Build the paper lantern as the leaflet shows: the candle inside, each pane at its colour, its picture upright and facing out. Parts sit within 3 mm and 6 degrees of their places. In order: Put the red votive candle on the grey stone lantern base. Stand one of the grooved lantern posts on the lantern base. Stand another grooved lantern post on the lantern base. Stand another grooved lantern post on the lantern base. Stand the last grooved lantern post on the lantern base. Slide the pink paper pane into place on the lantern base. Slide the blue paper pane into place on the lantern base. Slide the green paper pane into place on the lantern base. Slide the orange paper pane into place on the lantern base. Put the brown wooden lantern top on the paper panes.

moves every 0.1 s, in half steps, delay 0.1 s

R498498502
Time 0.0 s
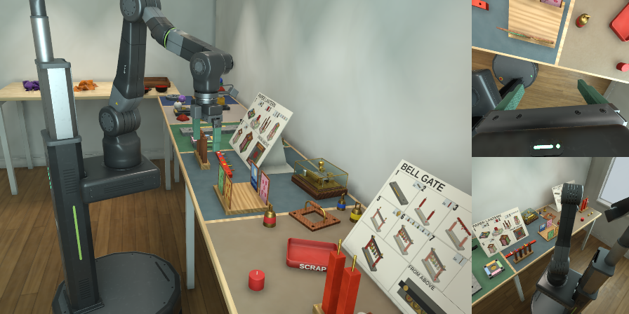C521 R480595511500600500554500416110e422499573

B499495495
B498484482
B496469465
B493455451
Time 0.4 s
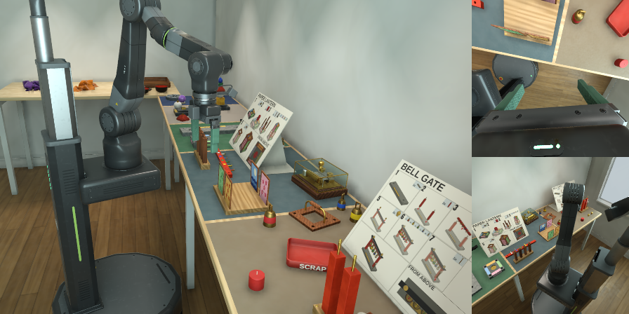C521 R479595504500600500551500414110e422499569

B491447442
B490444438
B491447440
B493454449
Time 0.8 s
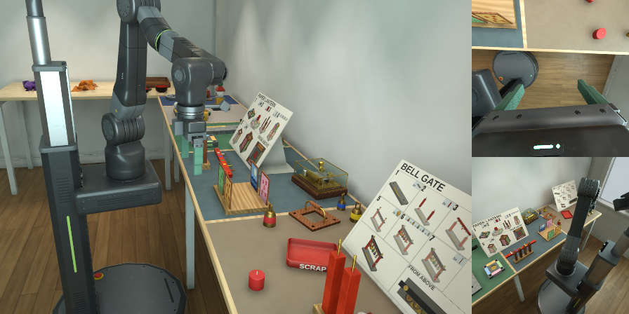C521 R472596465500600500535500406110e427499542

B495466462
B497481478
R500498506
hold
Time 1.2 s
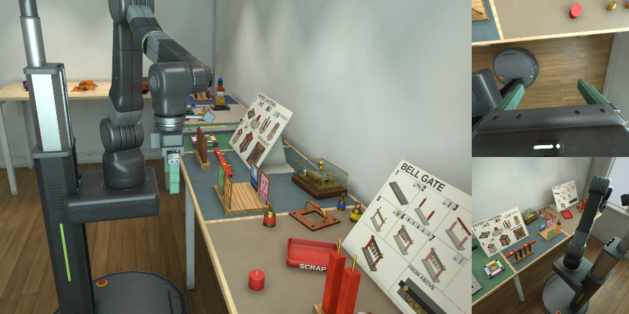C521 R464595445500600500526500403110e427499522

hold
hold
hold
hold
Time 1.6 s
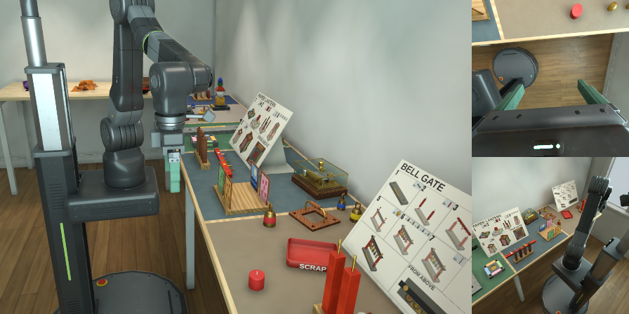C521 R464596446500600500526500403110e427499522

hold
hold
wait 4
R512504498500496500497
R528510493500488500490
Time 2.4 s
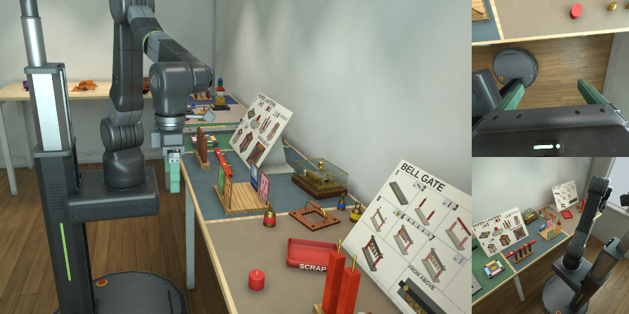C521 R464596446500600500526500403110e427499522

R555518486500478500500
R577526481500470500480
R595534476500462500500
R607538472500456500490
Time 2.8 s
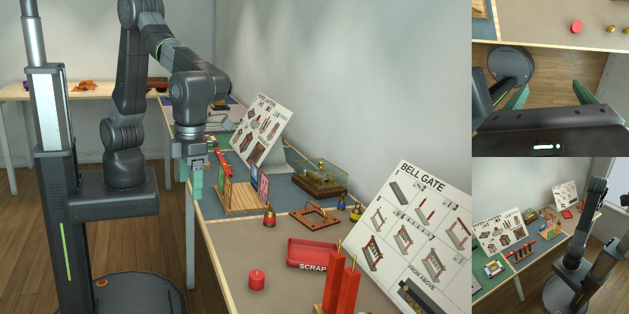C521 R478600442500600500544501410090e435503517

R611540470498454498500
R609542470498456498491
R603548474500458498500
R593558476500462500496
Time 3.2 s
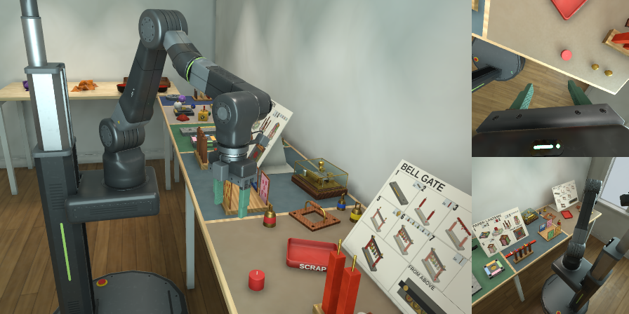C521 R502610435500600500571500430071e451514507

R573572481498470500500
R553582486498478498500
R528586491500488498500
R514586497500494498500
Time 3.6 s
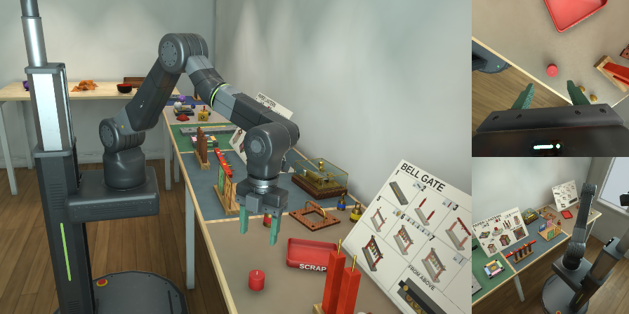C521 R517626431499600500584501446067e465527499

R504578500
R500566502
R498546500
R498526500
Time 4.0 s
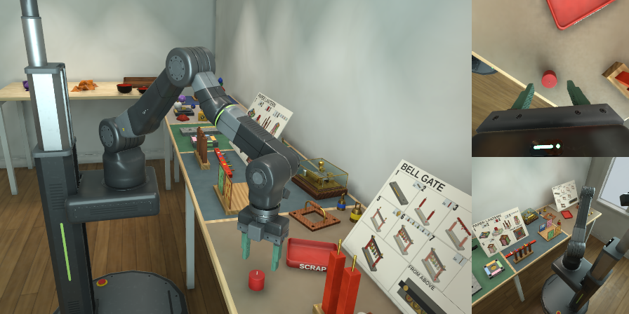C521 R518643431500600500585500447067e470535495

R496510502
hold
hold
hold
hold
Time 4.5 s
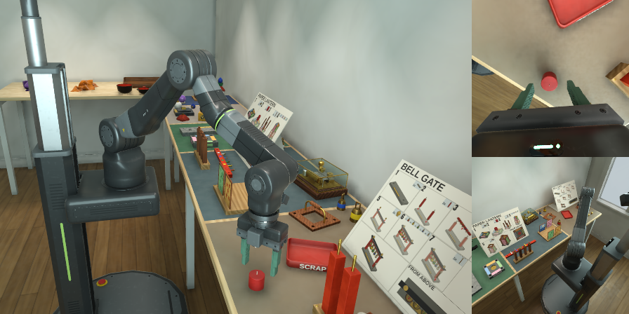C521 R518645431500600500585500447067e471537494

hold
hold
R498496504
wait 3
R496508500
R492522502
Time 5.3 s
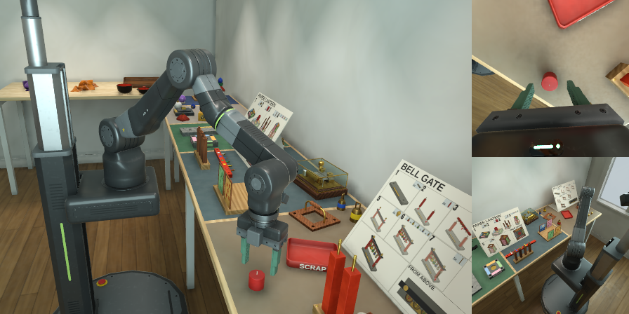C521 R518645431500600500585500447067e471537494

R494536502
R496540502
R498532500
R498520502
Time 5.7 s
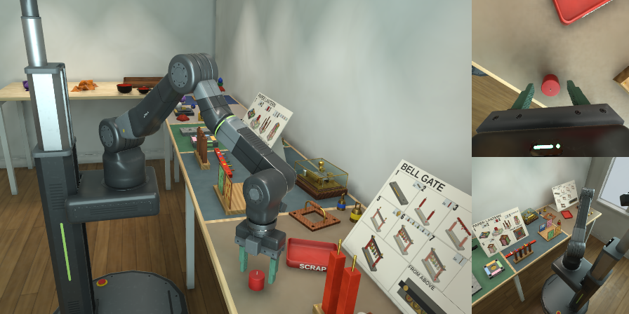C521 R517652431500600500585500447067e472540493

R498508502
R498502502
hold
R498498500500500500460
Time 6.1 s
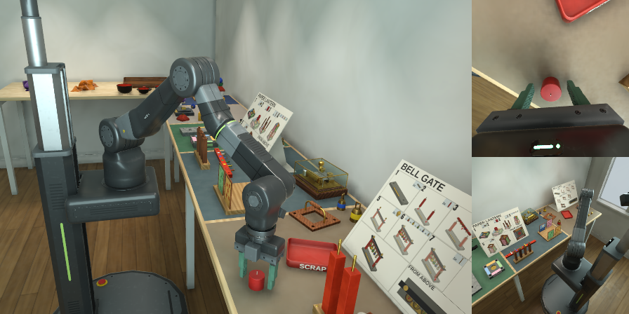C521 R517655431500600500585500447067e473541492

R498498502500500500460
R498498502500500500460
hold
R498496500500500500460
R498498502500500500460
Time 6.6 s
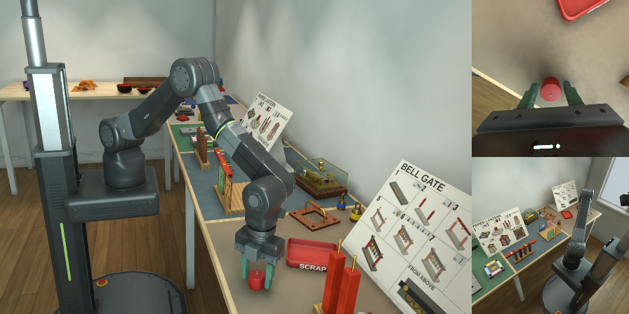C521 R517655431500600500585500447042e473541492

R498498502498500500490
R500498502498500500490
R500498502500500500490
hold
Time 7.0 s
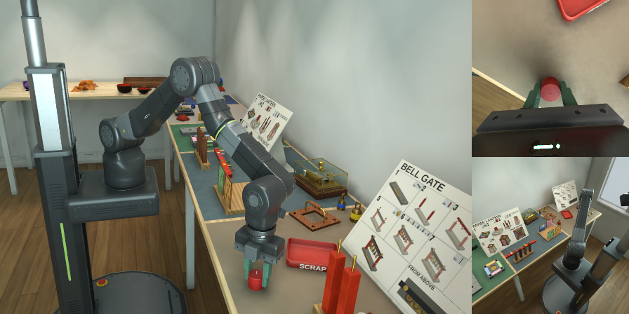C521 R517655431500600500585500447037e473541492

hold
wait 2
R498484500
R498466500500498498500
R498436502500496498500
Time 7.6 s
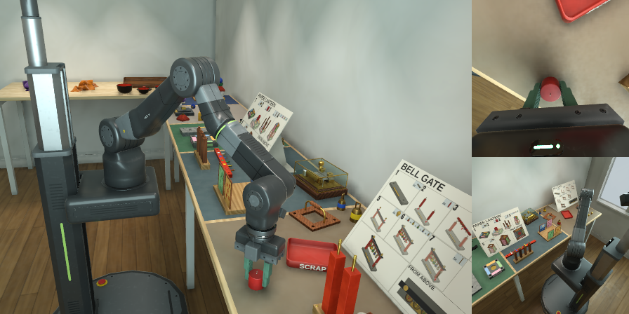C521 R517654431500600500585500447037e473541492

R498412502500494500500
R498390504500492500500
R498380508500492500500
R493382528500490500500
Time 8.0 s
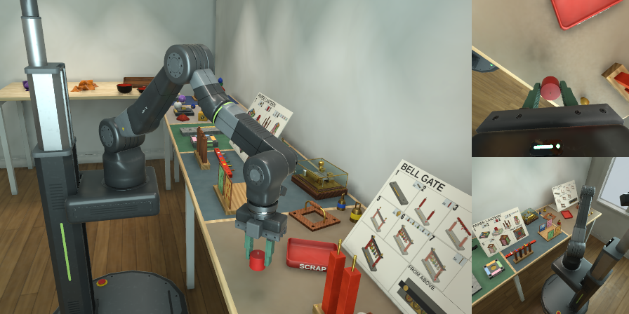C521 R517636431500600500587500451039e468532496

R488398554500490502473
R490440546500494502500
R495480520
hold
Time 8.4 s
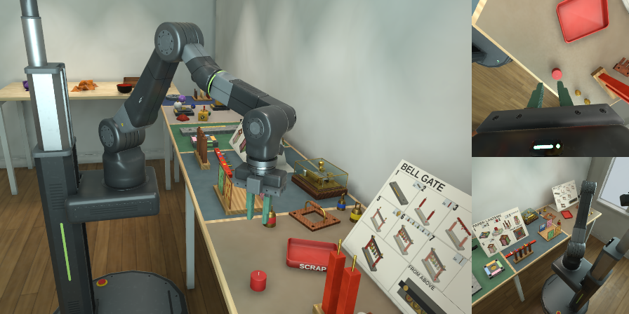C521 R515616439500600499590500456027e461521506

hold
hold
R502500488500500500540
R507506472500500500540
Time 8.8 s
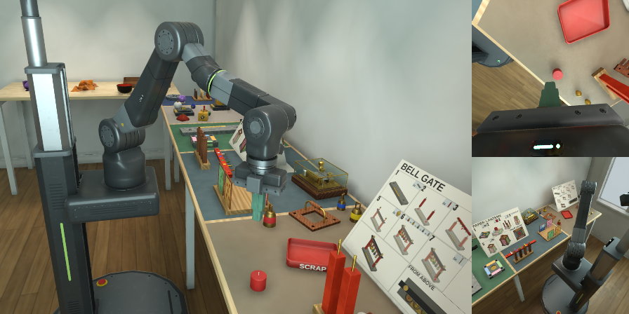C521 R515616440500600500590500456000e461521506

R510530460500500500540
R510554458500500500540
R505576472500500500540
R502586492500500498525
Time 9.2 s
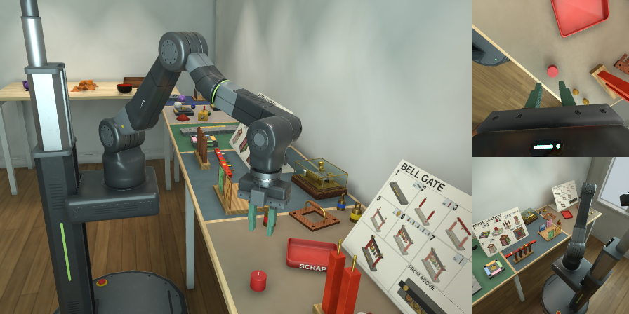C521 R518622432499600500590501456041e466528499

R498582502
R498572502
R498552502
R498532502
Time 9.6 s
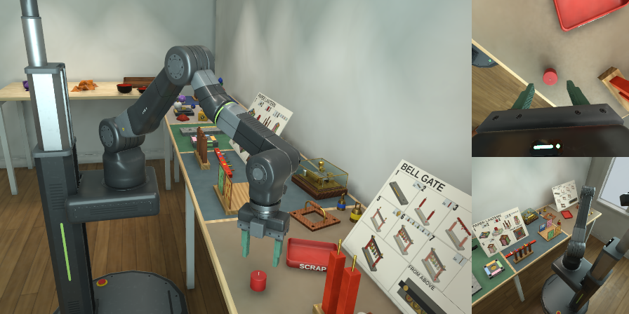C521 R518640430500600500590500456066e470535495

R498512502
hold
hold
R498508500
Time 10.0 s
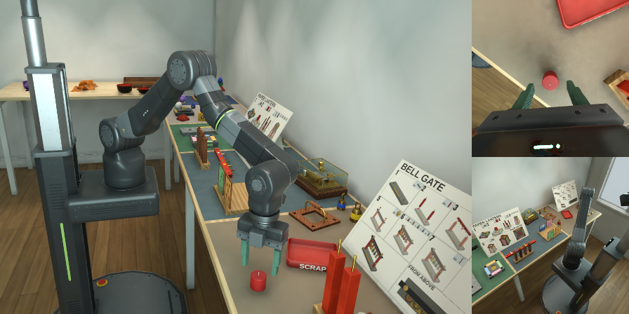C521 R518645430500600500590500456066e471537494

R496520500
R496534500
R498540500
R498536500
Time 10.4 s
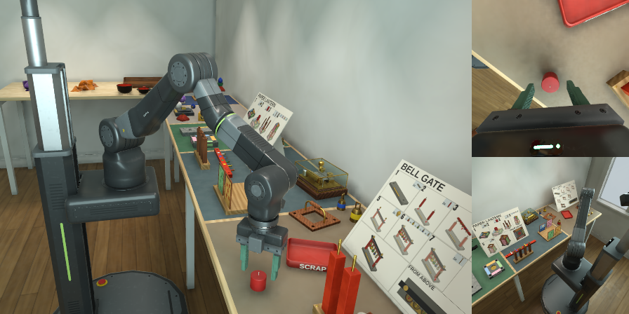C521 R518649430500600500590500456066e472539493

R498522502
R498508502
hold
hold
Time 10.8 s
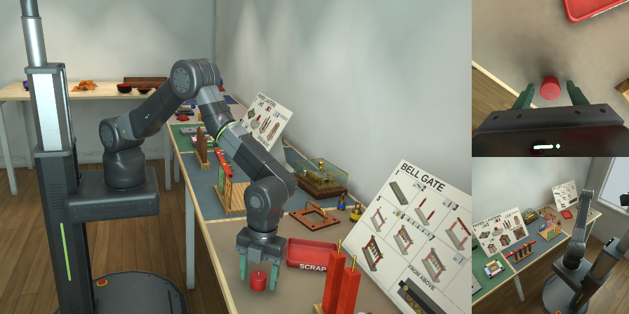C521 R518655430500600500590500456066e473542491

R498498502500500500460
R498498502500500500460
R498498502500500500460
hold
R498498500498500500460
R498498500498500500462
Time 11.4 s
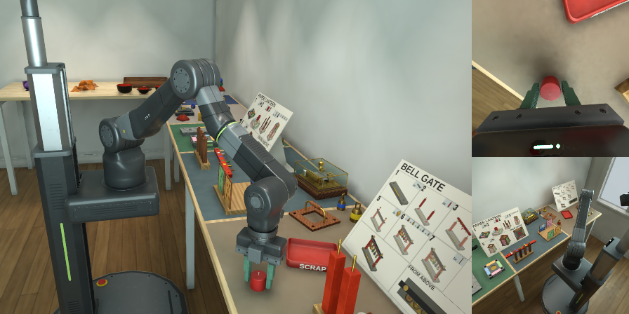C521 R518655430500600500590500456038e474542491

hold
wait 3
R498484502
R498466502500498500500
R498436502500496500500
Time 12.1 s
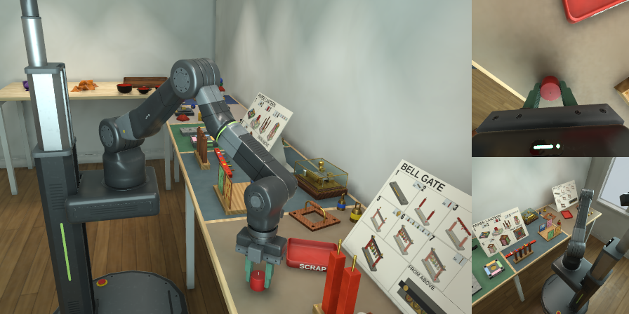C521 R518654430500600500590500456038e473542492

R498410502500494500500
R498390504500494500500
R498380508500492500500
R495382528500492500500
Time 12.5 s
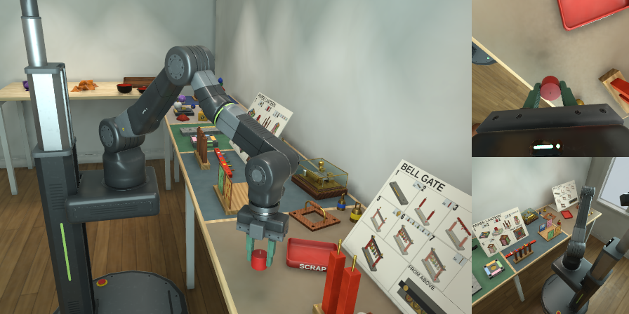C521 R518636430500600499592500460038e469533496

R488394554502492500500
R483424585502490500500
R478456607500490500500
R475482619500492500500
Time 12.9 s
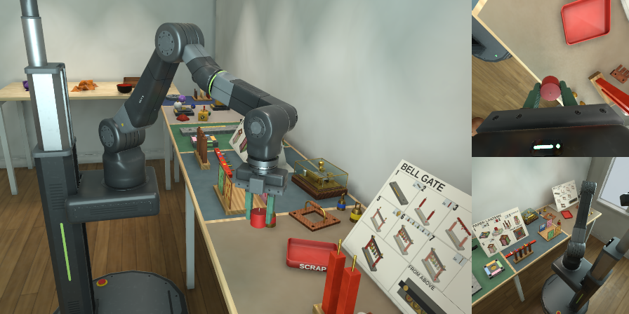C521 R516615441500600500594500466038e461520507

R475494623500492500500
R475498623502492500500
R475498623502494500500
R475498623500494500500
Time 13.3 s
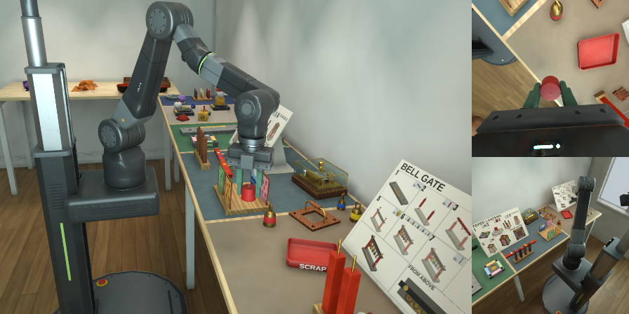C521 R511612468500600500596500472038e452508523

R475498623500492500500
R473500623502492500500
R473500623502492500500
R475498623500492500500
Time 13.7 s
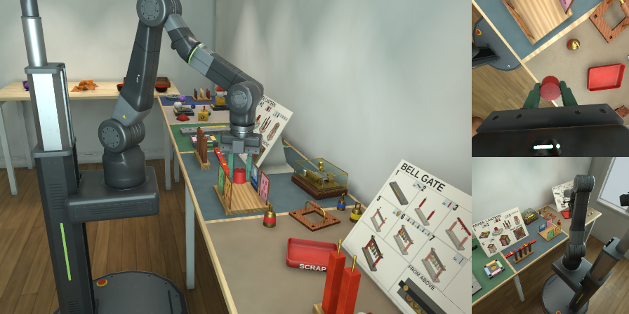C521 R505613494500600499597500477038e443500537

R475498623500492500500
R475498623502494500500
R475498623502494500500
R477500623502492500500
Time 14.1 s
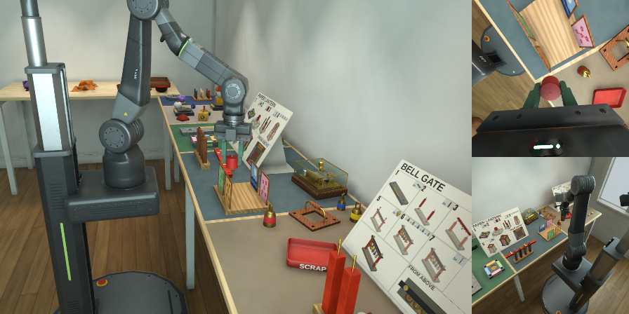C521 R500613521500600499599500483038e432496548

R477500623502492500500
R477498623502492500500
R477498623502492500500
R477500623502494500500
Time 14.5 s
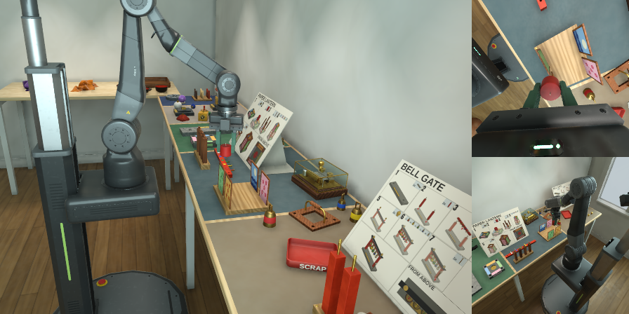C521 R494613548500600499599500489038e424494554

R477500623502494500500
R477498623502492500500
R477498625502492500500
R479500625502492500500
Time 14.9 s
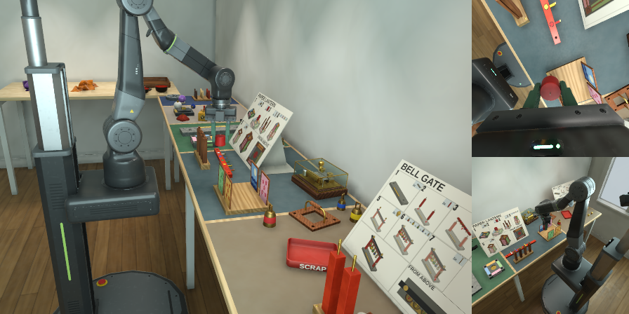C521 R489613574500600499600499494038e420494559

R479500625502492502500
R479498623502492502500
R477500623500494500500
R477500625502494500500
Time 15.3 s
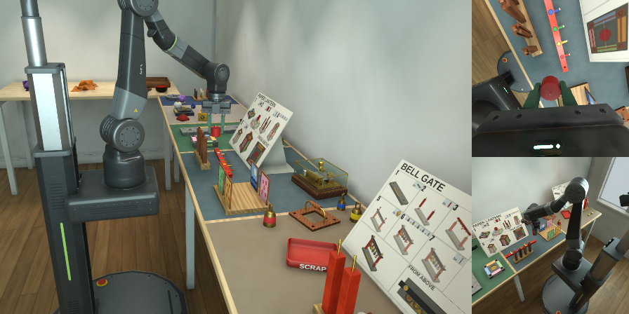C521 R484613601500600499600500500038e422495567

R477500625502492500500
R479498625502492500500
R479498625502492500500
R477500625502492500500
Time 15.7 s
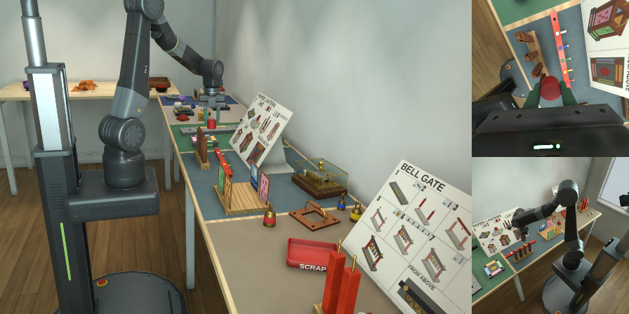C521 R478613628500600499600500505038e424498579

R477500623502494500500
R479498623502494500500
R479498623500492502500
R477500623500492502500
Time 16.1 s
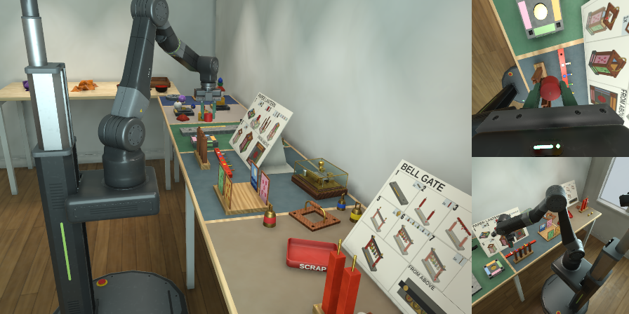C521 R473613654500600500599500511038e425503594

R477504621502492500500
R477520615502492500500
R480540605502492500500
R485572581502492500500
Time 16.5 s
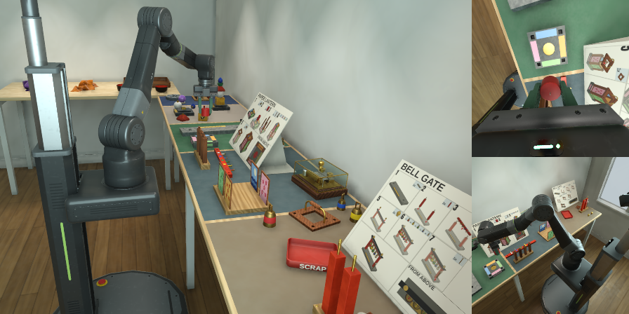C521 R468615681500600499599500517038e426513611

R490596552502492500500
R495598522502492500500
R500584504502494500500
R500564496502496500500
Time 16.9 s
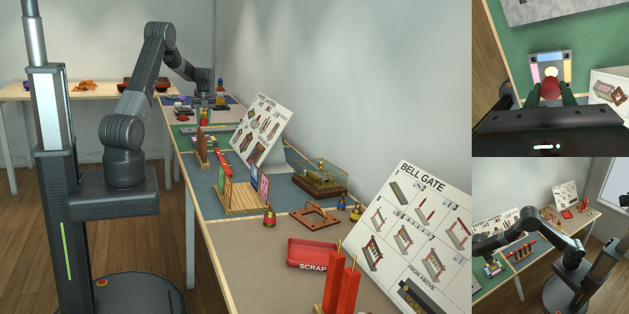C521 R465633694500600499597500523038e428525626

R500548496
R500530498
R500520498
R500510498
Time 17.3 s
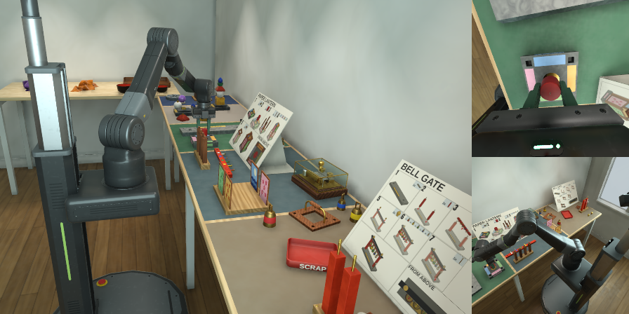C521 R465645694500600500597500524038e429530630

hold
hold
hold
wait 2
R498498494
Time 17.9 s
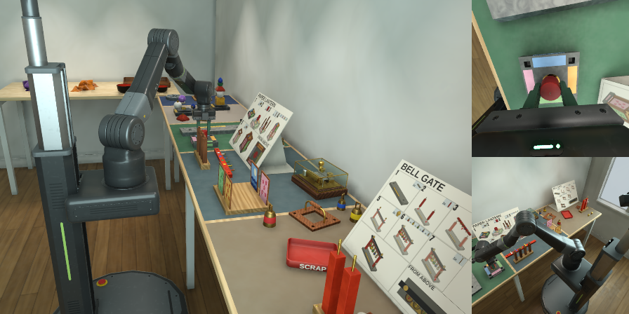C521 R465646694500600500597500524038e429531630

hold
R500498496
hold
hold
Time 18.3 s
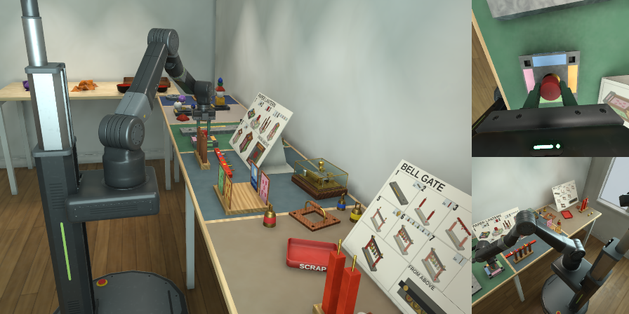C521 R465646693500600500597500524038e429530630

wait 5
R500504500
R502512500
R502516500
R500514498
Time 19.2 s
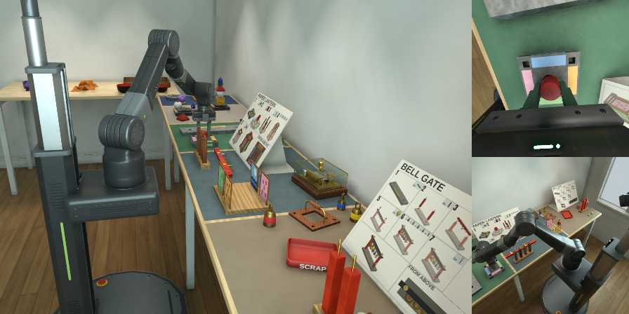C521 R466648694500600500597500524038e430531631

hold
R498500498
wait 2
R500498498500500500518
hold
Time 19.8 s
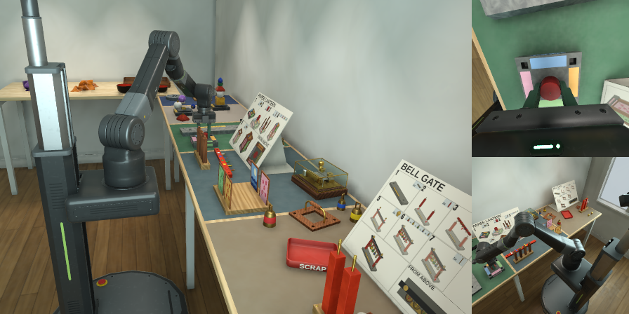C521 R466650694500600500597500524038e430532632

hold
hold
hold
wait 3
R498486498
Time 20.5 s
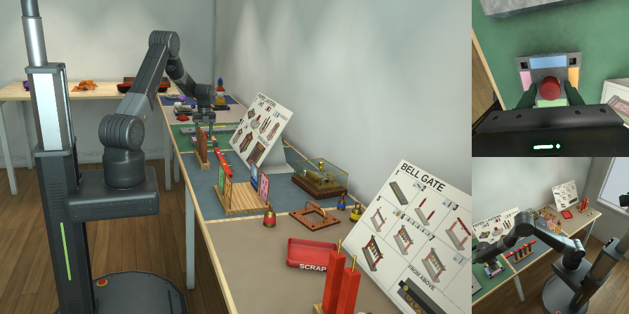C521 R466650694500600500597500524056e430532632

R498468498
R498440498
R500418498
R500400498
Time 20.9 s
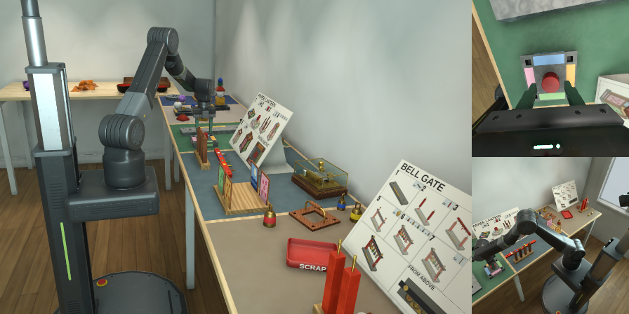C521 R466641694500600500597500524056e429529629

R498394496500504498497
R497402480500520500500
R497418464500540500500
R498448444500564500500
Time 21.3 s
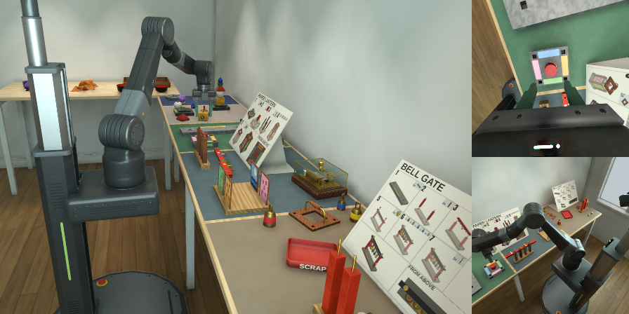C521 R466620691500600500599500514056e426520620

R495474430500580500492
R495490426500584500500
R495496426500586500495
R495500426498588500500
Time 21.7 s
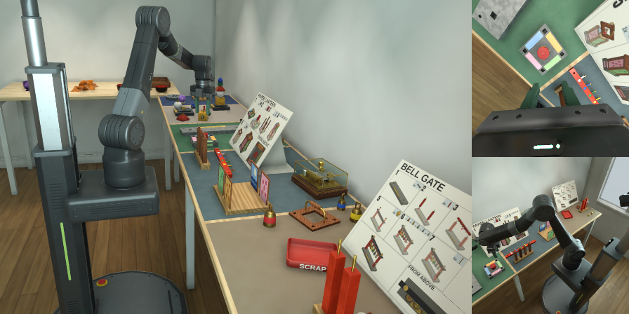C521 R465615677500600500590500457039e424511608

R495498424500586500496
R497500424500582500500
R497504424500574500500
R497510430500554500500
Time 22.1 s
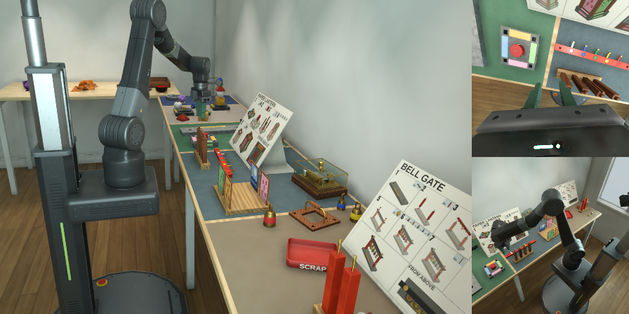C521 R464615660500600500547500412035e422504598

R494514438500534500500
R496514456500518500500
R499510474
R501504486
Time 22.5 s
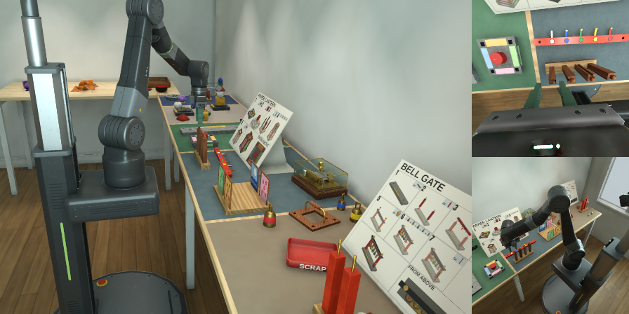C521 R463618649500600501525500403035e421501591

hold
hold
hold
R500512498
R502528496
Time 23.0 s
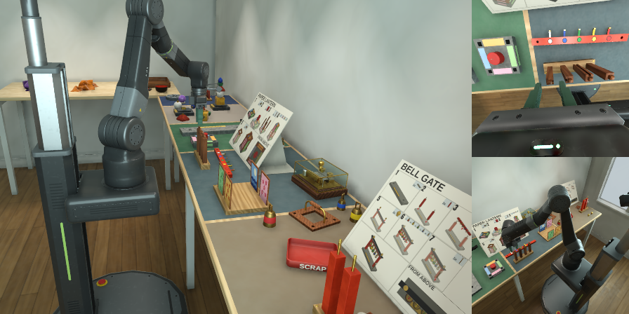C521 R464619648500600500526500403035e421501590

R502544496
R500554498
R498558498
R500554498500500500500
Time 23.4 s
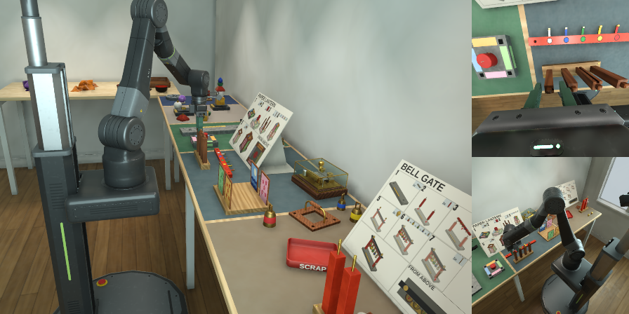C521 R464629648500600500526500403035e424504596

R500540498
R500526498
hold
R498502498
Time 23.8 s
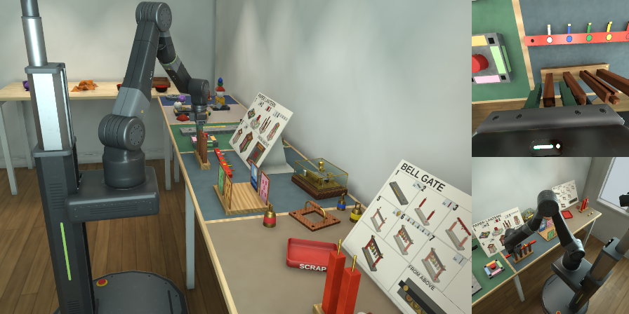C521 R464637648500600500526500403035e426507602

hold
R500498498500500500464
hold
hold
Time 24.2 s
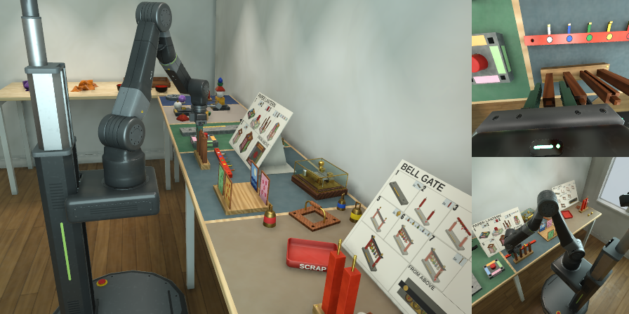C521 R464637648500600500526500403035e427507602

hold
hold
hold
hold
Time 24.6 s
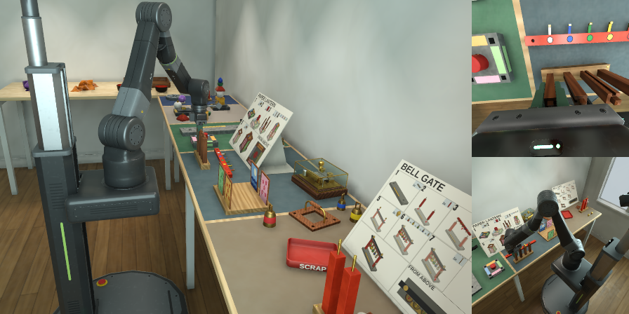C521 R464637648500600500526500403018e427507602

hold
R500486496
R500470496
R498452496
R498434496
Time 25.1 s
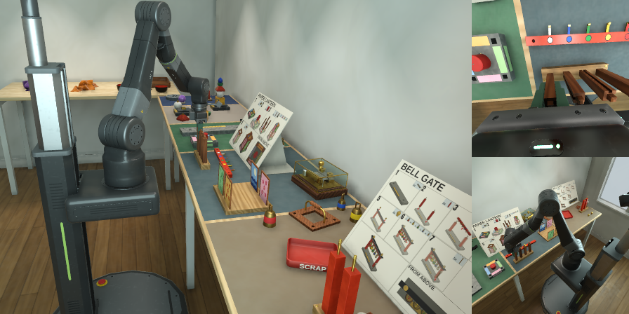C521 R464634648500600500526500403018e426506600

R500410500
R500390504
R503384516
R507390536
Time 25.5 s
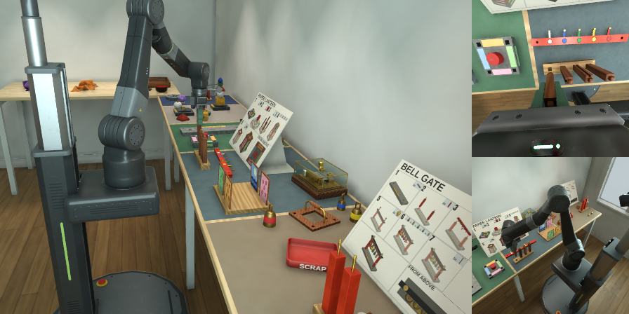C521 R464616648500600500526500403018e421500589

R513414569
R518442599500502500500
R521474617
R521492621
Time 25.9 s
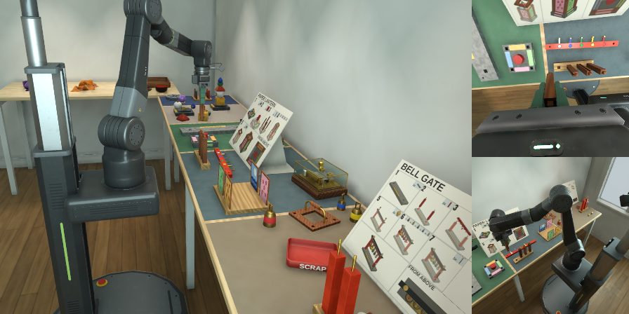C521 R466596662500600500525500403018e421501591

R523500621
R523506619
R521522615
R518544605
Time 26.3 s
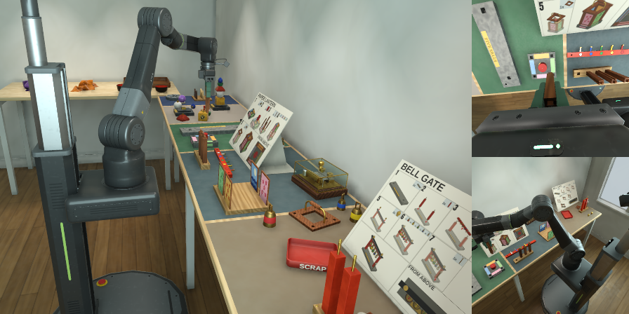C521 R471596689500600499525499403018e427513612

R513576577
R508598546
R503596520502502500500
R500584504
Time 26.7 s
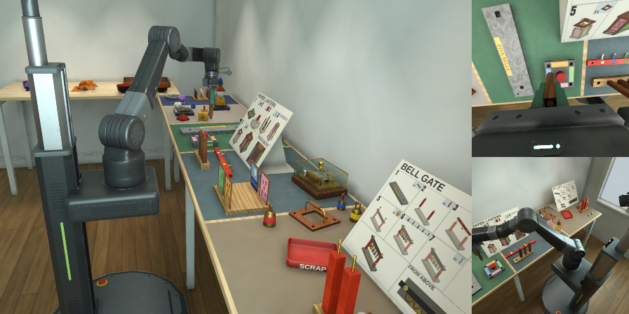C521 R474611707500600499525499403018e431529629

R498564498
R498548498
R500530498
R500522496
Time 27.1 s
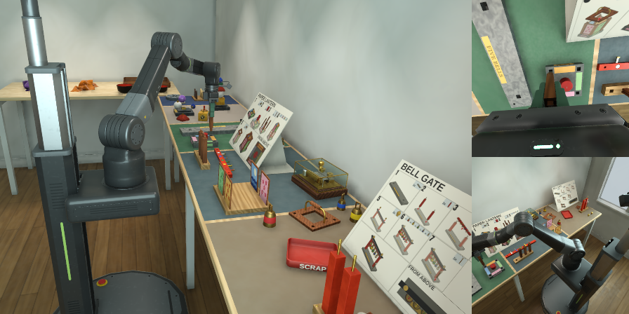C521 R474626708500600500524500403018e432534633

hold
R498500498
hold
R498498498
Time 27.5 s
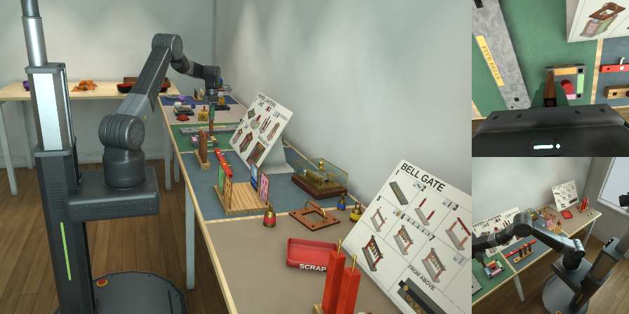C521 R475630708500600500524500403018e433535633

hold
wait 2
R498506496
R500514496
R500522498
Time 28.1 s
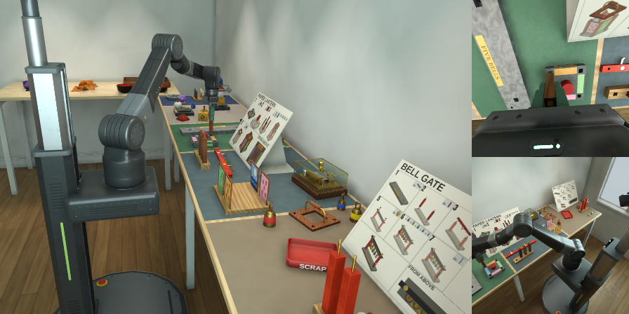C521 R474631708500600500524500403018e433535633

R500524498
R498522498
R498516498
R498508498
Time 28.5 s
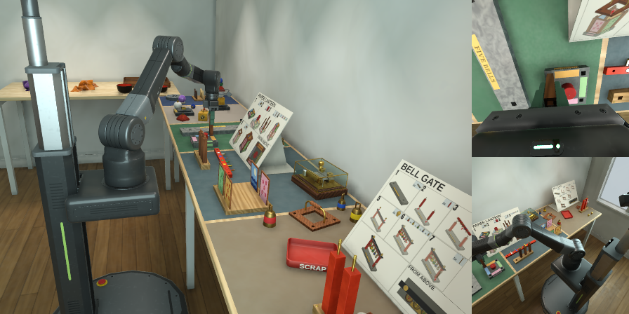C521 R475636708500600500524500403018e433537635

hold
hold
R498504498500500500524
hold
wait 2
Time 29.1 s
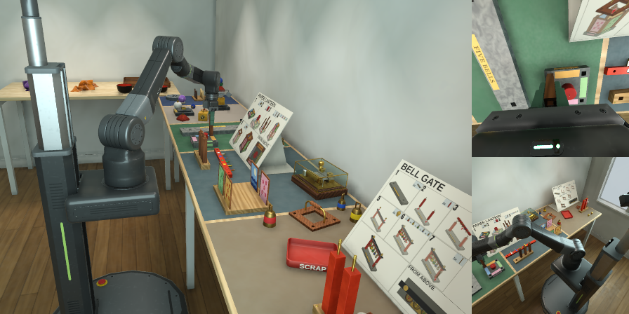C521 R475636708500600500524500403018e433538635

hold
hold
hold
hold
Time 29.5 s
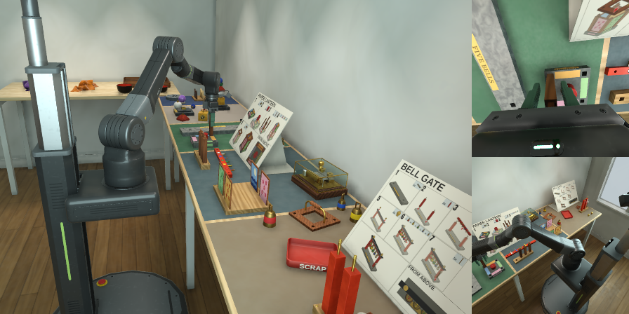C521 R475637708500600500524500403042e433538635

R500482498
R500464498
R498436496
R498416490
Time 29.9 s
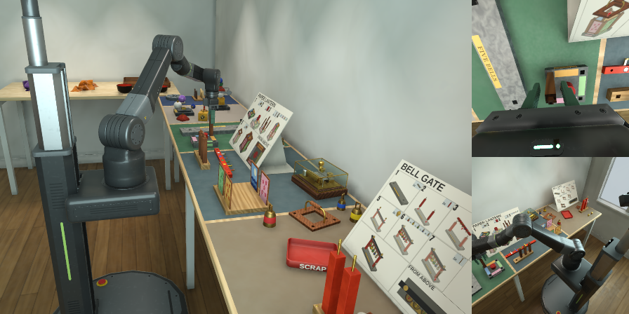C521 R475632708500600500524500403042e433536634

R495414468
R492430440500500500497
R490456412
R486482391500498500500
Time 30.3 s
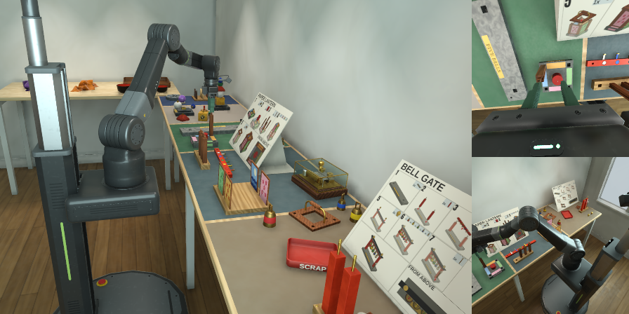C521 R474616699500600500524500403042e431526625

R485496379
R483498373498498500497
R485498371
R485498371
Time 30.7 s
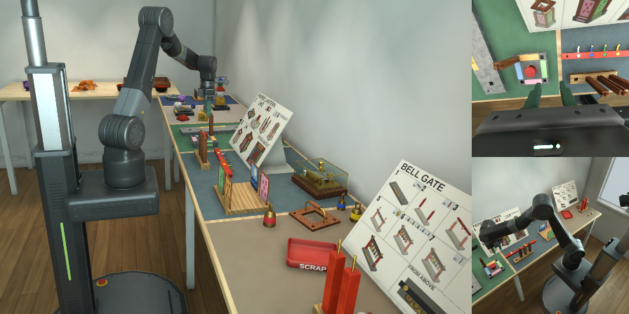C521 R471615673500600500525500403036e427511608

R485500373
R485502381
R488508401
R491514424500500500497
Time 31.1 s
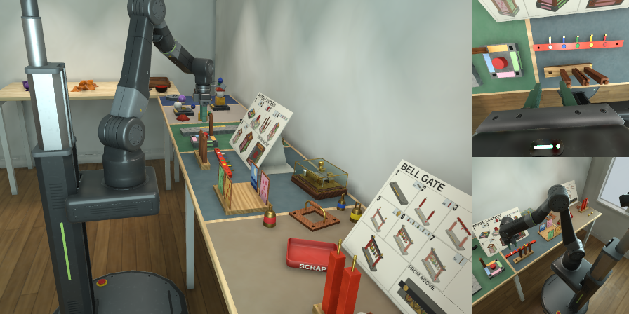C521 R468615646500600500525500403036e423501590

R494516450
R497510470
R499506486498500500497
hold
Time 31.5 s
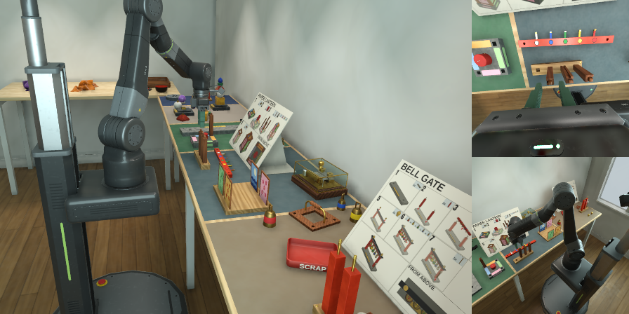C521 R467618637500600500525500403033e421499584

hold
hold
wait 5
R502512502502498500500
R502528504
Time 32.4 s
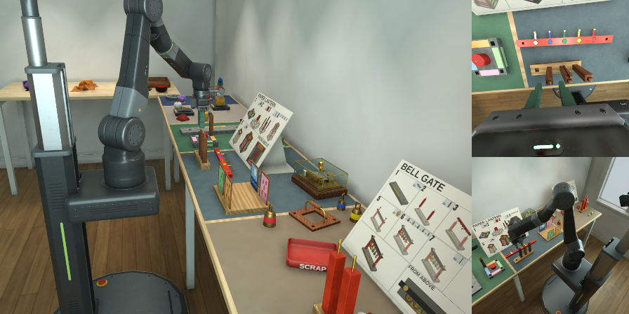C521 R467618637500600500525499403033e422499584

R500544502
R498552500
R498556498
R500554496
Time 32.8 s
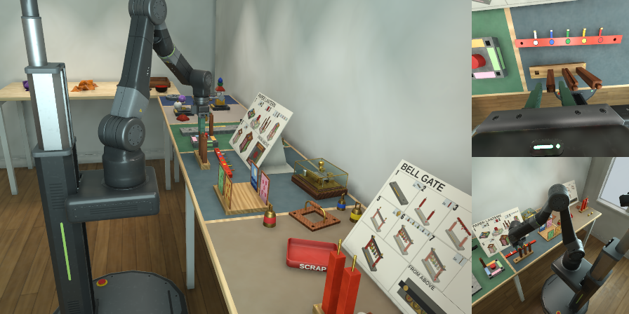C521 R467627638500600500526500404033e425501590

R500542498500500500500
R500526498
R500510498
hold
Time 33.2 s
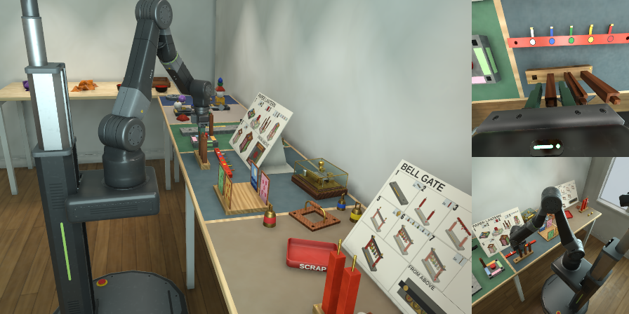C521 R467637638500600500526500404033e428505597

R498498498
R498500498500500500467
hold
R500498498
hold
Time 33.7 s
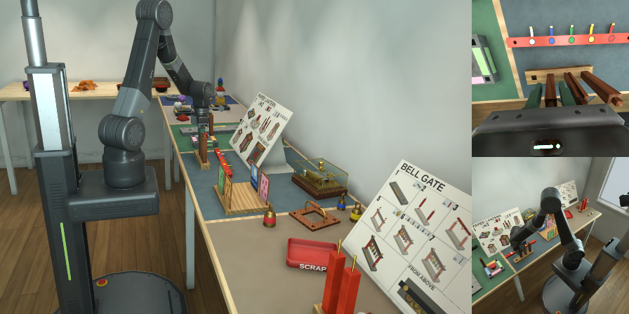C521 R467637638500600500526500404033e428505597

hold
hold
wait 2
R500486498
R500470498
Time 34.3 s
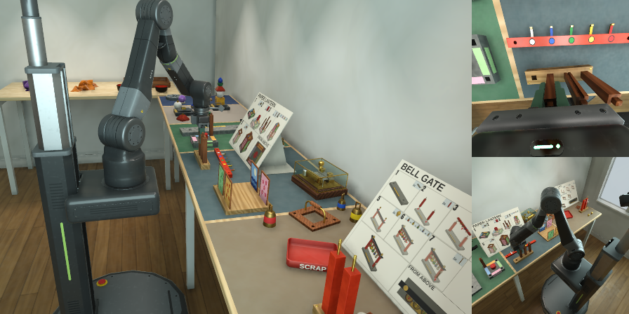C521 R467637638500600500526500404018e428505597

R500450498
R498432498
R500408498
R500388502
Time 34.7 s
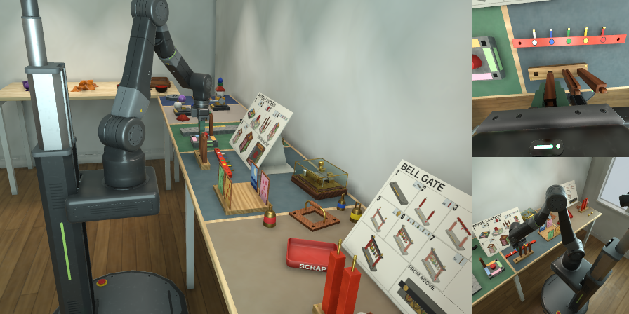C521 R467627638500600500526500404018e424501590

R505382518
R512390541
R521418575500502500500
R530448601
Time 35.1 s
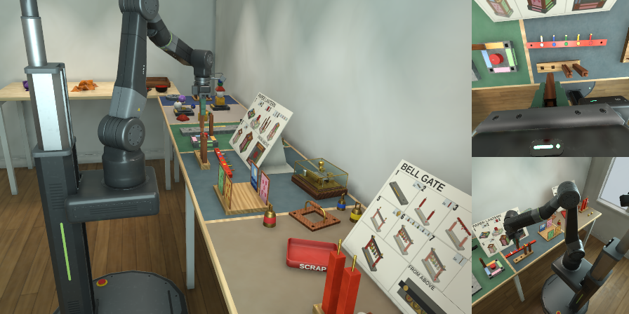C521 R468603642500600500526500404018e419497579

R535478618
R535498621
R533520617
R530542607502502500500
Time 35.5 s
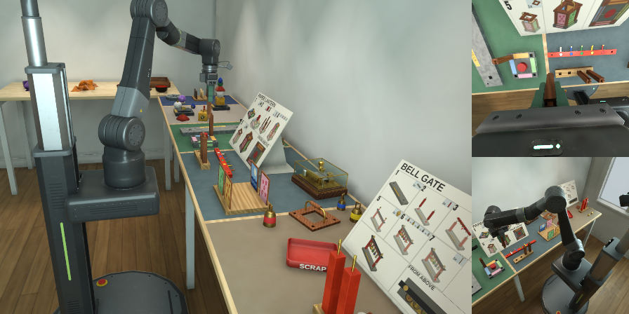C521 R475596666500600499525499403018e425504596

R523574581
R514598551
R507600522
R502588504
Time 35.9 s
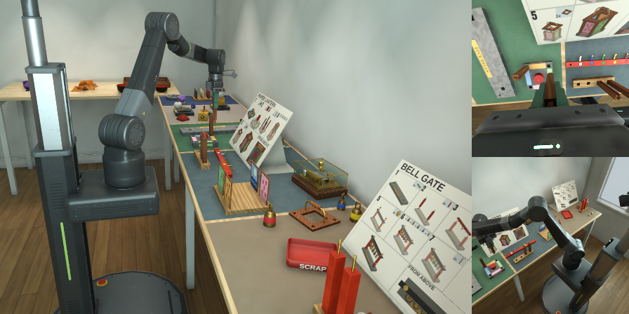C521 R480611685500600500524500403018e432517614

R498568498
R498550498
R498532498
R498522496
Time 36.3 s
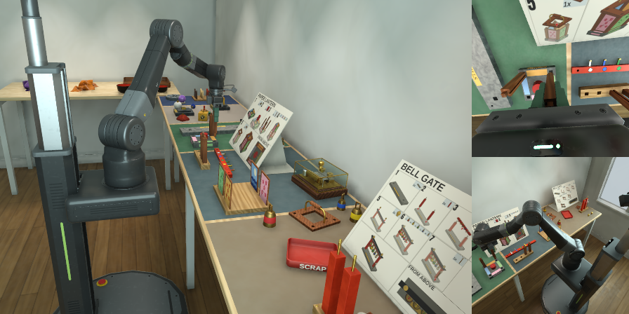C521 R481627686500600500525500403018e434522620

R498510496
hold
hold
hold
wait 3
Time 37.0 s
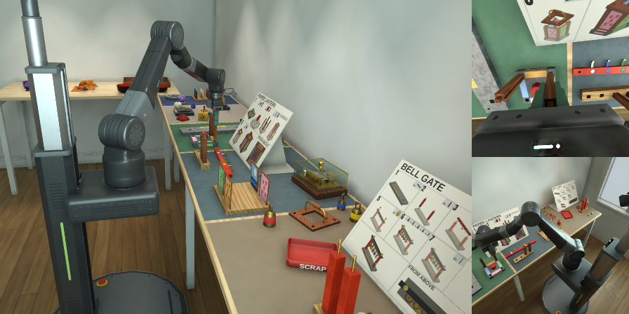C521 R481630686500600500525500403018e435523621

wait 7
R498506498
R498514496
R498520496
R500522498
R500520498
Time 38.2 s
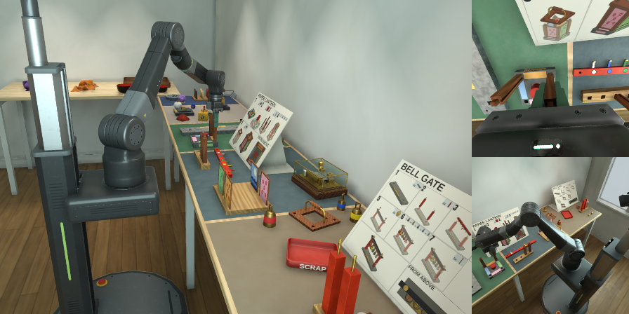C521 R480633685500600500525500403018e435524622

R498516498
R498508498
hold
hold
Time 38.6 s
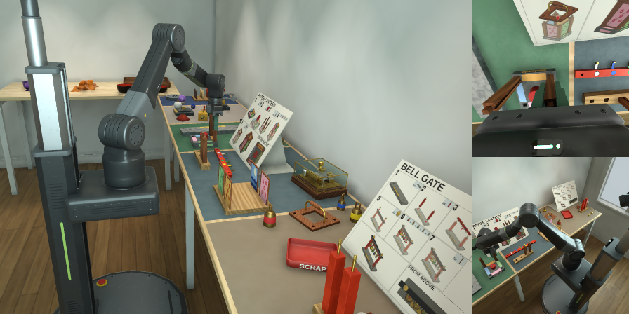C521 R480636686500600500524500403018e436525623

R500502498500500500524
hold
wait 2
R498500498
hold
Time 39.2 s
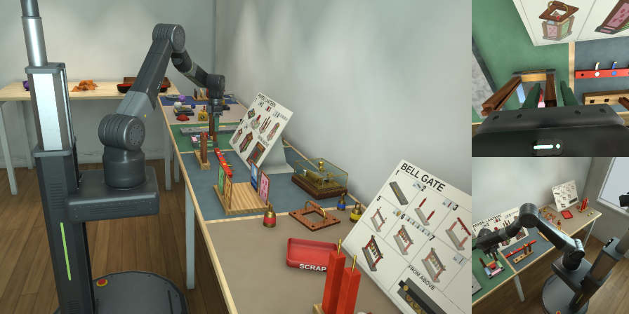C521 R481637686500600500524500403042e436526623

hold
hold
R500486498
R500470498
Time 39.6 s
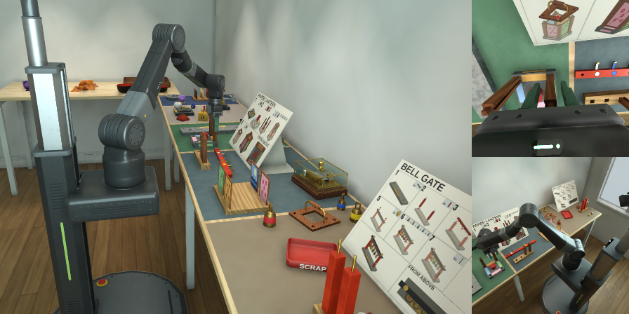C521 R480636686500600500524500403042e436525623

R498444498
R498426494
R495418480
R492424460500500500497
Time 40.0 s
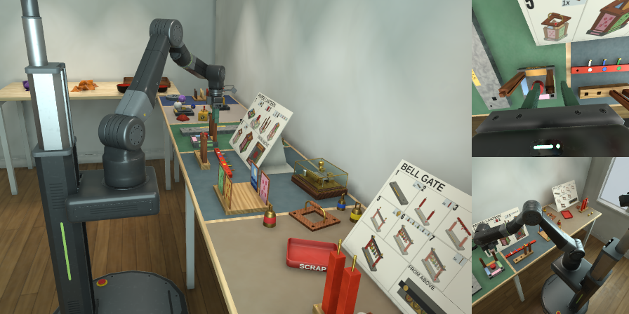C521 R480624685500600500525500403042e434521619

R487448433
R484476411
R480492395
R478496387498498500497
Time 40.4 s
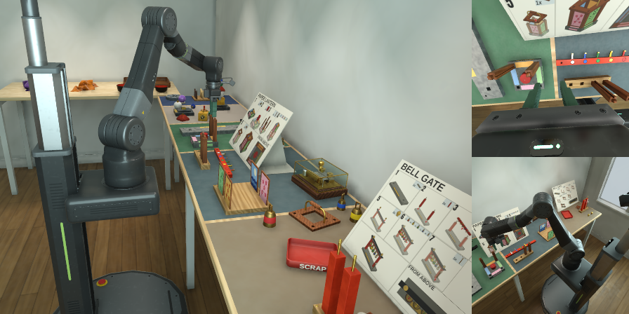C521 R478615669500600501525501403039e430511606

R477498385
R479498385
R478502389
R480506399
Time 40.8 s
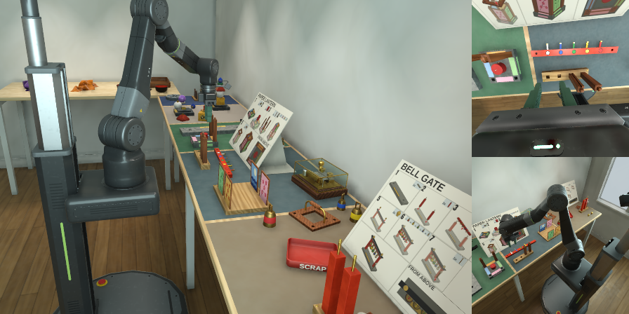C521 R473615645500600500525500403036e425502590

R485510419500498500500
R488514437
R492514458
R495510476
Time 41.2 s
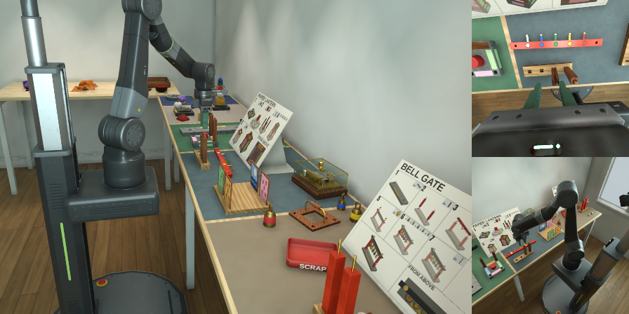C521 R470617628500600501526500404036e422497579

R498504488
hold
hold
hold
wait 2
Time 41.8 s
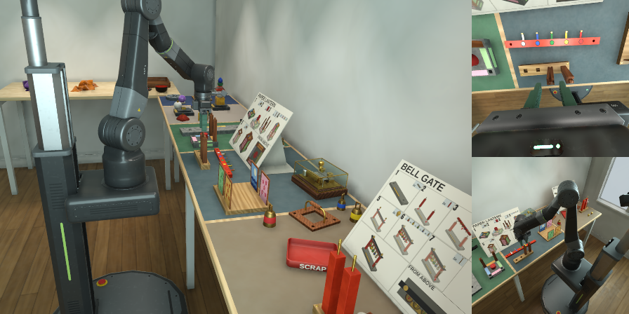C521 R470618627500600500526500404036e421497578

R500500500
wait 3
R500512498
R500526498
R500542498
R500554498
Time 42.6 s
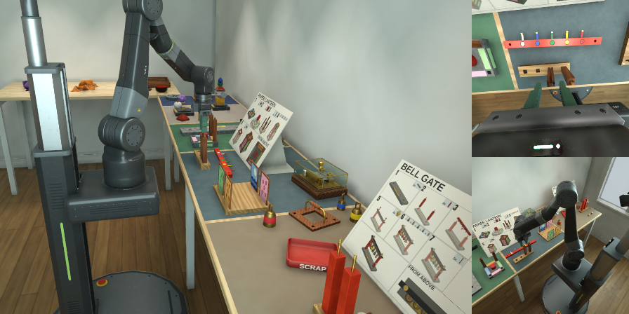C521 R470621627500600500526500404036e422498580

R500558498
R500554498
R498540498
R498526498
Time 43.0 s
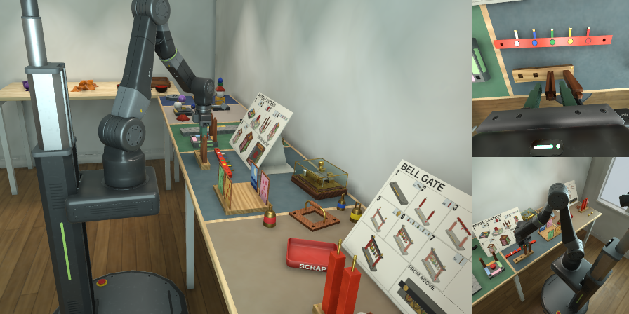C521 R470633627500600500526500403036e428502589

R500512498
hold
hold
R498498500500502500464
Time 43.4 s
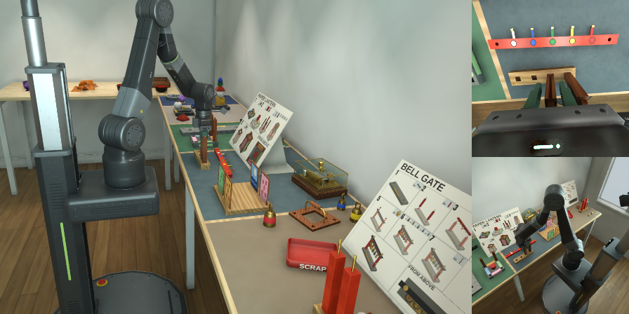C521 R470637627500600500526500403036e429503591

hold
R500498498500500500500
hold
hold
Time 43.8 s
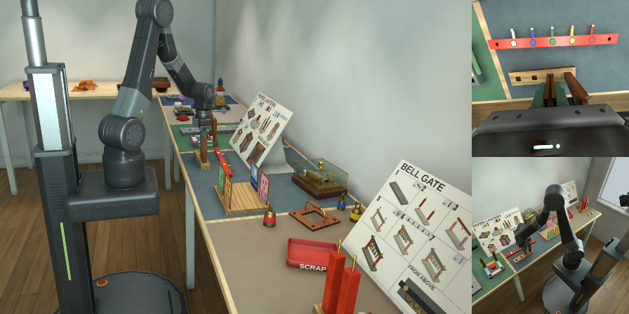C521 R470637627500600500526500403018e429503591

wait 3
R500488498
R500472498500498500500
R498454498500494500500
R498438498500486500500
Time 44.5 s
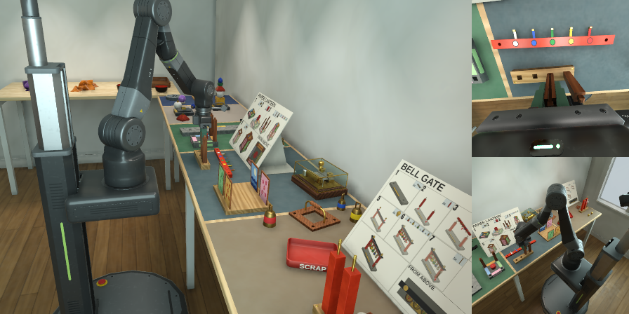C521 R470633627500600500527500404018e428502589

R500416498500474500500
R500398500500464500500
R496388512500454500500
R493390530500448500500
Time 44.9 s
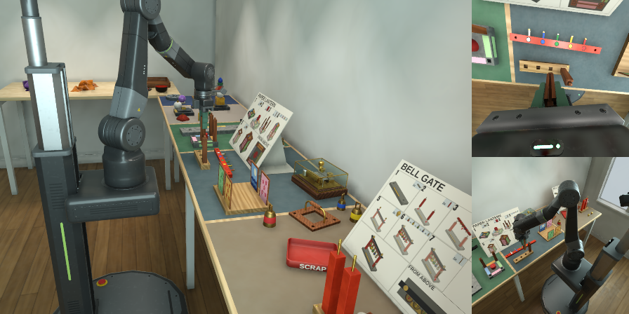C521 R470614627500600500547500412018e421497577

R488410560500444502500
R481436587500442502500
R476468607498446500500
R475488615500452500500
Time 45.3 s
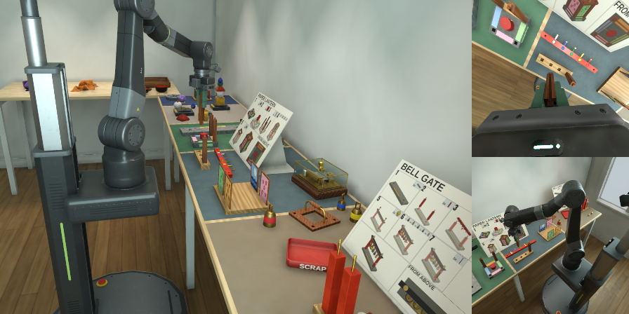C521 R466596642500600500579500439018e417496574

R475500617502454500500
R475508615502454500500
R476528607500450500500
R478552595502444500500
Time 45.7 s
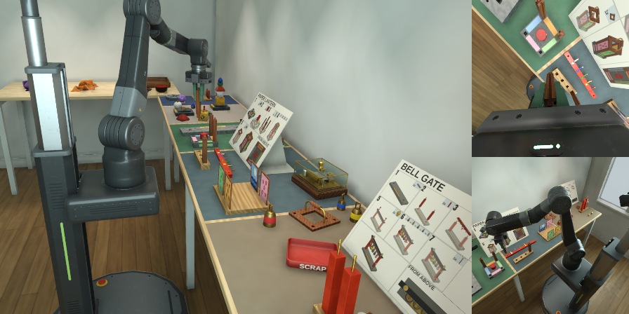C521 R461597667500600499596499471018e419501591

R485580565502444502500
R491596536502450502500
R495594514502460500500
R498580502502468498500
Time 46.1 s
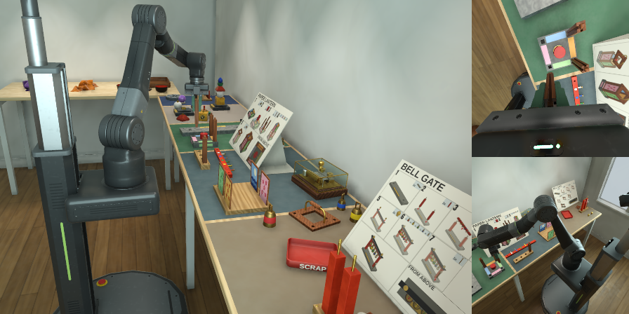C521 R458615680499600499599501510018e421510608

R500560498502480500500
R500542496500488500500
R500530496
R500520498
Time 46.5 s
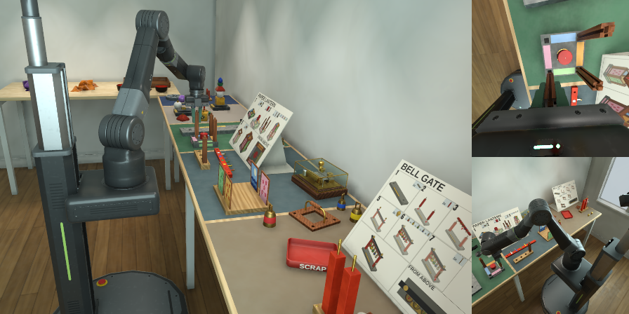C521 R458627680500600500597500524018e423514614

hold
hold
R498498498
hold
hold
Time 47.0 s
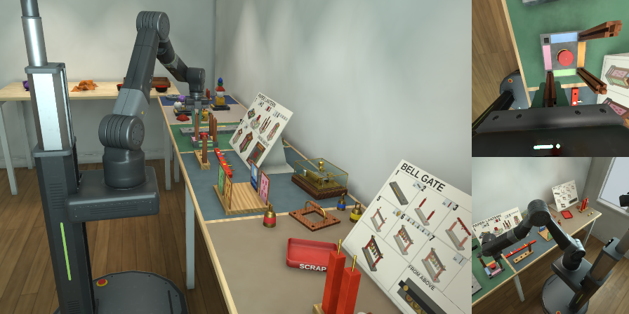C521 R458629681500600500597500524018e423515615

hold
R498508498
R494516498
R496522498
R498522498
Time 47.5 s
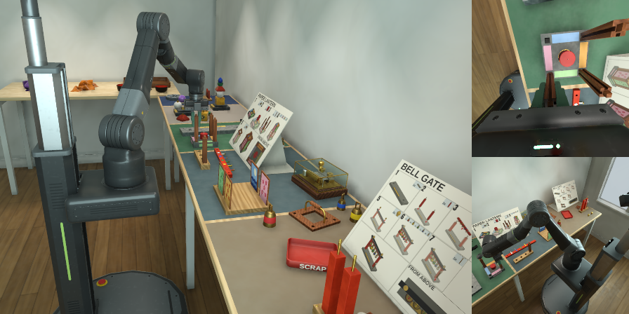C521 R457632681500600500597500524018e423516616

R500524498
R500518498
R500510498
hold
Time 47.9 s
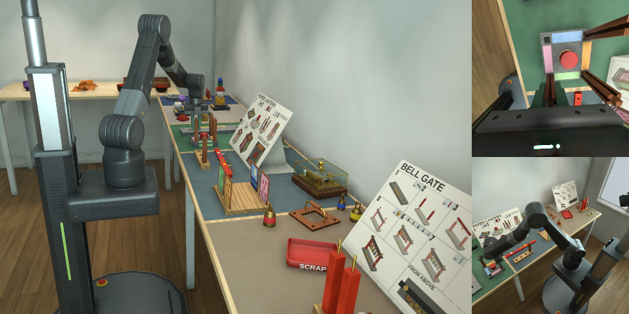C521 R457636680500600500597500524018e423518618

hold
R498504498500500500524
hold
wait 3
R500498498
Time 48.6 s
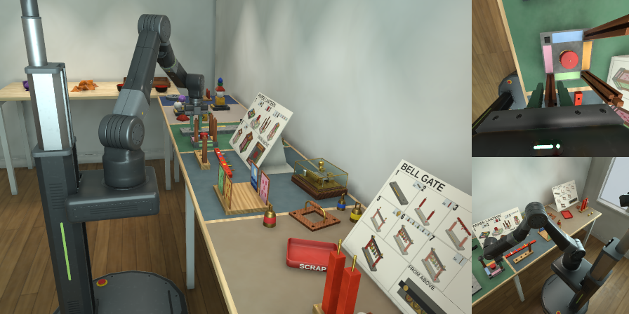C521 R457637680500600500597500524038e423518619

hold
hold
hold
R500484498
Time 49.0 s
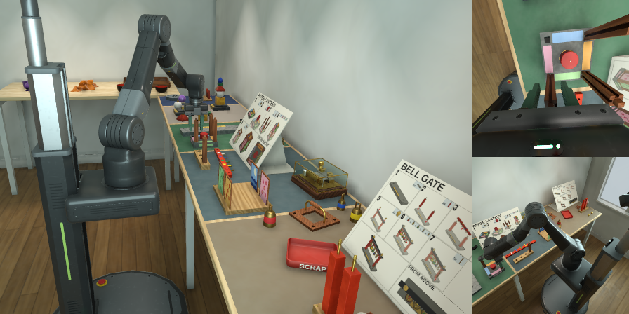C521 R457637680500600500597500524042e423518619

R500466498
R500440496
R500420492500504500500
R505416472500522500500
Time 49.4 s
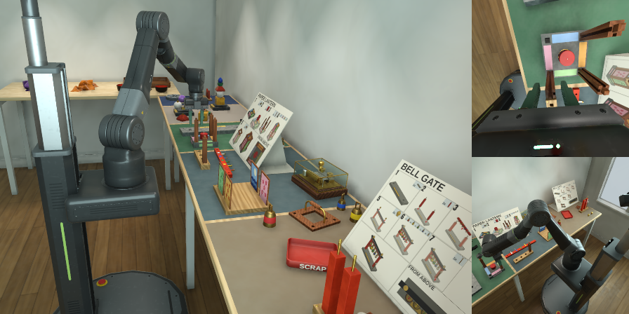C521 R457627680500600500597500524042e423515615

R512428446500540500497
R517456419500560500500
R522482401500576500500
R524496389500584500500
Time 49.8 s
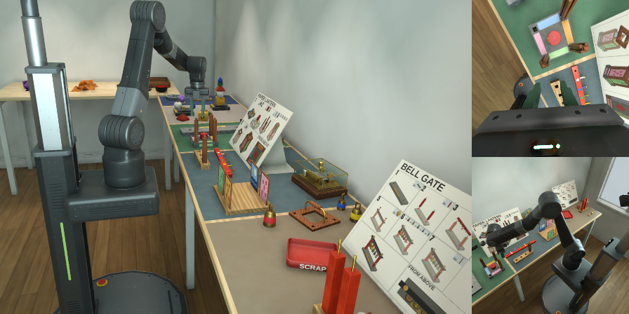C521 R460615667500600500599500488039e421506602

R527498383500588500497
R527498381500590500500
R527500383498590500500
R527502387498584500500
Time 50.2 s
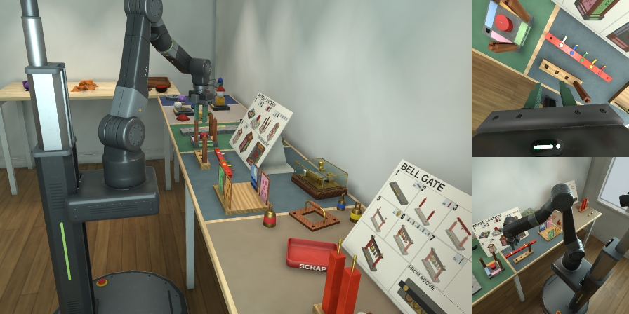C521 R466615642500600501571501429036e421500586

R524504393498576500500
R520508409500554500500
R517514429500530500500
R512514452498512500500
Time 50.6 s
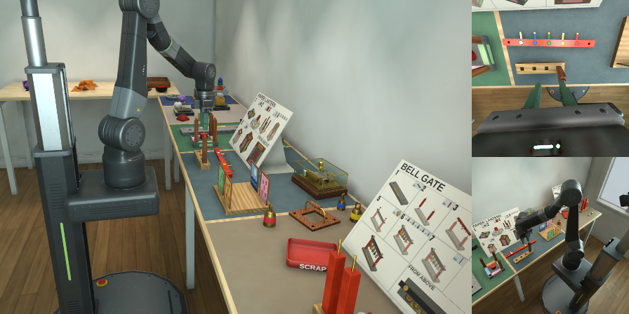C521 R471616621500600501529501404036e420496575

R507512472
R502506488
R500502496500500498500
hold
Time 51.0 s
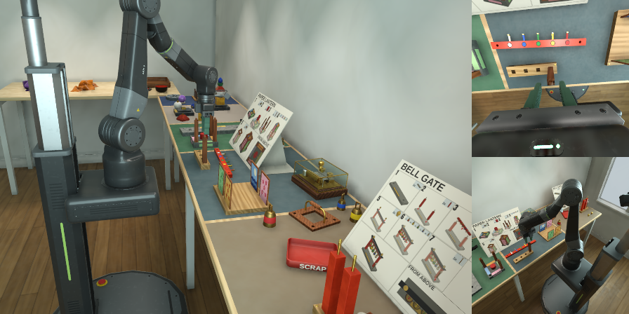C521 R473619616500600500526500403036e421496573

R498498498500500500500
hold
hold
R500512498
R500528498
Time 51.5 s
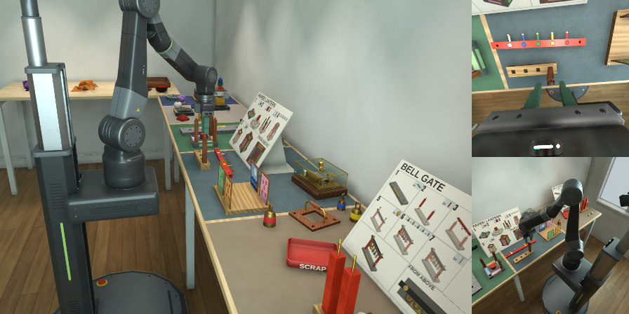C521 R473619615500600500526500403036e421496573

R500544498
R500552498
R500556498
R500554498
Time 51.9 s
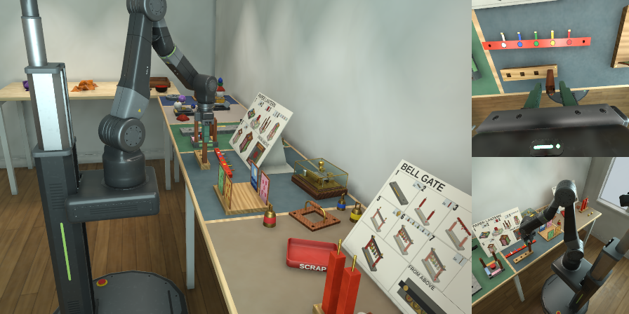C521 R473629615500600500526500403036e425498579

R500542500
R500526500
R498510498
R498502498
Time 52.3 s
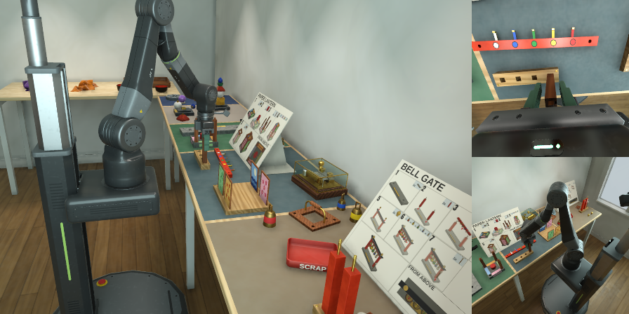C521 R473637615500600500526500403036e430501586

hold
R500500498500500500464
hold
hold
hold
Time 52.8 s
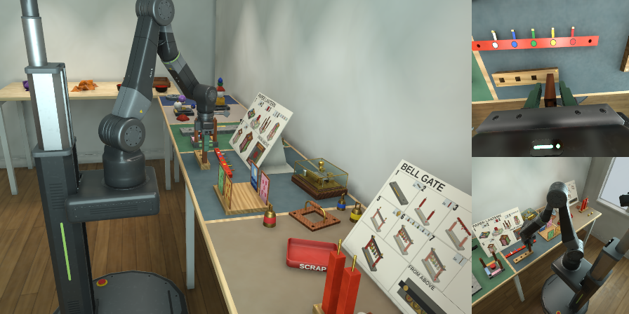C521 R473637615500600500526500403030e431501586

hold
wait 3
R498484500
R498468500
R498452498500494500500
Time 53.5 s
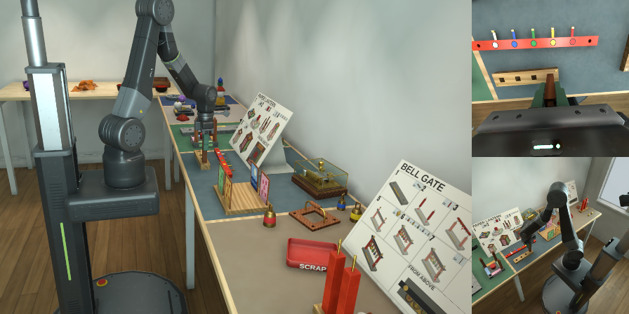C521 R473636615500600500526500403018e430501585

R500434498500488500500
R500410500500478500500
R498390502500468500500
R495384518500462500500
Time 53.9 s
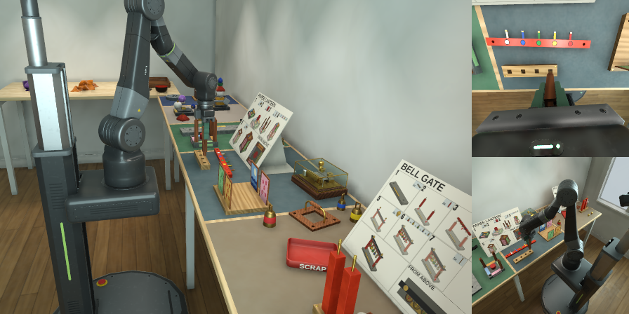C521 R473622615500600500535500406018e422497575

R490390540500456500500
R483418573500454500500
R476448601500456502500
R473476617500458502500
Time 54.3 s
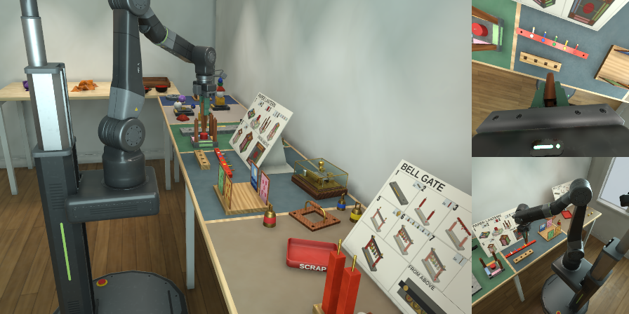C521 R470599624501600500562500422018e415494567

R473492623500462500500
R471500623500464500500
R469502621502464500500
R471502621502464500500
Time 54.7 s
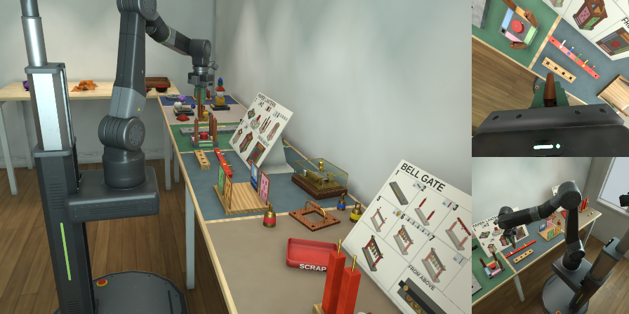C521 R464596650500600499583499444018e418498581

R471500621502464500500
R471500621502464502500
R471504619502462502500
R473522615502460500500
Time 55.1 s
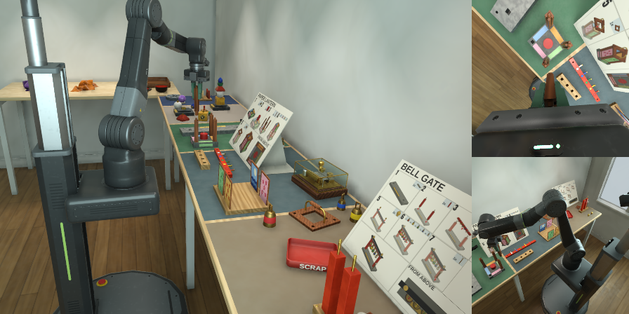C521 R458596677500600499595500469018e419505600

R474542605502456500500
R481572579502456500500
R488598548502458500500
R495600522502464500500
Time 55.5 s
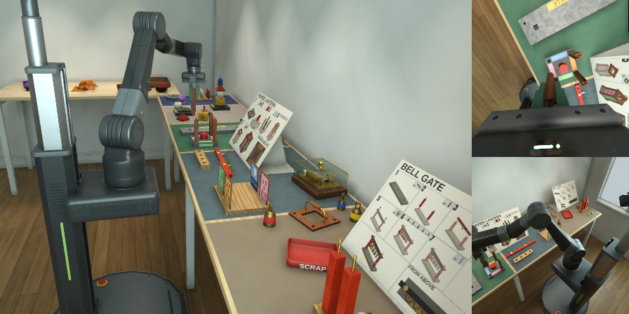C521 R452605700500600499600500500018e419517619

R498586504500472500500
R500566496500482500500
R500548496502490500500
R500532496
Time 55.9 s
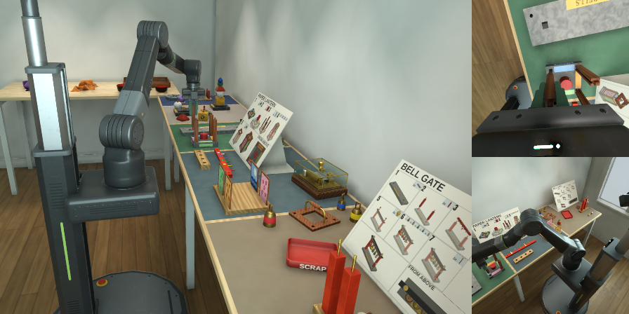C521 R452624703500600499598500522018e420524626

R500520498500498500500
R500510498
hold
hold
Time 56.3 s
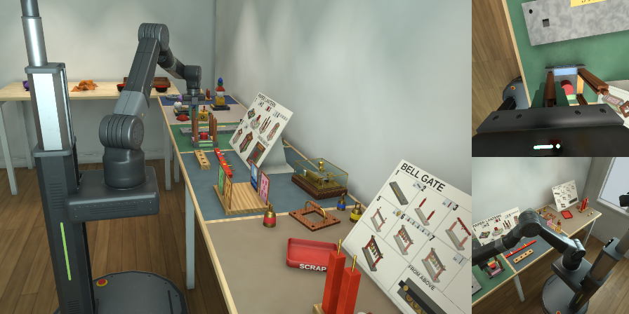C521 R452630703500600500597500524018e421526628

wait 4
R498496498
hold
hold
hold
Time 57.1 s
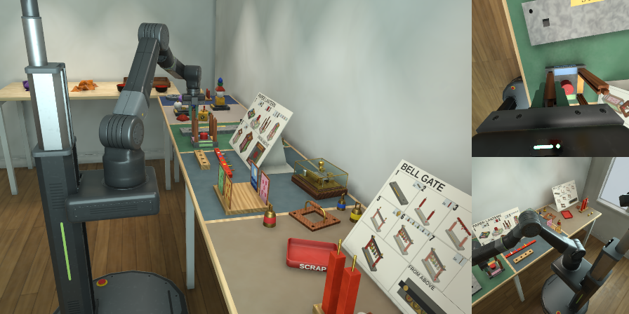C521 R452630703500600500597500524018e420526628

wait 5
R500508498
R500516498
R500522498
R500522498
R500522498
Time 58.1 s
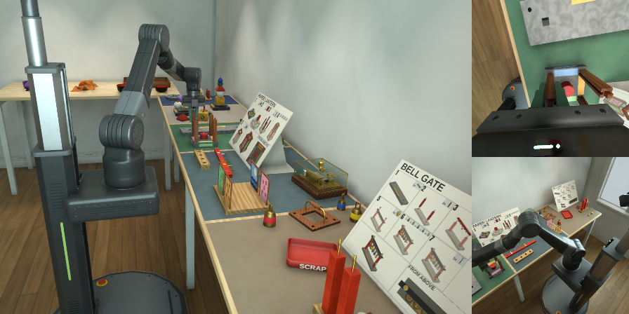C521 R452633703500600500597500524018e421527629

R500516498
R498508498
hold
hold
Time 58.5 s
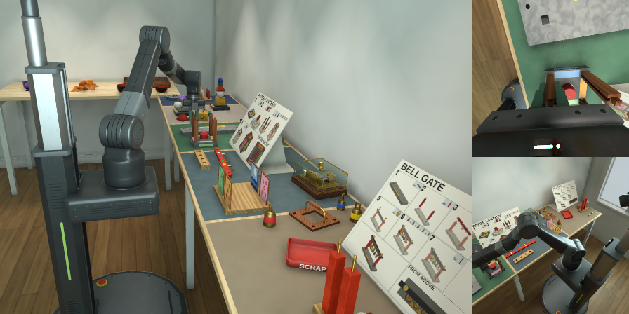C521 R452636703500600500597500524018e421528630

R500504498500500500500
R500504498500500500524
hold
hold
hold
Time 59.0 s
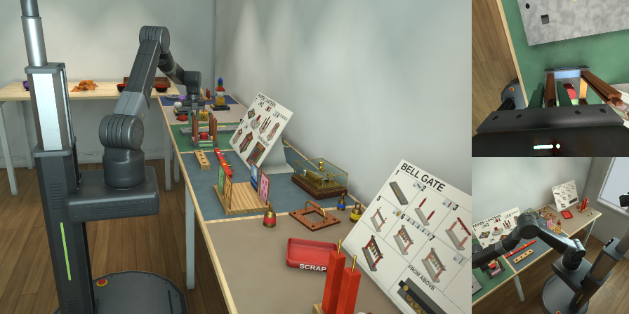C521 R452637703500600500597500524036e421528631

hold
hold
hold
R498484500
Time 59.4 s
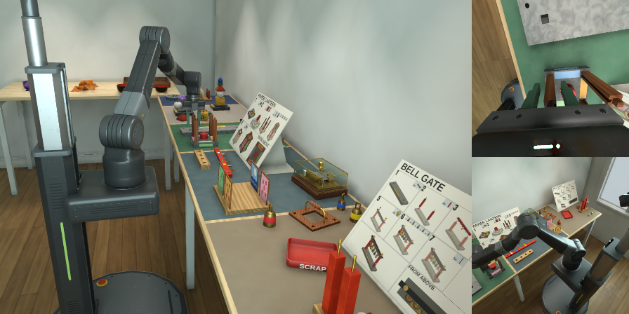C521 R452637703500600500597500524042e421529631

R498466500
R500438498
R502418492
R511416472
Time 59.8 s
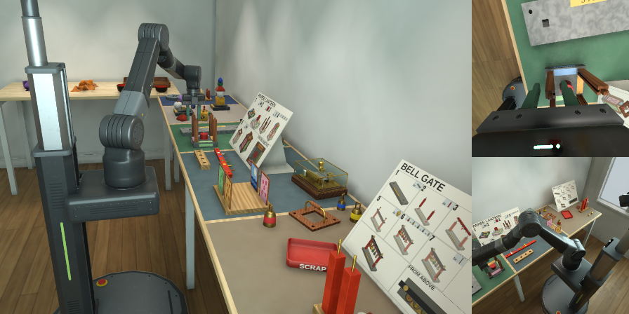C521 R452627703500600500597500524042e420526628

R522428449
R533454425
R542480408500500500497
R548496394
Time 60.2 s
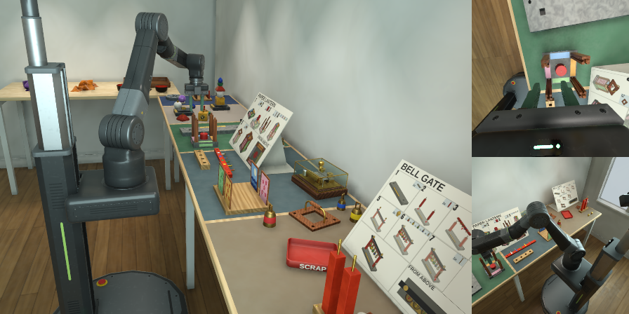C521 R458615691500600500597500524042e421516617

R551498386
R553498384
R553498384
R553500386
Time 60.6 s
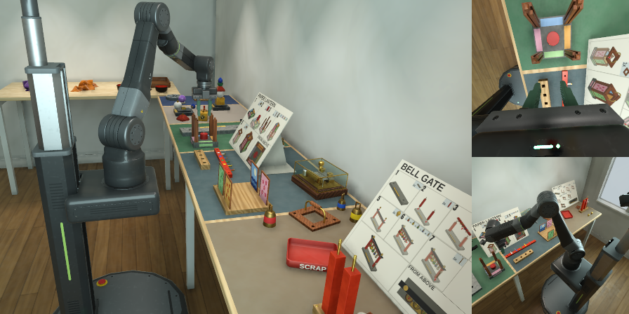C521 R469615666500600501597500524039e425507603

R553498384
R553498384
R553498384498498500497
R553500386
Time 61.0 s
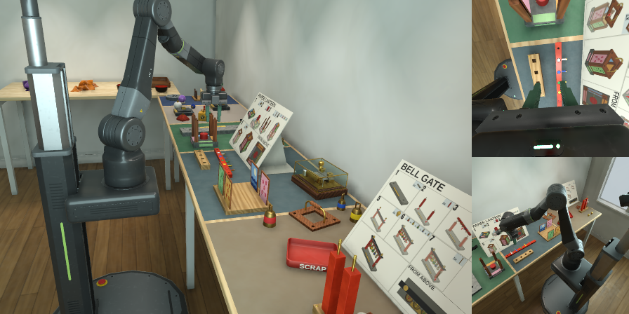C521 R481615641500600501597500524039e428502589

R553500384
R553498384
R553498386
R553498386
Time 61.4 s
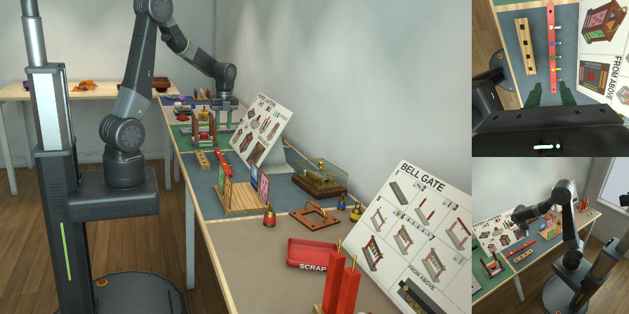C521 R492615616500600500597500525036e431499579

R553498384500500500497
R553498384
R555500386
R555500386
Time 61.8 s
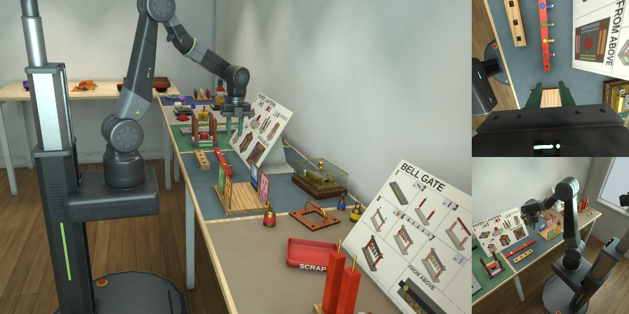C521 R504615592499600501597500525033e435498570

R555498384498500498497
R555498384
R555500386
R552500388498498500500
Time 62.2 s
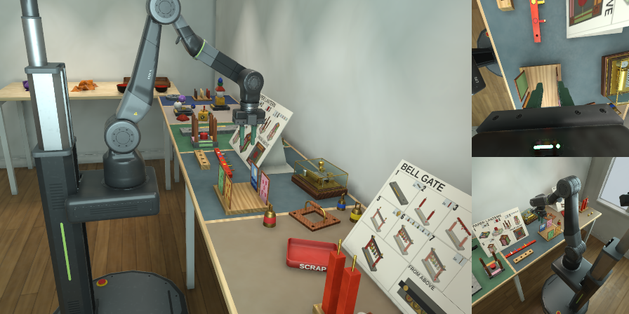C521 R516615567500600501597500525030e441500563

R552500390
R548506398
R542518412
R528536439
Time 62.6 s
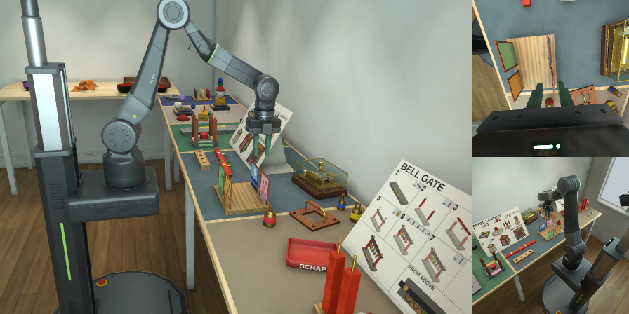C521 R527616544499600501597500526030e451503556

R517550465
R507544484
R500528494
R498512500
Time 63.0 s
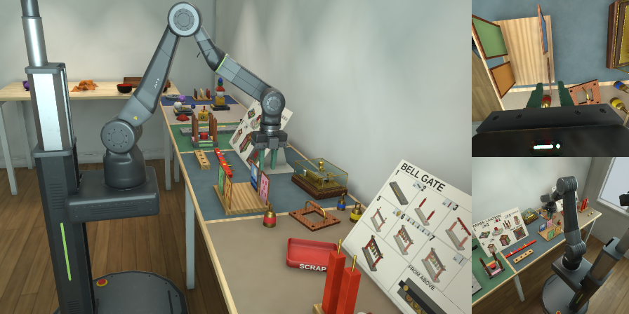C521 R530625537500600500597500526030e460508552

R498502502
hold
hold
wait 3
R498498504
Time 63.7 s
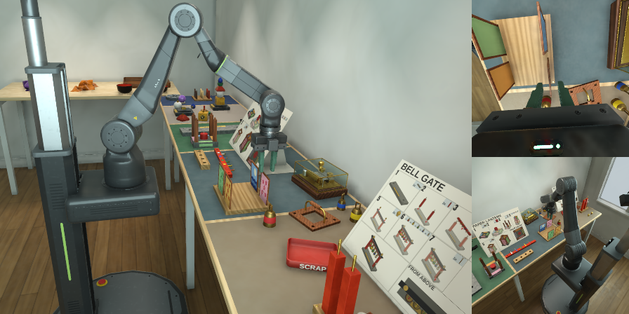C521 R530626537500600500597500526030e461508552

hold
R496498502
hold
hold
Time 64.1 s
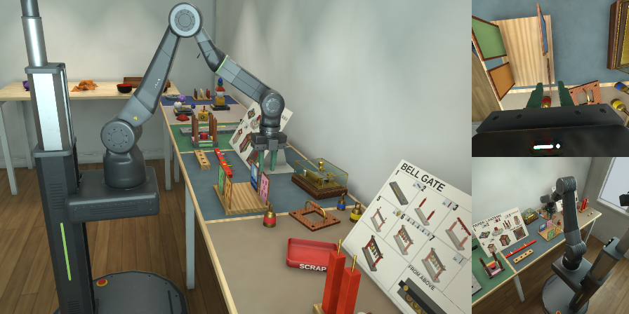C521 R530626537500600500597500526030e461508553

R494512500
R490528500
R492544500
R496550500
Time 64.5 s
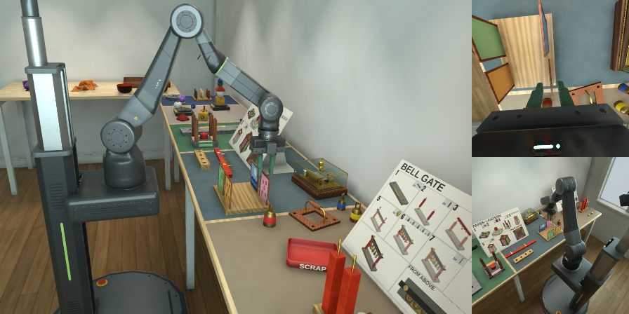C521 R529630537500600500597500526030e462509553

R498544500
R498528500
R496512502
hold
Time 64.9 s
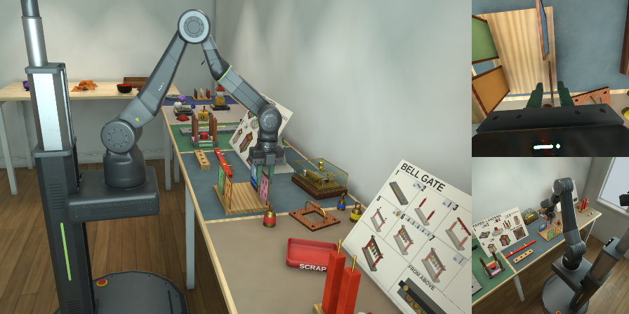C521 R529639537500600500597500526030e467512553

R498498500
R498498500500500500470
hold
hold
hold
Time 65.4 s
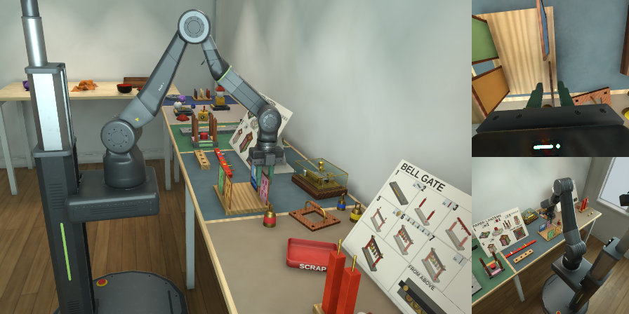C521 R529639537500600500597500526022e468512553

hold
hold
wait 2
R498486500500500500505
R498468500
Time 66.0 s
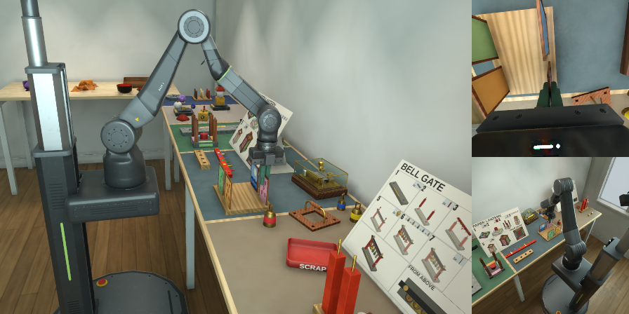C521 R529639537500600500597500526003e468512553

R498444500
R498424500
R500400500
R498384504
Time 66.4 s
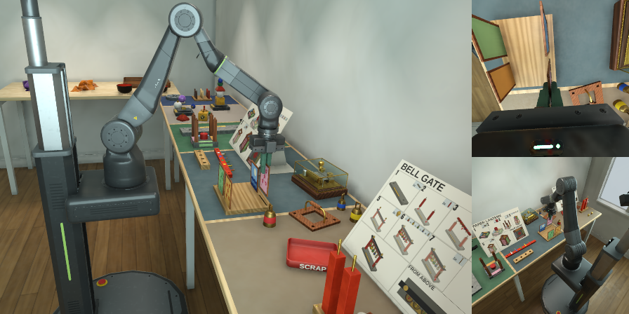C521 R529625537500600500597500526003e461508552

R493378514500502500500
R485384529
R470406559
R456434588
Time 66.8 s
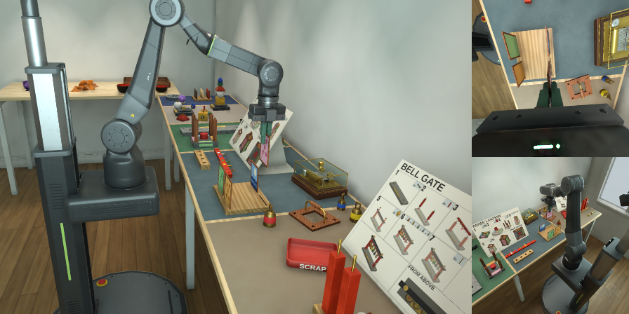C521 R527600541500600500597500525003e446501553

R448464604
R446486610
R445498614
R445502614
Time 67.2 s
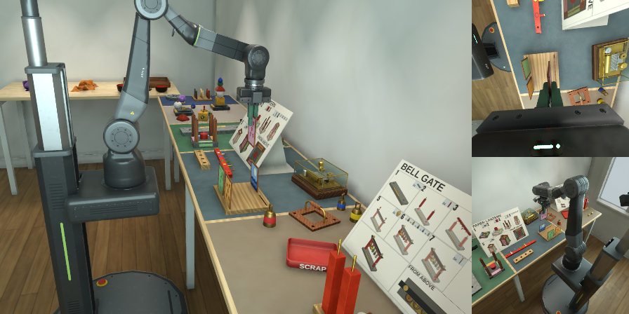C521 R516593564500600499597500525003e433496558

R445502614
R445500614
R445500614
R445502614
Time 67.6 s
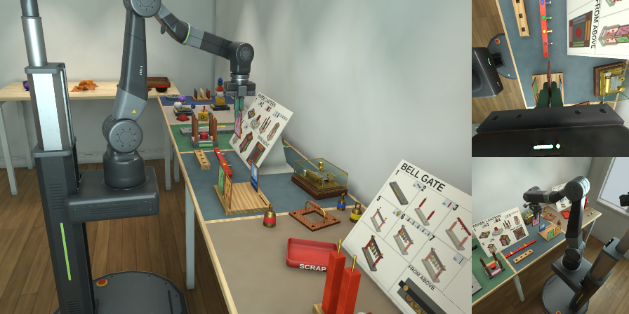C521 R504593589500600499597500525003e425495562

R445502614
R445500614
R445500616
R445502616
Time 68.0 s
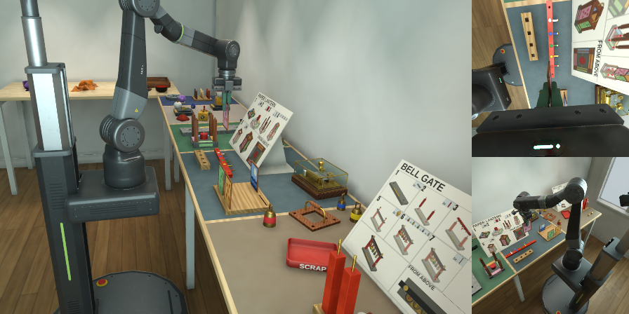C521 R492593613500600499597500525003e422495567

R445502614
R447500614
R447502614
R445502614
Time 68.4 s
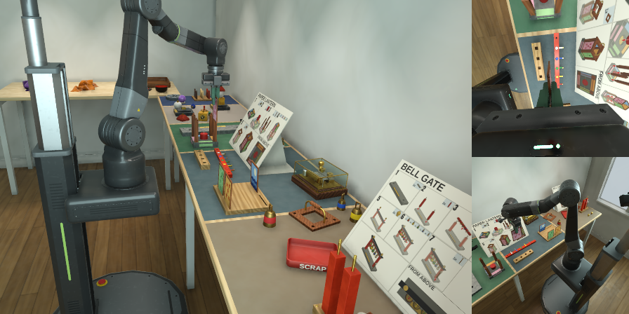C521 R480593638500600499597500525003e422497576

R445502614502502500500
R447502614
R447502614
R448500612
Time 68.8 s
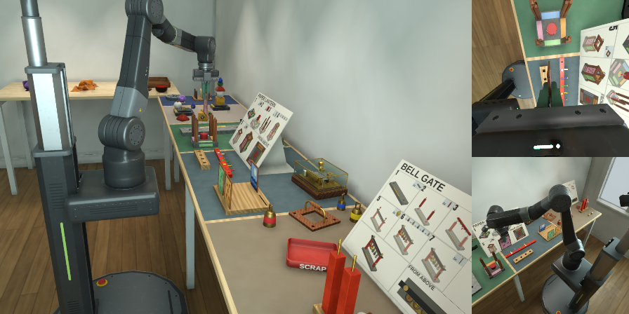C521 R468593663500600500597500524003e421501589

R450500602
R454502590
R463506575
R472512559
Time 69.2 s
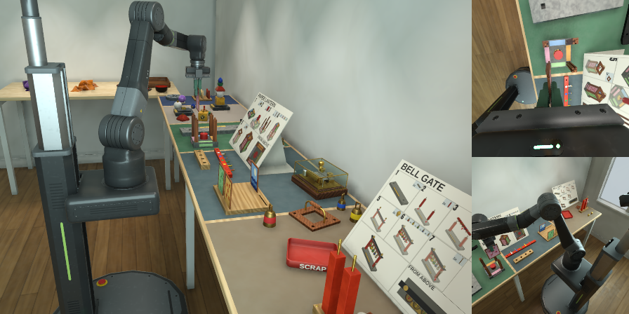C521 R458594685500600500597500524003e420507603

R485520533
R494526512
R498522500
R498516498
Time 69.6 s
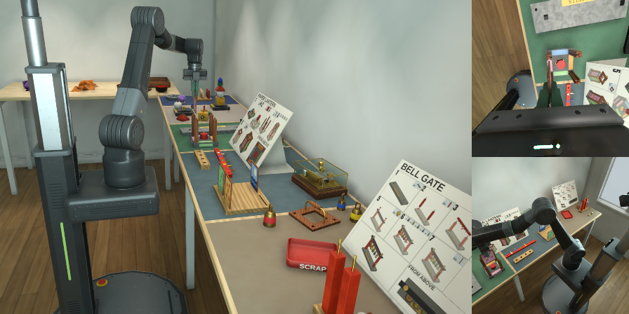C521 R455598692500600500597500524003e419511610

R500508498
hold
hold
hold
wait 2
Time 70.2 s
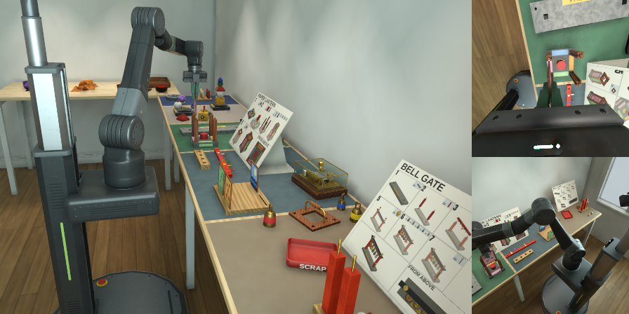C521 R455600692500600500597500524003e419512611

R500498496
hold
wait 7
R500506496
R498514496
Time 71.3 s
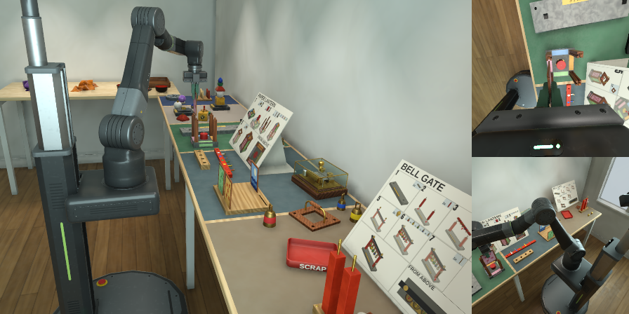C521 R455600691500600500597500524003e419511611

R498518498
R498516500
R500510498
hold
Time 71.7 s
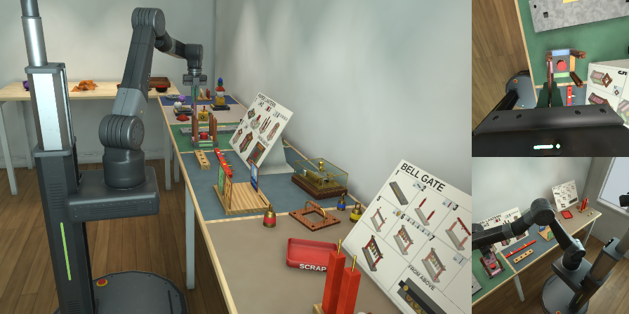C521 R455604691500600500597500524003e419512612

hold
hold
R498498498
R498500498
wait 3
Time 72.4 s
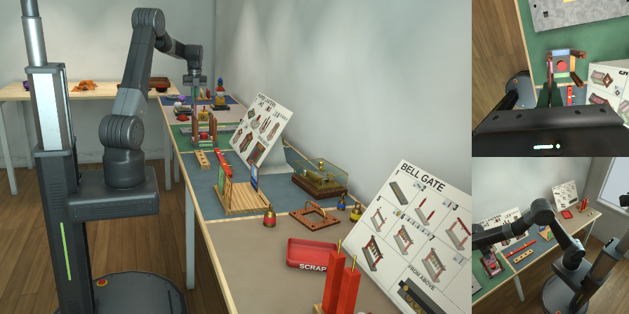C521 R455605691500600500597500524003e419512612

R500506498
R500514498
hold
hold
hold
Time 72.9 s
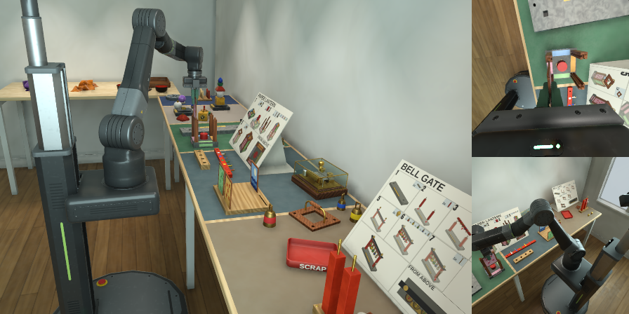C521 R455607691500600500597500524003e420513613

R498514498
R498532498
R500550498
R500564498
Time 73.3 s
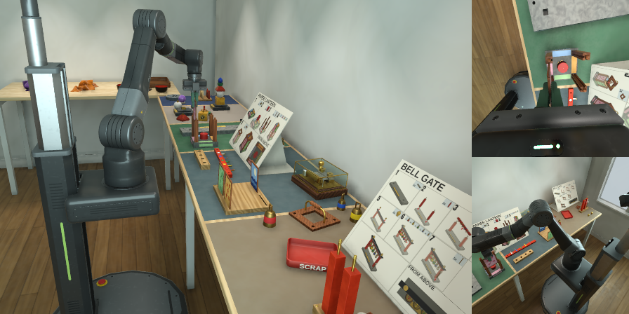C521 R454611691500600500597500524003e420514614

R500570498
R498570496
R500558498
R500546498
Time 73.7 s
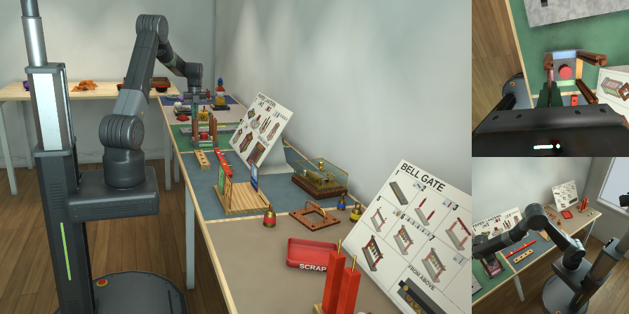C521 R454627691500600500597500524003e421518619

R500530498
R498520498
R498508496
hold
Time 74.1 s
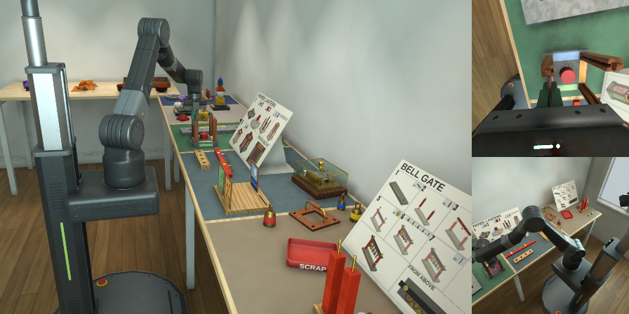C521 R454633691500600500597500524004e422521623

hold
R500500498
R500500498500500500525
hold
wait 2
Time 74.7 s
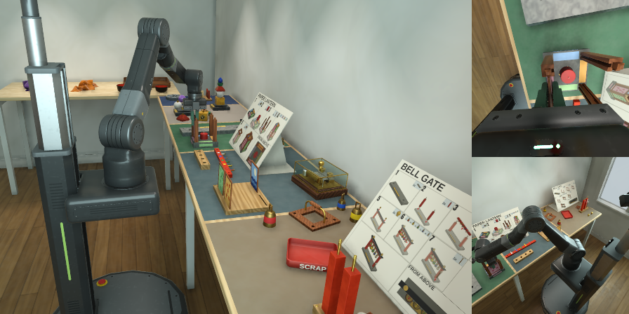C521 R454633691500600500597500524020e422521623

hold
hold
hold
hold
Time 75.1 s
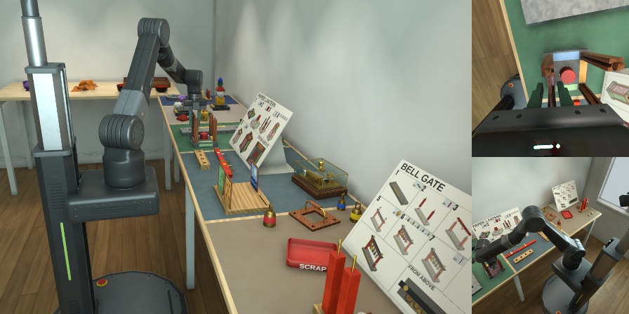C521 R455633691500600500597500524028e422521623

R500484498
R500466498
R500440494
R505422484
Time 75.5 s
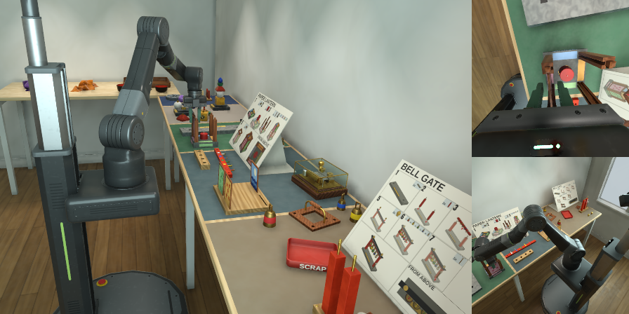C521 R455628691500600500597500524028e422520621

R520428461
R535448433
R546472412
R550490398
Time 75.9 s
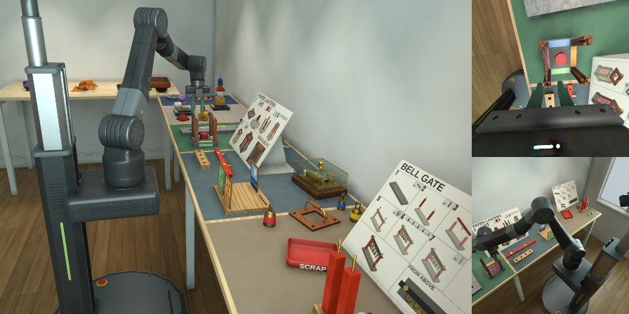C521 R460615681500600501597500524028e422512611

R554498390
R556498388
R559498386
R559500386498498500500
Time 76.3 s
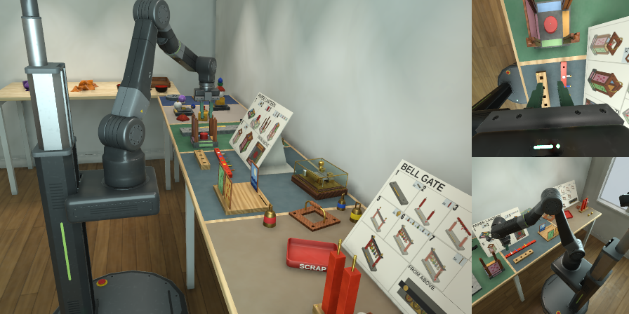C521 R472614657500600501597500524028e425505597

R557500386
R556498388
R559498386
R559500386
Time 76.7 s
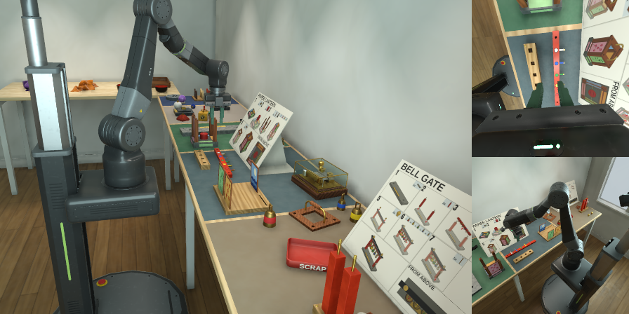C521 R485615633500600500597500525028e429501586

R557498386
R557498386
R559498386
R558500388
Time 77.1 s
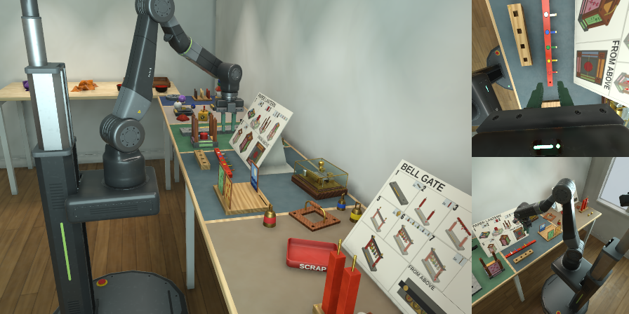C521 R498614608500600500597500525028e433499576

R558500388
R558500388
R558498388
R556500390
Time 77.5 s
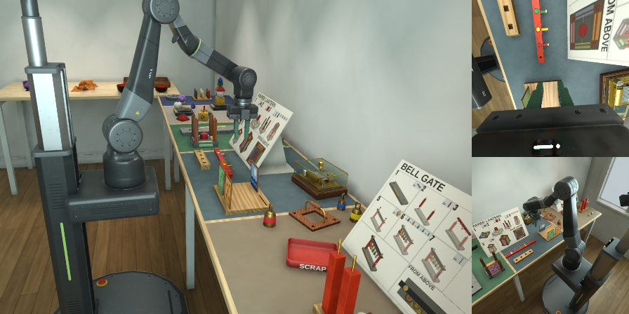C521 R511615584500600500597500525028e438499569

R552508400500498500500
R545520414
R532536439
R519550463498500498500
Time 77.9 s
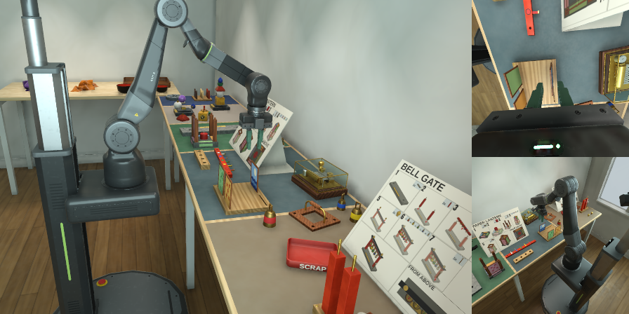C521 R521618564499600501597501526028e447502563

R509544484
R502528496
R498512500
hold
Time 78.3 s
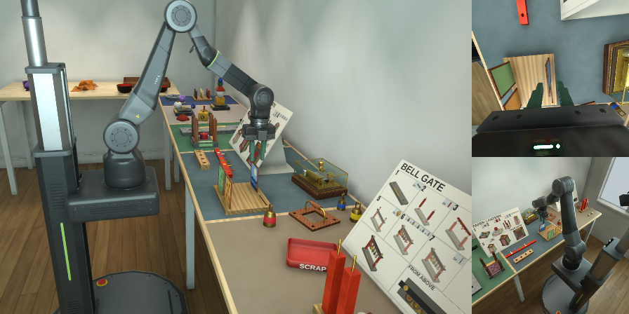C521 R523626561500600500597500526028e455505562

hold
hold
R498498500
hold
R496498502
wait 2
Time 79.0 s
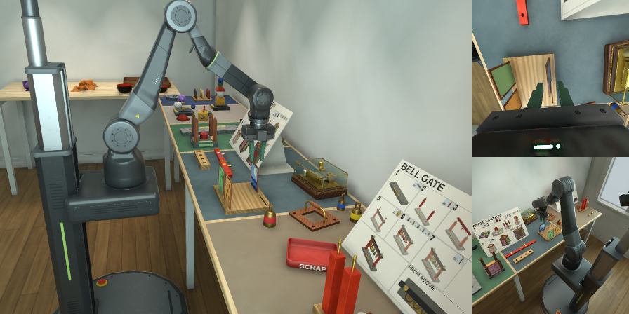C521 R523626561500600500597500526028e455505563

hold
R496512502
R492528504
R492544502
R496552500
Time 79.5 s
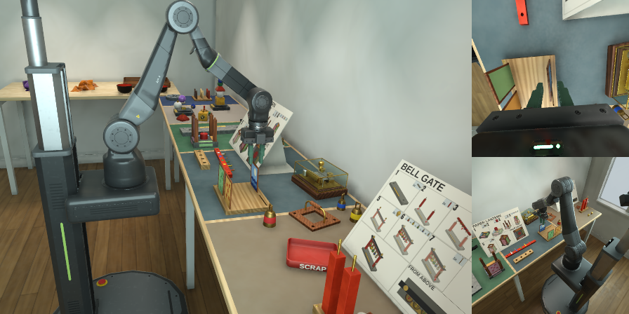C521 R522630561500600500597500526028e456506563

R498544500
R498528500
R496512500
hold
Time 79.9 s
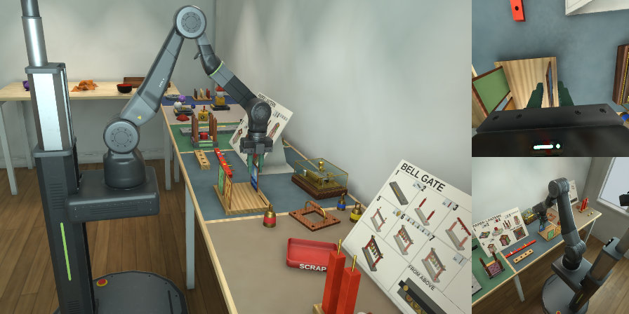C521 R522639561500600500597500526028e462509564

hold
R500498500500500500471
hold
hold
hold
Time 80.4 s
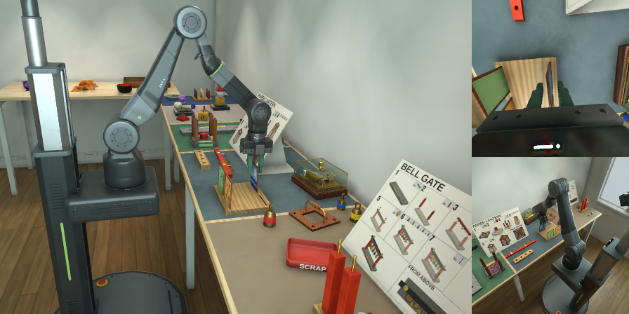C521 R522639561500600500597500526028e462510565

hold
hold
hold
hold
R496486500500500500505
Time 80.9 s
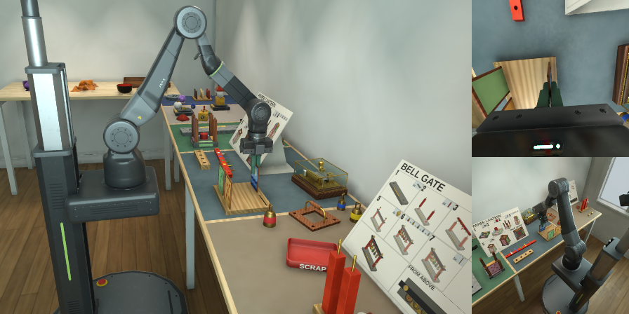C521 R522639561500600500597500526003e462510565

R496468500500502500500
R496446500500508502500
R498426500500514502500
R500402500500520500500
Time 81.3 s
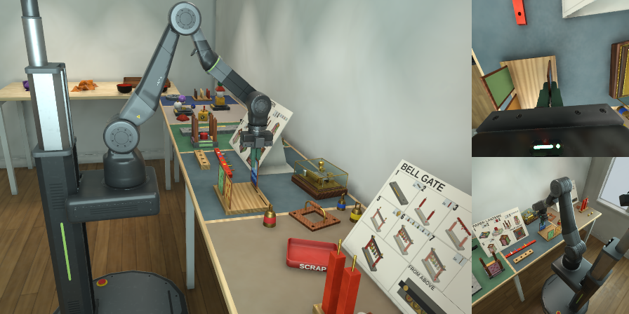C521 R522630561500600500598500522003e458507564

R498384502500526500500
R494378512500530500500
R487384528500534500500
R476406559498536500500
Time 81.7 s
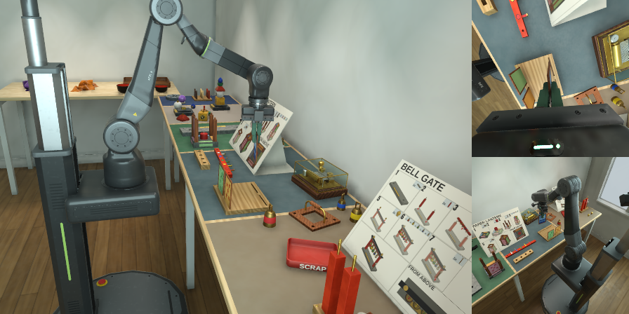C521 R521606563500600500600500501003e444500561

R465432587500536500500
R458464604500532500500
R453486612500530502500
R451498616502528502500
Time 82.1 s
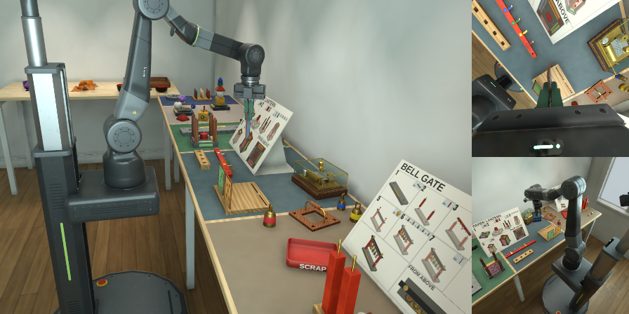C521 R514593582501600499597499476003e432497563

R451502616502528500500
R451502614502528500500
R451502616502528500500
R451502616502528500500
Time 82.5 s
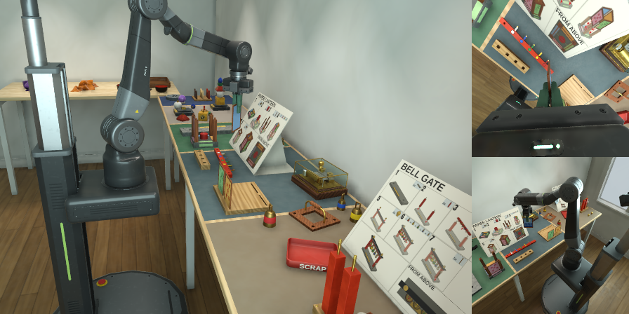C521 R503593607500600500590500456003e428496569

R451502616502528500500
R453500614502528500500
R453500614500528500500
R453502616500528500500
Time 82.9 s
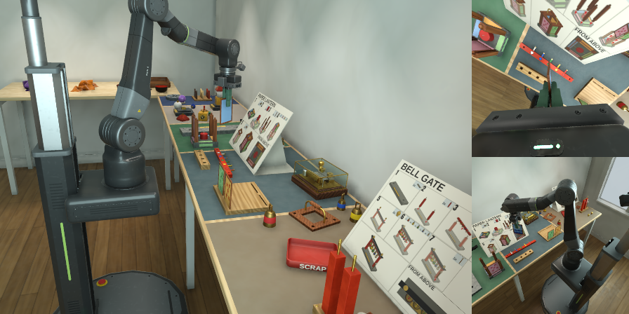C521 R493593633500600500578499437003e427498577

R453502616502528500500
R453502614502528500500
R453502614502528500500
R453500614502528502500
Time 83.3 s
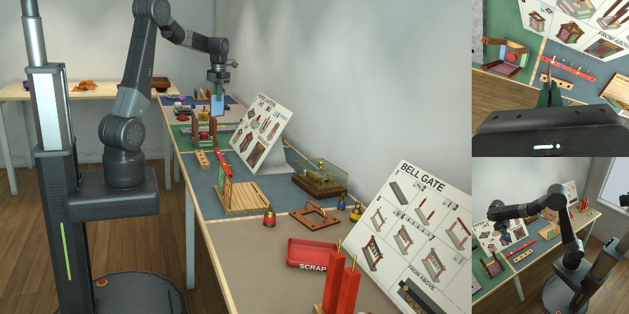C521 R483593658501600499563499422003e427502590

R453500614502528500500
R453500612502528500500
R454500610502528500500
R456498602502526500500
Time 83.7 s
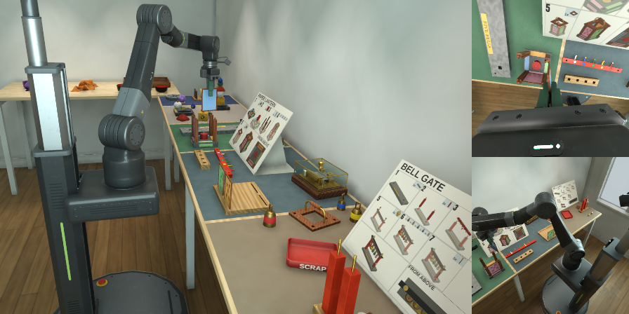C521 R472593683500600499545499411003e426509605

R460500592502522500500
R469506575502520500500
R476512557502518500500
R485520531502512500500
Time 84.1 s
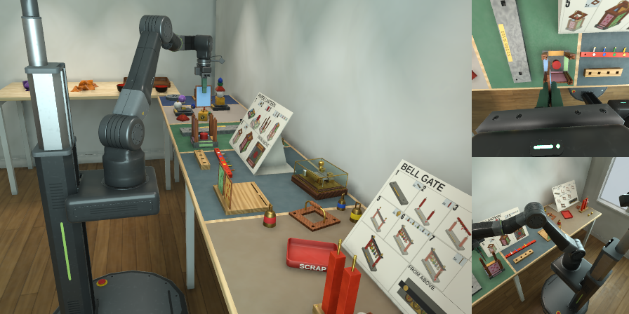C521 R464595702500600500529500404003e425518619

R494524512500508500500
R500522500
R500516498
R498508498
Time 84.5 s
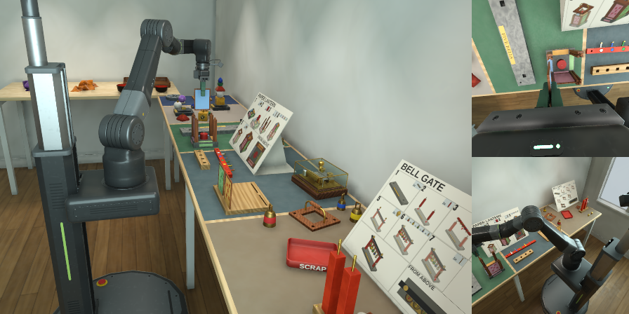C521 R463599706500600500524500403003e424522623

hold
hold
R500498496
hold
hold
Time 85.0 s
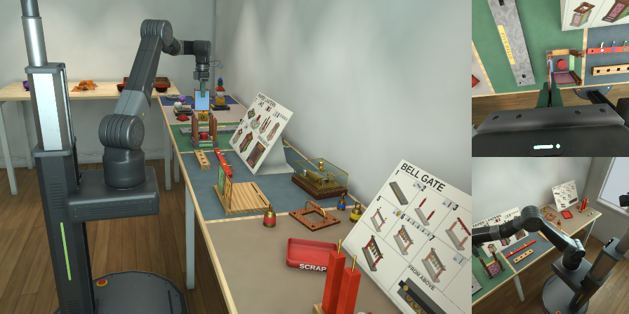C521 R463600705500600500524500403003e424522624

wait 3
R500504496500500502500
R500510496502500504500
R500516496502502504500
R500516496
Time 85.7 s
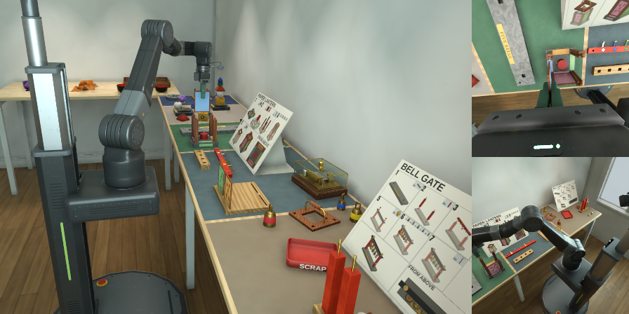C521 R463602705498600500524501403003e425522624

R500510498500500500500
R498502498
hold
hold
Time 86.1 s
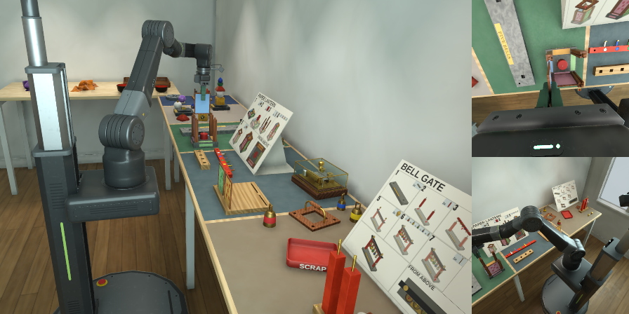C521 R463604705498600500524501403003e425523624

hold
hold
R500498496
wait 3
R500506498
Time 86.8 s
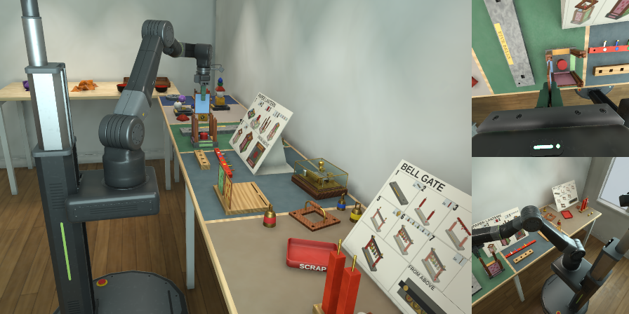C521 R463604705498600500524501403003e425523624

R500514498
R500512498
hold
R498498496
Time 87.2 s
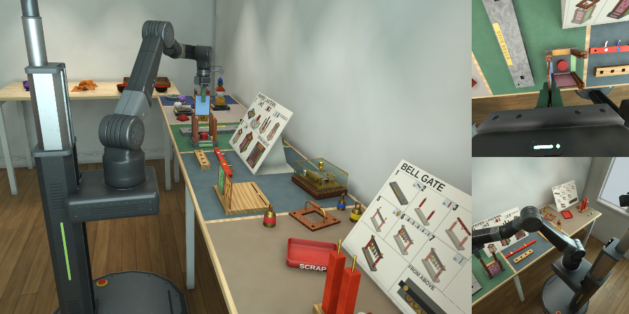C521 R464606705498600500524501403003e426523624

hold
R498500498
R498514498
R498530498
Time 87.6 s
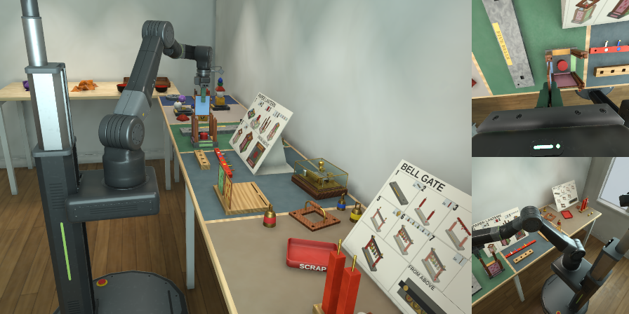C521 R463607705498600500524501403003e425523624

R500548498
R500564498
R500572498
R498568498
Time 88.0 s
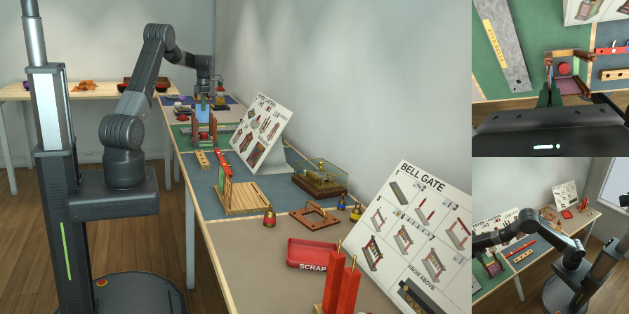C521 R464619705498600500524501403003e426526627

R498558496
R498544498
R498532498
R500520498
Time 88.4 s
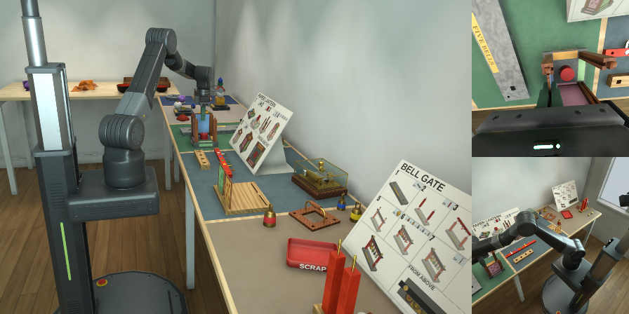C521 R463631705498600500524501403004e427530631

R500508498
hold
hold
R498500498500500500525
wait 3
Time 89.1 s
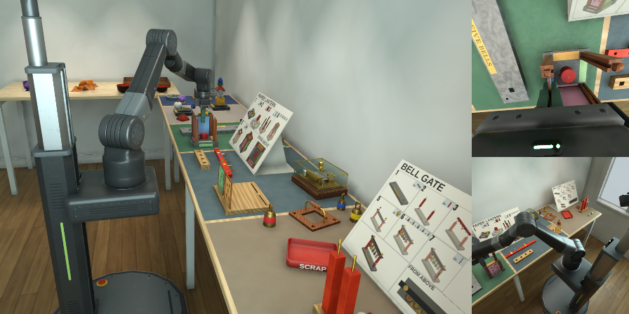C521 R463633705498600500524501403003e427531631

hold
hold
hold
hold
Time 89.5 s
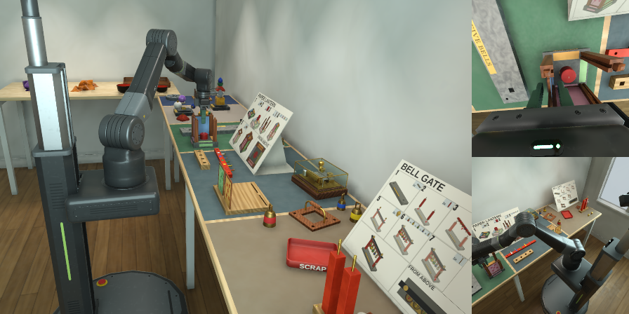C521 R463633705498600500524501403028e427531631

R500484498
R500466496
R500442494
R501424486500504500500
R506428460500512500500
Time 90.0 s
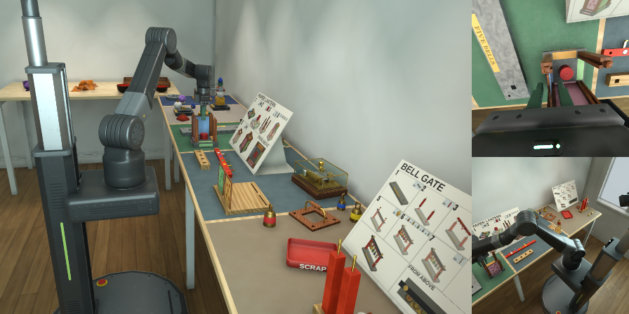C521 R464626705498600500524501403028e427528629

R511444432500520500500
R516468409498526500500
R518488393498530500500
R521498383498534500500
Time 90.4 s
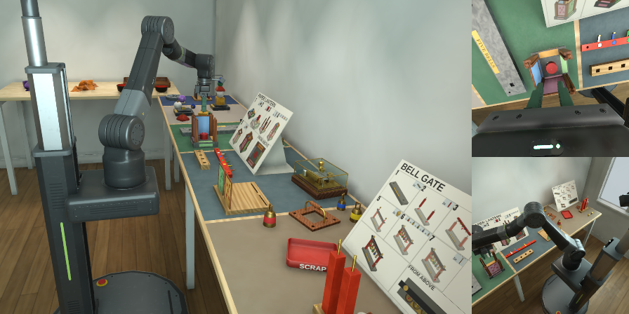C521 R466615692498600500510501401028e426518617

R521498379500534498500
R521498377500534498500
R521498377498536500500
R521498379498536500500
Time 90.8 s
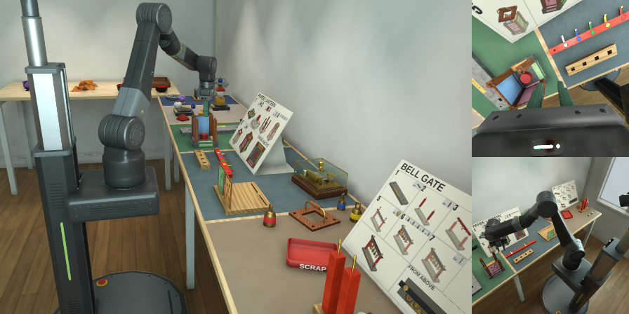C521 R471615666499600501485501401028e426507601

R521500379498536500500
R521498379498534500500
R523498379498534500500
R523498379498536498500
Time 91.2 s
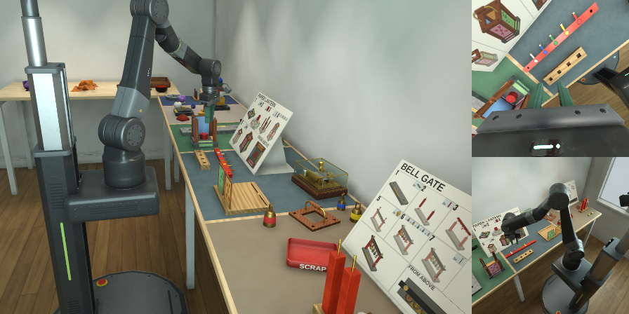C521 R476615640498600500458500409028e426500586

R521498379500536498500
R521498377500534500500
R523500377498534500500
R523500379498536500500
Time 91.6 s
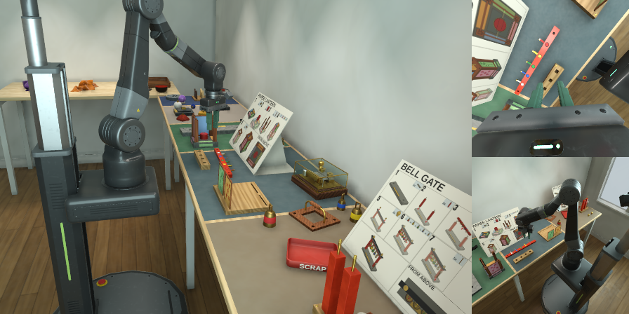C521 R481614613499600501436500423028e423496572

R521498381498536498500
R521498379498536498500
R523500379498534500500
R523500381498534500500
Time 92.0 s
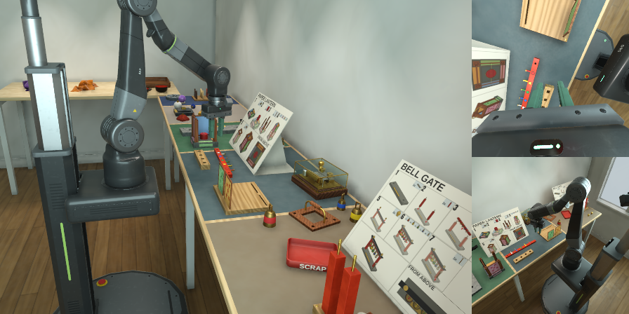C521 R485614587500600501417500444028e421494562

R523500385498534500500
R520508395498530500500
R518522409498526498500
R515538437498518498500
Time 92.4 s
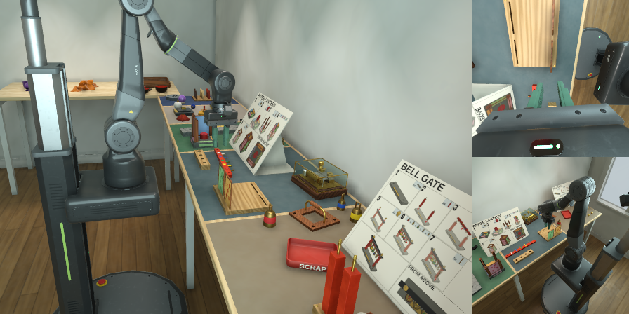C521 R490615562499600501406500466028e422494557

R509548464498510500500
R505542484
R500528494498502500500
R500512500
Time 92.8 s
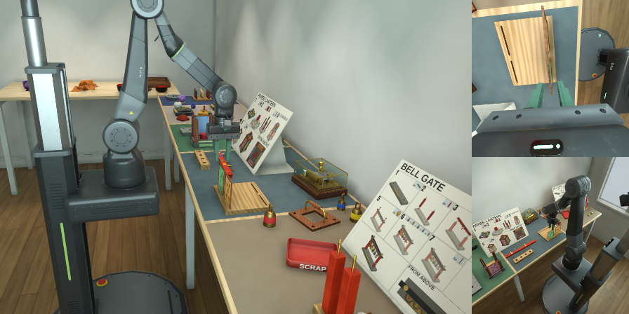C521 R492624553500600501403500475028e431496557

hold
hold
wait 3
R498502502
hold
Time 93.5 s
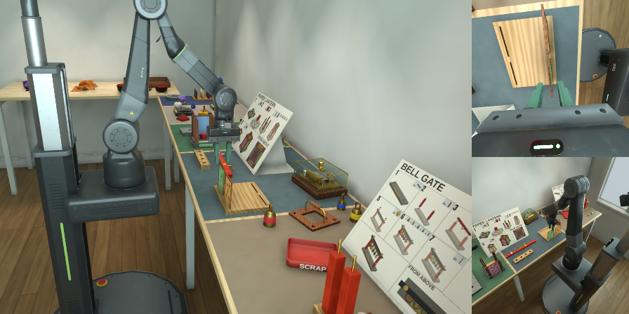C521 R492626552500600500403500475028e433496557

hold
hold
R498512500500498500500
R498528500
R498544500500498500500
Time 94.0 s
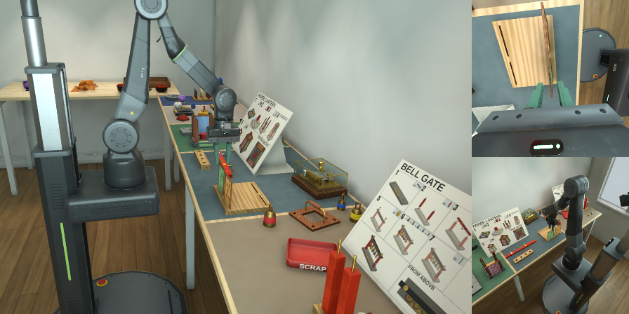C521 R492627553500600500403500475028e434497558

R498552500
R498544500
R498528500
R498512500
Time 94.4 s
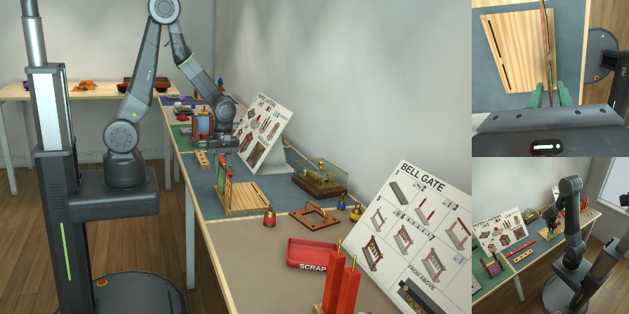C521 R492637553500600500403500474028e444500560

hold
hold
R500498500500500500471
hold
hold
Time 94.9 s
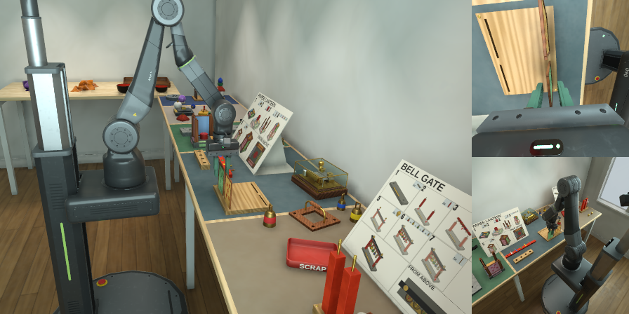C521 R492639553500600500403500474028e445501560

hold
hold
hold
hold
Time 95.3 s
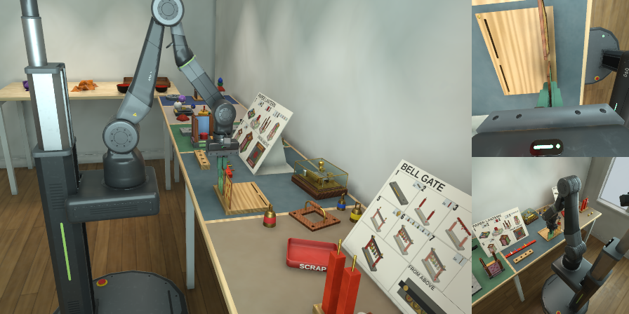C521 R492639553499600500403499474003e445501560

hold
R500486502500500498505
R500468502500498498500
R500444500500490498500
R500422500502482498500
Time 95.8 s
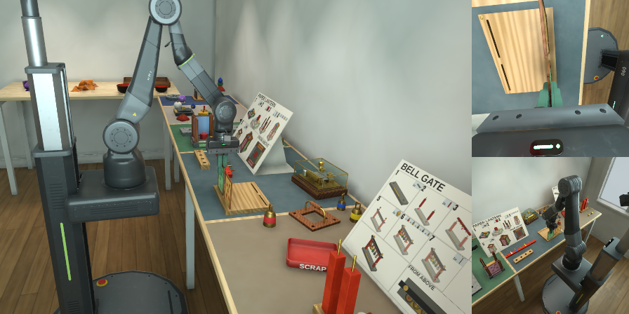C521 R492636553499600500403499474003e442500559

R498398500500476500500
R498384502500470500500
R495378516500466500500
R493384534500464500500
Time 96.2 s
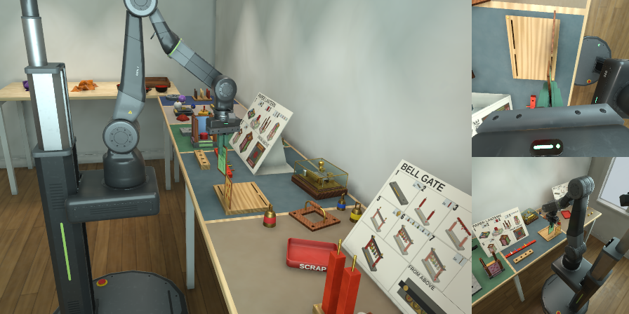C521 R492615553500600500410500457003e423494555

R487408566500460502500
R484436595500460502500
R481468617500462502500
R479490625502466500500
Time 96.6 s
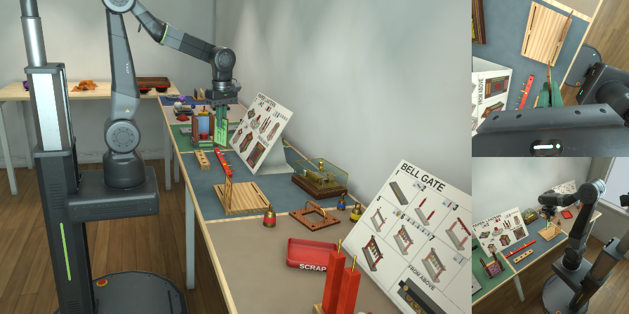C521 R489595566500600500426500433003e409493553

R479500627502468500500
R479502627502468500500
R479502629502468502500
R479504627502468502500
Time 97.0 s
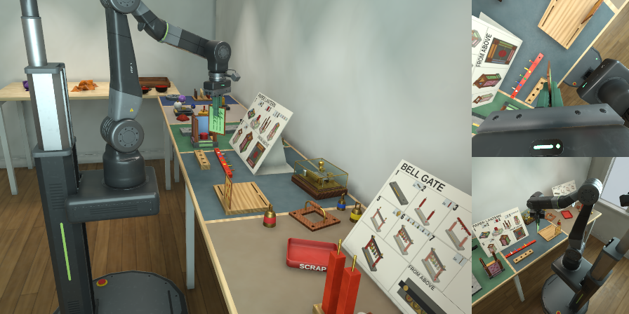C521 R485593593501600500445500417003e411493556

R479502627502468500500
R477502627502468500500
R477502627500468500500
R479504627500468500500
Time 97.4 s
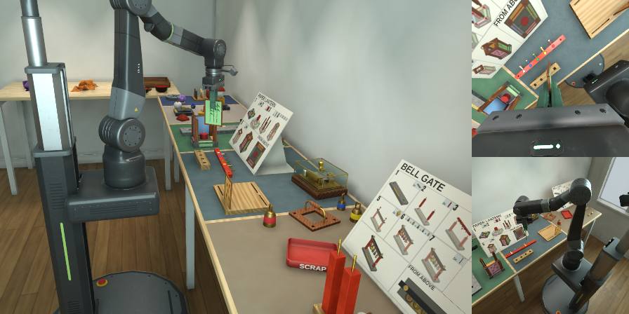C521 R480593620500600500466500406003e417494566

R479504627502468500500
R479502627502468502500
R477502627502468502500
R477502625502470500500
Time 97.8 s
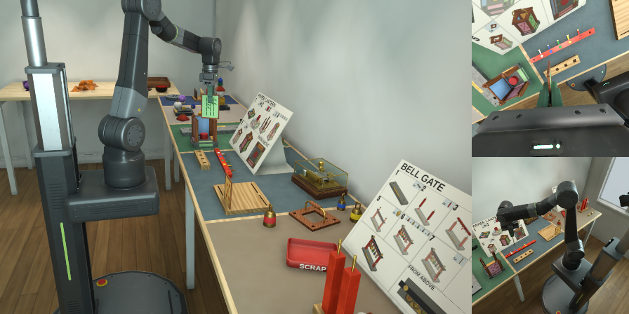C521 R475593648500600500490500401003e421498582

R479502615502472500500
R482502603500472500500
R485506585500476500500
R487512564502480500500
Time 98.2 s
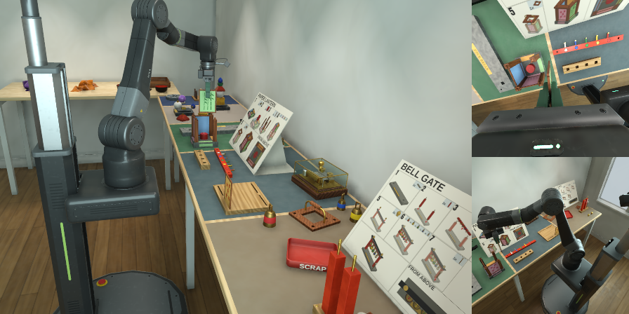C521 R471593673500600499512499401003e424506599

R493520536502486500500
R497526514502490500500
R498524502
R498516498
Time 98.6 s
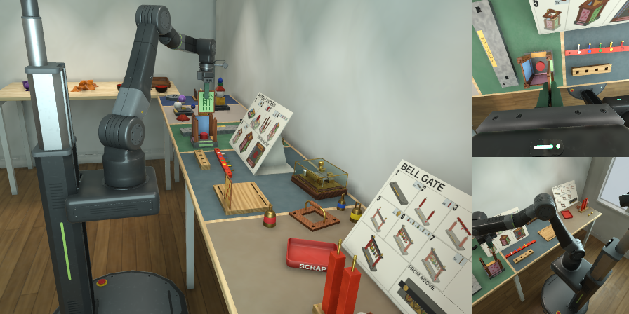C521 R469598683500600500524500403003e425510607

R498508498
hold
hold
hold
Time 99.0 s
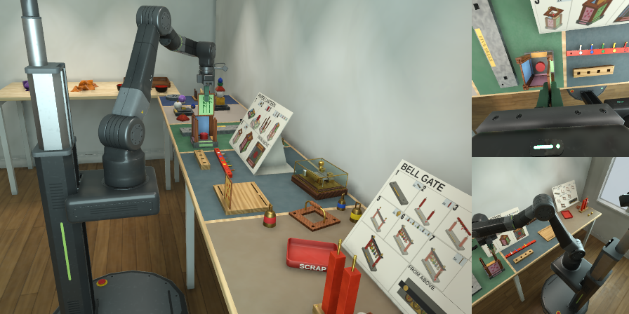C521 R469600683500600500524500403003e425510608

hold
hold
R500498496
R500496494
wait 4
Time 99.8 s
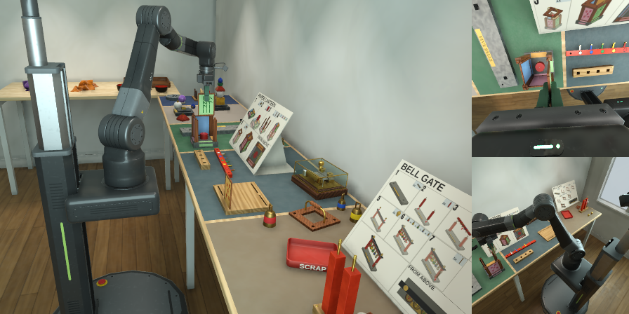C521 R469600683500600500524500403003e425510607

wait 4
R496508498
R494516496
R496518496
R498516496
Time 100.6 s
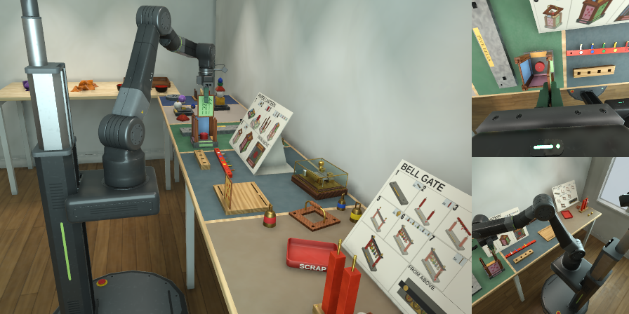C521 R469602683500600500524500403003e425510608

R500510498
hold
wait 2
R498500496
hold
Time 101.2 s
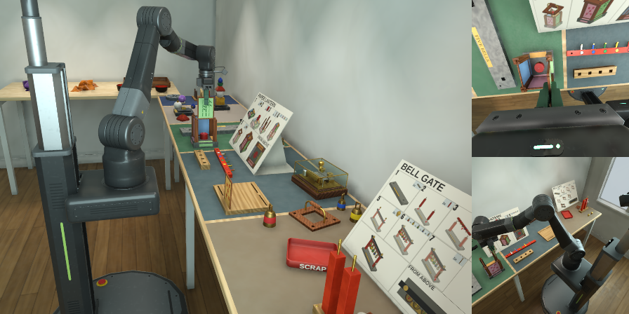C521 R469604683500600500524500403003e425511608

hold
hold
R500508498
R500514498
R498510498
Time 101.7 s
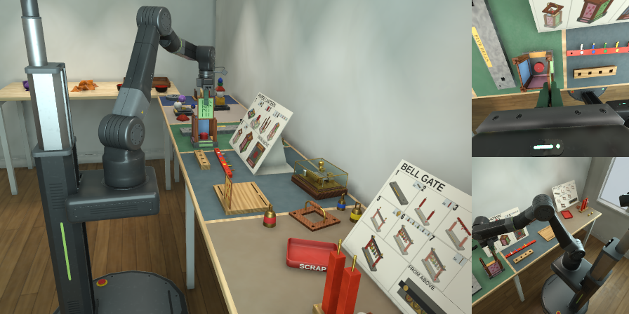C521 R469605682500600500524500403003e425511608

hold
hold
hold
R500514498
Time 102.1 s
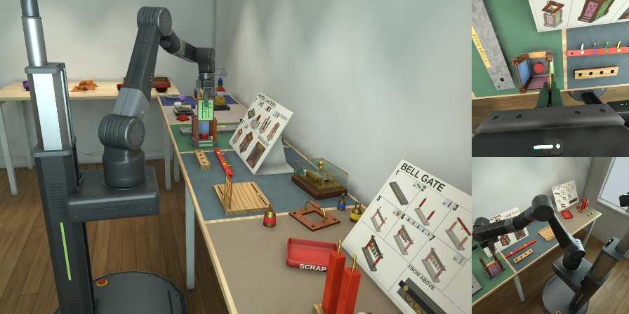C521 R469607683500600500524500403003e425511609

R500530498
R500550498
R500562498
R498572496
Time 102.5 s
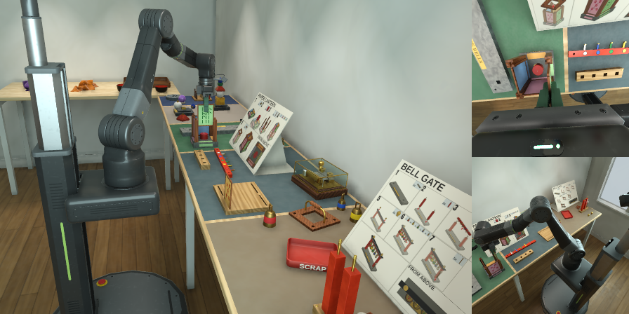C521 R469615683500600500524500403003e426513611

R498570498
R500558498
R500544498
R498532498
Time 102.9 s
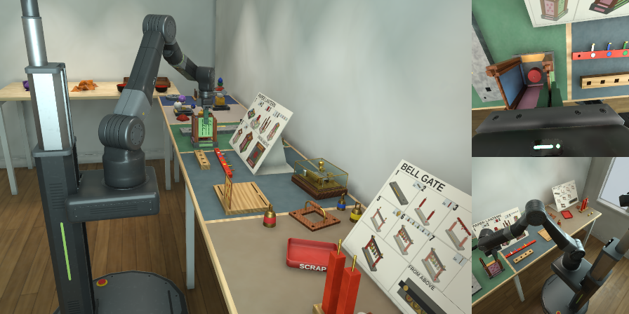C521 R469629683500600500524500403003e428518617

R498520498
hold
hold
R500502498500500500524
hold
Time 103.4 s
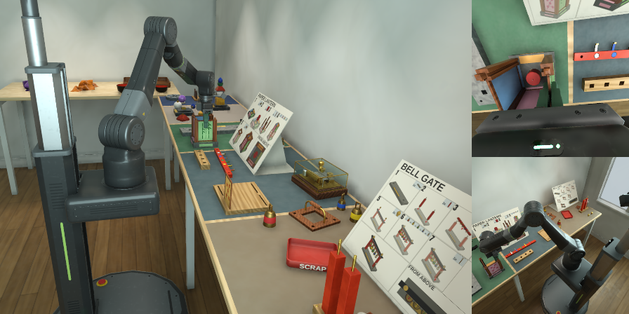C521 R469633683500600500524500403003e429519619

hold
hold
hold
hold
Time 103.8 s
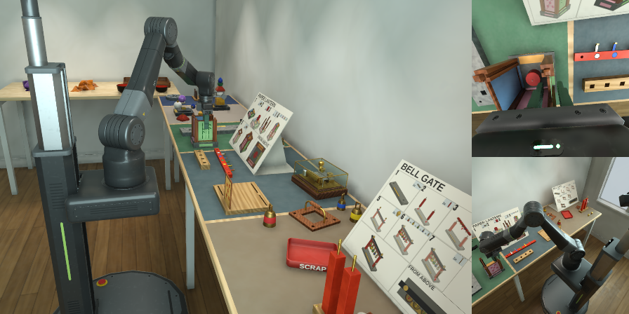C521 R469633683500600500524500403027e429520619

R498484498
R498466496
R500440494
R503424486500504500500
R506428460500512500500
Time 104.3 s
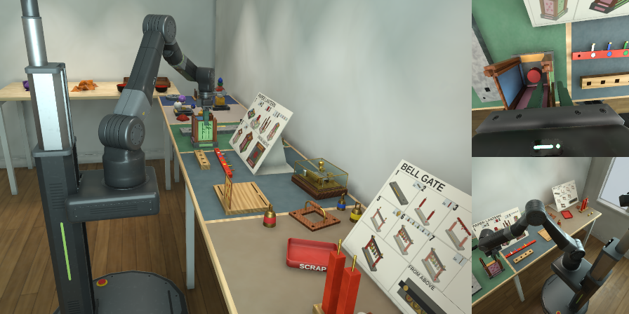C521 R469626682500600500524500403027e428517616

R511444430500520500500
R518468405500526500500
R520490391500530500500
R521498383498532500500
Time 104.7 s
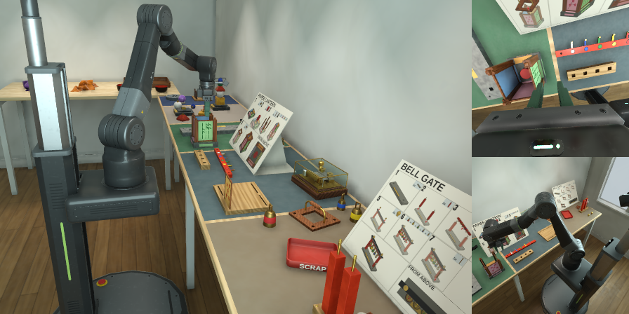C521 R471615669500600501510501401027e427508603

R521498379498534500500
R523498379500536500500
R523500377500536500500
R523500377498536500500
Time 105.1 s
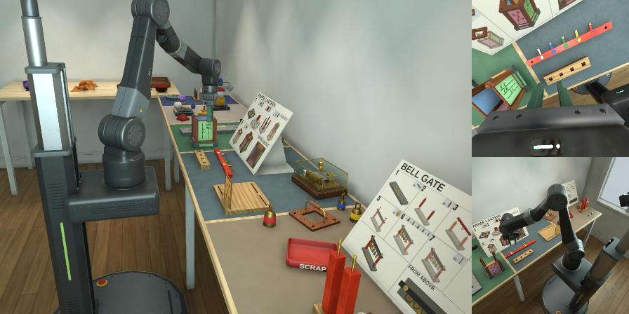C521 R476615643500600501485501401027e426501588

R523498377498534500500
R523498377500534500500
R521498377500536500500
R521498377498536500500
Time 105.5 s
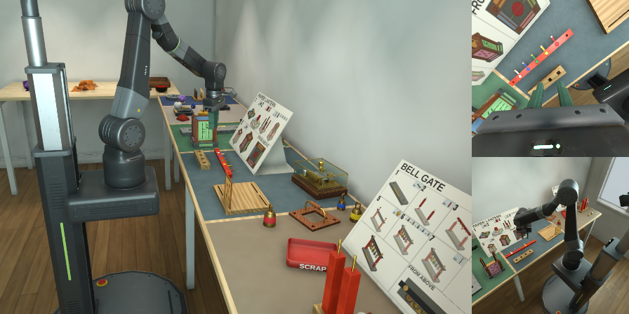C521 R482615617500600501459501409027e424497574

R523500379498534498500
R525500379498534498500
R525498377498536500500
R523498377498536500500
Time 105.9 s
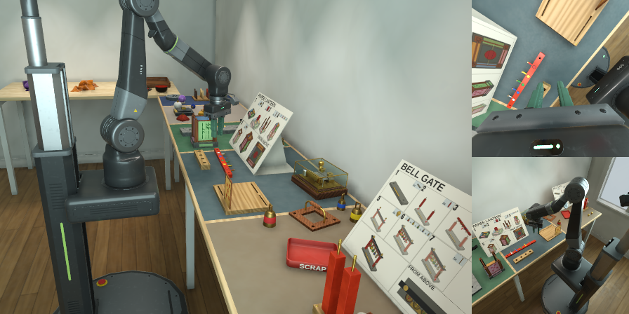C521 R486615590500600501436501423027e422495564

R523500377498534500500
R525500377498534500500
R525500379498534500500
R525500381498534500500
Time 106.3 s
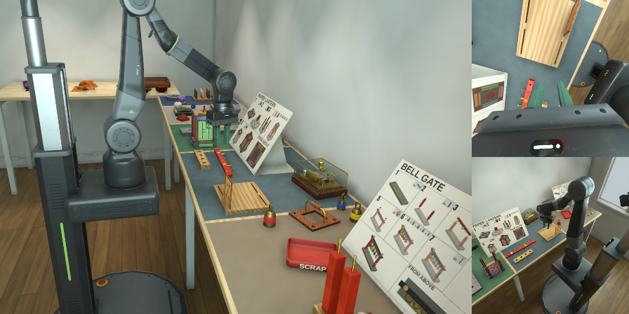C521 R491615563500600501418500443027e423494558

R523500383498534500500
R522508391498532500500
R520520407498526500500
R515538435498518500500
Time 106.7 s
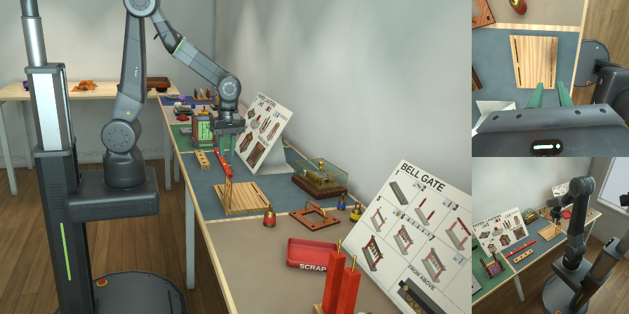C521 R496615538500600501406500465027e429495552

R508550462498510500500
R505544482498504500500
R502528494
R500512500
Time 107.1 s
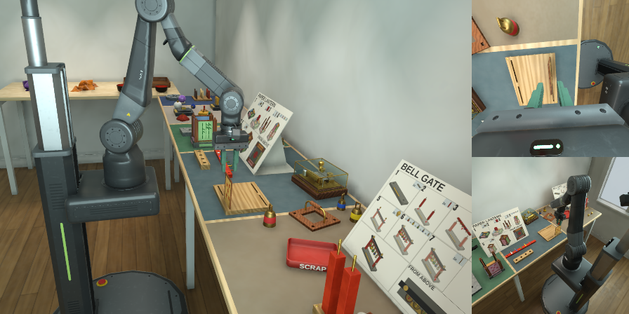C521 R498625528500600501403500474027e439498549

hold
hold
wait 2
R498500502
R498500504
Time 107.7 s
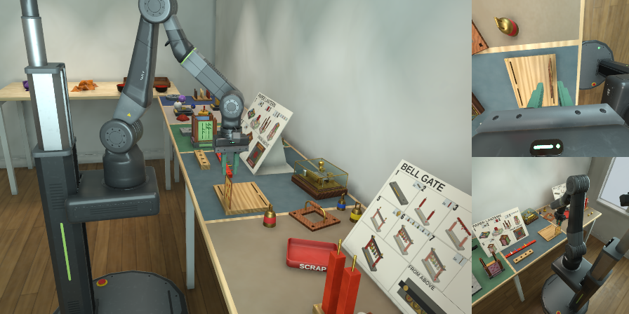C521 R499626528500600500403500474027e441499549

hold
hold
hold
R498512500
R496528498500502500500
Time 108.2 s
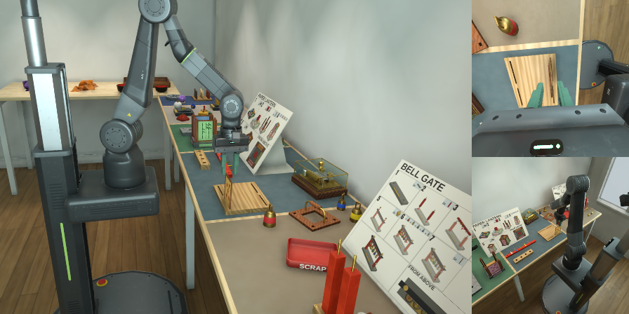C521 R498627529500600500403500474027e441499549

R496544500
R498550500
R498542500
R498528500
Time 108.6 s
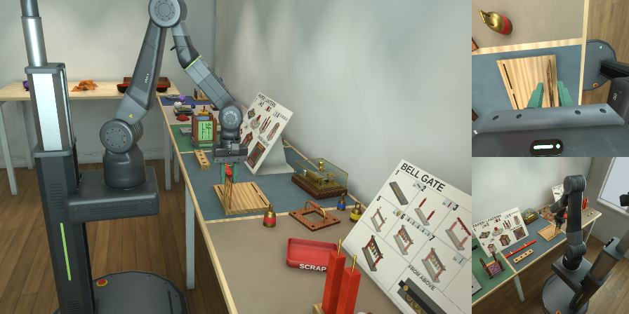C521 R498636529499600500403500475027e448501549

R498512502
R498504502
hold
R498498500500500500472
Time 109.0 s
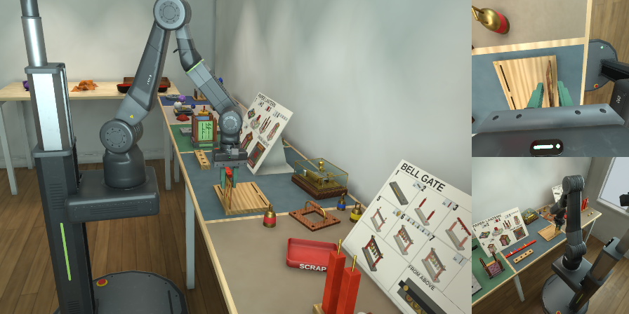C521 R498639529500600500403500475027e451503548

R498498500
hold
hold
hold
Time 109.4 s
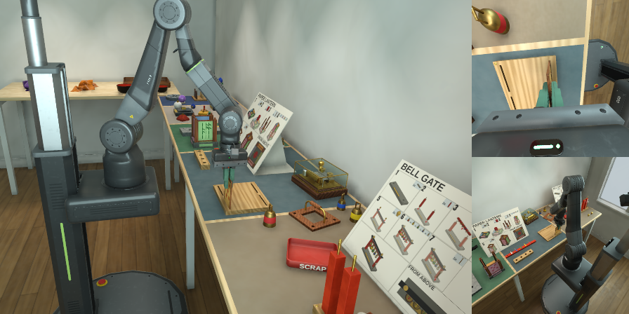C521 R498639529499600500403500475004e451503548

hold
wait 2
R500486500500500498505
R500470500500498498500
R500446502500488498500
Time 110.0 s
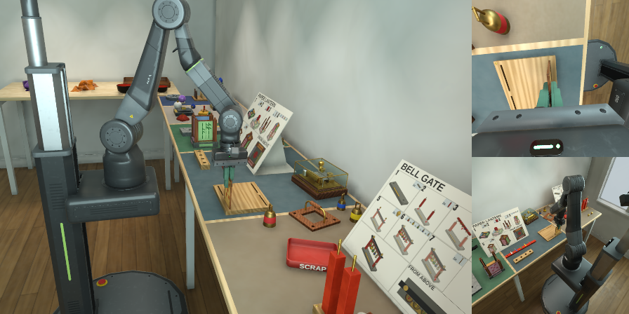C521 R498637528499600500403499475003e450503548

R500424502500474498500
R498400500500460500500
R498384502500452500500
R497380514500444500500
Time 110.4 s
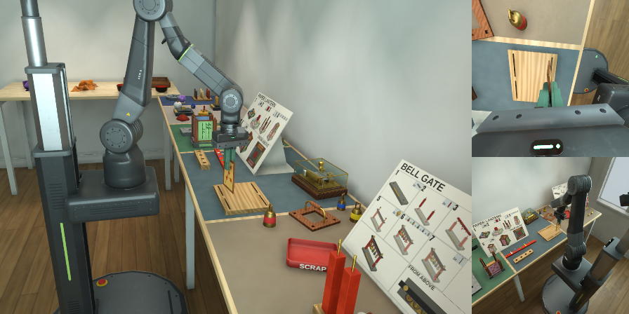C521 R498619529500600500412500453003e437497549

R495384532500438502500
R491406564500434502500
R488432594500434500500
R485464614500438500500
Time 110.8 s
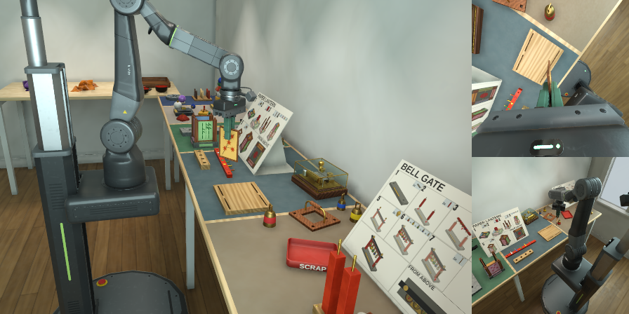C521 R497596538500600500442500418003e418493552

R485488622500444500500
R487500626502446502500
R487502626502446502500
R485502626502448500500
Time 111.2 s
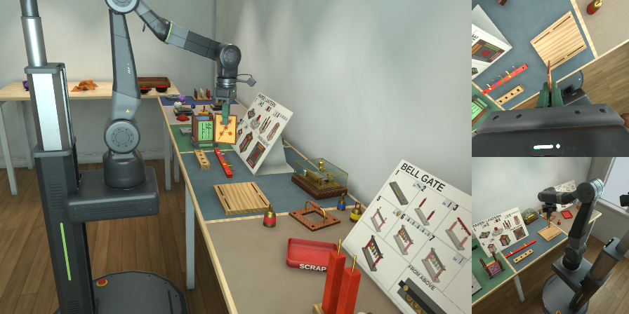C521 R494593564500600499482499402003e412493554

R485502628502448500500
R485502628502448500500
R485502628502448500500
R485502628502448500500
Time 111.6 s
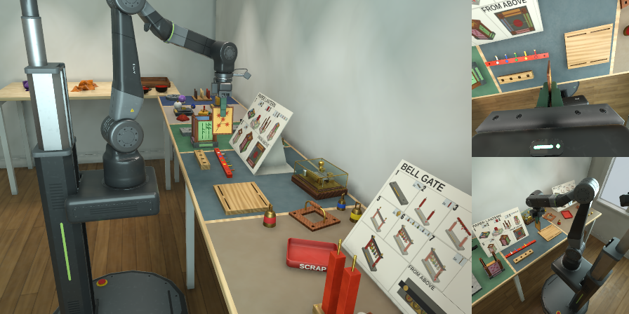C521 R490593591500600499521499402003e414493557

R485502626502448500500
R485504626502448502500
R485504626500448502500
R485502628500448500500
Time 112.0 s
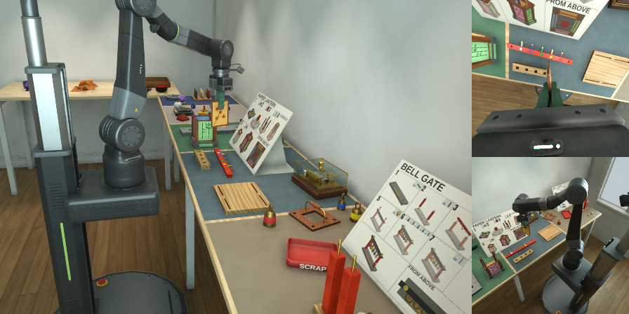C521 R487593618500600500557500418003e419495567

R485502628502448500500
R485502626502448500500
R485504626502448500500
R485504624502448500500
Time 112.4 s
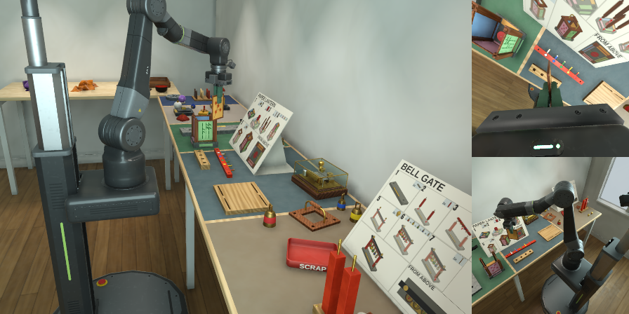C521 R484593646500600499584500446003e425499581

R485502624502448500500
R483500623500448500500
R483500621500448500500
R486500612502452500500
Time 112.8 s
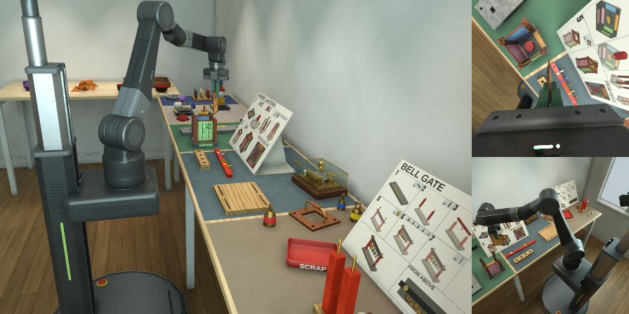C521 R480593673500600499599500483003e428506599

R488500598502458500500
R491504580502464500500
R492512562502468500500
R495520534502476500500
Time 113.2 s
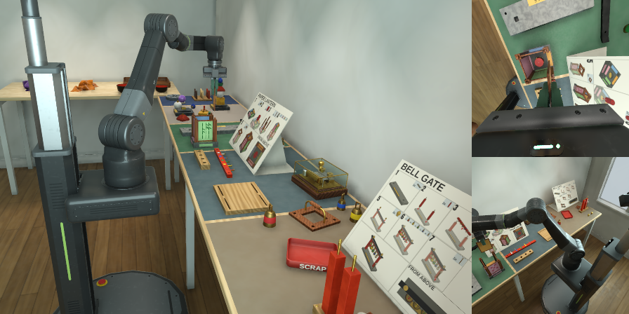C521 R478594694500600500599500514003e430517615

R497526514502484500500
R498522502500492500500
R498516498
hold
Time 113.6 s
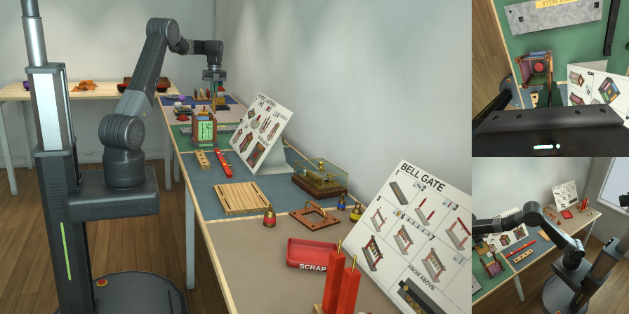C521 R477599697500600500597500525003e431521620

R500500496
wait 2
R498498498
hold
R498498496
hold
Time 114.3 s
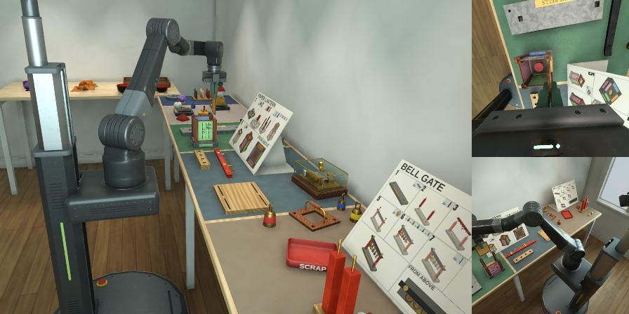C521 R478600697500600500597500524003e431521620

hold
R498498496
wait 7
R496506496
R496514496
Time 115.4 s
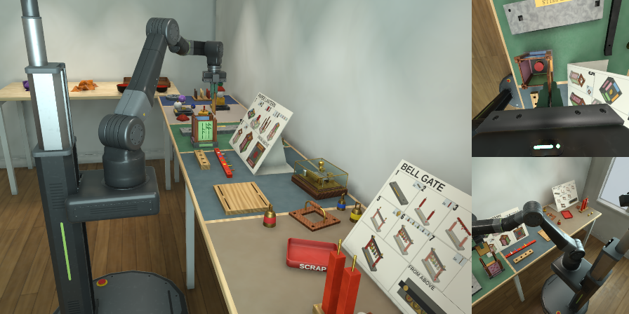C521 R477600697500600500597500524003e431520619

R496516498
R498516498
hold
hold
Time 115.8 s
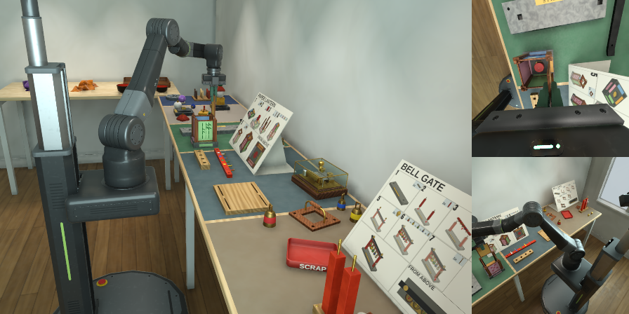C521 R477604697500600500597500524003e431521620

hold
R498508498
R498516498
R498512498
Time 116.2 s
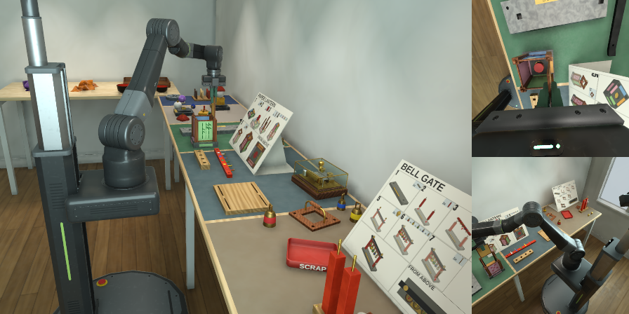C521 R477606697500600500597500524003e431521620

hold
hold
R500512498
R500530498
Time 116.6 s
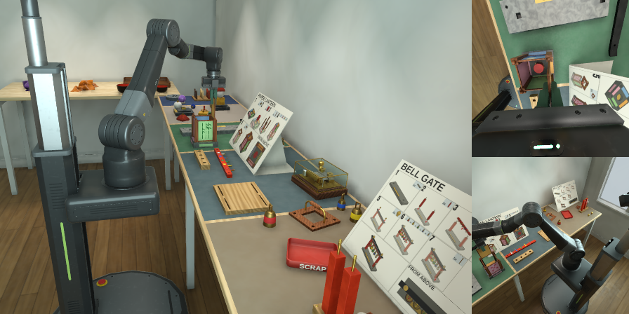C521 R477607697500600500597500524003e431521621

R500550498
R498564498
R498570496
R498570496
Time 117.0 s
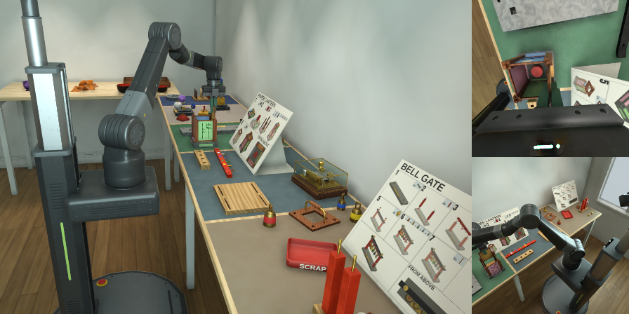C521 R477619697500600500597500524003e432524623

R500558498
R498546498
R498530498
R498518498
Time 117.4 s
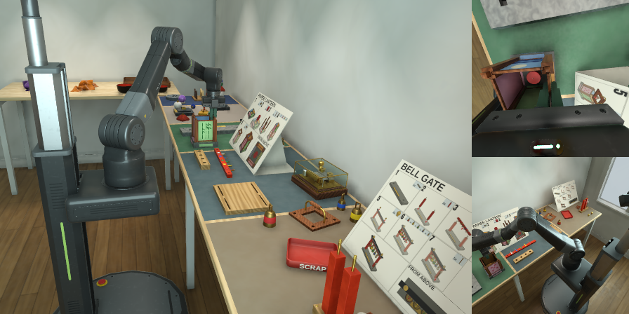C521 R477631697500600500597500524003e433528627

R500508498
hold
hold
R498502498500500500525
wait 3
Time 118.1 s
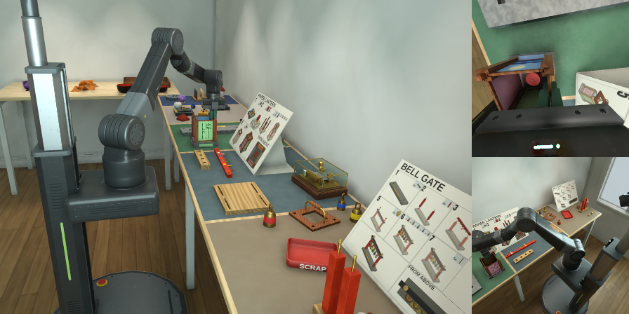C521 R477633697500600500597500524003e434529628

hold
hold
hold
hold
R500482498
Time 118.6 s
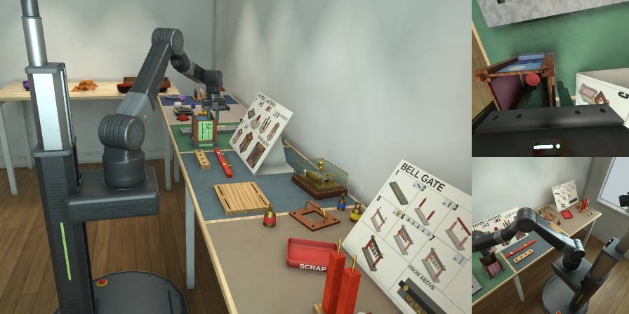C521 R477633697500600500597500524028e434530628

R500464496
R500440492
R505422484
R517426463502498500500
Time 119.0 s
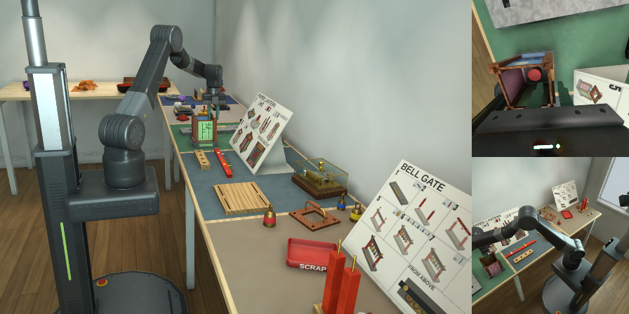C521 R477624696500600500597500524028e433527625

R531446435500496500500
R544470412500496500500
R550490398500496500503
R554498388500496500500
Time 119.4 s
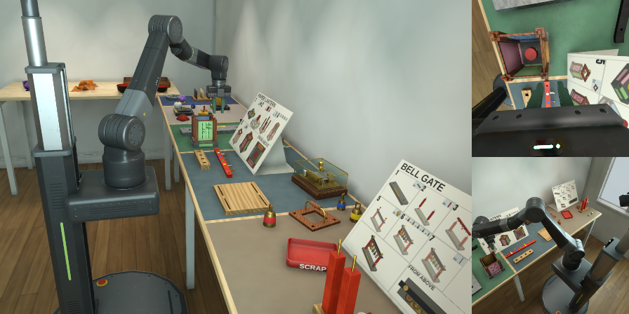C521 R485614681500600500596500527028e434518615

R555498386500496500500
R555498386498494500500
R555498386498494500500
R557498386500496500500
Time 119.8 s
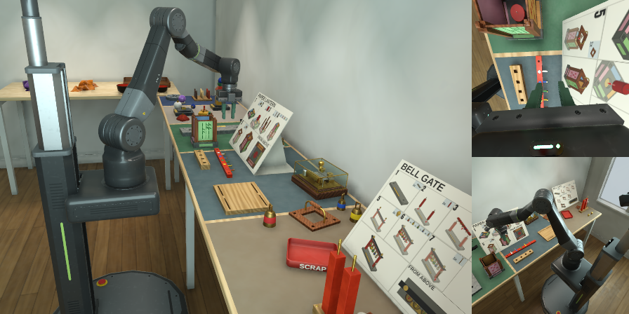C521 R498615657500600500595500530031e439511602

R557498386500496500500
R555500386498496498500
R555498384498494498503
R555498384500494500500
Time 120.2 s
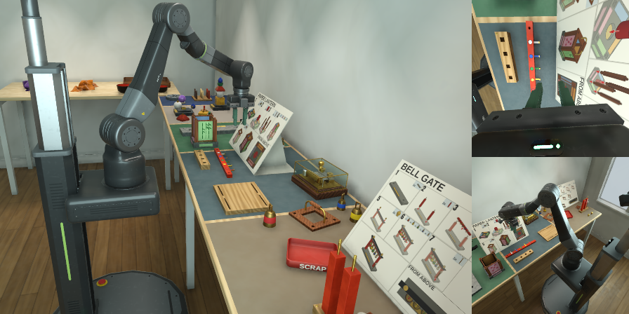C521 R510615632500600500594500534031e443507591

R557498386500496500500
R556498388500496500500
R555498386498496500500
R555498386498496498500
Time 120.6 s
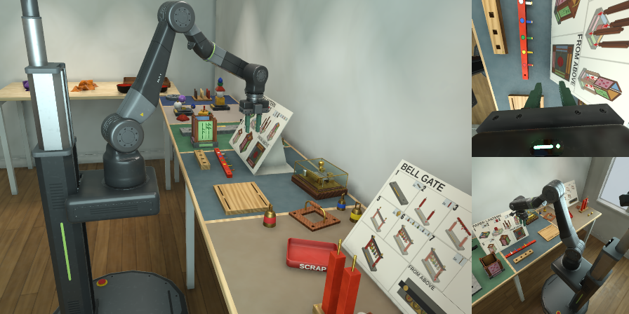C521 R523615607499600501593500537034e449506581

R555498386500494498503
R555498386500494500500
R556500388498496500500
R556500388498496500500
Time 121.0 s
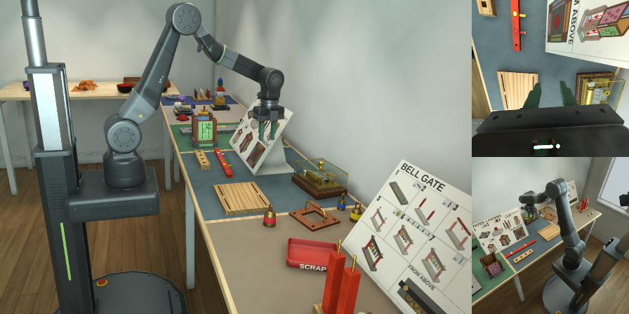C521 R535614583499600501591500541037e456507572

R555498386500496498500
R555498386500496498500
R554498388498494500503
R554500388498494500500
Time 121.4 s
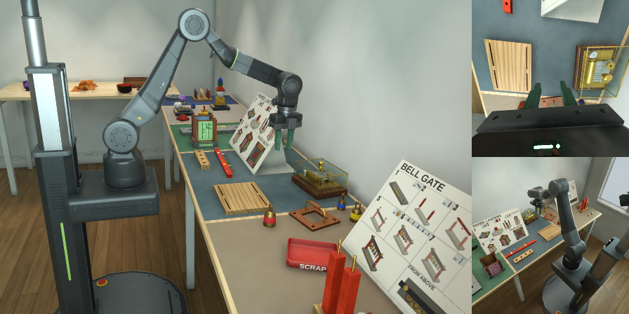C521 R548614558500600501590500544037e465511562

R554500388
R554500388500496498500
R554504390500494498504
R550518398
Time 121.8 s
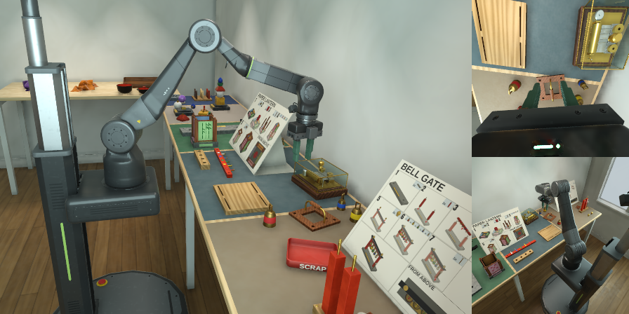C521 R561615533500600501588500547041e476519552

R544538410498496500500
R533562433
R520580457
R509580478
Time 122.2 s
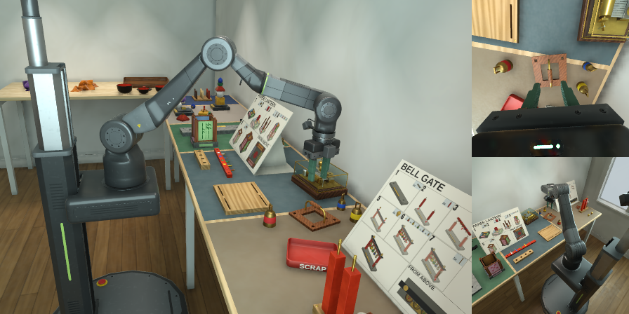C521 R570626516499600500587500549041e487530542

R502568494
R498546502
R496528502
R498512502
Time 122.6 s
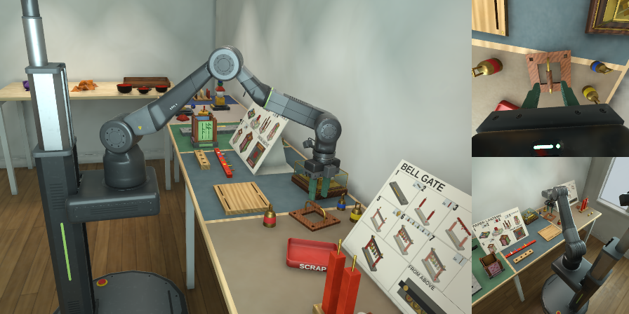C521 R571639514500600500587500549041e492538540

R498502502500498500500
hold
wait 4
R498496504
hold
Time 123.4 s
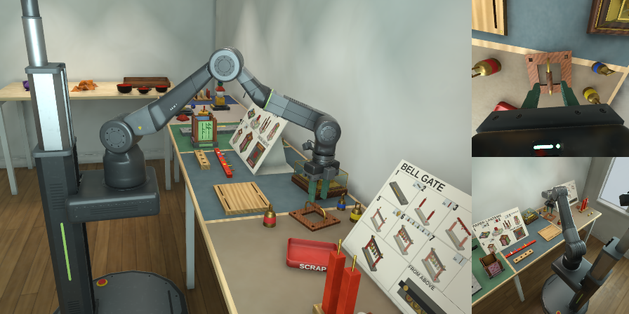C521 R571640514500600500587500550041e493538540

hold
hold
R496508502
R494518504
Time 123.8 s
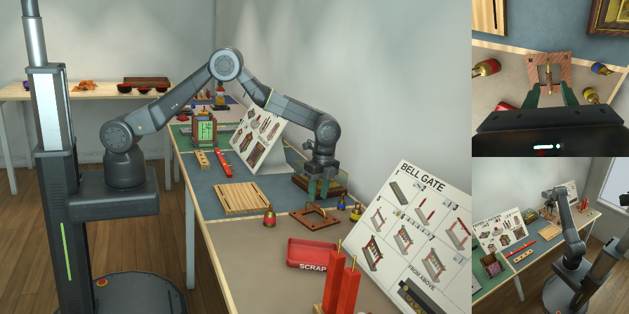C521 R571640514500600500587500550041e493538541

R494530504500502500500
R496538504
R496544502
R498540502
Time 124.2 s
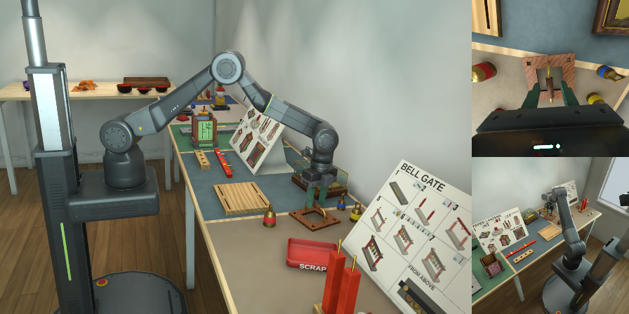C521 R570648515499600500587500549041e494541541

R498528500
R498516502
R498506502
hold
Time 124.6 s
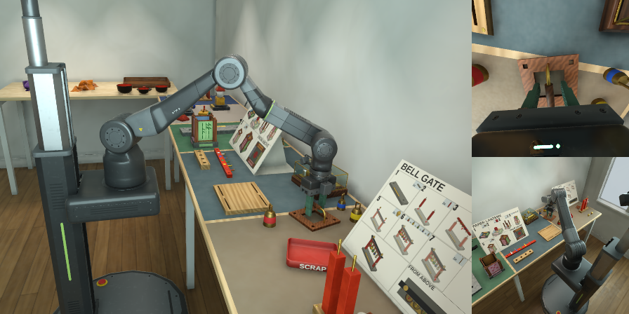C521 R570653515500600500587500549041e497544540

hold
R498496500500500498460
R498496500500500498460
R498498502500500500460
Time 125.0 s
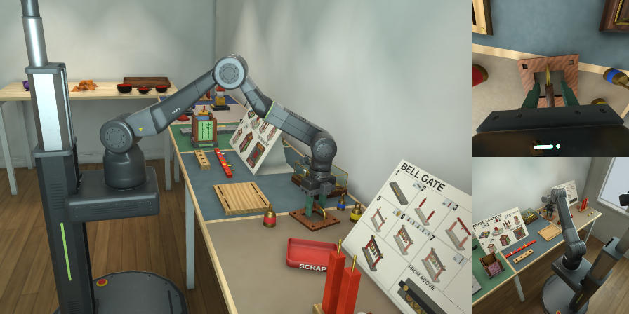C521 R570653514500600500587500549041e497544540

R498498502
hold
R498498500500500500473
hold
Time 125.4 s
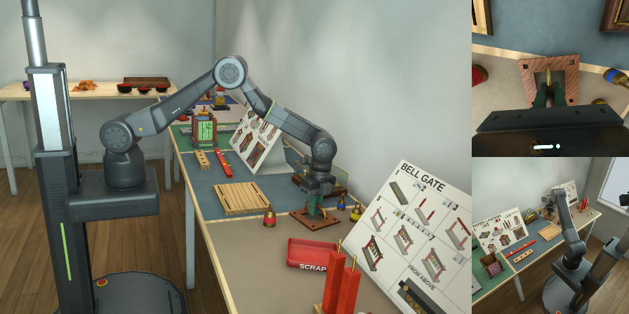C521 R570653515500600500587500549013e497544540

hold
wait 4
R498484502
R498466502
R498438502500502500500
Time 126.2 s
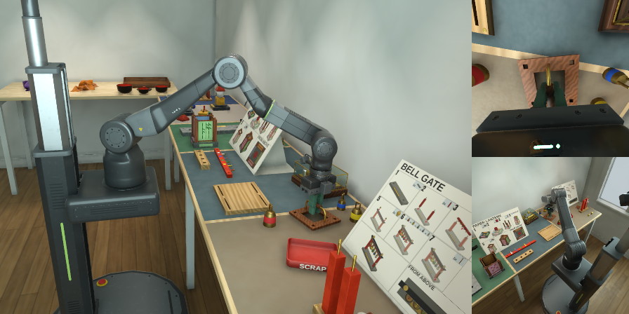C521 R570652514500600500587500549013e496544540

R498412502
R498390502500504500500
R496380502
R491378514500504500500
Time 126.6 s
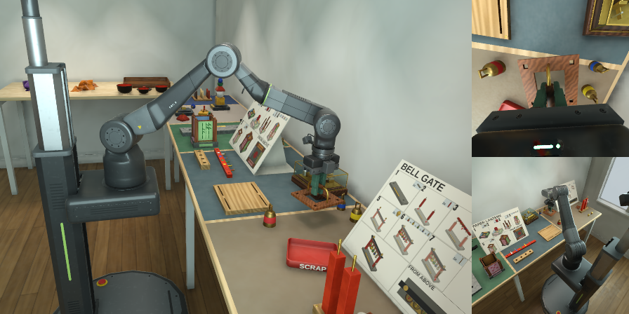C521 R570632515500600500588500547013e491535541

R483384529500504500500
R466408557498504500500
R451436582500504500500
R442464600500504500500
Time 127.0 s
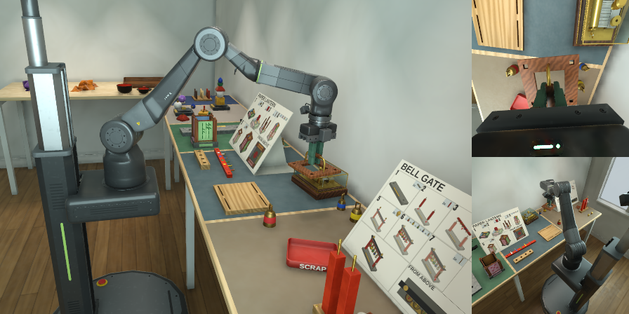C521 R565610523500600500589500545013e481524545

R440484606500504500500
R438496608500504500500
R436498608500504500500
R436498608500504500500
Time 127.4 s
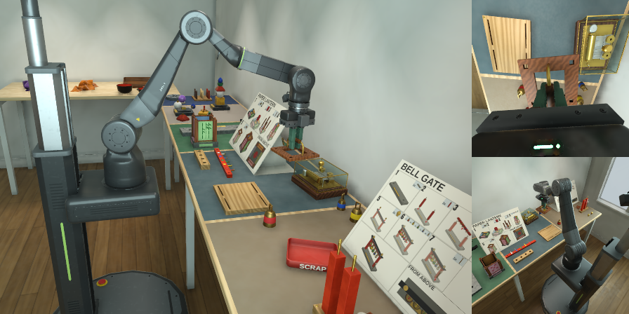C521 R552607546500600500591500542013e468513555

R438498606502504502500
R438498606502504502500
R438498606500504500500
R438496608
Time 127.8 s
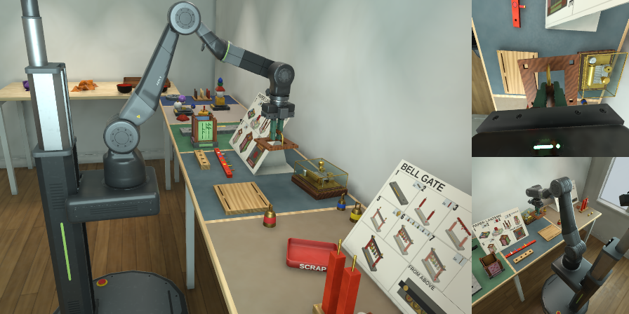C521 R538607569500600500592500539013e457507564

R438496608502504500500
R438498606502504500500
R438500606500504500500
R438498606
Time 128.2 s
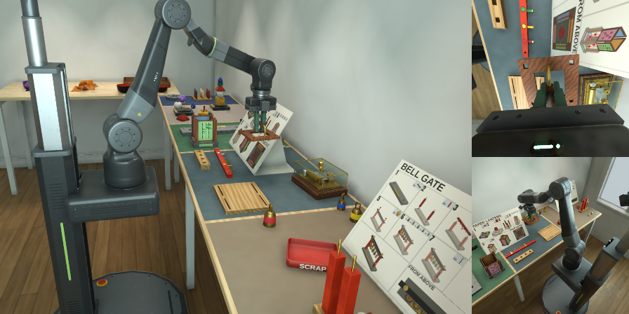C521 R525607593500600500593500536013e447503571

R438498606502504500500
R438498604
R438498606502504502500
R438498606
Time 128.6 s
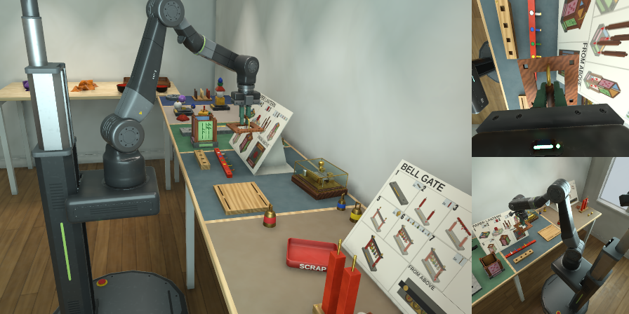C521 R511607616500600500594500534013e440502579

R440498606500504500500
R438498606500504500500
R438498606502504500500
R438498604502504500500
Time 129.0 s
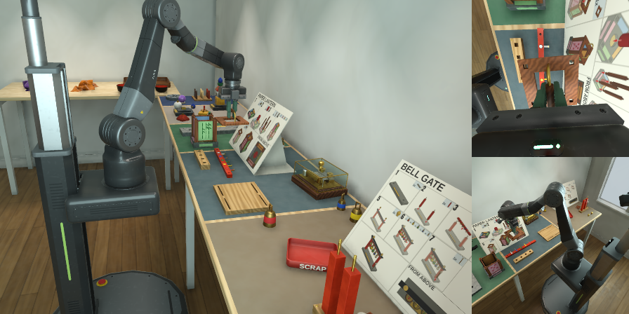C521 R498607640500600499595500531013e436503587

R440498604
R440498604500502500500
R440498604502504500500
R438498604502504500500
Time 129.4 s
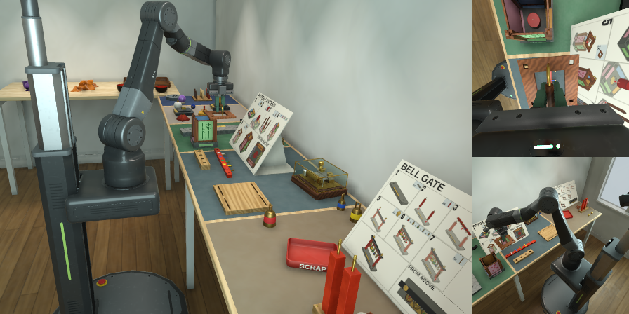C521 R484607663500600499596500529013e432507598

R440498602502504500500
R444498594
R451500582500502502500
R459506566500504502500
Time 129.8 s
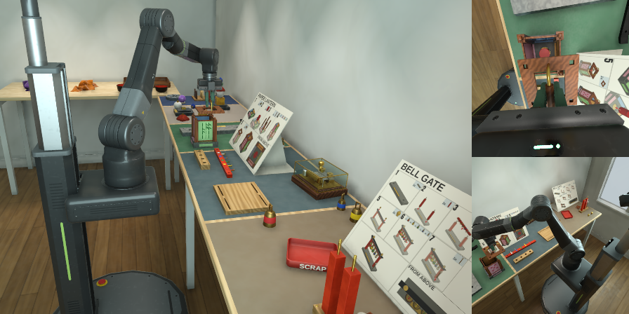C521 R472607685500600500596500526013e428512610

R470514551
R483520529502502500500
R492524510
R498522500
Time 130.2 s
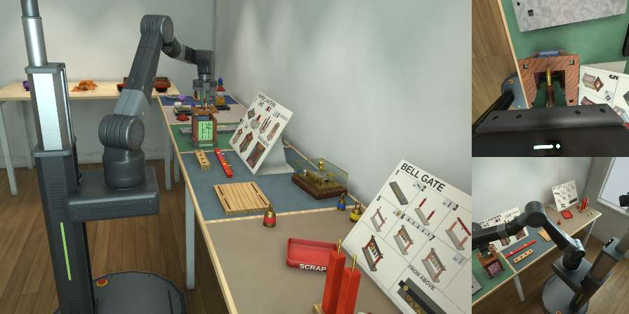C521 R466611695500600500597500524013e426518618

R500516498
hold
hold
hold
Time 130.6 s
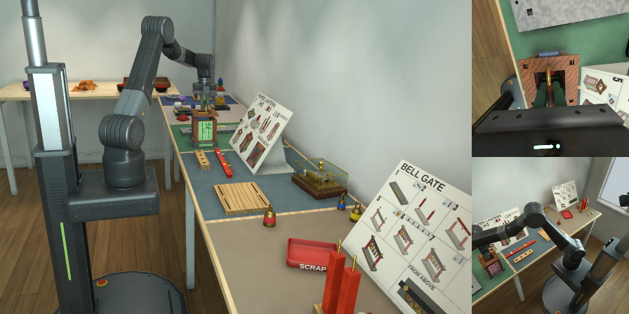C521 R466614695500600500597500524013e426519619

hold
R498498496
R500498494
hold
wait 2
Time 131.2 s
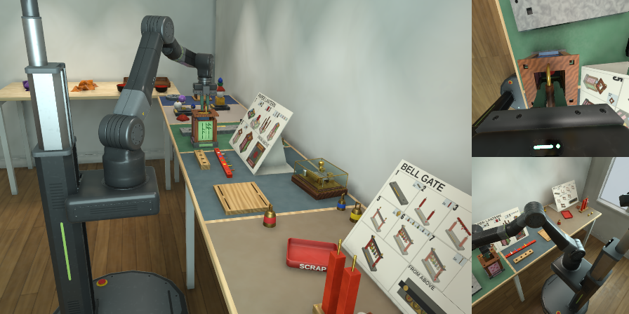C521 R466614694500600500597500524013e426519619

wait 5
R496500498
R494502500
R496502500
hold
hold
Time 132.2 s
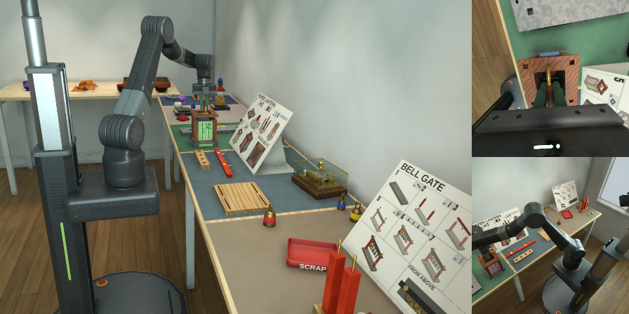C521 R466615694500600500597500524013e426519619

hold
R498506498
R498514498
R498518498
R500516498
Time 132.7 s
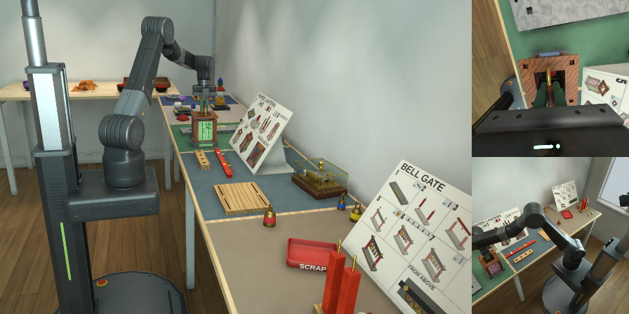C521 R466617695500600500597500524013e426519620

R500508496
hold
R498500498
hold
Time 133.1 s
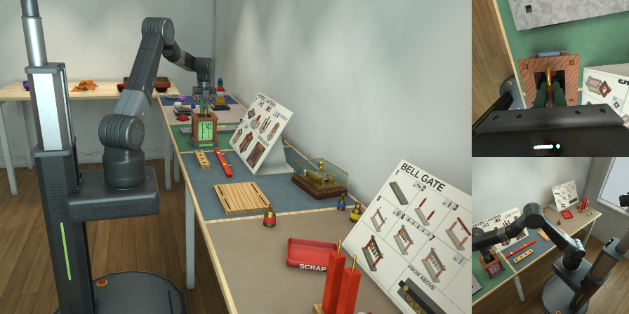C521 R466619694500600500597500524013e426520621

R498500498500500500523
hold
hold
hold
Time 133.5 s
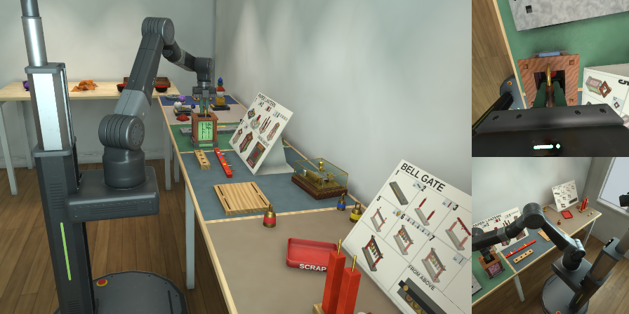C521 R466619694500600500597500524021e426520621

hold
hold
R500498498
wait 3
R500484498500500500503
R500468498500500500508
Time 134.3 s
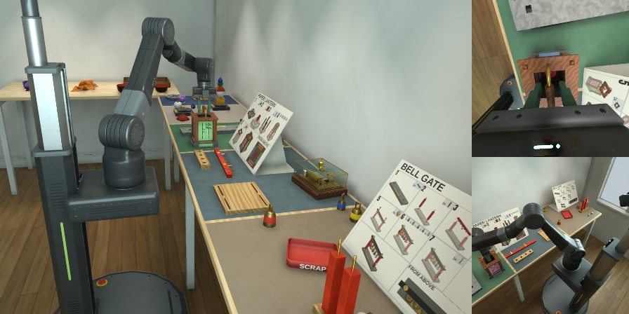C521 R466619694500600500597500524036e426520621

R498444498
R498426496500500500513
R498422496
R500430498
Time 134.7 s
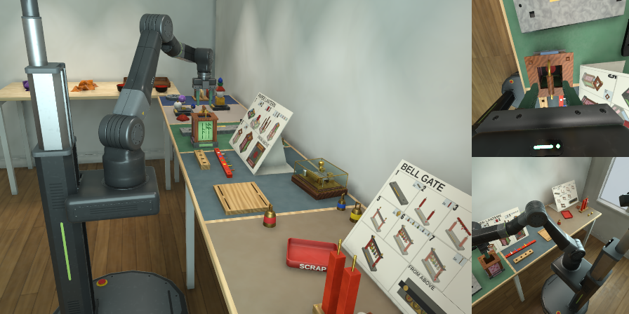C521 R466606694500600500597500524049e425517617

R500450498
R500468498
R498486498
R498496498
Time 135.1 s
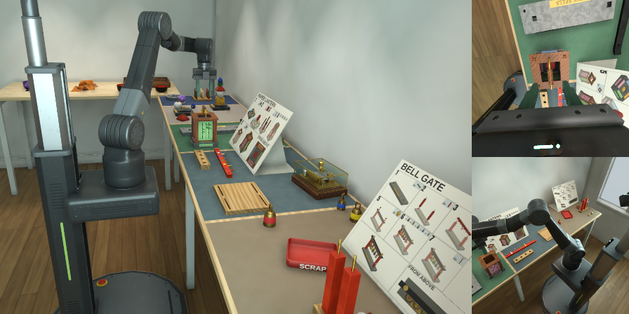C521 R466596694500600500597500524049e425515615

hold
hold
hold
hold
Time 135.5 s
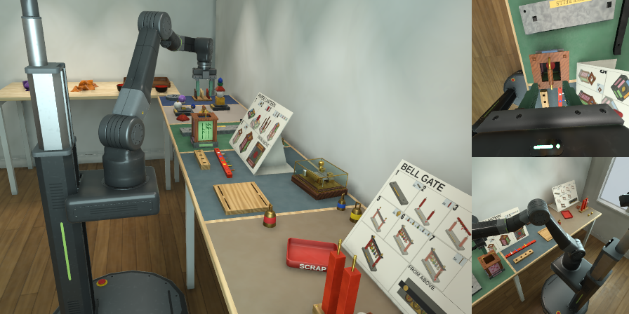C521 R466597694500600500597500524049e424515615

hold
hold
hold
hold
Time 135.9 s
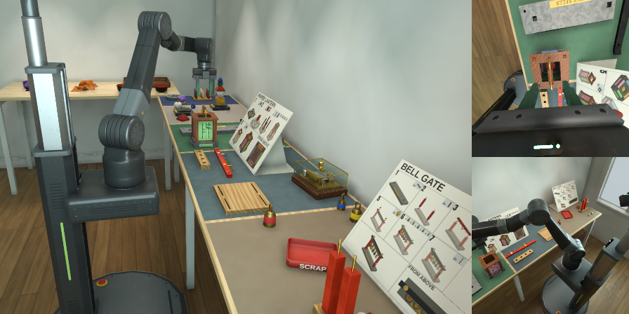C521 R466597694500600500597500524049e424515615

done
